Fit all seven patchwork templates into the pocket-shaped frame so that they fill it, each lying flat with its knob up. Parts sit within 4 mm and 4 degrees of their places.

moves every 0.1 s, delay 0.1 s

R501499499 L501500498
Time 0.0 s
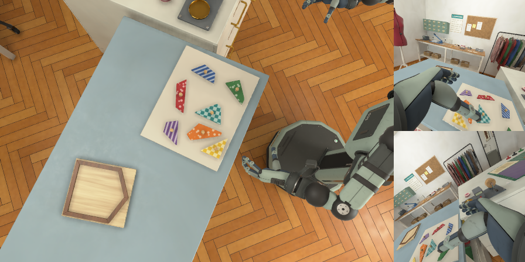C580 R611732400429518432433512573080t513490603i518589604m503590605r489590602e732730406 L552719269472552581595504530081t513510603i518411604m503411605r489410602e635678273

B500502499
B500508495
B501517489
B502526483
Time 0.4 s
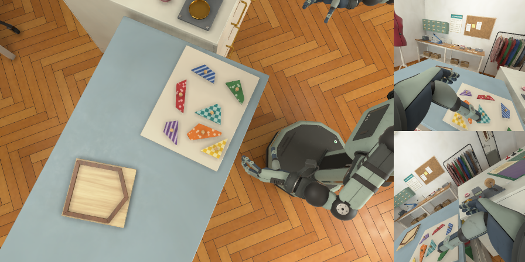C580 R611732399428518433434512574080t513490603i518589604m503590605r489590602e732730402 L550719269473553581596504529081t513510603i518411604m503411605r489410602e633678271

L497501495 B502533478
R498499496 B502540473
B503547469
B504553465
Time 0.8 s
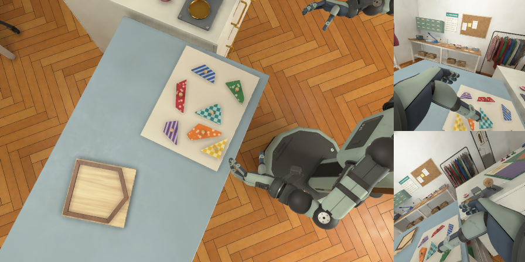C580 R610732391423518439440512579080t513490603i518589604m503590605r489590602e731730386 L538719266480552583598504521081t513510603i518411604m503411605r489410602e621678262

L500500499 B504559462
B505563459
B506566457
R499499498 B506568455
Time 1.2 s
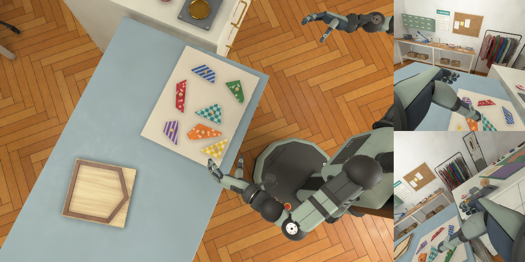C580 R606732379416518449450512586080t513490603i518589604m503590605r489590602e726730359 L520719264490552585600504509081t513510603i518411604m503411605r489410602e602678250

B505569454
B505570453
B506570454
B506568455
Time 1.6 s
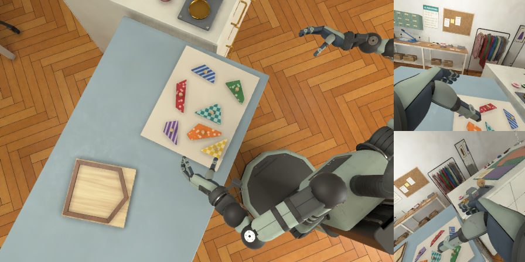C580 R601732367410518461463512592080t513490603i518589604m503590605r489590602e717730330 L500719265502552585600504495081t513510603i518411604m503411605r489410602e579678239

B505565457
B504561460
B504557463
B504551466
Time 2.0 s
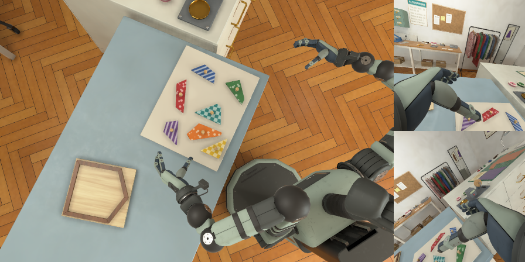C580 R594732356406519473475512596080t513490603i518589604m503590605r489590602e705730305 L481719267513552584598503483081t513510603i518411604m503411605r489410602e558678233

B503545470
B503538475
B502531480
B501523485
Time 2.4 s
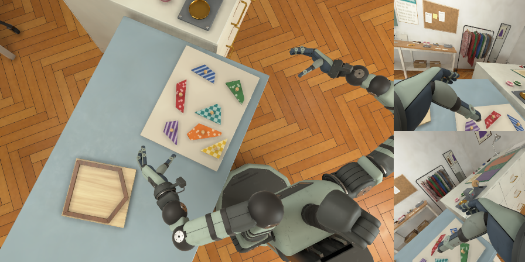C580 R590732350404519480482512598080t513490603i518589604m503590605r489590602e696730291 L470719271520552583597503475081t513510603i518411604m503411605r489410602e543678230

B500514490
B500506496
hold
hold
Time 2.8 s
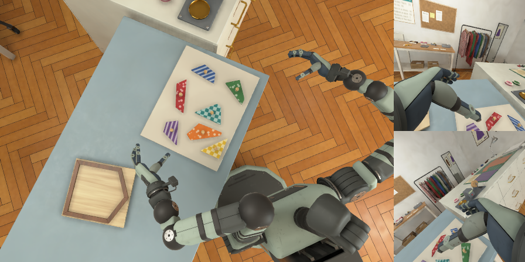C580 R589732349403518482484512598080t513490603i518589604m503590605r489590602e694730288 L468719271521552583596503473081t513510603i518411604m503411605r489410602e540678229

hold
hold
hold
hold
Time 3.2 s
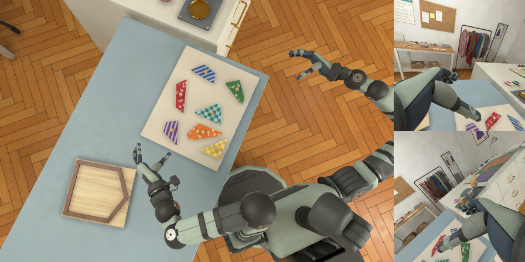C580 R589732349403518482484512598080t513490603i518589604m503590605r489590602e694730288 L468719272521552583596504473081t513510603i518411604m503411605r489410602e540678229

Li499500500m500510501r500506501
Li497500500m500537490r500528499
Li496500500m501550470r501552479
Li496500500m502538462r502548457
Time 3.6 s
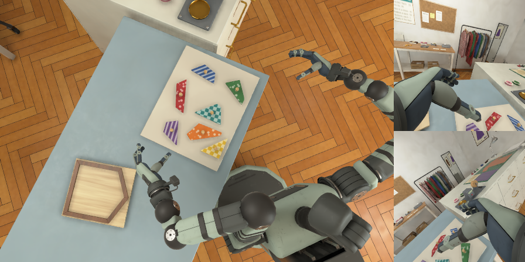C580 R589732349403518482484512598080t513490603i518589604m503590605r489590602e694730288 L468719272521552583596504473069t513510603i515411604m504446596r491439600e540678229

Lm502518470r500528459
Lm501504486
Lm500502494r501501492
Lm500500496r501500496
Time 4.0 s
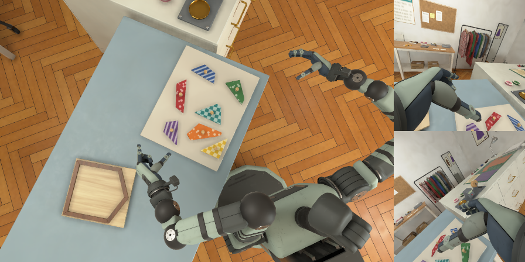C580 R589732349403518482484512598080t513490603i518589604m503590605r489590602e694730288 L468719272521552583596504473060t513511603i513412604m505463566r491467559e540678229

R501499499 L499502502500501500500t500497501i500503501m500500497r501499496
R505499500500501500500 L497507510500504500500t500494501i500507501e491499497
R509499500500503500500 L495514520499507499500t500491501i500510501r500499499e482499498
R512499501500504500500 L494520528499510499500t500489501i500510500e474503505
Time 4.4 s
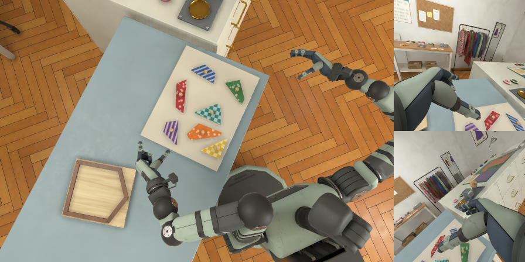C580 R592732349403518484486513598080t513490603i518589604m503590605r489590602e695732287 L467722276526553581595503468051t513505605i513420606m505463563r492466555e536678229

R515499502500504500500 L493525534499511499500t500489500i500507499e467505506
R517500502500504500500 L493528539499513499500t500489500i500506499e464509509
R518499502500505500500 L494529541499513500500t500490500i500508500
R518499502500505500500 L495531540499513500500t500489500i500510500
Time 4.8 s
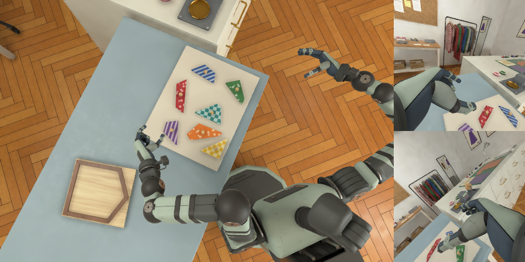C580 R599732351402518491493513599080t513490603i518589604m503590605r489590602e698737284 L465734293541554573587501450033t513492605i513430605m505463563r492466556e521682233

R518499502500505500500 L496531540498512501500t500491500i500511500
R519500502500505500500 L497531540498512501500t500491500i500505500
R519499502501505500500 L498532539498511501500t500493500i500505500
R519499503500505500500 L500533539498511502500t500497500i500504500
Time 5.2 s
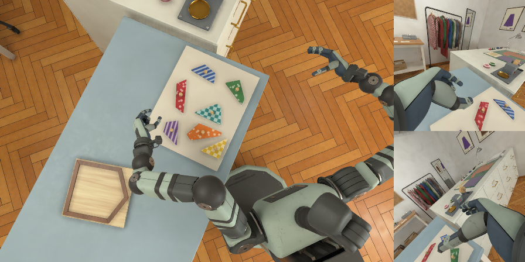C580 R607732353402518498500512599080t513490603i518589604m503590605r489590602e700743281 L464748311554557563576500435018t513481605i513439606m505463563r492466556e508693242

R518499502500504500500 L502533538498510502500t500499499i500504499
R518499502500504499500 L504534537498509503500t500498499i500504499m500500499r500500499
R519499502500505499500 L506535535498508504500t500499500i500501500m500500499r500501500
R519499502500505500500 L509537533497506504500m499500500r500501500
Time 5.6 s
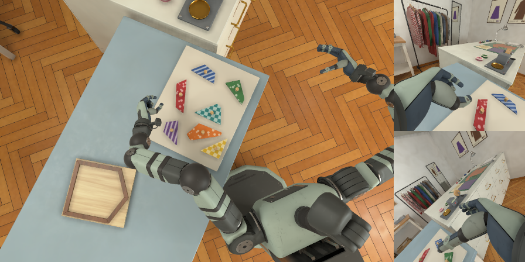C580 R615732355402519505507512599080t513490603i518589604m503590605r489590602e702747279 L465764327560561552566500425013t513479604i513443605m505463562r492466555e500707251

R518499502500505500500e503505494 L513538530496504505500m500500501r500500501e503531524
R519499502500505500500 L517538528495502506500e511527525
R518500502500505500500 L520536523495500507500r500499500
R516498502501504500500 L522532516495498507500
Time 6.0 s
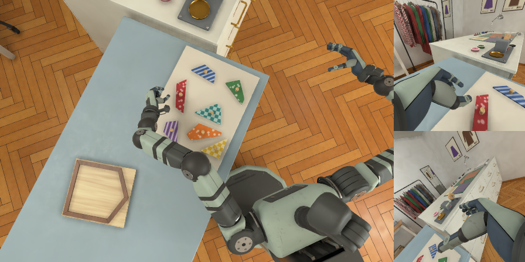C580 R623732357402518512515513598080t513490603i518589604m503590605r489590602e703750276 L472781340556570545562500422014t513479605i513442605m505464563r492466556e504717261

R513499501500503500500 L520526509495496507500
R509499500500502500500 L516519504496496505500
R505499499500502500500 L511511501497497503500
L504505499
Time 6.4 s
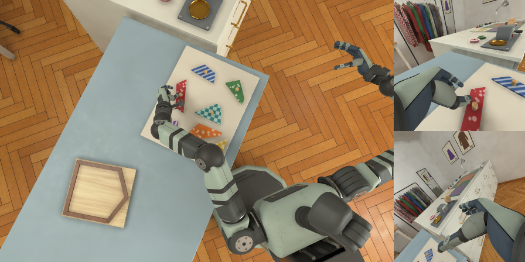C580 R628732358403518516519513597080t513490603i518589604m503590605r489590602e703752275 L479790343549576543566500425014t513479605i513442605m505464563r492466556e514718266

L500501498
hold
hold
R500499499
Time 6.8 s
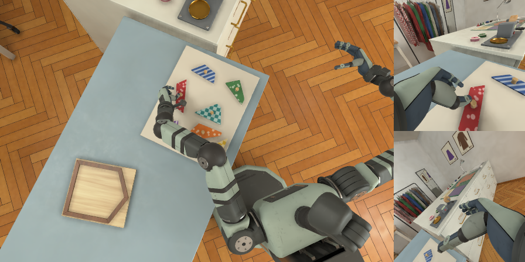C580 R628732358403519516519513597080t513490603i518589604m503590605r489590602e703752275 L479791343548577542567499425014t513479605i513442605m505464563r492466556e514718266

hold
L500498498
hold
hold
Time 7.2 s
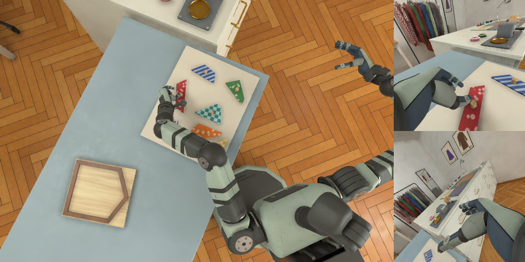C580 R628732358403518516519513597080t513490603i518589604m503590605r489590602e703752275 L479790343548577542567499425014t513479605i513442605m505464563r492466556e514718266

hold
L504509499500500501500
L509518499
L510521499
L509518500
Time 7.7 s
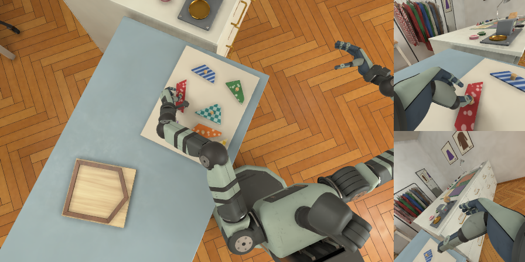C580 R628732358403518516519513597080t513490603i518589604m503590605r489590602e703752275 L482796343548577542567500425014t513479605i513442605m505464563r492466556e516720268

L505517499
L501515498
L499508498
hold
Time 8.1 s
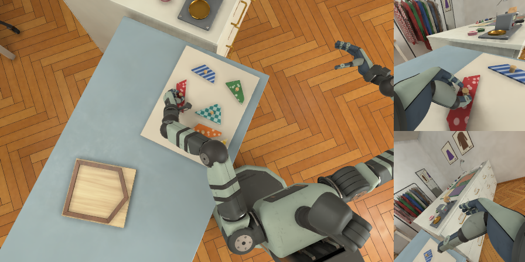C580 R628732358403519516519513597080t513490603i518589604m503590605r489590602e703752275 L484803343548577542566500425014t513479605i513442605m505464563r492466556e516724269

L500499499
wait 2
L500502499
L500504499t500498500i500502500
Lt500494500i500505500
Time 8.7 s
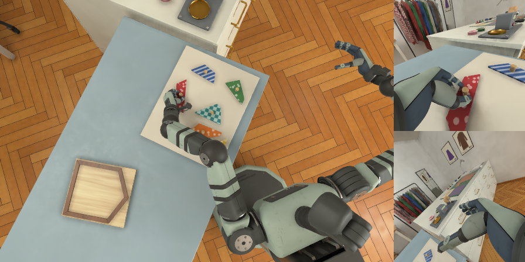C580 R628732358403518516519513597080t513490603i518589604m503590605r489590602e703752275 L484803343548577542567500425014t513479605i513442605m505464563r492466556e516724269

Li500505500
Lt500495500i500505500
Lt499495500i500506500
Lt499495500i500506500
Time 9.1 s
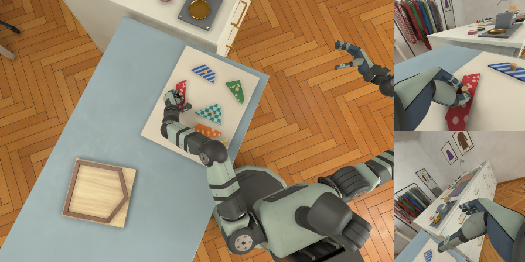C580 R628732358403518516519513597080t513490603i518589604m503590605r489590602e703752275 L484804343548577542567500425005t513473605i513448606m505463563r492466556e516724269

Lt500495500i501506500
Lt500498499i500503499m500500499r500500499
Lm500500498
Lr500500498
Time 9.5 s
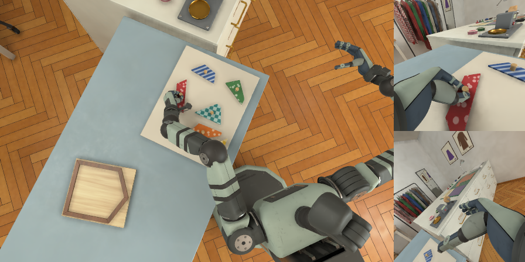C580 R628732358403518516519513597080t513490603i518589604m503590605r489590602e703752275 L484804343548577542567500425003t513472605i513450606m505463562r492466555e516724269

Lm500500498
hold
hold
L499495498
L499489498
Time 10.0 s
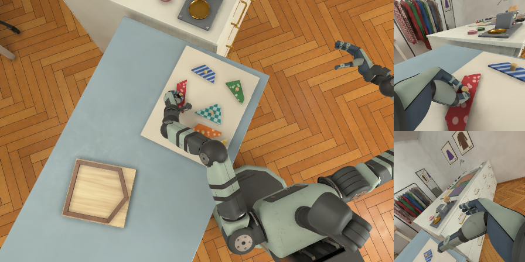C580 R628732358403519516519513597080t513490603i518589604m503590605r489590602e703752275 L484803343548577542567500425003t512473605i513450606m505463560r492466554e516724269

L500482499e506492499
L500479498500499500500
L497484492500496500500
L492489486500493500500
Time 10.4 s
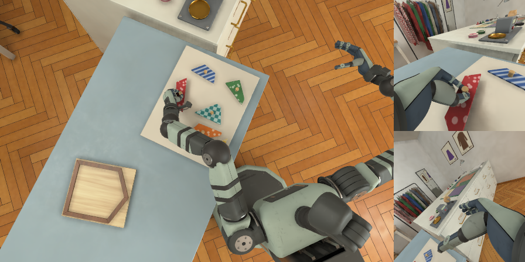C580 R628732358403518516519513597080t513490603i518589604m503590605r489590602e703752275 L483796342546577544569500427003t512473605i513450606m505463560r492466554e519719268

L488492479500489500500
L485493473501485500500e509482493
L484494469501483500500e506479490
L482494467500481500500e503477488
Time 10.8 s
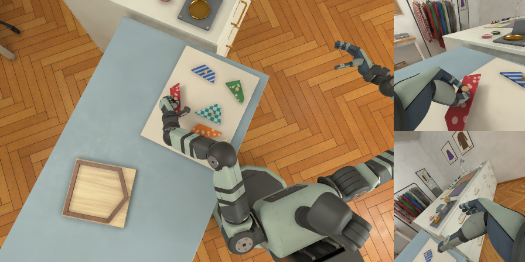C580 R628732358403518516519513597080t513490603i518589604m503590605r489590602e703752275 L477793332536577553582500443003t512473605i513450606m505463560r492466554e522711265

L482494466500481500500e502478487
L482496466500481500500e505483489
L482496467500481500500e503485489
L482496467500481500500e502486490
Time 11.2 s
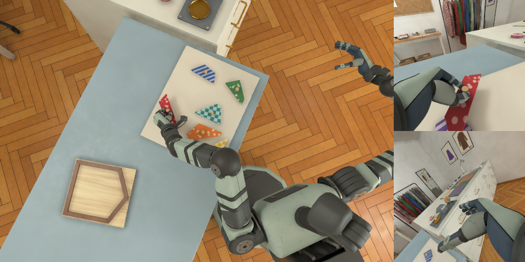C580 R628732358403518516519513597080t513490603i518589604m503590605r489590602e703752275 L469791317520577561595500469003t512473605i513450606m505463560r492466554e523702259

L482496467500481500500
L482497467500480500500
L482497468500480500500e502493494
L483498468500481500500e497493493
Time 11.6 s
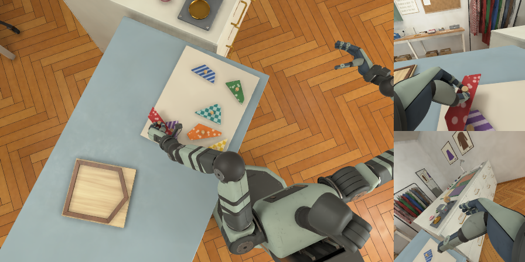C580 R628732358403518516519513597080t513490603i518589604m503590605r489590602e703752275 L461790304501577564600500498003t512473605i513450606m505463560r492466554e525698256

L482498468500481500500
L481498468500481500500
L482498468500481500500
L483498468500481500500
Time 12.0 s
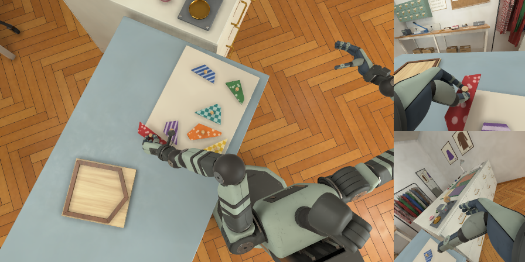C580 R628732358403518516519513597080t513490603i518589604m503590605r489590602e703752275 L453789290483577562596500526003t512473605i513450606m505463560r492466554e526697255

L482499468500480500500
L482499468500480500500
L482500468500481500500
L482500468500481500500
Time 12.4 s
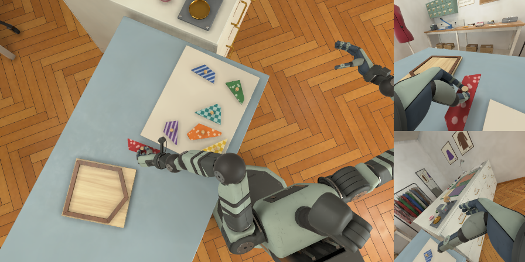C580 R628732358403518516519513597080t513490603i518589604m503590605r489590602e703752275 L445788276466577554585500553003t512473605i513450606m505463560r492466554e525698256

L481500468500481500500
L481500469500481500500
L482501469500481500500
L482501469500481500500
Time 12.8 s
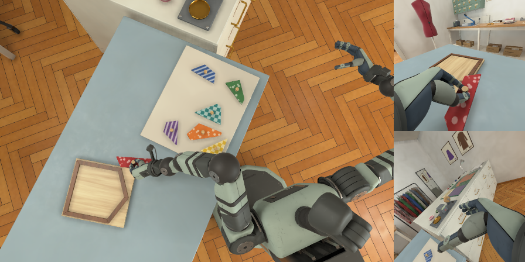C580 R628732358403518516519513597080t513490603i518589604m503590605r489590602e703752275 L437789262452577542566500575003t512473605i513450606m505463560r492466554e521699256

L481501469500481500500
L481502468500480500500e486509502
L481502469500480500500e485510502
L481502470500481500500
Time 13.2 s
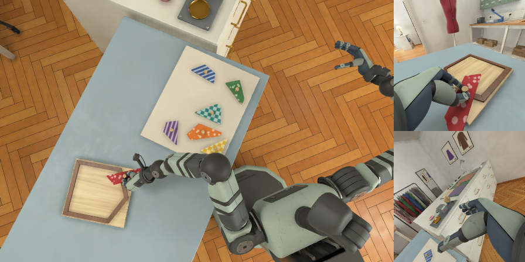C580 R628732358403518516519513597080t513490603i518589604m503590605r489590602e703752275 L428789248441577526541500591003t512473605i513450606m505463560r492466554e514703256

L481502469500481500500
L481503468500481500500
L481504469500481500500
L481504470500481500500
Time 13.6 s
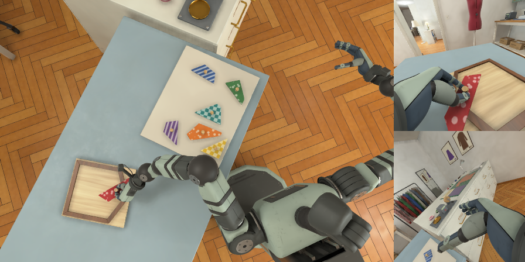C580 R628732358403518516519513597080t513490603i518589604m503590605r489590602e703752275 L420791234436577508513500599003t512473605i513450606m505463560r492466554e504707255

L483504473500483500500
L485504475500485500500
L489505481500489500500
L493506487500493500500
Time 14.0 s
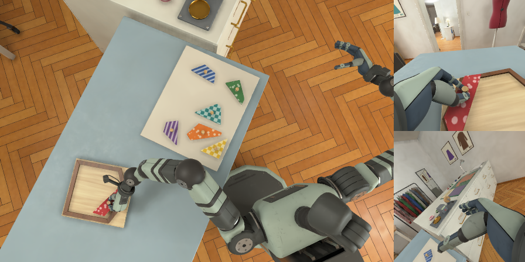C580 R627732358403519516519513597080t513490603i518589604m503590605r489590602e703752275 L414793224436577494491500600003t512473605i513450606m505463560r492466554e496713252

L496510493500496500500
L499514497
L500511500
hold
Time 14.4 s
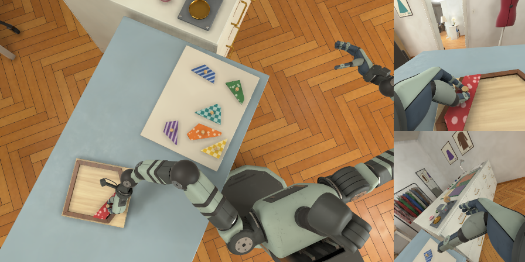C580 R627732358403519516519513597080t513490603i518589604m503590605r489590602e703752275 L413798222437577491487501599003t512473605i513450606m505463560r492466554e493717252

hold
hold
L500501500500499500500
L500502501500498500500
L499505501
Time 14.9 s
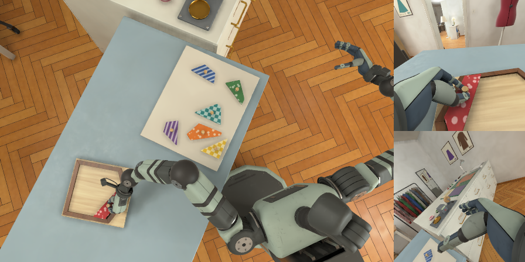C580 R628732358403519516519513597080t513490603i518589604m503590605r489590602e703752275 L413798223437577491486501599003t512473605i513450606m505463560r492466554e493718253

L499507500
L500506499
L501504498
L502502497
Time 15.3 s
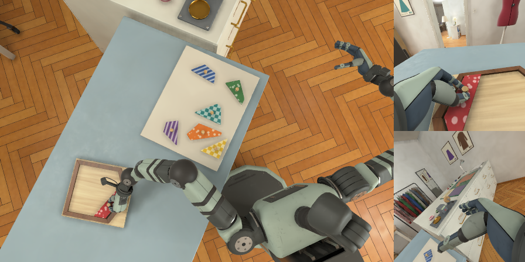C580 R627732358403519516519513597080t513490603i518589604m503590605r489590602e703752275 L413800223437577490485501599003t512473605i513450606m505463560r492466554e492719253

L503501496
L502501497
L501502498
hold
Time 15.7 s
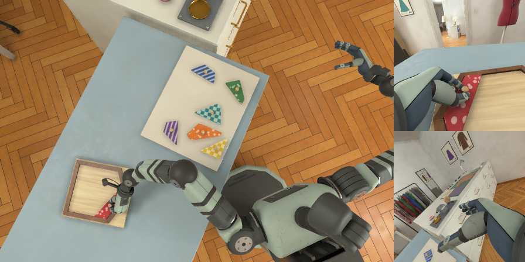C580 R628732358403519516519513597080t513490603i518589604m503590605r489590602e703752275 L414801222437577490486501599004t512473605i513450606m505463560r492466554e492719253

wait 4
L500501498
Lt501497499i500501499
hold
hold
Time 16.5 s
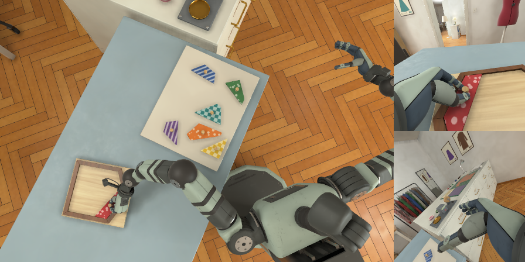C580 R628732358403518516519513597080t513490603i518589604m503590605r489590602e703752275 L414802222437577490486501599005t513474605i513451605m505463560r492466554e492719253

hold
Lt501497500
Lt500499500
Lt500501500i500499500
hold
L500500499t500501500i500498500
hold
Lt500503500i499496500
Lt500505499i499494500m500500501r500500501
Li499494500
Lt500502500m500500502
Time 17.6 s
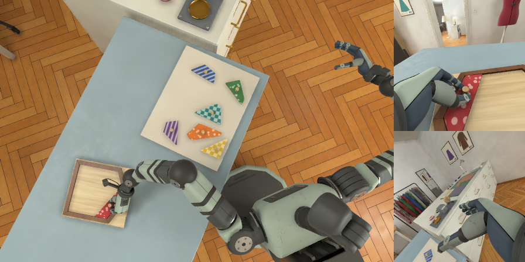C580 R628732358403519516519513597080t513490603i518589604m503590605r489590602e703752275 L414802222437577490485501599011t513478604i513446605m505463561r492466554e492720253

Lr500500501
hold
hold
L500491499
L501483500
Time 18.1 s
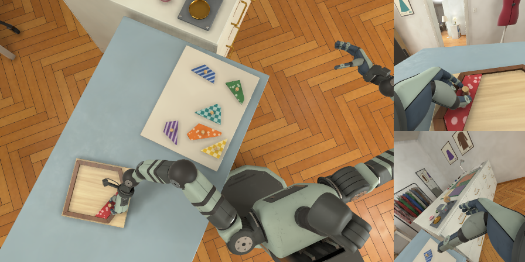C580 R627732358403519516519513597080t513490603i518589604m503590605r489590602e703752275 L414800222437577490486501599014t512479605i512443605m505463562r492466555e492719253

L506484507500502500500
L512490515500506500500
L519493525500509501500e524490512
L524494532500512501500e529490514
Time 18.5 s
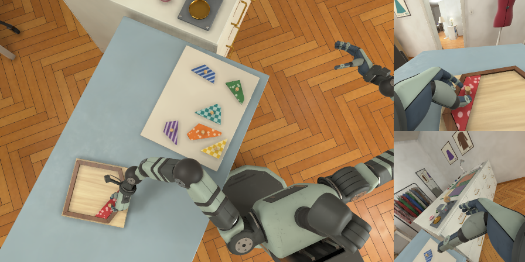C580 R627732358403519516519512597080t513490603i518589604m503590605r489590602e703752275 L418795229436576495493501600014t513479605i512443605m505463562r492466555e499713255

L527494538500514500500e532489513
L529495540500515500500
L530496541500515501500
L529496541501515501500
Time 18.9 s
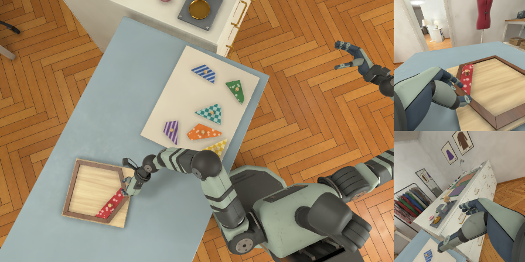C580 R628732358403518516519513597080t513490603i518589604m503590605r489590602e703752275 L431793247436576509516501599014t513479605i512443605m505463562r492466555e513709260

L529496541501515500500
L529497541500515500500
L529498541500515500500e521494502
L529499540500515500500e510492497
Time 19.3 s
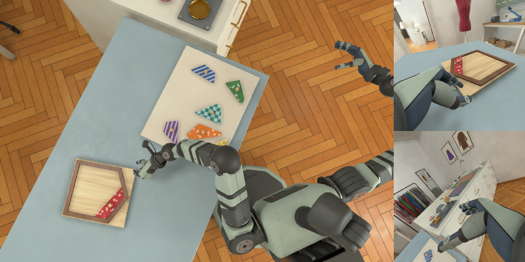C580 R628732358403518516519513597080t513490603i518589604m503590605r489590602e703752275 L444792266439576524538501593014t513479605i512443605m505463562r492466555e525706262

L528498540501515500500e507493497
L528499541501515500500e504496497
L528499542501516501500e503498499
L528499541500516501500e502501501
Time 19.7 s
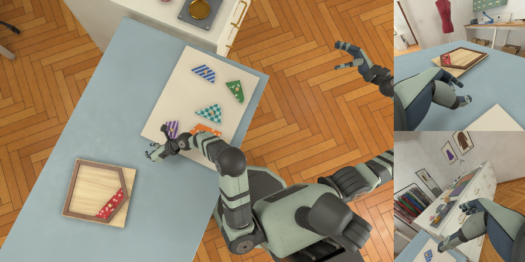C580 R628732358403519516519513597080t513490603i518589604m503590605r489590602e703752275 L456791285446575538558500581014t513479605i512443605m505463562r492466555e527703261

L529499541500515500500e506503503
L529500541501515500500e505505504
L528500541501515500500e506506505
L528501541501515500500e503508506
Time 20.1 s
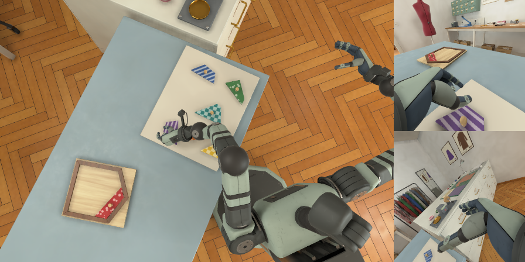C580 R628732358403518516519513597080t513490603i518589604m503590605r489590602e703752275 L469791304456575550575500566014t513479605i512443605m505463562r492466555e530705262

L529501542501516500500e500510507
L528501542501516500500e501510507
L528501541501516501500e502512508
L528501541501515501500e502514508
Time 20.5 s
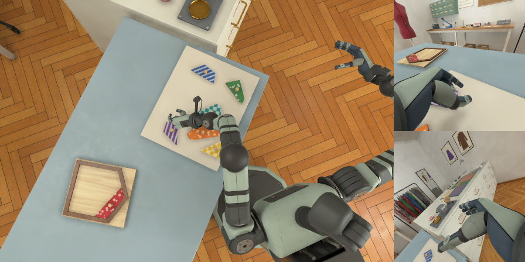C580 R628732358403519516519513597080t513490603i518589604m503590605r489590602e703752275 L482792324468574559588500547014t513479605i512443605m505463562r492466555e530709265

L528502541501515500500e505515509
L529503542501516500500e502517509
L528502542501516500500e497519509
L527503541501515500500e494523510
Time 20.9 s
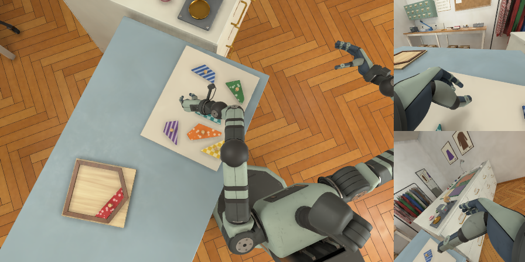C580 R628732358403518516519513597080t513490603i518589604m503590605r489590602e703752275 L495793343483574565597500525014t513479605i512443605m505463562r492466555e531716269

L528504541501515500500e497525510
L527504540501515500500e502527510
L526504537501514500500e503527508
L522504532501512500500
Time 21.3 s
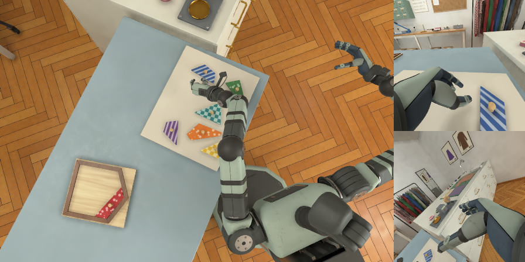C580 R628732358403519516519513597080t513490603i518589604m503590605r489590602e703752275 L507795361497573568600500504014t513479605i512443605m505463562r492466555e531727273

L516505524501509500500
L511505516500507500500
L505508507e501517503
L501512500e497516502
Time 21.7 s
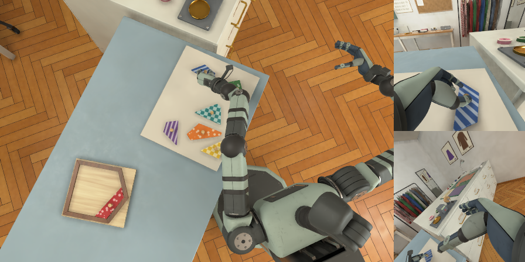C580 R628732358403518516519513597080t513490603i518589604m503590605r489590602e703752275 L513798370504573568600500494014t513479605i512443605m505463562r492466555e533734275

L499513498
L500511498
L500506498
hold
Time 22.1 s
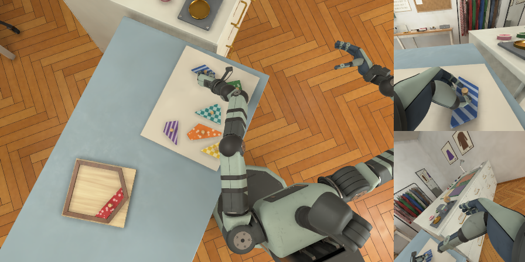C580 R628732358403519516519513597080t513490603i518589604m503590605r489590602e703752275 L513803370504573568600500494014t513479605i512443605m505463562r492466555e533738275

hold
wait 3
L499498498
hold
hold
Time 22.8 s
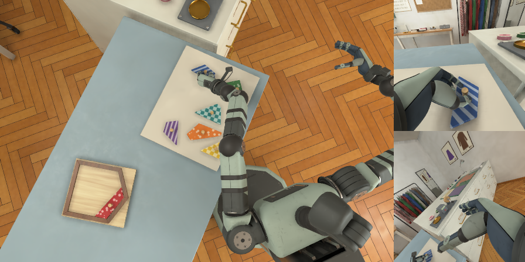C580 R628732358403518516519513597080t513490603i518589604m503590605r489590602e703752275 L512803370504573568600500494014t513479605i512443605m505463562r492466555e533738275

hold
L499502498
L500504498501500499500t500497500
L500503498t500494500i500503501
Lt500494500
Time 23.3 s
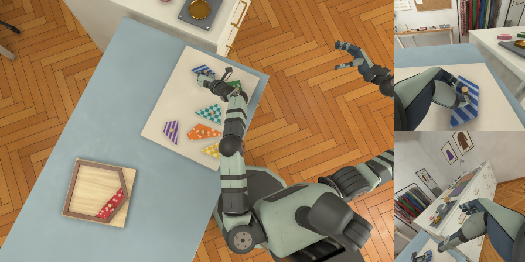C580 R628732358403518516519513597080t513490603i518589604m503590605r489590602e703752275 L512804370505572569600499494011t513477605i512443605m505463562r492466555e532739275

Lt500494500i500504500
Lt500495500i501507500
Lt500495500i501507500
Lt500495500i501506500
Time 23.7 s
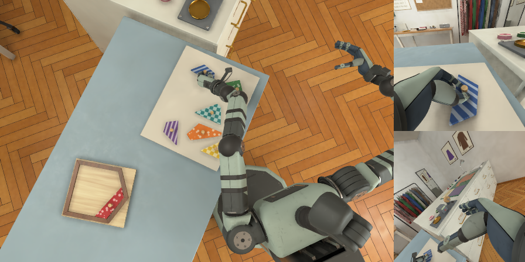C580 R628732358403518516519513597080t513490603i518589604m503590605r489590602e703752275 L512804370505572569600499494003t513472605i513449606m505463562r492466555e532739275

Lt500497499i500503499
Lm500500499r500500499
Lm500500498
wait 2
L500494498
L500488498
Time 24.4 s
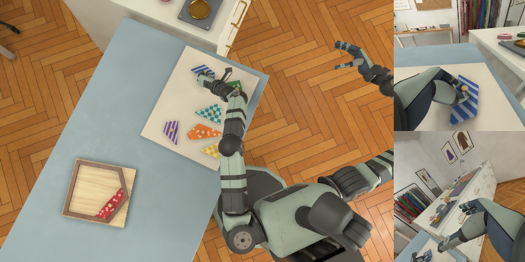C580 R628732358403518516519513597080t513490603i518589604m503590605r489590602e703752275 L513804369505573569600499494003t513471605i513449606m505463560r492466554e532738275

L499482498
L498479497
L492483491500501500500
L484489482500502500500
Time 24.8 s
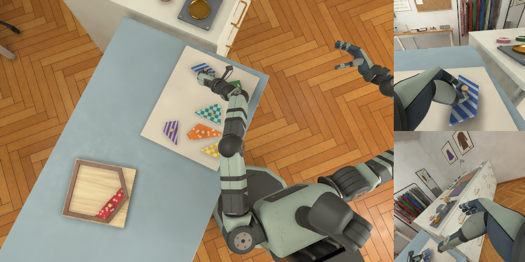C580 R628732358403518516519513597080t513490603i518589604m503590605r489590602e703752275 L512797369505572569600500494003t513471605i513449606m505463560r492466554e530731274

L477491473500503500500
L471492466500504500500
L467492461500505499500
L465493458500506499500
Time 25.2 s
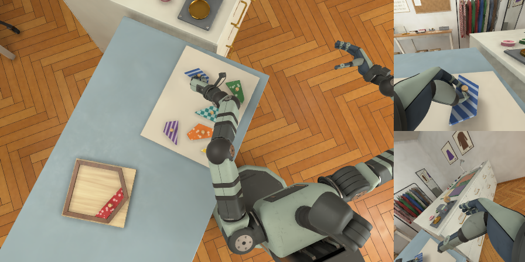C580 R628732358403518516519513597080t513490603i518589604m503590605r489590602e703752275 L502793357508572568599500488003t513471605i513449606m505463560r492466554e514717266

L464494457500506500500
L464495457499505500500
L464495457499505500500
L464496457500506500500
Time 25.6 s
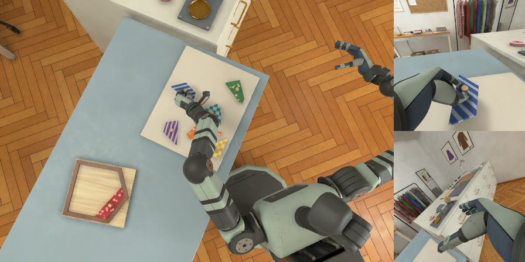C580 R628732358403518516519513597080t513490603i518589604m503590605r489590602e703752275 L487791339514573567598500480003t513471605i513449606m505463560r492466554e497708250

L464497457500506500500
L464497457500505500500
L464497458500505499500
L464498458500506499500
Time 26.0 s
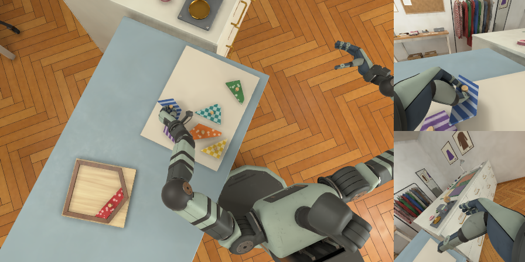C580 R628732358403518516519513597080t513490603i518589604m503590605r489590602e703752275 L471789320519573566596500472003t513471605i513449606m505463560r492466554e483705229

L464499458500506500500
L464499457500506500500
L465499457500506500500
L465499458500505500500
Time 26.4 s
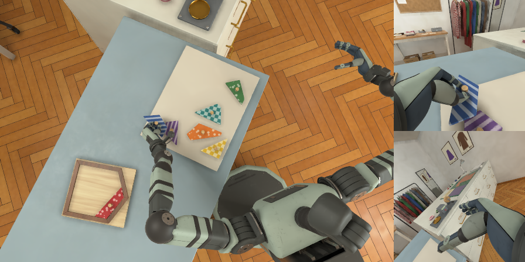C580 R628732358403518516519513597080t513490603i518589604m503590605r489590602e703752275 L456789302525572564593499464003t513471605i513449606m505463560r492466554e475709206

L465501459500505500500
L465502458500506500500e500502475
L465502458500506500500e504494491
L464501458500505501500e504494501
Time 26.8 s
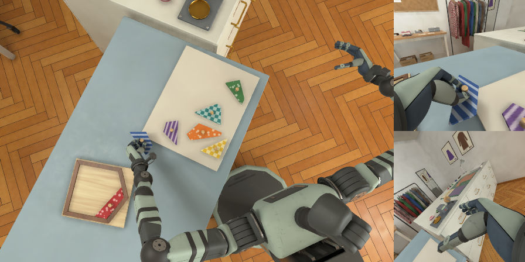C580 R627732358403519516519512597080t513490603i518589604m503590605r489590602e703752275 L441789283531572562590500456003t513471605i513449606m505463560r492466554e474710194

L464501458500505501500e500500505
L465502458500505500500e495507506
L465503458500506500500e491515503
L465504459501506500500e488525496
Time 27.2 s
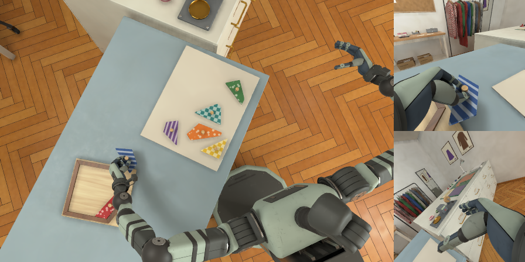C580 R627732358403519516519513597080t513490603i518589604m503590605r489590602e703752275 L426790265535573559586500449003t513471605i513449606m505463560r492466554e473712196

L469505463501505500500e488529492
L474505468500504500500
L480505476500503500500
L487506483
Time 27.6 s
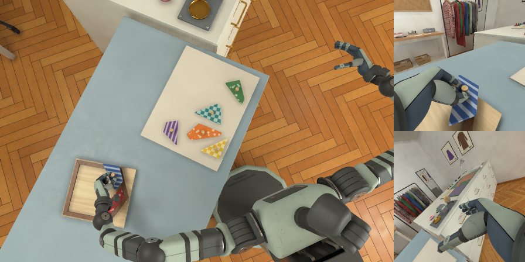C580 R627732358403519516519512597080t513490603i518589604m503590605r489590602e703752275 L413792250539572557582500443003t513471605i513449606m505463560r492466554e468725191

L494510491
L499514497500500500500
L500510500
hold
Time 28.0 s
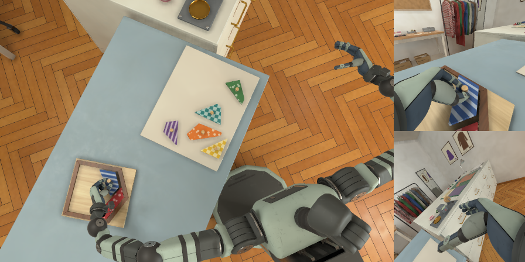C580 R627732358403519516519512597080t513490603i518589604m503590605r489590602e703752275 L411798246540572556582500442003t513471605i513449606m505463560r492466554e467730189

hold
hold
hold
hold
L502499501
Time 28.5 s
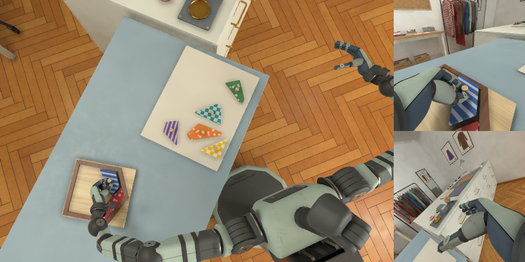C580 R627732358403519516519512597080t513490603i518589604m503590605r489590602e703752275 L410798247540572557582500442003t513471605i513449606m505463560r492466554e467730189

L503499501
hold
hold
hold
L500500498
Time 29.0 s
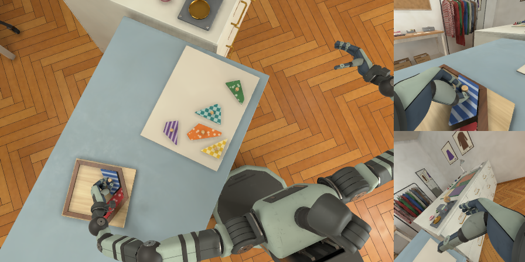C580 R627732358403519516519513597080t513490603i518589604m503590605r489590602e703752275 L411798247540572557582500442003t513471605i513449606m505463560r492466554e467730189

L500502498
L500504498
L501506499
L501505500
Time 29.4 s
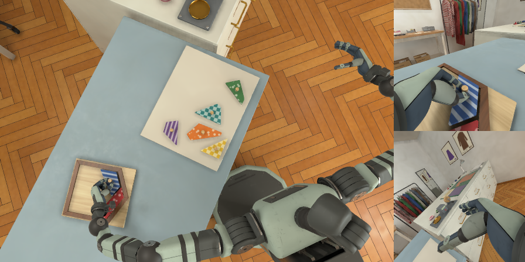C580 R627732358403519516519512597080t513490603i518589604m503590605r489590602e703752275 L411800247540572557582500442003t513471605i513449606m505463560r492466554e467731189

L501503500
L503501500
L505500501
L504500501
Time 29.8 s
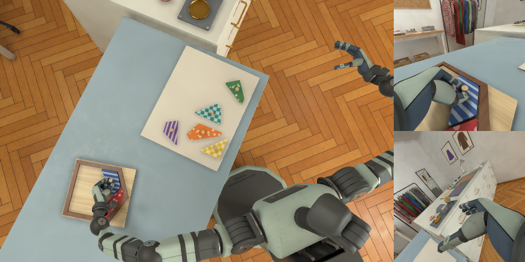C580 R627732358403519516519512597080t513490603i518589604m503590605r489590602e703752275 L411801247540572557582500442003t513471605i513449606m505463560r492466554e467731189

L502501500
L501501499
hold
hold
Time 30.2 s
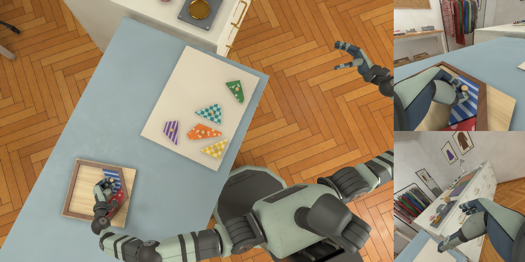C580 R627732358403519516519513597080t513490603i518589604m503590605r489590602e703752275 L412802247540572557582500442004t513473605i513448606m505463560r492466554e467732189

Lt501498499i500502499r500500499
Lt500499500i500501500
Lt500501500i500499500r500500501
Lr500500501
Lt500501500i500499500
Lt500501500i500499500
Lt500503500i499497500
Lt500506500i499494500m500500501
Lt500506500
Lr500500501
Lm500500501
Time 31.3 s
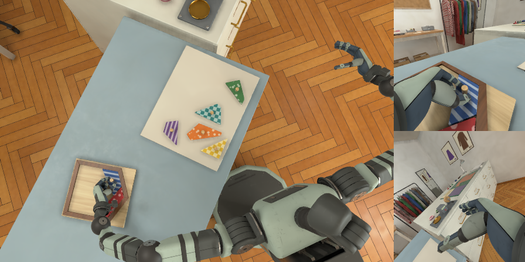C580 R627732358403519516519512597080t513490603i518589604m503590605r489590602e703752275 L412802247540572557582500442013t512478605i512443606m506463561r492466554e467732189

hold
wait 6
L501491499
L502483500
L509483503500503500500
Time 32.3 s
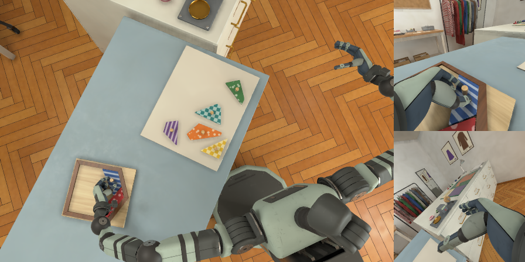C580 R627732358403519516519512597080t513490603i518589604m503590605r489590602e703752275 L412799247540572557582500442014t512479605i512442606m506463562r492466555e467729190

L518488505500507500500
L528491508500511500500
L535492510500514500500
L540493513500516500500
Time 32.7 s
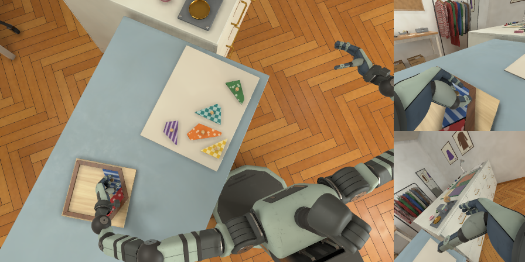C580 R627732358403519516519512597080t513490603i518589604m503590605r489590602e703752275 L421795250546572551574500433014t512479605i512442606m506463562r492466555e469723193

L544493514500518500500
L545494514500518500500
L545495514500518500500
L544496514500518500500
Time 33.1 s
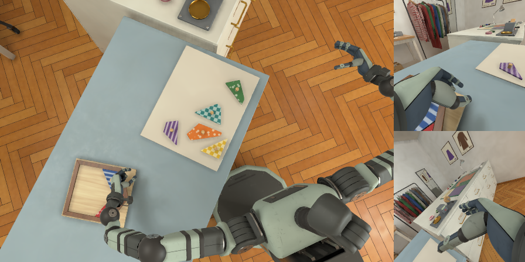C580 R627732358403519516519513597080t513490603i518589604m503590605r489590602e703752275 L440792256558573538554500416014t512479605i512442606m506463562r492466555e471716199

L544496514500518500500
L545497514500518500500
L545497514500519500500
L545498514500519500500
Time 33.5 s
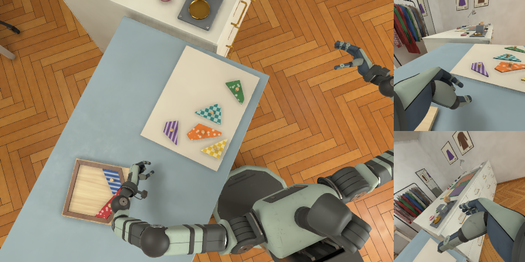C580 R627732358403519516519513597080t513490603i518589604m503590605r489590602e703752275 L459791262565573521530500404014t512479605i512442606m506463562r492466555e474711208

L545499514500518500500
L545500515500518500500
L544500515500518500500
L544501514500518500500
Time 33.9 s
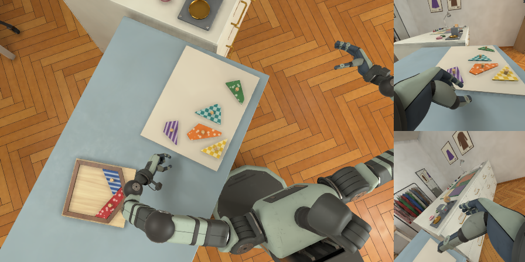C580 R627732358403519516519513597080t513490603i518589604m503590605r489590602e703752275 L479791269568573502502500400014t512479605i512442606m506463562r492466555e478708220

L545502514500517500500
L546502514500517500500
L545502514500518500500
L545504514500518500500
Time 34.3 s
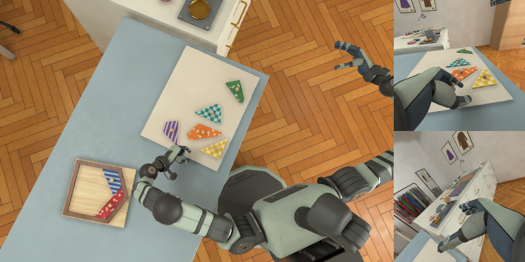C580 R627732358403519516519513597080t513490603i518589604m503590605r489590602e703752275 L499792275566573483476500403014t512479605i512442606m506463562r492466555e484706232

L545505514500518500500
L541505512501516500500
L534506510501513500500
L526506507500510500500
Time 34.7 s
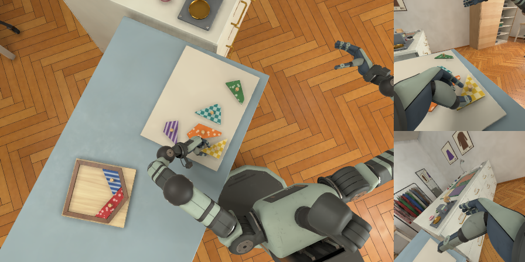C580 R628732358403519516519513597080t513490603i518589604m503590605r489590602e703752275 L517794281560573467452500412014t512479605i512442606m506463562r492466555e492708244

L518506505500507500500
L509509502
L502513500500501500500
L499513499
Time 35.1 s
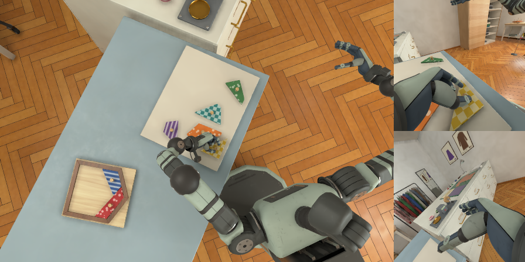C580 R628732358403518516519513597080t513490603i518589604m503590605r489590602e703752275 L524798283557573462444500417014t512479605i512442606m506463562r492466555e493711249

L499511498
L499506498
hold
hold
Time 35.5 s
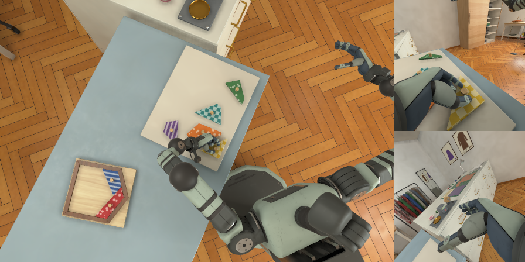C580 R628732358403519516519513597080t513490603i518589604m503590605r489590602e703752275 L523802283557573462444500417014t512479605i512442606m506463562r492466555e493714250

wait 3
L499500498
hold
L499500499
hold
hold
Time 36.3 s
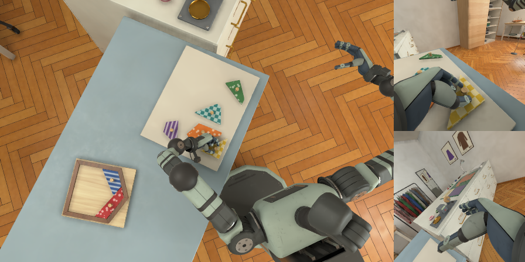C580 R628732358403518516519513597080t513490603i518589604m503590605r489590602e703752275 L523802283557573462444500417014t512479605i512442606m506463562r492466555e493714250

L500502499
L500504499501500500500t500497500i500505500
Lt500493500i501508500
Li501508500
Lt500494499i501508499
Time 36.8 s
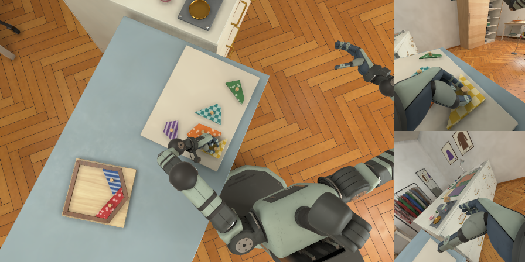C580 R628732358403518516519513597080t513490603i518589604m503590605r489590602e703752275 L523803283557573462444500417008t512475605i513447606m506463562r492466555e492714250

Lt500494500i501508500
Lt500498499i500504499
Lm500500499r500500499
hold
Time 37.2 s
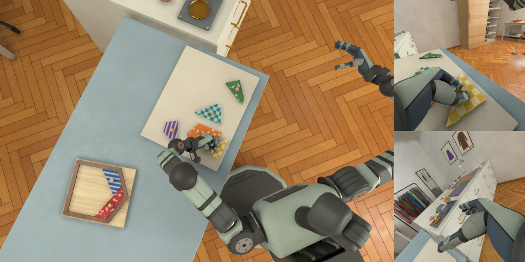C580 R628732358403518516519513597080t513490603i518589604m503590605r489590602e703752275 L523803283557573462444501417004t512473605i513451606m506463562r492466555e492714250

Lt501497499m500500498r500500498
hold
hold
L499495498
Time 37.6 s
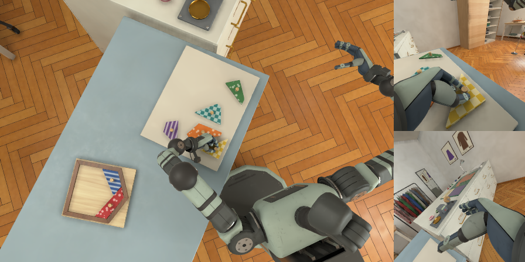C580 R628732358403518516519513597080t513490603i518589604m503590605r489590602e703752275 L523803283557573462444500417004t513474604i513451606m506463560r492466554e492714250

L499489498
L500483499
L500480499
L495484497500496500500
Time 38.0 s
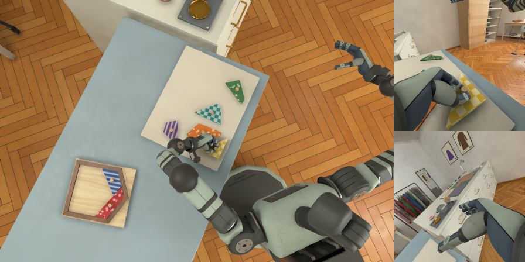C580 R628732358403518516519513597080t513490603i518589604m503590605r489590602e703752275 L523798283557573462444500417004t513474604i513451606m506463560r492466553e493710248

L488490496500492500500
L482494494500488499500
L477495493500485499500
L473495492500483500500
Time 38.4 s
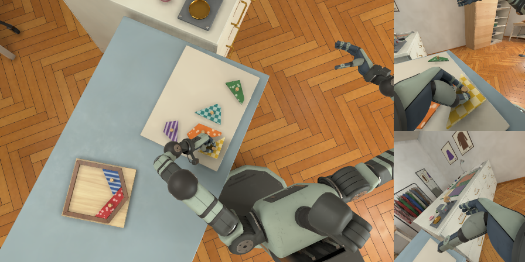C580 R628732358403518516519513597080t513490603i518589604m503590605r489590602e703752275 L518794282562573470456501410004t513474604i513451606m506463560r492466553e490706241

L472495492500482500500
L472496492500481500500
L472496492500481500500
L472496492500481500500
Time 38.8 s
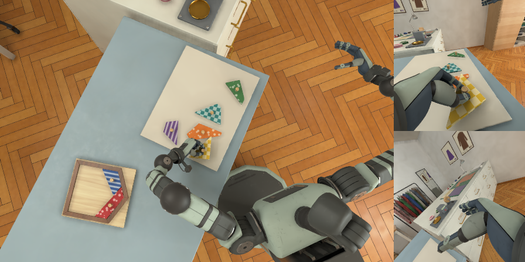C580 R628732358403518516519513597080t513490603i518589604m503590605r489590602e703752275 L506792279567573488483500401004t513474604i513451606m506463560r492466553e486703231

L473497492500481500500
L473497492500481501500
L473497492500481501500
L473497492500480500500
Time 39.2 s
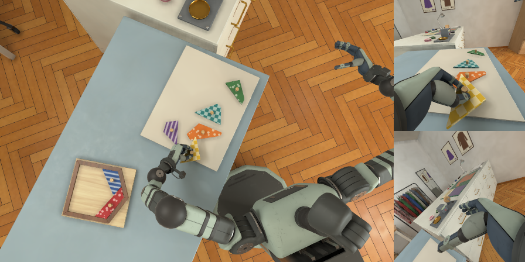C580 R628732358403519516519513597080t513490603i518589604m503590605r489590602e703752275 L494791277567573508512500401004t513474604i513451606m506463560r492466553e484701223

L473497492500480500500
L473498492500481500500
L473498492500481500500
L473498492500481500500e500497492
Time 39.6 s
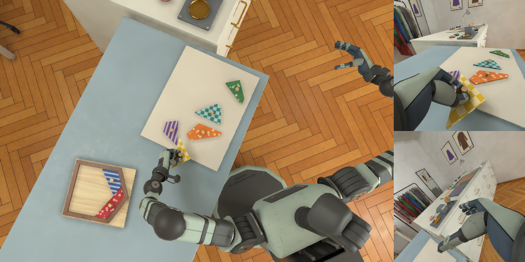C580 R628732358403518516519513597080t513490603i518589604m503590605r489590602e703752275 L482790274562573527540500408004t513474604i513451606m506463560r492466553e483699216

L474498492500481500500e501497494
L474498492500481500500
L474498492500481500500
L474498493501481501500
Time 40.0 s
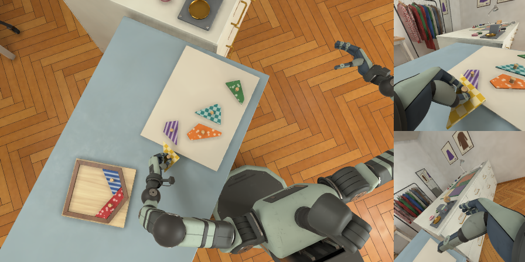C580 R627732358403519516519513597080t513490603i518589604m503590605r489590602e703752275 L470790271552573544565500424004t513474604i513451606m506463560r492466553e484698213

L474499493500480501500
L474499492500480500500
L475498493500481500500
L475499493500481500500
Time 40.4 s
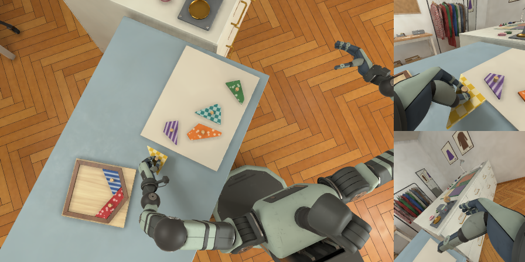C580 R627732358403519516519513597080t513490603i518589604m503590605r489590602e703752275 L458789269537573557584500446004t513474604i513451606m506463560r492466553e485696212

L474499493500481500500
L474499493500481500500
L475499494500481500500
L475500494500480501500
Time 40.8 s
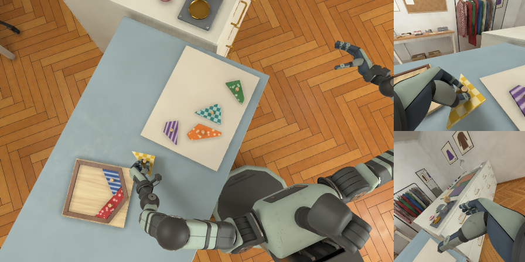C580 R627732358403519516519513597080t513490603i518589604m503590605r489590602e703752275 L446789266519573565596500472004t513474604i513451606m506463560r492466553e487695215

L475500493500480501500
L475500493500481500500
L474499494500481500500
L474499494500480500500
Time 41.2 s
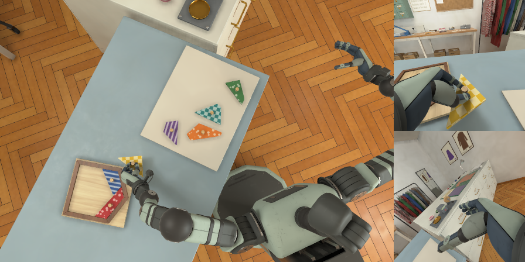C580 R628732358403519516519513597080t513490603i518589604m503590605r489590602e703752275 L434789264499574568600500501004t513474604i513451606m506463560r492466553e490694221

L475500494500480500500
L475500495500481500500
L474501495500481500500
L474501494500480500500
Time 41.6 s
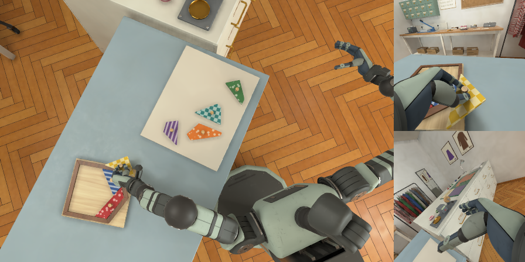C580 R628732358403519516519513597080t513490603i518589604m503590605r489590602e703752275 L422789262480574565596500530004t513474604i513451606m506463560r492466553e492696229

L475501494500480500500
L475501494500480500500
L474502495500480501500
L474502495500481501500
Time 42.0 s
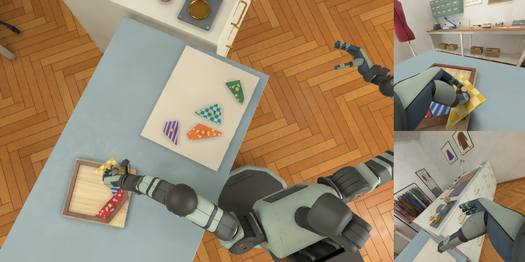C580 R628732358403519516519513597080t513490603i518589604m503590605r489590602e703752275 L410790259462574556582500557004t513474604i513451606m506463560r492466553e491702237

L474502495500481500500
L473502494500480500500
L474503495500480500500
L474503495500481500500
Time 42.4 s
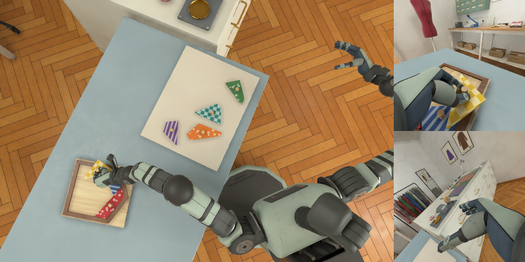C580 R628732358403519516519513597080t513490603i518589604m503590605r489590602e703752275 L398791257447574542562500578004t513474604i513451606m506463560r492466553e487711243

L474503495500482500500
L476503496500483500500
L479504496500485500500
L485504497500489500500
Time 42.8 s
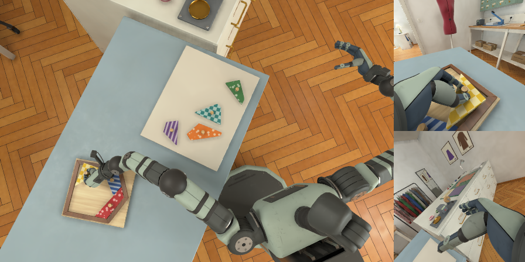C580 R627732358403519516519513597080t513490603i518589604m503590605r489590602e703752275 L387793254438574526539500592004t513474604i513451606m506463560r492466553e483726247

L490505498500492501500
L495511499
L499516499
L500511499
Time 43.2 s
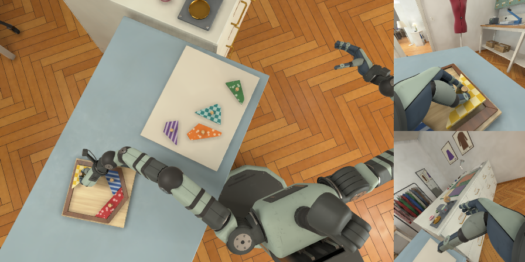C580 R627732358403519516519513597080t513490603i518589604m503590605r489590602e703752275 L383797254435574520530500595004t513474604i513451606m506463560r492466553e481735248

hold
L501500499501500500500
hold
hold
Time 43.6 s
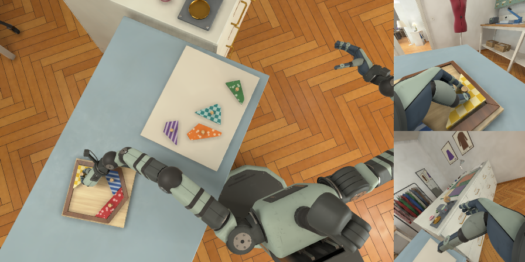C580 R627732358403519516519513597080t513490603i518589604m503590605r489590602e703752275 L383799254435573520530500595004t513474604i513451606m506463560r492466553e481736248

L501500499500501500500
L501501498500502500500
L501502498
L500503499500501500500
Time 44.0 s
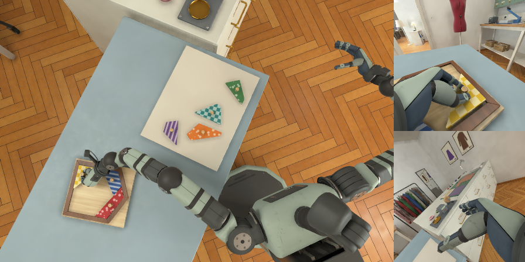C580 R627732358403519516519513597080t513490603i518589604m503590605r489590602e703752275 L383800253436573521532500595004t513474604i513451606m506463560r492466553e481735247

L500504499
L500503499
L500502501
L499501502
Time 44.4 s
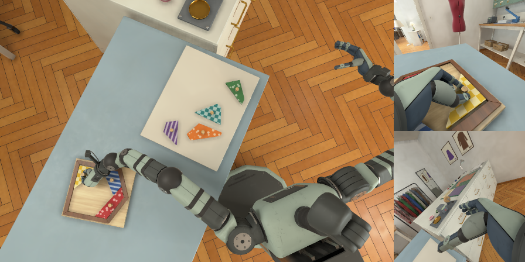C580 R627732358403519516519513597080t513490603i518589604m503590605r489590602e703752275 L383801254436573522532500595004t513474604i513451606m506463560r492466553e481737248

L499501501
L500501500
L500501499
hold
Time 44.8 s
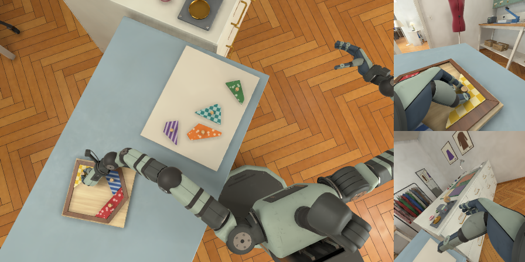C580 R627732358403519516519513597080t513490603i518589604m503590605r489590602e703752275 L382802254436573522532500595004t513474604i513451606m506463560r492466553e481738248

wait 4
L501501498
hold
hold
L500500499
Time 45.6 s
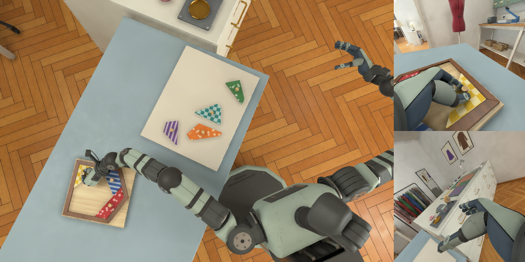C580 R628732358403519516519513597080t513490603i518589604m503590605r489590602e703752275 L383802254436573522532500595005t514475605i513451606m506463560r492466553e481738248

hold
Lt499499500i500501500
Lt501500500i500501500
Lt500501500i500499500
hold
Lt500501500i500498500
Lt500502500i500498500
Lt500506500i499493500
Lt499508499i499489499m500500501r500500501
Lt499508500i499489499
Lt499503500i499491499m500500502r500500502
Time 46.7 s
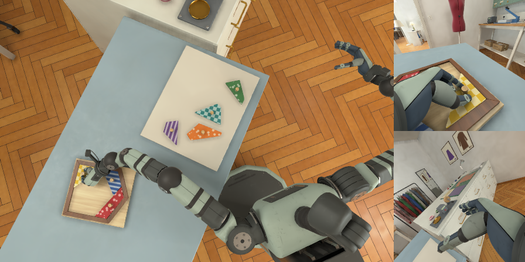C580 R628732358403519516519513597080t513490603i518589604m503590605r489590602e703752275 L383802254436573522532500595015t513481604i513444605m506463560r492466554e481738248

hold
Lt499497500i500501500
Lt499496500i500501501
Li501502501m500500499r500500499
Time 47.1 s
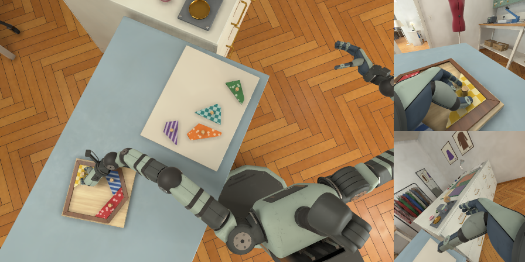C580 R628732358403519516519513597080t513490603i518589604m503590605r489590602e703752275 L383802254436573522532500595018t513482604i512439605m506463562r492466555e481738248

Lr500500498
Lt499498500i500502500m500500498
Lt500498500
Li500502500
hold
Li500502500
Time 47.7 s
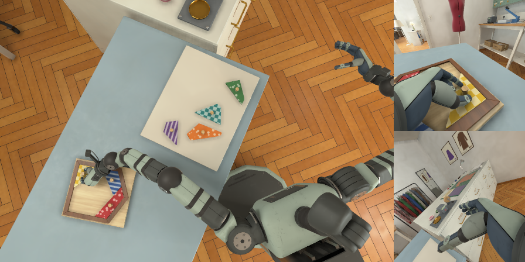C580 R628732358403519516519513597080t513490603i518589604m503590605r489590602e703752275 L383802254436573522532500595013t514478605i513442605m506463560r492466553e481738248

hold
L500495499
L500487499
L504483501500502500500t499501500m500500502r500500502
L512487505500505500500
L521492509500509500500
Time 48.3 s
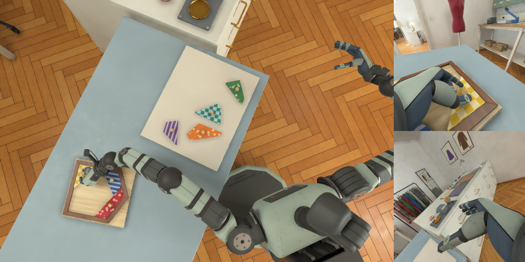C580 R627732358403519516519513597080t513490603i518589604m503590605r489590602e703752275 L384798255436574523534500594013t513478605i513442605m506463561r492466554e482731248

L528494513500513500500e515467503
L533494517500516500500e518467503
L537495518500518500500e519468501
L538495519500519500500
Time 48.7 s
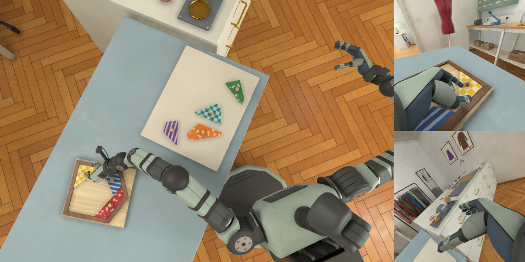C580 R628732358403519516519513597080t513490603i518589604m503590605r489590602e703752275 L396795262442574536553500585013t513479605i513442605m506463562r492466555e489716248

L538496519500519500500
L538497520500519500500
L538497520500519500500
L538497520500519499500
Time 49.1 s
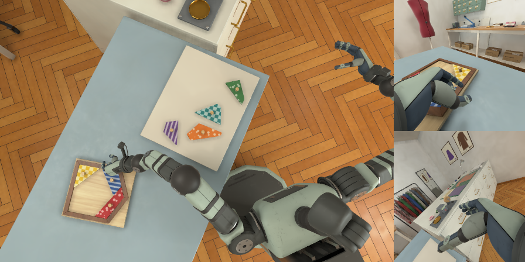C580 R628732358403518516519513597080t513490603i518589604m503590605r489590602e703752275 L414794272455573551575501566013t513479605i513442605m506463562r492466555e497706248

L537497520500519499500
L537497520501519500500
L537498520501519500500
L537498520500519500500
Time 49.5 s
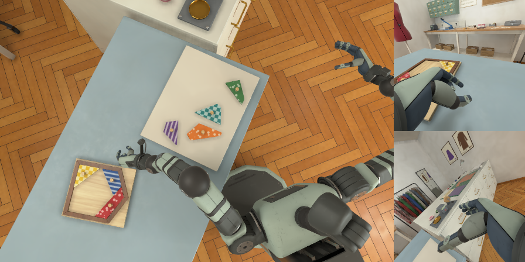C580 R628732358403518516519513597080t513490603i518589604m503590605r489590602e703752275 L431792282471573562591501542013t513479605i513442605m506463562r492466555e502700246

L537498520500519500500e511491500
L537498520500519500500
L537499521500519499500
L537499521500519499500
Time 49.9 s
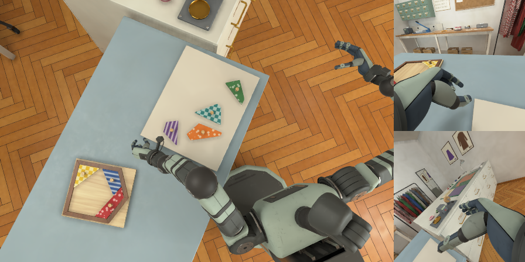C580 R628732358403518516519513597080t513490603i518589604m503590605r489590602e703752275 L448792292489573567599501515013t513479605i513442605m506463562r492466555e507696246

L537499521500519500500
L537499520500519500500
L537499521501519500500
L537500521501519499500
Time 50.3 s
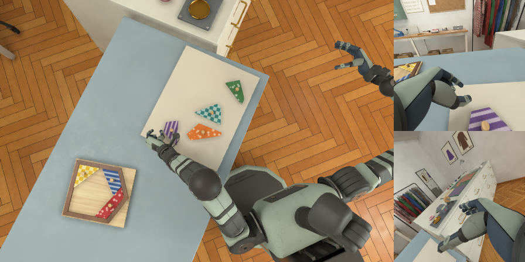C580 R628732358403518516519513597080t513490603i518589604m503590605r489590602e703752275 L465791302509574567599501486013t513479605i513442605m506463562r492466555e508694245

L537500521500519499500
L537500521500519500500
L537501521500519500500
L537501522500519499500e503506508
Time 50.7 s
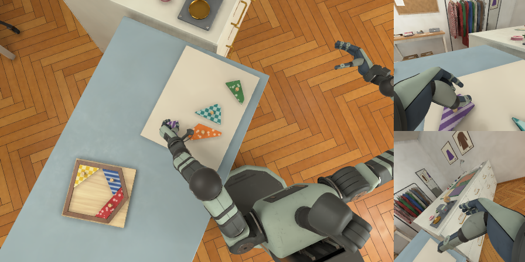C580 R628732358403518516519513597080t513490603i518589604m503590605r489590602e703752275 L482792311528573562591501459013t513479605i513442605m506463562r492466555e508695246

L537500522500519500500e504507510
L537500522500520500500e503508510
L537501522500519500500
L537501522501519499500
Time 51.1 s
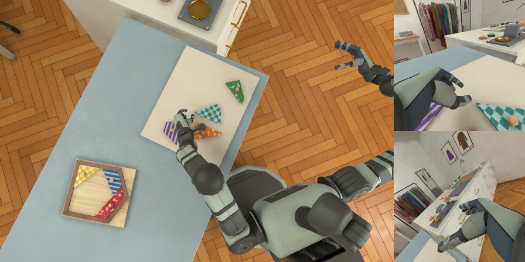C580 R628732358403518516519513597080t513490603i518589604m503590605r489590602e703752275 L499792322544574551575500434013t513479605i513442605m506463562r492466555e511698250

L537501522500519499500
L537501522500519500500
L538502522500519500500
L538502522500519500500
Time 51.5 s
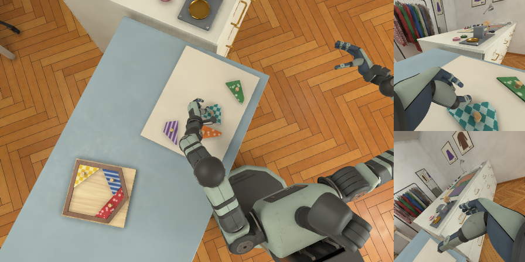C580 R628732358403519516519513597080t513490603i518589604m503590605r489590602e703752275 L515793331557573536553500415013t513479605i513442605m506463562r492466555e512703256

L538502522501519500500
L538503522501519500500
L538503522500518500500
L536503521500517499500
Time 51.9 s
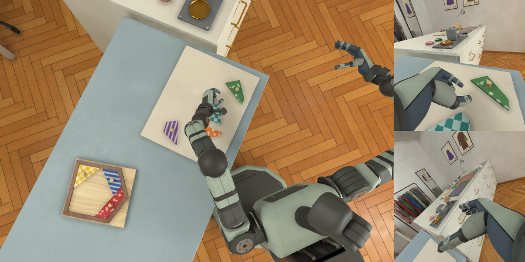C580 R628732358403519516519513597080t513490603i518589604m503590605r489590602e703752275 L533794341565573519527500404013t513479605i513442605m506463562r492466555e516712263

L533504519500516499500
L526504514500513500500
L519503510500509500500
L511506505501505500500
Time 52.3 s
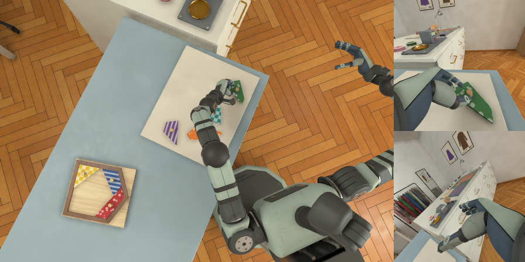C580 R628732359403519516519513597080t513490603i518589604m503590605r489590602e703752275 L546796349568573503505500400013t513479605i513442605m506463562r492466555e518721268

L504510501501502500500
L500512499
L499512499
L499509499
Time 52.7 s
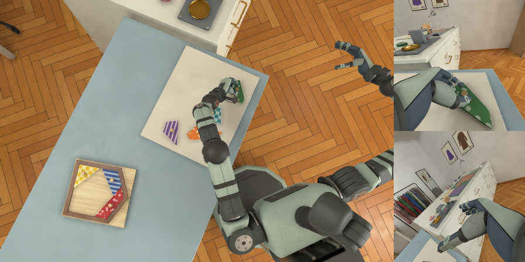C580 R628732358403518516519513597080t513490603i518589604m503590605r489590602e703752275 L548801350568573502502500400013t513479605i513442605m506463562r492466555e517726270

hold
hold
hold
hold
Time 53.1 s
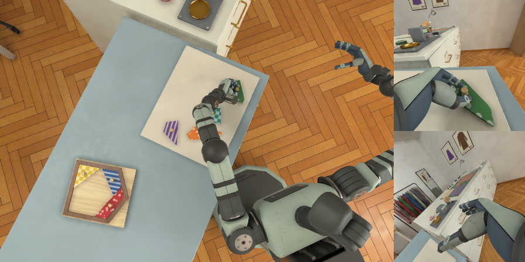C580 R628732358403518516519513597080t513490603i518589604m503590605r489590602e703752275 L548803350568573502502500400013t513479605i513442605m506463562r492466555e517727270

hold
L499498499
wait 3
L500502499
L500504499t500498500i500502500
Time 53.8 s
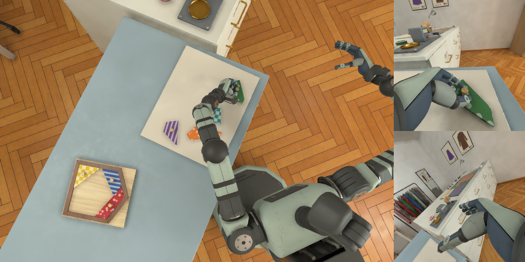C580 R628732358403518516519513597080t513490603i518589604m503590605r489590602e703752275 L548802350568573502502500400013t513479605i513442605m506463562r492466555e517727270

Lt500495500i500505500
Lt500495500i500505500
Lt500495500i500505500
Lt500495500i501505500
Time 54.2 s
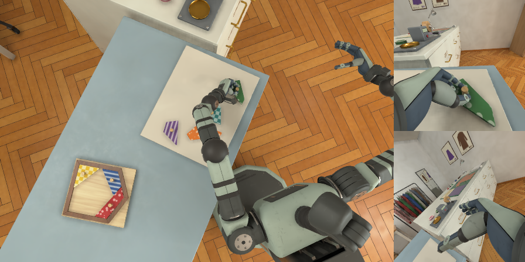C580 R628732358403518516519513597080t513490603i518589604m503590605r489590602e703752275 L548804350568573502502500400007t513475605i513447605m506463562r492466555e517728271

Lt500495500i501505500
Lt500495500i501506500
Lt500498499i500503499
Lm500500499r500500499
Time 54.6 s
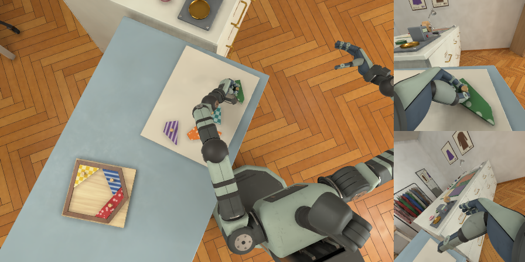C580 R628732358403518516519513597080t513490603i518589604m503590605r489590602e703752275 L548804350568573502502500400003t513472605i513450606m506463562r492466555e517728270

Lr500500498
Li500502499
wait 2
L499495499
L499489499
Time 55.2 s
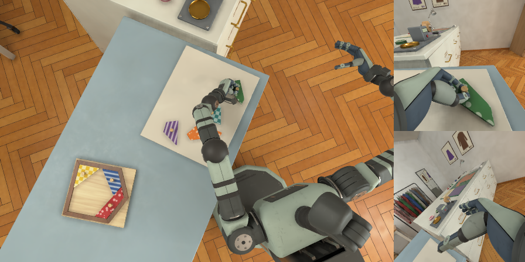C580 R628732358403518516519513597080t513490603i518589604m503590605r489590602e703752275 L548804350568573502502500400004t513472605i513450605m506463561r492466553e517727270

L500482498
L499479497500499500500
L492483492500496500500
L483489487500493500500e500481493
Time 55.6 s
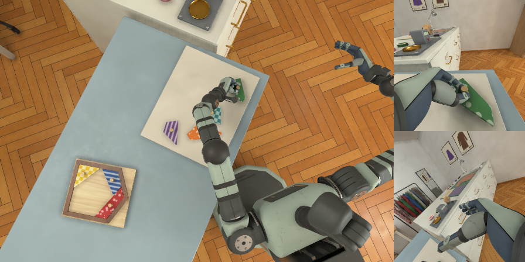C580 R628732358403518516519513597080t513490603i518589604m503590605r489590602e703752275 L547796350568573503504500400004t513472605i513450605m506463561r492466553e518720268

L474493480500489500500
L468494475500486500500
L462494471500483500500
L460494469500482500500
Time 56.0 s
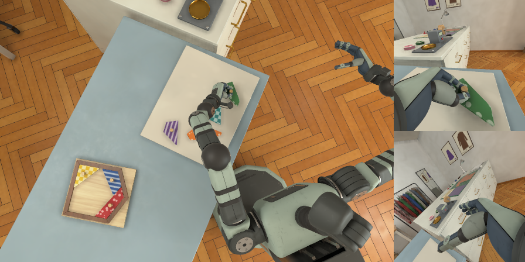C580 R628732358403518516519513597080t513490603i518589604m503590605r489590602e703752275 L535794342566573515522500402004t513472605i513450605m506463561r492466553e516709262

L459495468500481500500
L460495468500482500500
L460496468500482500500
L460496468500481500500
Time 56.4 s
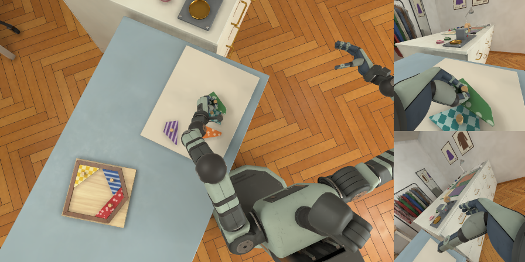C580 R628732358403518516519513597080t513490603i518589604m503590605r489590602e703752275 L518791328559573533548500412004t513472605i513450605m506463561r492466553e511700253

L460497469500481500500e494488484
L460497469500482500500e495490485
L460497469500482500500
L460497469500481500500
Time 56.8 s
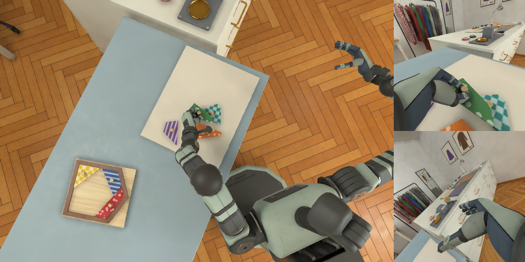C580 R628732358403518516519513597080t513490603i518589604m503590605r489590602e703752275 L500790316548573548571500429004t513472605i513450605m506463561r492466553e508695245

L460498469500481500500
L461498469500481500500
L461498469500481500500
L460498469500481500500
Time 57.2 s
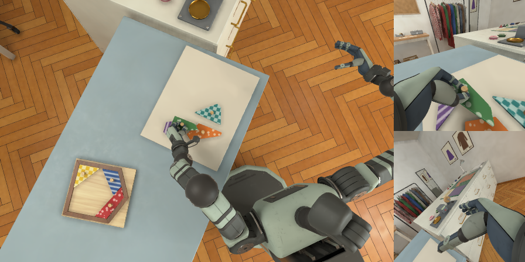C580 R628732358403518516519513597080t513490603i518589604m503590605r489590602e703752275 L483789303532573560588500452004t513472605i513450605m506463561r492466553e505692239

L460499469500481500500
L460499470500482500500
L460499470500482500500
L460499469500481500500
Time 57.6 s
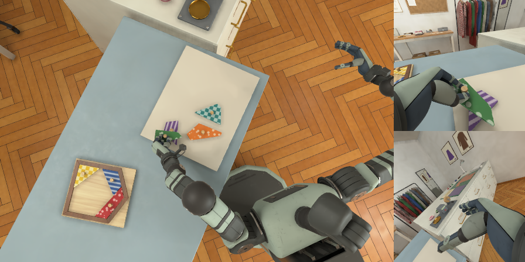C580 R628732358403518516519513597080t513490603i518589604m503590605r489590602e703752275 L465789290515573567598500479004t513472605i513450605m506463561r492466553e503691235

L461499470500481500500e501501504
L461499470500481500500e501502506
L461500470499481500500e498504505
L461501470499481500500e496505503
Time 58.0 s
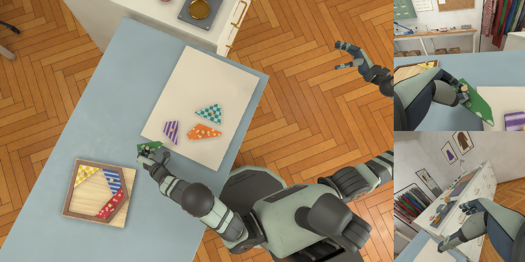C580 R628732358403518516519513597080t513490603i518589604m503590605r489590602e703752275 L447789277495573568600500507004t513472605i513450605m506463561r492466553e502691235

L461500470500481501500
L461500471500481501500
L461501471500481500500
L461501471500481500500
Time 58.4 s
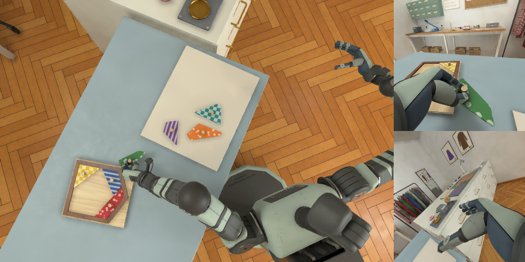C580 R628732358403519516519513597080t513490603i518589604m503590605r489590602e703752275 L430789264476574563594500535004t513472605i513450605m506463561r492466553e498694236

L460501471500481500500
L461502471500481500500
L461502471500481500500
L461502471500481500500
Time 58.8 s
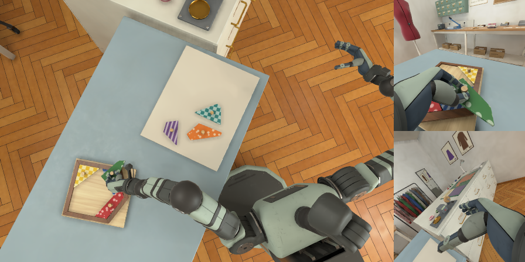C580 R628732358403519516519513597080t513490603i518589604m503590605r489590602e703752275 L412790251459574554580500560004t513473605i513450605m506463561r492466553e492700236

L461502471500481500500
L461503472500481500500
L461503472500482501500
L461503472500482501500
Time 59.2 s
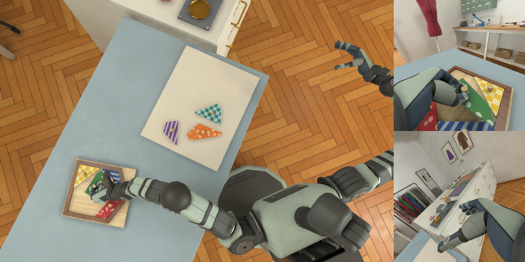C580 R628732358403519516519513597080t513490603i518589604m503590605r489590602e703752275 L395791239446574541560500580004t513473605i513450605m506463561r492466553e484709235

L465504475500483500500
L470504479500485500500
L477504483500489500500
L485505488500493500500
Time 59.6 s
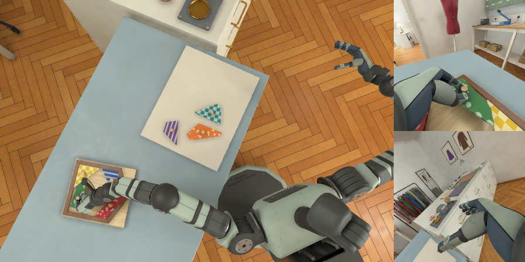C580 R627732358403519516519513597080t513490603i518589604m503590605r489590602e703752275 L380793228438574527539500592004t513473605i513450605m506463561r492466553e477721234

L493511494
L498517498500499501500
L500512499
hold
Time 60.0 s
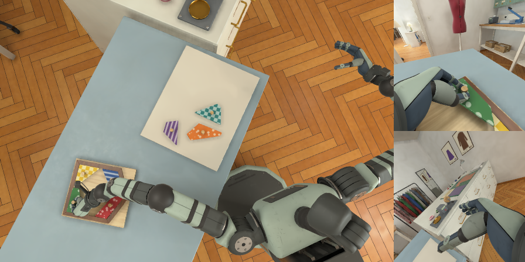C580 R627732358403519516519513597080t513490603i518589604m503590605r489590602e703752275 L377799225436573523535500594004t513473605i513450605m506463561r492466553e475727234

hold
hold
hold
L501500500
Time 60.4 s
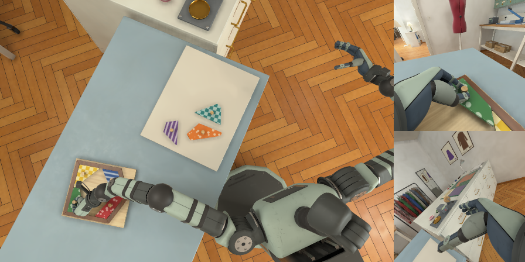C580 R627732358403519516519513597080t513490603i518589604m503590605r489590602e703752275 L377799225436573524535500594004t513473605i513450605m506463561r492466553e475727234

hold
L501500500
L501501500
L501502499
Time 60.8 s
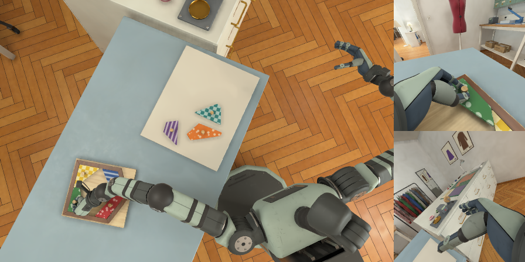C580 R627732358403519516519513597080t513490603i518589604m503590605r489590602e703752275 L377800226436573524535500594004t513473605i513450605m506463561r492466553e475727234

L501503499
L501504499e500506505
L500503499
L499500498
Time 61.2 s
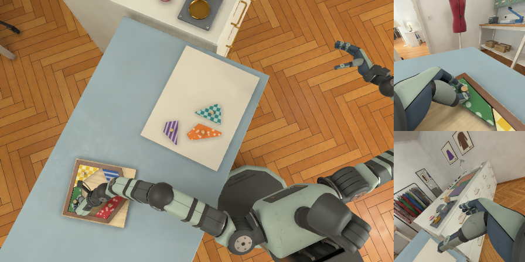C580 R627732358403519516519513597080t513490603i518589604m503590605r489590602e703752275 L377801226436573523535500594004t513473605i513450605m506463561r492466553e475728235

L498499498
L497499498
L498501498
L500502499
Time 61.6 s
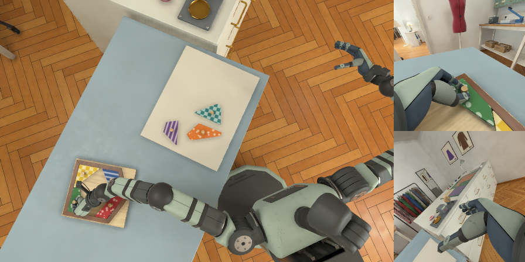C580 R627732358403519516519513597080t513490603i518589604m503590605r489590602e703752275 L376801225436573524535500594004t513473605i513450605m506463561r492466553e474729235

L500502499
Li500501500m500500499
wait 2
Lt501497499
hold
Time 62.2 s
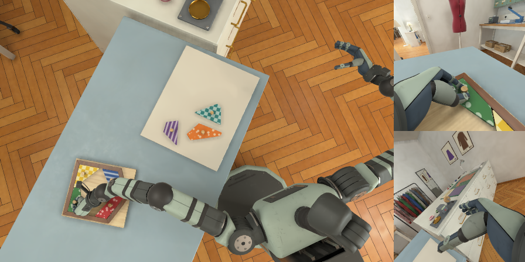C580 R627732358403519516519513597080t513490603i518589604m503590605r489590602e703752275 L376802225436573524535500594004t513473605i513450606m506463560r492466553e474730235

L501500499
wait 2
Lt500498500
Lt500499500i500501500
Lt500501500i500499500
hold
Lt500501500i500499500
Lt500501500i500498500
Lt500503500i499496500
Lt500506500i499493500m500500501r500500501
Lt500505500
Lt500503500i500497500m500500502r500500502
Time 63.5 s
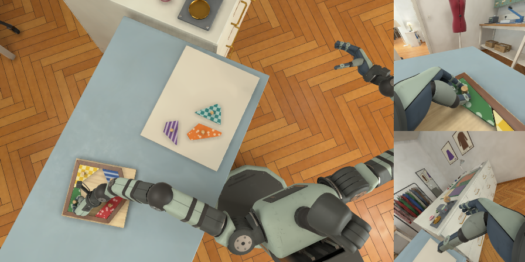C580 R627732358403519516519513597080t513490603i518589604m503590605r489590602e703752275 L376802225436573524535500594012t513478605i512444606m506463561r492466554e474730235

hold
hold
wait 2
L501491499
L502483500
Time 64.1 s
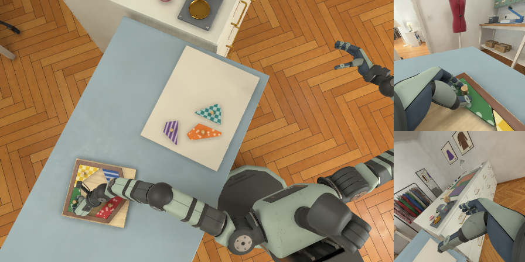C580 R627732358403519516519513597080t513490603i518589604m503590605r489590602e703752275 L376801225436573524535500594014t513479605i513442606m506463562r492466555e474729235

L509483505500503500500
L516488510500507500500
L524491517500511499500
L531492522499514499500
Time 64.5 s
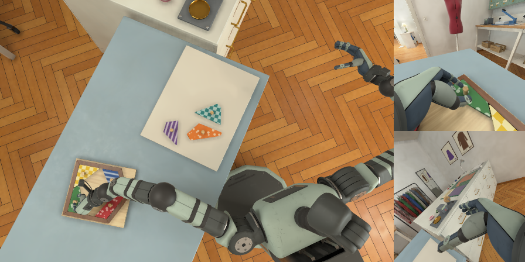C580 R627732358403519516519513597080t513490603i518589604m503590605r489590602e703752275 L382795230439574530544500590014t513479605i513442606m506463562r492466555e478719235

L536492525499516500500
L539493527500517500500
L540495528500518499500e521476507
L539496528500518499500
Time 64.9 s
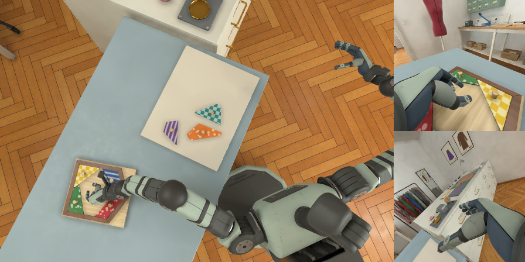C580 R628732358403519516519513597080t513490603i518589604m503590605r489590602e703752275 L399793243449574543565501576014t513479605i513442606m506463562r492466555e487707238

L539496528499518499500
L539497529499518499500
L539497529500518499500
L538498528500518499500
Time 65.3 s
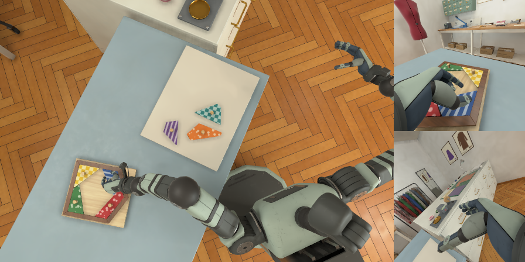C580 R628732358403519516519513597080t513490603i518589604m503590605r489590602e703752275 L416791256463575555583500556014t513479605i513442606m506463562r492466555e495699239

L538499528499518499500
L538500529499518500500
L538500529500517500500
L539500529500518499500
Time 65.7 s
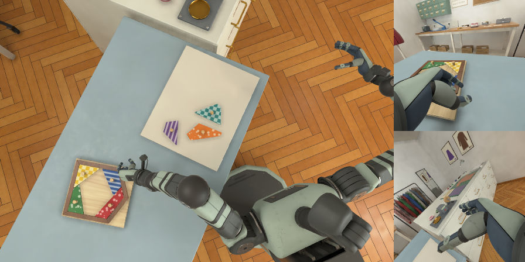C580 R628732358403519516519513597080t513490603i518589604m503590605r489590602e703752275 L433791270479576561595501532014t513479605i513442606m506463562r492466555e501695240

L539501529499518499500
L538502529499518500500e512498507
L538503529499518500500e511500507
L538504529499518499500e508500506
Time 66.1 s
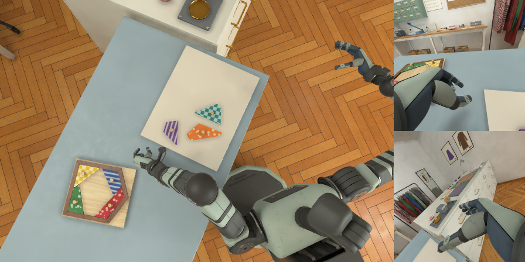C580 R628732358403519516519513597080t513490603i518589604m503590605r489590602e703752275 L451792283496577563600501505014t513479605i513442606m506463562r492466555e507693243

L538504529500518499500
L538505529500518500500
L534506526500516500500
L529506523500514500500
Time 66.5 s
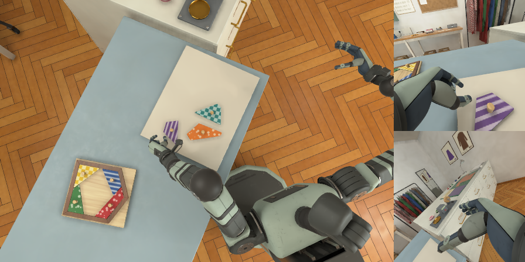C580 R628732358403518516519513597080t513490603i518589604m503590605r489590602e703752275 L468794296513578562598500479014t513479605i513442606m506463562r492466555e509694246

L522506517499511500500
L515506511499507500500
L507509505500504500500
L502513501
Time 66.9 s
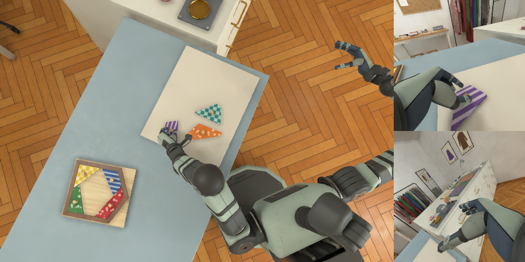C580 R628732358403518516519513597080t513490603i518589604m503590605r489590602e703752275 L475798302520579559595500468014t513479605i513442606m506463562r492466555e510697249

L499513499
L499511498
L499506498
hold
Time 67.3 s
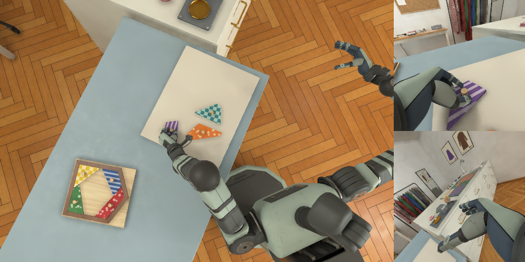C580 R628732358403519516519513597080t513490603i518589604m503590605r489590602e703752275 L475803302520578559595500467014t513479605i513442606m506463562r492466555e507700251

hold
hold
L500502499
L500504499500500499500t500497500i500503500
Lt500494500i501506500
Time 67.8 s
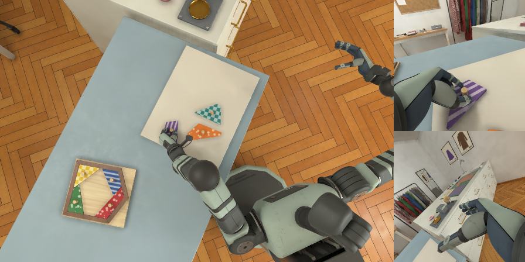C580 R628732358403518516519513597080t513490603i518589604m503590605r489590602e703752275 L475803302520578559595500467014t513479605i513442606m506463562r492466555e507701251

Li501507500
Lt500495500i501507500
Lt500496500i501507500
Lt500496500i501507500
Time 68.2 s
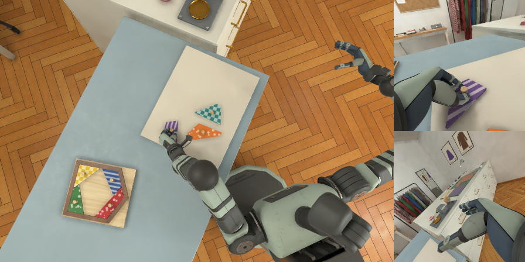C580 R628732358403518516519513597080t513490603i518589604m503590605r489590602e703752275 L475804302521578559595500467005t513474605i514450606m506463562r492466555e507701251

Lt500498499i500504498
Li500503498m499500499r500500499
Lr500500498
Lm500500498
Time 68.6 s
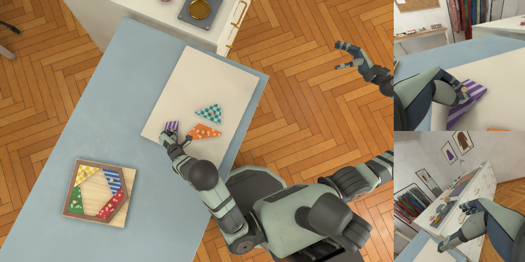C580 R628732358403518516519513597080t513490603i518589604m503590605r489590602e703752275 L475804302521578559595500467004t513474605i513451606m505463562r492466555e507701251

hold
hold
L499495498
L499489498
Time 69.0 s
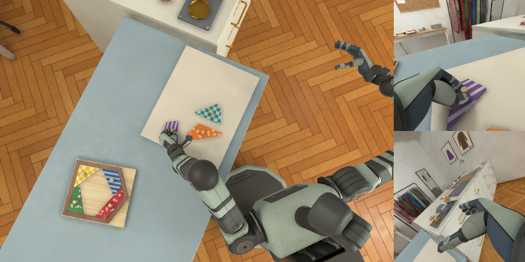C580 R628732358403518516519513597080t513490603i518589604m503590605r489590602e703752275 L475803302521578559595500467004t513474604i513451605m506463560r492466554e507701251

L500483499
L499479498500499500500
L494483492500496500500
L487488486501493500500
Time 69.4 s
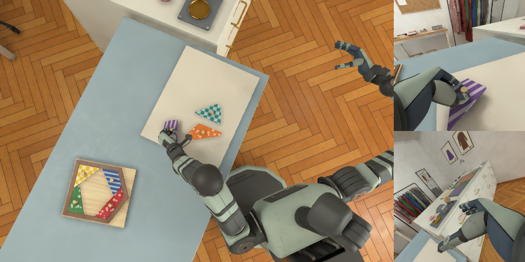C580 R628732358403518516519513597080t513490603i518589604m503590605r489590602e703752275 L474796301519578559595500470004t513474604i513451605m506463560r492466554e510695247

L480491479501489500500e505494495
L474492473500485500500e506494496
L471492470500483500500
L469493467500481500500
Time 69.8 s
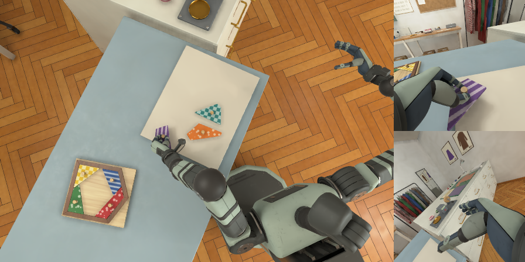C580 R628732358403518516519513597080t513490603i518589604m503590605r489590602e703752275 L463792290506578562599500490004t513474604i513451605m506463560r492466554e511692244

L468494466500481500500
L468495467500481500500
L468496467500481500500
L468496467500481500500
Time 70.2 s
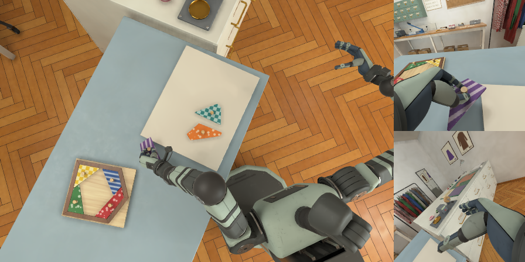C580 R628732358403518516519513597080t513490603i518589604m503590605r489590602e703752275 L449790276489578561598500519004t513474604i513451605m506463560r492466554e511691242

L468497467499481500500
L468498467499481500500
L468498467500481500500
L468499468500481500500
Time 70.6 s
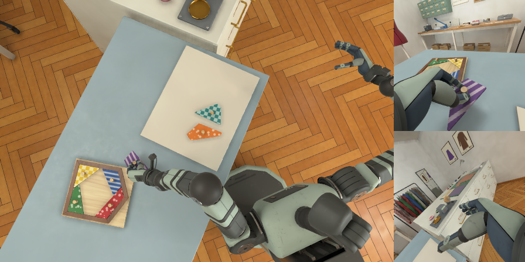C580 R628732358403518516519513597080t513490603i518589604m503590605r489590602e703752275 L435789262472578555589500546004t513474604i513451605m506463560r492466554e507692242

L468500468500481500500
L468500468500481501500
L468501468499482501500
L468502468499482500500e485514503
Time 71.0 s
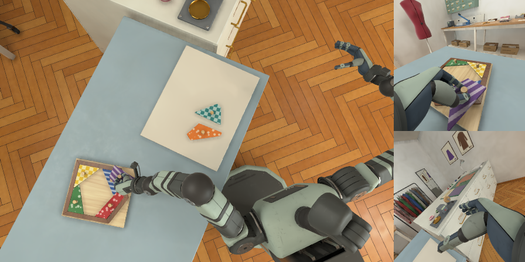C580 R628732358403519516519513597080t513490603i518589604m503590605r489590602e703752275 L421789248457578545573500569004t513474604i513451605m506463560r492466554e501696242

L468502467500481500500
L468503468500481500500
L468504468500481500500
L469505469500481500500
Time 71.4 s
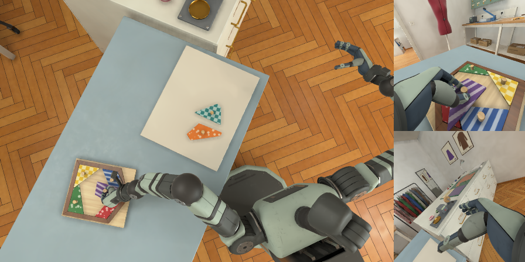C580 R628732358403519516519513597080t513490603i518589604m503590605r489590602e703752275 L407791234447579531550500586004t513474604i513451605m506463560r492466554e493703241

L471505472500483500500
L475505476500486500500
L481505481500489500500
L488507487500492500500
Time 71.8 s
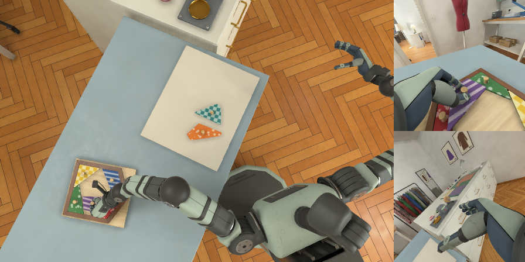C580 R627732358403519516519513597080t513490603i518589604m503590605r489590602e703752275 L395793223441579518530500595004t513474604i513451605m506463560r492466554e485711239

L494513493
L498517497
L500512499500500501500
hold
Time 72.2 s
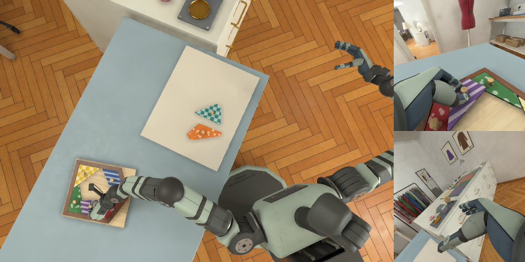C580 R627732358403519516519513597080t513490603i518589604m503590605r489590602e703752275 L394799221441579516527500596004t513474604i513451605m506463560r492466554e482717239

hold
hold
hold
L501501499501500499500
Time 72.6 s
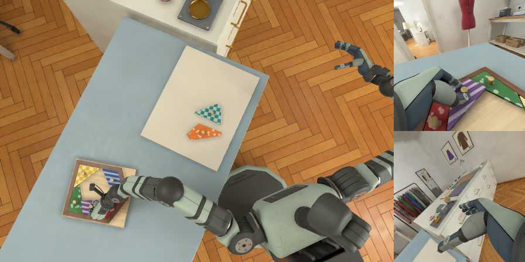C580 R627732358403519516519513597080t513490603i518589604m503590605r489590602e703752275 L394799221440579516527501596004t513474604i513451605m506463560r492466554e482717239

L501502499502501499500
L500503499
L500503499
L500503499
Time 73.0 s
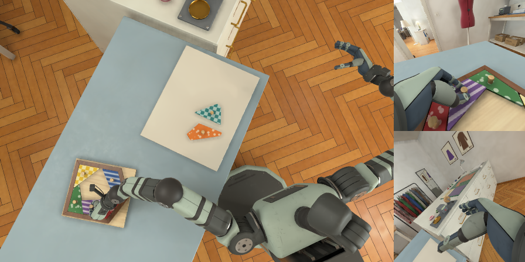C580 R627732358403519516519513597080t513490603i518589604m503590605r489590602e703752275 L394800221441579518528499596004t513474604i513451605m506463560r492466554e481717238

L500503499
L500502498
L500500496
L500499495
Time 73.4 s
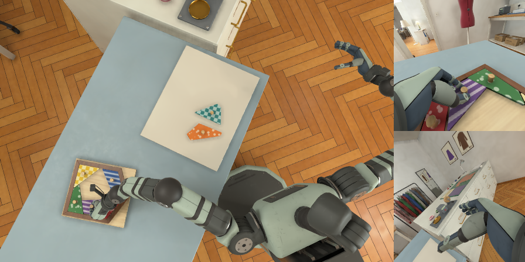C580 R627732358403519516519513597080t513490603i518589604m503590605r489590602e703752275 L394801220441579518528499596004t513474604i513451605m506463560r492466554e481717238

L500500496
L500501497
L500502498
hold
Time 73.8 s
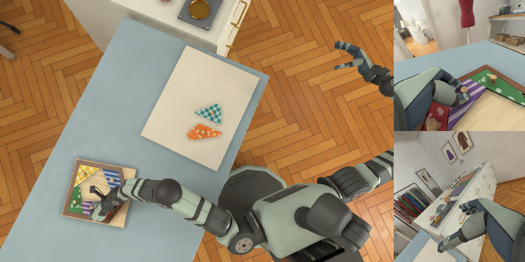C580 R627732358403519516519513597080t513490603i518589604m503590605r489590602e703752275 L394802219441579518528499596004t513474604i513451605m506463560r492466554e480718238

hold
L501500499
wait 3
Lt500499500i500501500
Lt500501500i500501500
Li500499500
Lt500501500
Lt500501500i500498500
Lt500501500
Lt500505500i499495500
Li499493500m500500501r500500501
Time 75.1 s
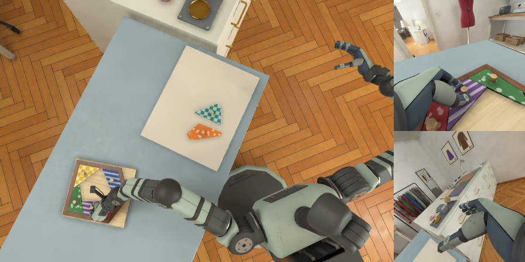C580 R627732358403519516519513597080t513490603i518589604m503590605r489590602e703752275 L394802219441579518528499596008t513477605i513449606m506463560r492466554e480718238

Lt500503500
Lm500500502r500500502
hold
hold
hold
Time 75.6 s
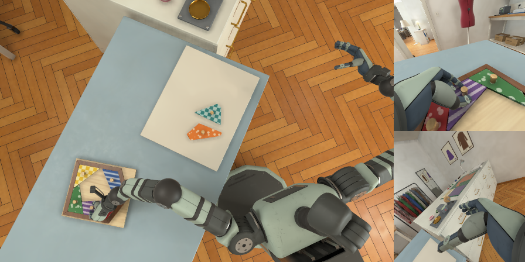C580 R627732358403519516519513597080t513490603i518589604m503590605r489590602e703752275 L394802219441579518528499596014t513480605i512443606m506463562r492466556e480718238

hold
L500491499
L502483500
L509484506500502500500
L517489513500504500500e514486509
L527492520500506500500e520484513
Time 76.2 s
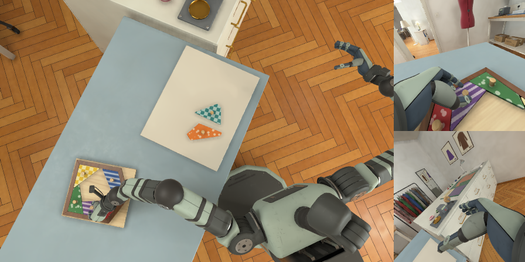C580 R627732358403519516519512597080t513490603i518589604m503590605r489590602e703752275 L396797221442579519530499596014t513480605i512443606m506463562r492466556e484712239

L534493526500507500500
L540494530500509500500
L542494532500510500500
L543495532500510500500
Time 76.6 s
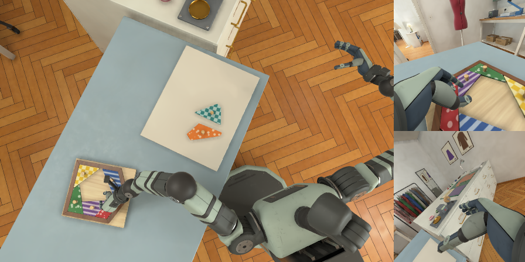C580 R627732358403519516519513597080t513490603i518589604m503590605r489590602e703752275 L411794234444579526541499591014t513480605i512443606m506463562r492466556e496704245

L543496533500510500500
L543496533500510500500
L543497533500510499500
L543497532500509499500
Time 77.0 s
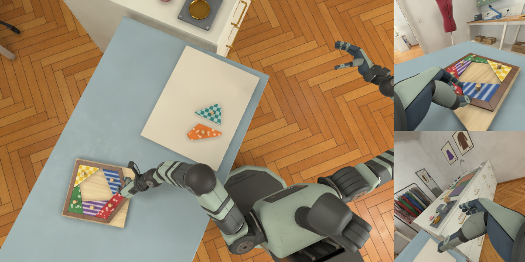C580 R628732358403519516519513597080t513490603i518589604m503590605r489590602e703752275 L430792249449579534554499584014t513480605i512443606m506463562r492466556e510698250

L542498532500509500500e537496513
L542499533500510500500
L542500533500510500500
L542500532500510500500e524495502
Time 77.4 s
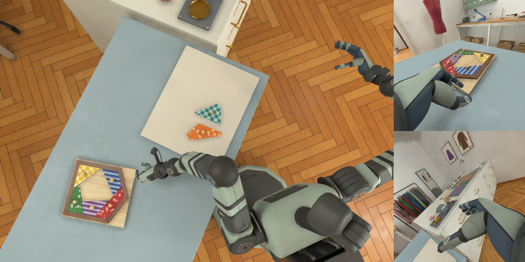C580 R628732358403518516519513597080t513490603i518589604m503590605r489590602e703752275 L449791264454579541566500575014t513480605i512443606m506463562r492466556e526697255

L542500532500510499500e514494497
L542500532500510499500e507495497
L542500533500510500500e507499499
L542501534501510500500e506502502
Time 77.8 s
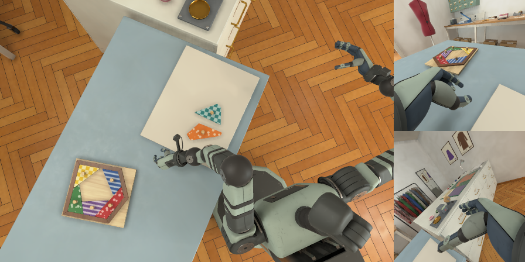C580 R628732358403518516519513597080t513490603i518589604m503590605r489590602e703752275 L468791279461579547576500564014t513480605i512443606m506463562r492466556e531695254

L542502533500510500500e506504505
L542502533500510500500e506506507
L542503533500510500500e505509509
L542503533500510500500e504511510
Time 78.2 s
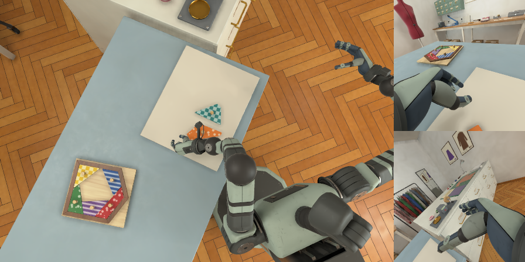C580 R628732358403518516519513597080t513490603i518589604m503590605r489590602e703752275 L487792295468579552585500552014t513480605i512443606m506463562r492466556e534697257

L542504533500510500500e501515512
L542504533501510500500e506516513
L541505532501510500500e510517514
L538505529500509500500e511517513
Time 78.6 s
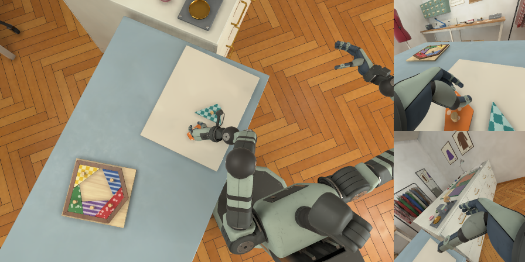C580 R628732358403519516519513597080t513490603i518589604m503590605r489590602e703752275 L506794310476579556592500539014t513480605i512443606m506463562r492466556e536704262

L533505525500508500500e513516511
L524505519501506500500e509515509
L516506512501505500500e502514508
L508510505e500513507
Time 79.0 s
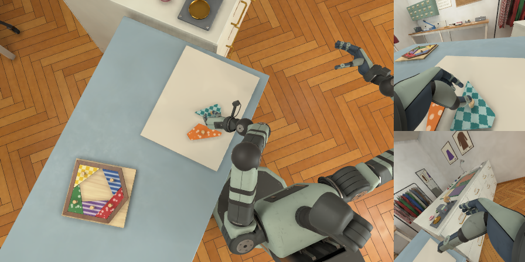C580 R628732358403518516519513597080t513490603i518589604m503590605r489590602e703752275 L519796321482579558596500529014t513480605i512443606m506463562r492466556e539710266

L502512501
L500513499
L499511499
L499506499
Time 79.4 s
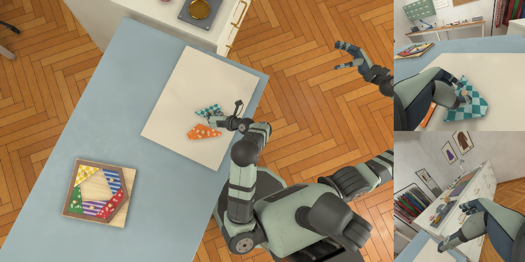C580 R628732358403519516519513597080t513490603i518589604m503590605r489590602e703752275 L520802322483579559596500528014t513480605i512443606m506463562r492466556e540714269

hold
hold
hold
hold
L500502498
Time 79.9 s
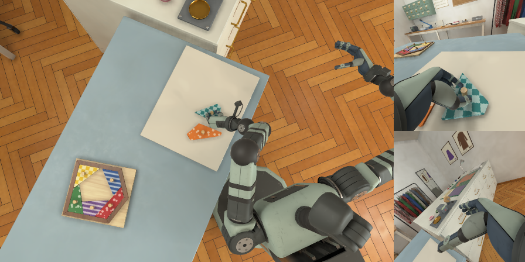C580 R628732358403518516519513597080t513490603i518589604m503590605r489590602e703752275 L520803322483579559596500528014t513480605i512443606m506463562r492466556e540715269

L500503498t500497500i500503500
L500502498t500494500i501506500
Li501506500
Lt500495500i501507500
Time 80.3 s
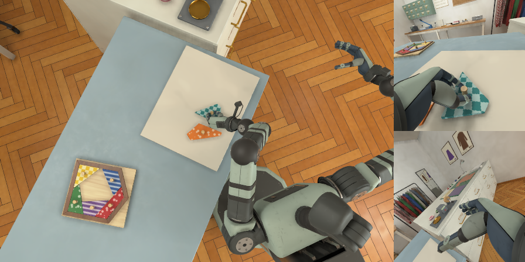C580 R628732358403518516519513597080t513490603i518589604m503590605r489590602e703752275 L520804322483579559596500528008t513475605i513447606m506463562r492466556e540715269

Lt500496500i500506500
Lt500496500i500506500
Lt500498499i500504499
Lm500500499r500500499
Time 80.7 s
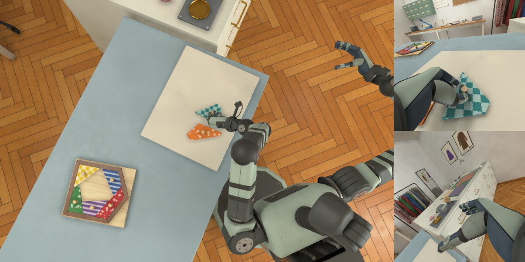C580 R628732358403518516519513597080t513490603i518589604m503590605r489590602e703752275 L520804321483579559596500528004t513474605i513451606m506463562r492466556e540715269

Lm500500498r500500498
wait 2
L499495499
L499489499
L500483498
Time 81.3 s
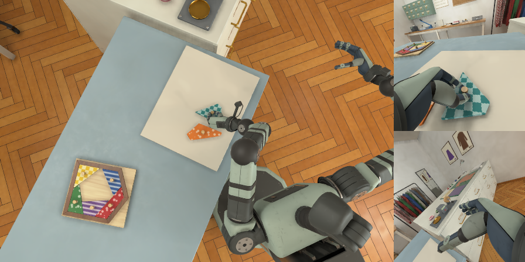C580 R628732358403518516519513597080t513490603i518589604m503590605r489590602e703752275 L520802322483579559596500528004t513474604i513452606m506463560r492466554e540714268

L498479498
L489480495500503500500
L478483492500507500500
L465486488500511500500
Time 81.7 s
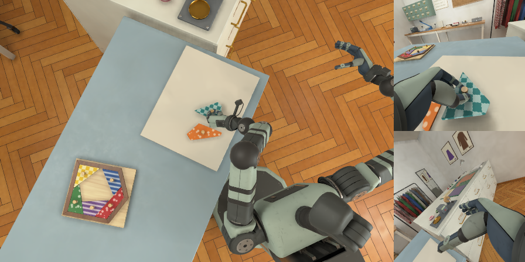C580 R628732358403518516519513597080t513490603i518589604m503590605r489590602e703752275 L517794321485579559597500525004t513474604i513452606m506463560r492466554e534706264

L456488485500514500500
L450492482500516500500
L447495481500517499500
L446499481500518499500
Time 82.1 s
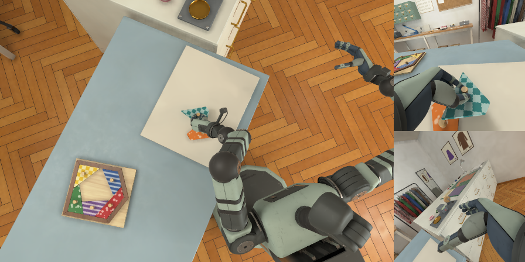C580 R628732358403518516519513597080t513490603i518589604m503590605r489590602e703752275 L498790314498579561600500503004t513474604i513452606m506463560r492466554e512698251

L446503481500517500500
L451507482500516500500
L458509485500514500500
L468510489500511501500
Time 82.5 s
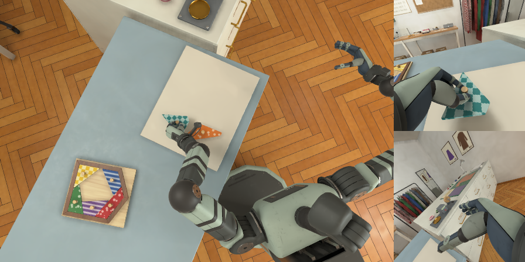C580 R627732358403519516519513597080t513490603i518589604m503590605r489590602e703752275 L477792307514579560598499479004t513474604i513452606m506463560r492466554e486701229

L478513492500508501500
L489518496500504500500e483519493
L497523498
L500516499
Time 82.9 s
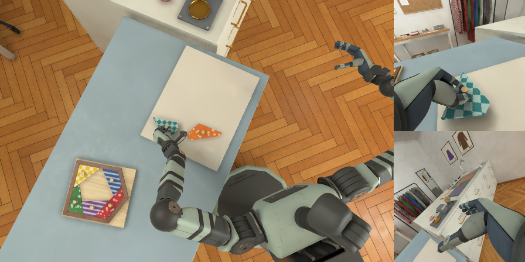C580 R628732358403518516519513597080t513490603i518589604m503590605r489590602e703752275 L469799304519579558595500470004t513474604i513452606m506463560r492466554e479709224

hold
hold
hold
L500501499
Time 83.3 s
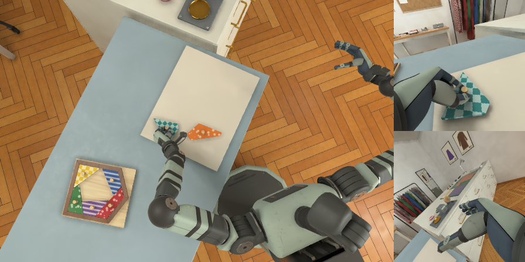C580 R628732358403519516519513597080t513490603i518589604m503590605r489590602e703752275 L469802304519579558595500470004t513474604i513452606m506463560r492466554e478710225

L500503500
L500504500
L500503499
hold
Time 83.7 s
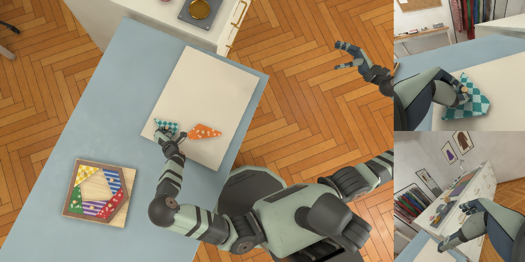C580 R628732358403519516519513597080t513490603i518589604m503590605r489590602e703752275 L469804304519579558595500470004t513474604i513452606m506463560r492466554e478711226

hold
Lt500499500i500501500
Lt500501500i500501500
Li500499500
Lt500501500
Lt500501500i500498500
Lt500501500
Lt500505500i499495500
Lt500506500i499492499m500500501r500500501
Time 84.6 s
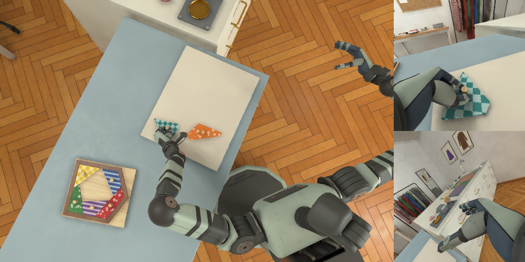C580 R628732358403519516519513597080t513490603i518589604m503590605r489590602e703752275 L469804304519579558595499470007t512476604i513449606m506463560r492466554e478711226

Lt500504500
Lt500501500
Lt500499500m500500501r500500501
hold
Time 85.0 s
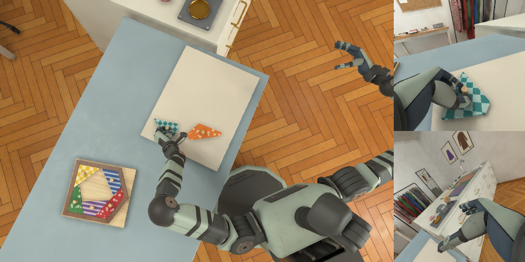C580 R628732358403519516519513597080t513490603i518589604m503590605r489590602e703752275 L469804304519579558595500470015t512480604i512442605m506463562r492466555e478711226

Lt500499500
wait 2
L500491499
L500484499500499500500
L500486498500497500500
L501492498500493500500
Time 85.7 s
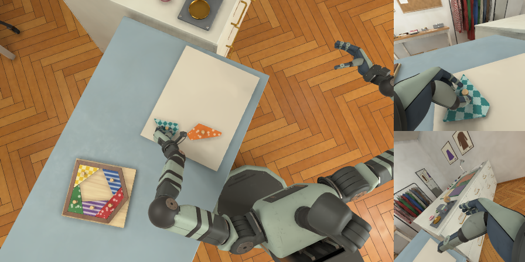C580 R628732358403519516519513597080t513490603i518589604m503590605r489590602e703752275 L469800304518579559596500471015t512479604i512442605m506463562r492466555e479708224

L501495499500489500500
L501496499500487500500
L502496499500485500500
L503497499500483500500
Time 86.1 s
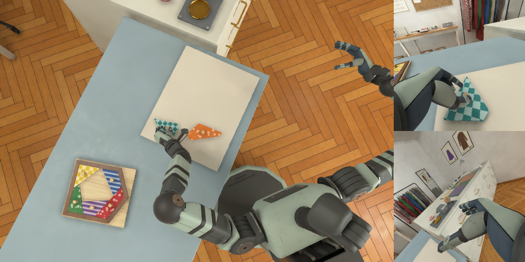C580 R628732358403519516519513597080t513490603i518589604m503590605r489590602e703752275 L469798304508579561599499487015t512479604i512442605m506463562r492466555e485705232

L502497499500482500500
L502497499500482501500
L502497499500482501500
L502498499501482500500
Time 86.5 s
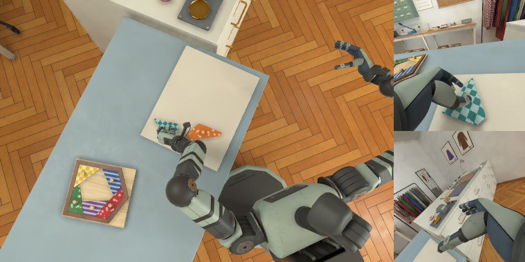C580 R628732358403519516519513597080t513490603i518589604m503590605r489590602e703752275 L470797304492579560599500514015t512479604i512442605m506463562r492466555e495704245

L501499499501482500500
L501499499500483500500
L501500499500484500500
L501500499500486500500
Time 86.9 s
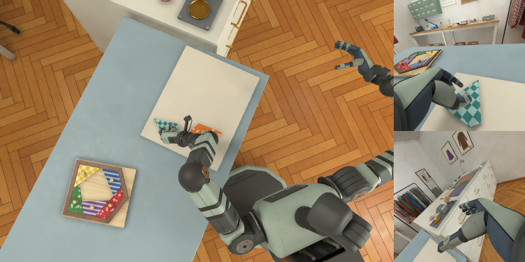C580 R628732358403518516519513597080t513490603i518589604m503590605r489590602e703752275 L470796304476579556592500539015t512479604i512442605m506463562r492466555e502707253

L501501499500490500500
L500502499500493500500
L500508499
L500512499
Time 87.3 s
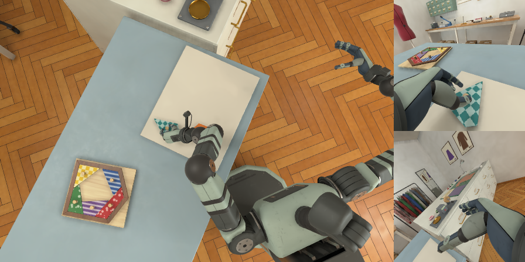C580 R628732358403518516519513597080t513490603i518589604m503590605r489590602e703752275 L470797304468579552586500552015t512479604i512442605m506463562r492466555e505710257

L499513499
L499511499
hold
L500501498
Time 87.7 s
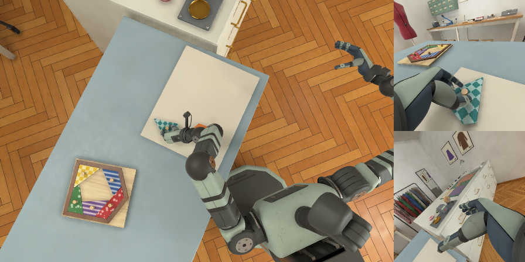C580 R628732358403519516519513597080t513490603i518589604m503590605r489590602e703752275 L470802304468579552586500552015t512479604i512442605m506463562r492466555e505713259

L500500498
hold
hold
L500502499
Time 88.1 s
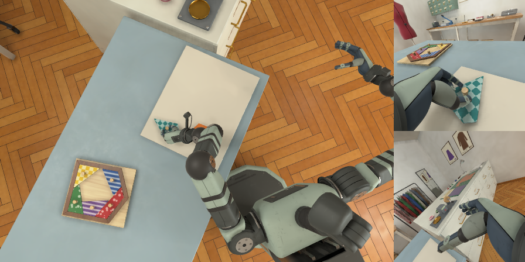C580 R628732358403518516519513597080t513490603i518589604m503590605r489590602e703752275 L470803304468579552586500552015t512479604i512442605m506463562r492466555e505713259

L500503499t500498500i500501500
L500502499t500495500i500504500
hold
Lt500495500i500504500
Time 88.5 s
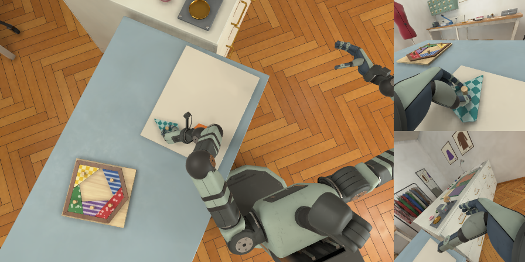C580 R628732358403518516519513597080t513490603i518589604m503590605r489590602e703752275 L471804304468579552586500552010t512476604i512444605m506463562r492466555e505714260

Lt500496500i500504500
Lt500496500i500504500
Lt500496500i501505500
Lt500495500i501505500
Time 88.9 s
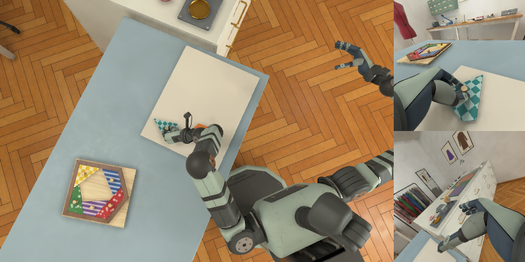C580 R628732358403518516519513597080t513490603i518589604m503590605r489590602e703752275 L471804304468579552586500552004t513472605i513448605m506463562r492466555e505714260

Lt500498499i500502499
Lm500500499r500500499
hold
Lm500500498r500500498
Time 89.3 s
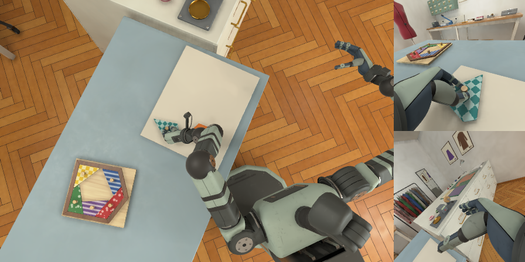C580 R628732358403518516519513597080t513490603i518589604m503590605r489590602e703752275 L471804304468579552586500552003t513472604i513449605m506463561r492466555e505714260

hold
hold
L499495499
L499489499
L500483498
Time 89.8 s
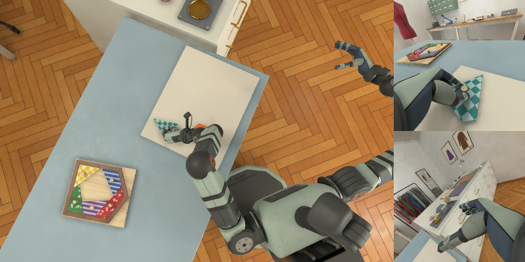C580 R628732358403518516519513597080t513490603i518589604m503590605r489590602e703752275 L470802304468579552586500552003t513472604i513449605m506463560r492466553e505712259

L499480497
L492482492500503500500
L484486484500506500500
L475489476500508500500
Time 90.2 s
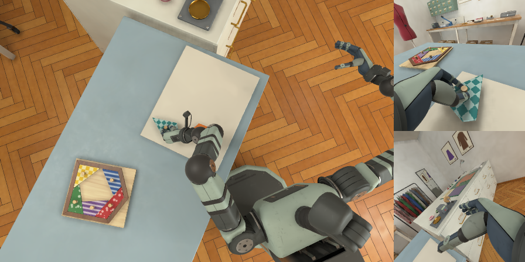C580 R628732358403518516519513597080t513490603i518589604m503590605r489590602e703752275 L468795302470579553587500549003t513472604i513449605m506463560r492466553e502706252

L468490470500511500500
L463491465500513500500e459490444
L461492462500514500500
L461494461500514500500
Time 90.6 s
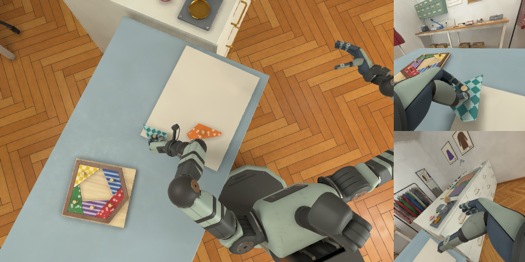C580 R628732358403518516519513597080t513490603i518589604m503590605r489590602e703752275 L455791289479579557594500534003t513472604i513449605m506463560r492466553e486701228

L461495462500514500500
L465496466500513500500
L469499470500512500500e489517436
L471501472500512500500e506495467
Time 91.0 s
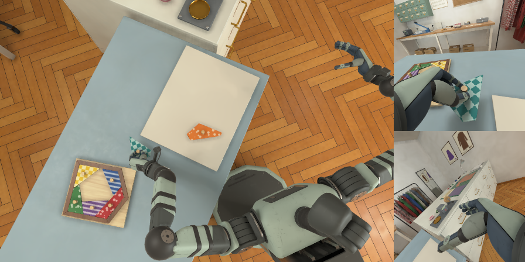C580 R627732358403518516519512597080t513490603i518589604m503590605r489590602e703752275 L439789274491579561599500514003t513472604i513449605m506463560r492466553e476707194

L469500471500512500500e516479493
L467497469500511501500e512483501
L465498466501512500500e503495500
L461501463501514500500e496505502
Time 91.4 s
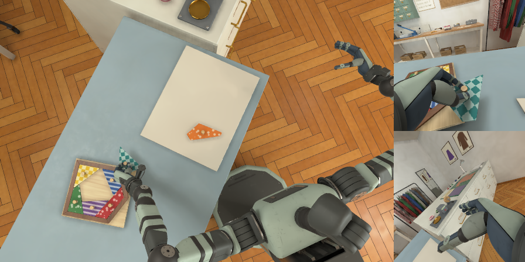C580 R628732359403518516519513597080t513490603i518589604m503590605r489590602e703752275 L426789261502579561600500497003t513472604i513449605m506463560r492466553e481701192

L459503462501515500500e489515506
L461504464501514500500e483523506
L465505468500513500500e481529502
L471506473500511500500e481534498
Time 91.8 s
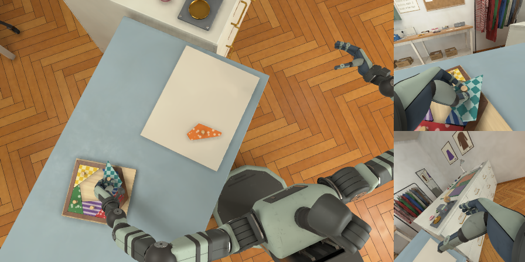C580 R627732358403519516519512597080t513490603i518589604m503590605r489590602e703752275 L409790245515579560597500476003t512472604i513449605m506463560r492466553e474710194

L479507479501508500500e485532497
L485508485501505501500e489527497
L492513492500503501500
L498517497
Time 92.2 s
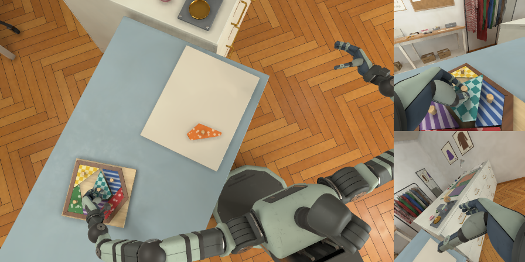C580 R627732358403519516519512597080t513490603i518589604m503590605r489590602e703752275 L401794237522579558594500465003t512472604i513449605m506463560r492466553e469722192

L501511499
hold
L501499500
L501499500
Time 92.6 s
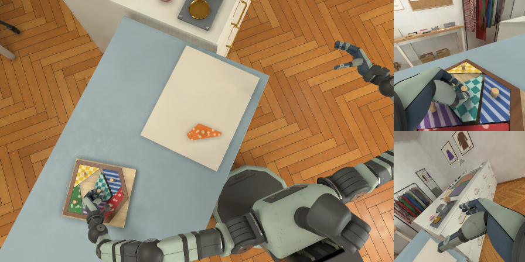C580 R627732358403519516519512597080t513490603i518589604m503590605r489590602e703752275 L400799236522579557593500464003t512472604i513449605m506463560r492466553e468724192

hold
L501500500
L501501500500499500500
L501502500
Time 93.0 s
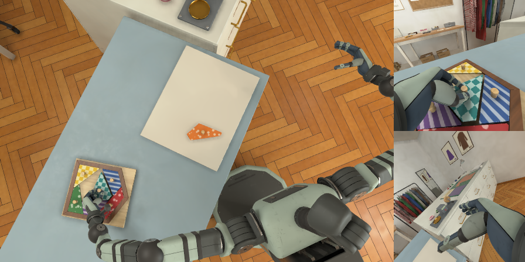C580 R627732358403519516519512597080t513490603i518589604m503590605r489590602e703752275 L400799237522579558594500465003t512472604i513449605m506463560r492466553e468724192

L501502499
L501503499
L501503499
L502502498
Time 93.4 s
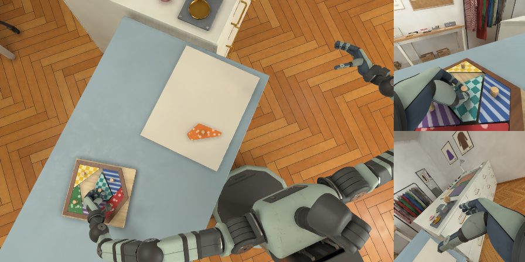C580 R627732358403519516519513597080t513490603i518589604m503590605r489590602e703752275 L401800237521579558594500465003t512472604i513449605m506463560r492466553e468725192

L504500498
L503500499
L502501499
hold
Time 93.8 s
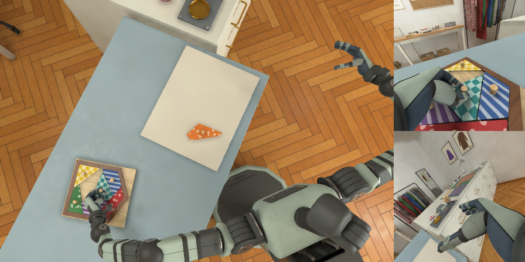C580 R627732358403519516519513597080t513490603i518589604m503590605r489590602e703752275 L401801236521579558594500465003t512472604i513449605m506463560r492466553e468725192

hold
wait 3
L502499500
hold
hold
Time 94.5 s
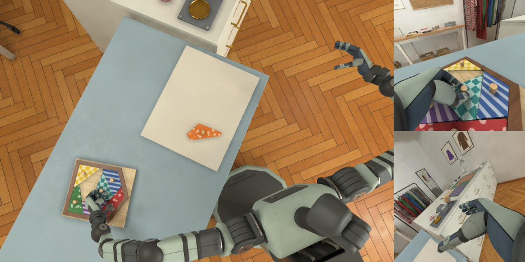C580 R627732358403519516519513597080t513490603i518589604m503590605r489590602e703752275 L402801237521579558594500465003t513472604i513449605m506463560r492466553e468725192

hold
Lt501499500i500501500
Lt500499500i500500501
Lt500501500i500499500
hold
Lt500502500i500499499
Lt500502500i500498500
Lt500504500i500496500
Lt500505500m500500501r500500501
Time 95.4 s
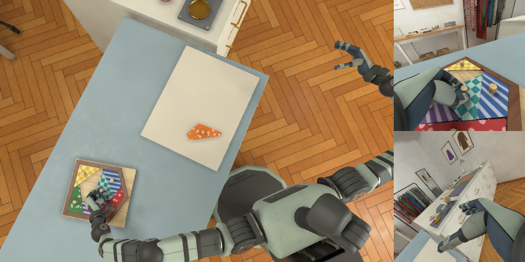C580 R627732358403519516519513597080t513490603i518589604m503590605r489590602e703752275 L402801237521579558594500465007t513474604i513447605m506463560r492466553e468725192

Li500497500
Lt500503500m500500502r500500502
hold
hold
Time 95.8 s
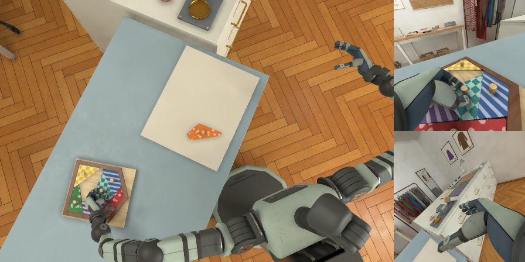C580 R627732358403519516519512597080t513490603i518589604m503590605r489590602e703752275 L402801237521579558594500465013t512479604i513443605m506463562r492466555e468725192

hold
L500491499
L502483500
L510483505500502500500
L519487510500504500500
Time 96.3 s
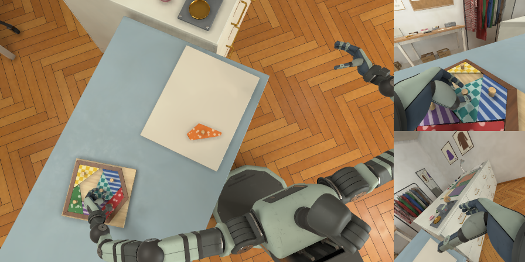C580 R627732358403519516519512597080t513490603i518589604m503590605r489590602e703752275 L403797237522579557593500464013t512479604i513443605m506463562r492466555e470720193

L529491516500505500500
L538492521501507500500
L544492525501508500500
L546493526501508500500
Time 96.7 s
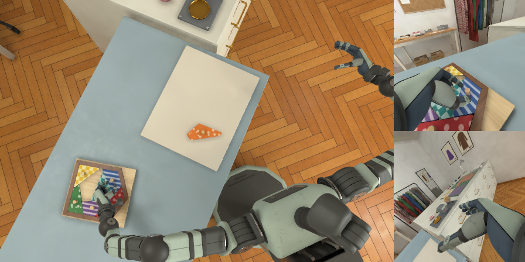C580 R627732358403519516519513597080t513490603i518589604m503590605r489590602e703752275 L419793247527578556590500456013t512479604i513443605m506463562r492466555e474710200

L547494527501509499500
L547495527500509499500
L547496527500509499500
L547497527501509500500
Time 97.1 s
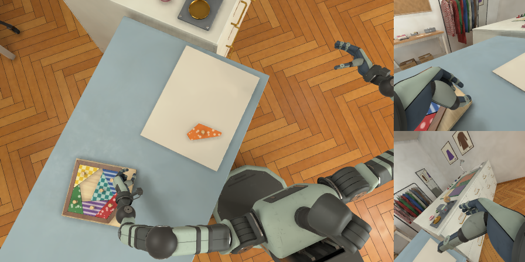C580 R627732358403519516519513597080t513490603i518589604m503590605r489590602e703752275 L439791259535578552583500444013t512479604i513443605m506463562r492466555e479702207

L547498527501509500500
L547499527500509499500
L547499527500508499500
L547500527501508499500
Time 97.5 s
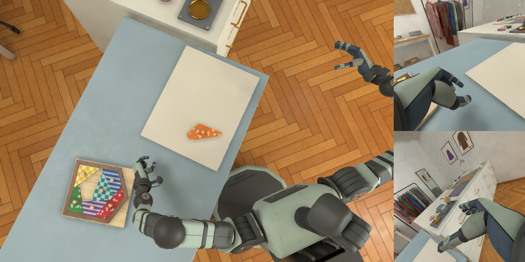C580 R627732358403519516519513597080t513490603i518589604m503590605r489590602e703752275 L460791271542577548575500434013t512479604i513443605m506463562r492466555e485697215

L547501526501509499500
L547501526501509500500
L547502527501509500500
L546503527500509499500
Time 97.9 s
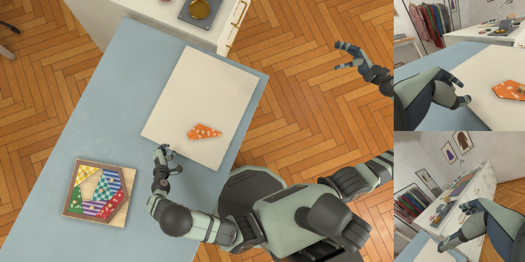C580 R628732358403519516519513597080t513490603i518589604m503590605r489590602e703752275 L481792284548577543566501425013t512479604i513443605m506463562r492466555e489696224

L546504527500508499500
L546505526501508499500
L542506524501508499500
L536506520500507500500
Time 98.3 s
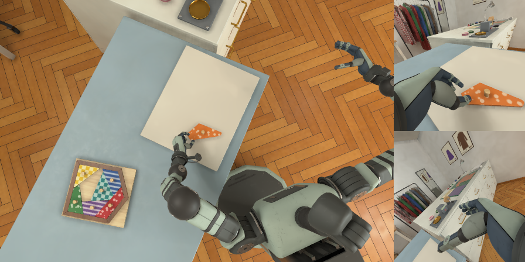C580 R628732358403519516519513597080t513490603i518589604m503590605r489590602e703752275 L500794295554576536556500417013t512479604i513443605m506463562r492466555e495697235

L527506515500505500500
L518507510501503500500
L509509505
L502512500e497512511
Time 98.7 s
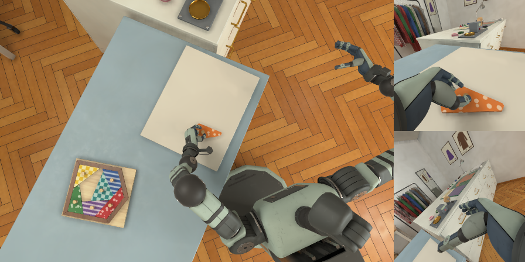C580 R628732358403518516519513597080t513490603i518589604m503590605r489590602e703752275 L509798301556576534552500414013t512479604i513443605m506463562r492466555e497700242

L499513499
L499511499
L499506498
L499502498
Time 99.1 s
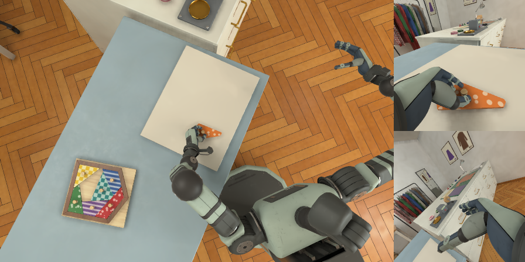C580 R628732358403519516519513597080t513490603i518589604m503590605r489590602e703752275 L509802301556576534552500414013t512479604i513443605m506463562r492466555e495704244

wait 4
L499499499
hold
hold
hold
L499502498
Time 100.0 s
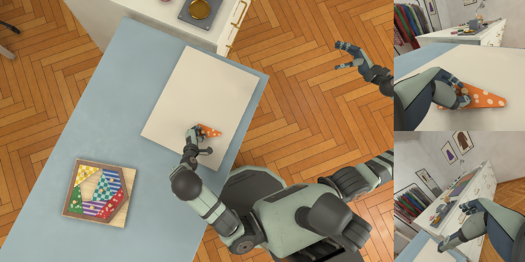C580 R628732358403518516519513597080t513490603i518589604m503590605r489590602e703752275 L509802301556576534552500414013t512479604i513443605m506463562r492466555e495704244

L499505498500500499500t500498500
Lt500495500i499504500
hold
Lt500496500i500504500
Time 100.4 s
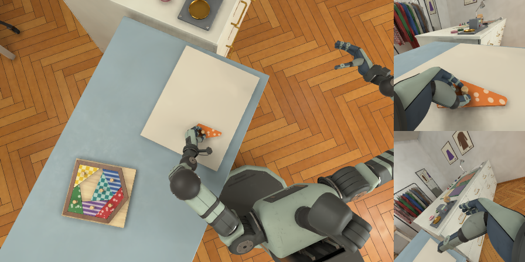C580 R628732358403519516519513597080t513490603i518589604m503590605r489590602e703752275 L509804301556575534552500414008t512475604i513445605m506463562r492466555e494705245

Lt500496500i500505500
hold
Lt500496500i500505500
Lt501500500i500501500
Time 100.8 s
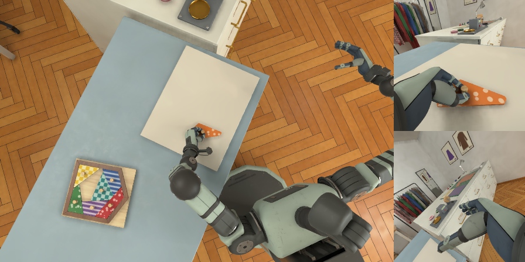C580 R628732358403518516519513597080t513490603i518589604m503590605r489590602e703752275 L509804300556575534552500414004t513473605i513449606m506463562r492466555e494705245

Lt500499499i500502499m499500499r500500499
hold
Lt500496499i501503499
Lm500501499r500500499
hold
Lt500497500
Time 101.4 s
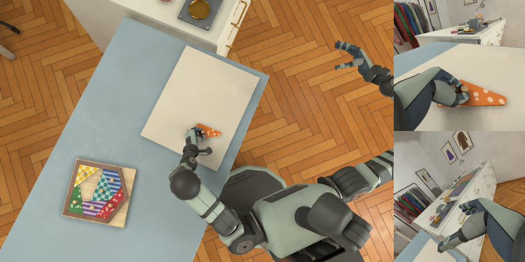C580 R628732358403518516519513597080t513490603i518589604m503590605r489590602e703752275 L509804300556575534552500414003t513472604i514450605m505463561r492466554e494705245

L500495499m500500499
L500489499
L500483498
L498479498
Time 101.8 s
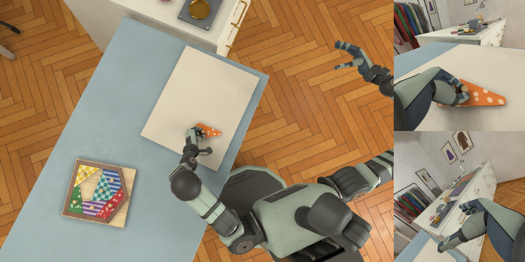C580 R628732358403519516519513597080t513490603i518589604m503590605r489590602e703752275 L509801300556575534552500414003t512472605i514450605m505463560r492466554e496701243

L491482494500498500500
L481488489500495500500
L469492484500492500500
L461492480500491500500
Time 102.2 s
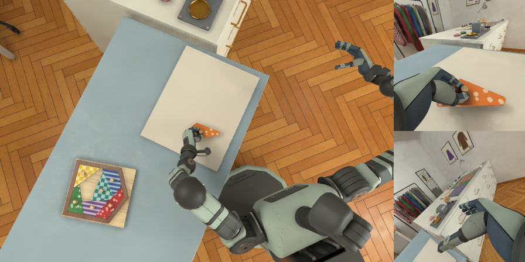C580 R628732358403518516519513597080t513490603i518589604m503590605r489590602e703752275 L503794298554576537556500417003t512472605i514450605m505463560r492466554e496696236

L456492477500489500500
L453493476500488500500
L452494475500488500500
L452494475500488500500e491500482
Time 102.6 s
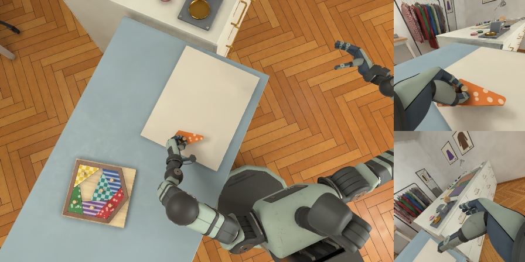C580 R628732358403518516519513597080t513490603i518589604m503590605r489590602e703752275 L484791288547576545569500428003t512472605i514450605m505463560r492466554e491695225

L452495475500488500500
L452496476500488500500
L452497476500487500500
L452498475500487500500
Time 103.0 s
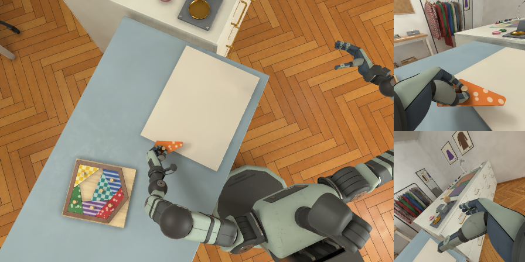C580 R628732358403519516519513597080t513490603i518589604m503590605r489590602e703752275 L462789278539576553581500441003t512472605i514450605m505463560r492466554e487695218

L452498475500488500500
L453498476500488501500
L453499476500488501500
L452500476500487500500
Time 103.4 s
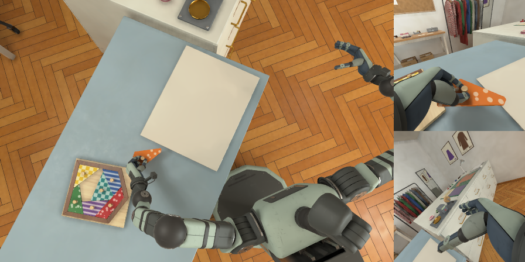C580 R627732358403519516519513597080t513490603i518589604m503590605r489590602e703752275 L441789267528576559590500457003t512472605i514450605m505463560r492466554e483698212

L453501476500487500500
L453502475500488500500
L453502476500488500500
L453502476500487500500
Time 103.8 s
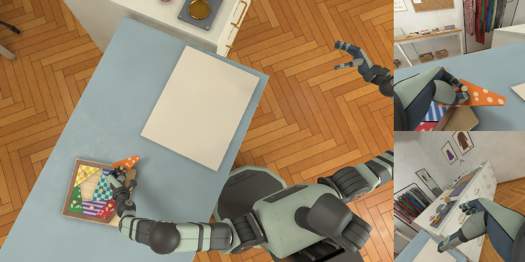C580 R627732358403519516519513597080t513490603i518589604m503590605r489590602e703752275 L420789257517576563597499475003t512472605i514450605m505463560r492466554e478704207

L453503477500487501500
L454504477500488501500
L458505478500489500500
L464505481500490500500
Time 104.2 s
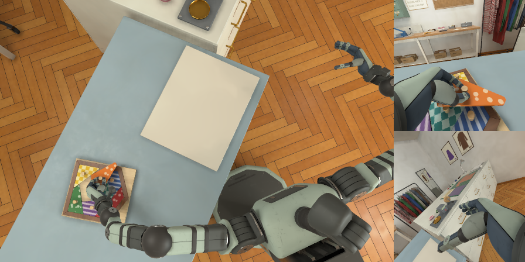C580 R627732358403519516519513597080t513490603i518589604m503590605r489590602e703752275 L399791247505576565600499493003t512472605i514450605m505463560r492466554e472713203

L473505486500493501500
L482507491500495501500
L491512495
L498517498
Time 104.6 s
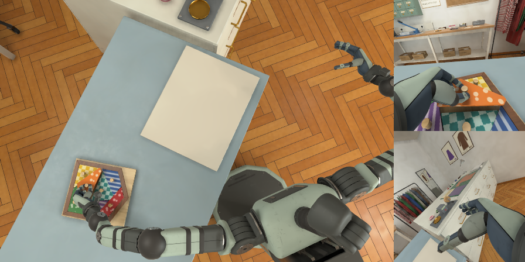C580 R627732358403519516519512597080t513490603i518589604m503590605r489590602e703752275 L388795241499576565600499503003t512472605i514450605m505463560r492466554e469720202

L501512499
hold
hold
hold
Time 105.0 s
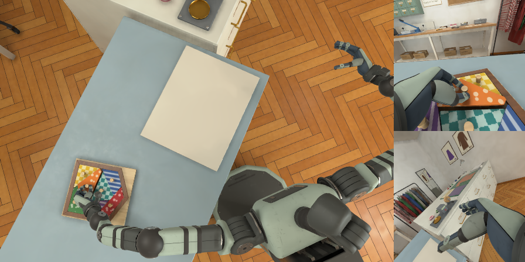C580 R627732358403519516519512597080t513490603i518589604m503590605r489590602e703752275 L388799241498576565600500503003t512472605i514450605m505463560r492466554e468722201

hold
hold
L502499500
hold
hold
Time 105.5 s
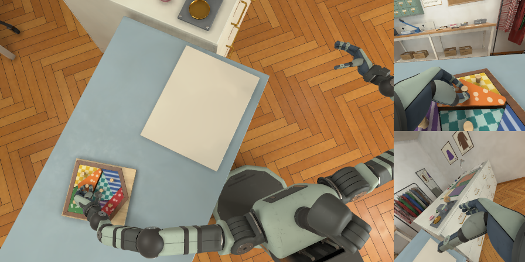C580 R627732358403519516519512597080t513490603i518589604m503590605r489590602e703752275 L388799241498576565600500503003t512472605i514450605m505463560r492466554e469722202

hold
L501500499500500498500
L501501499501500497500
L501502499
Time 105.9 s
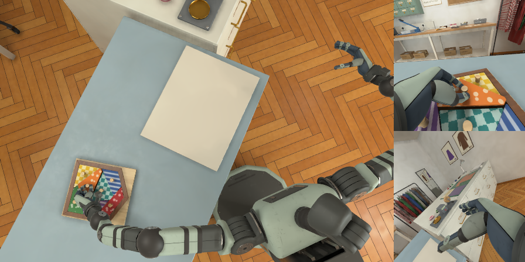C580 R627732358403519516519513597080t513490603i518589604m503590605r489590602e703752275 L388799241500576565600498503003t512472605i514450605m505463560r492466554e468722201

L501503499
L501503499
L501503499
L501503499
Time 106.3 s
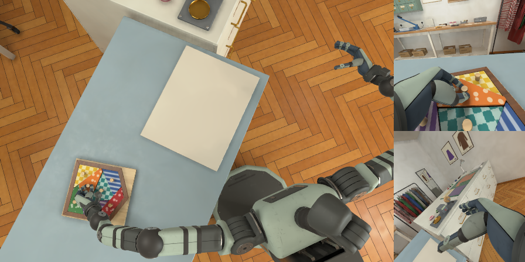C580 R627732358403519516519513597080t513490603i518589604m503590605r489590602e703752275 L388801241500575566600497503003t512472605i514450605m505463560r492466554e468723201

L501502499
hold
hold
L501499500i500502500
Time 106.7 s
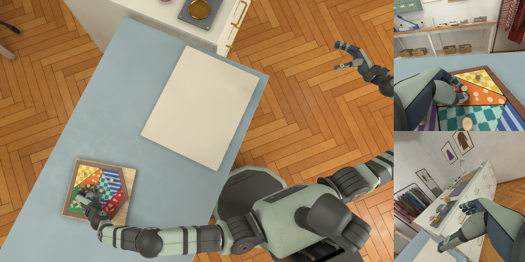C580 R627732358403519516519512597080t513490603i518589604m503590605r489590602e703752275 L388802241500575566600497503003t512472605i514449606m505463560r492466554e468724201

Lt500499500i500501500
Lt500501500i500500499
Li500499500
Lt500501500i500499500
Lt500501500i500498500
Lt500503500i500497500
Lt500507500i499494500m500500501r500500501
Lt500505500m500500502
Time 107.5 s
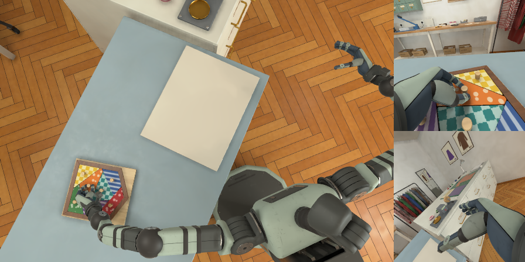C580 R627732358403519516519513597080t513490603i518589604m503590605r489590602e703752275 L388802242500575566600497503009t512476605i513446605m505463560r492466554e468724201

hold
Lr500500501
hold
L500498499
L500491499
L502482499
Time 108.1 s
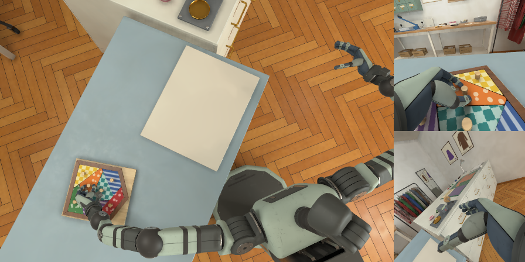C580 R627732358403519516519513597080t513490603i518589604m503590605r489590602e703752275 L388801241500575566600497503014t512479605i513442606m505463562r492466555e468723201

L508477498
L515475496
L523470493
L529465491
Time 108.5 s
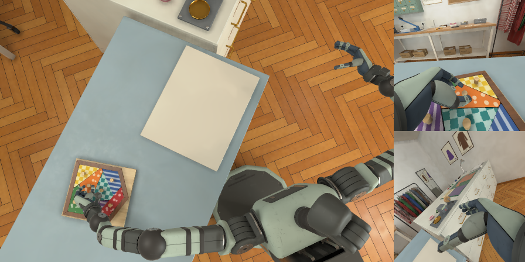C580 R627732358403519516519512597080t513490603i518589604m503590605r489590602e703752275 L392791241500575566600497503014t512479605i513442606m505463562r492466555e473711201

L534462490e527460515
L535463490e529465527
L532468492e526473528
L528475493e523479519
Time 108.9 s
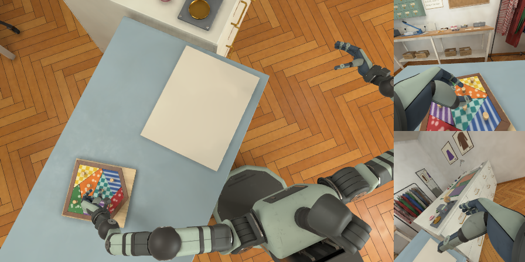C580 R628732358403519516519513597080t513490603i518589604m503590605r489590602e703752275 L407776237500575566600498503014t512479605i513442606m505463562r492466555e485696210

L521483494e517485510
L514490495e511492508
L507496497
hold
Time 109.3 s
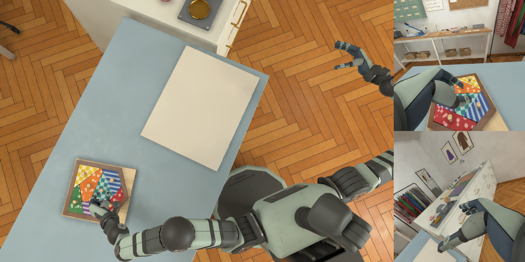C580 R628732358403519516519513597080t513490603i518589604m503590605r489590602e703752275 L415769235500575566600497503014t512479605i513442606m505463562r492466555e490692214

hold
hold
L501499499
hold
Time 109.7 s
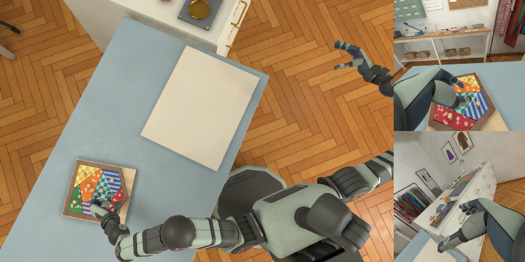C580 R627732358403519516519513597080t513490603i518589604m503590605r489590602e703752275 L415769235500575566600497503014t512479605i513442606m505463562r492466555e490692213

hold
hold
hold
hold
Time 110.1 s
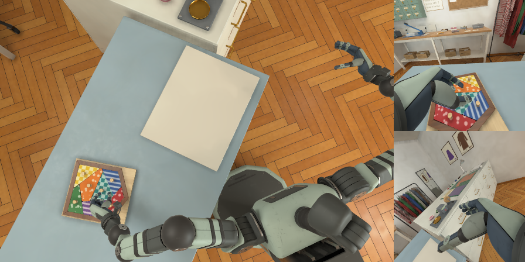C580 R627732358403519516519513597080t513490603i518589604m503590605r489590602e703752275 L415769235500575566600497503014t512479605i513442606m505463562r492466555e490692213

hold
hold
hold
hold
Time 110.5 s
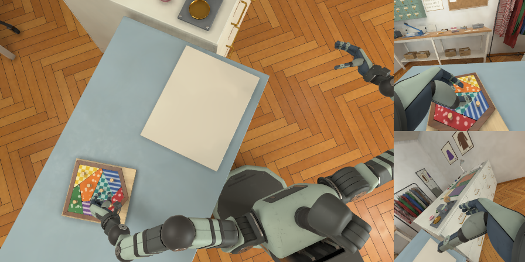C580 R627732358403519516519513597080t513490603i518589604m503590605r489590602e703752275 L415769235500575566600497503014t512479605i513442606m505463562r492466555e490692213

done
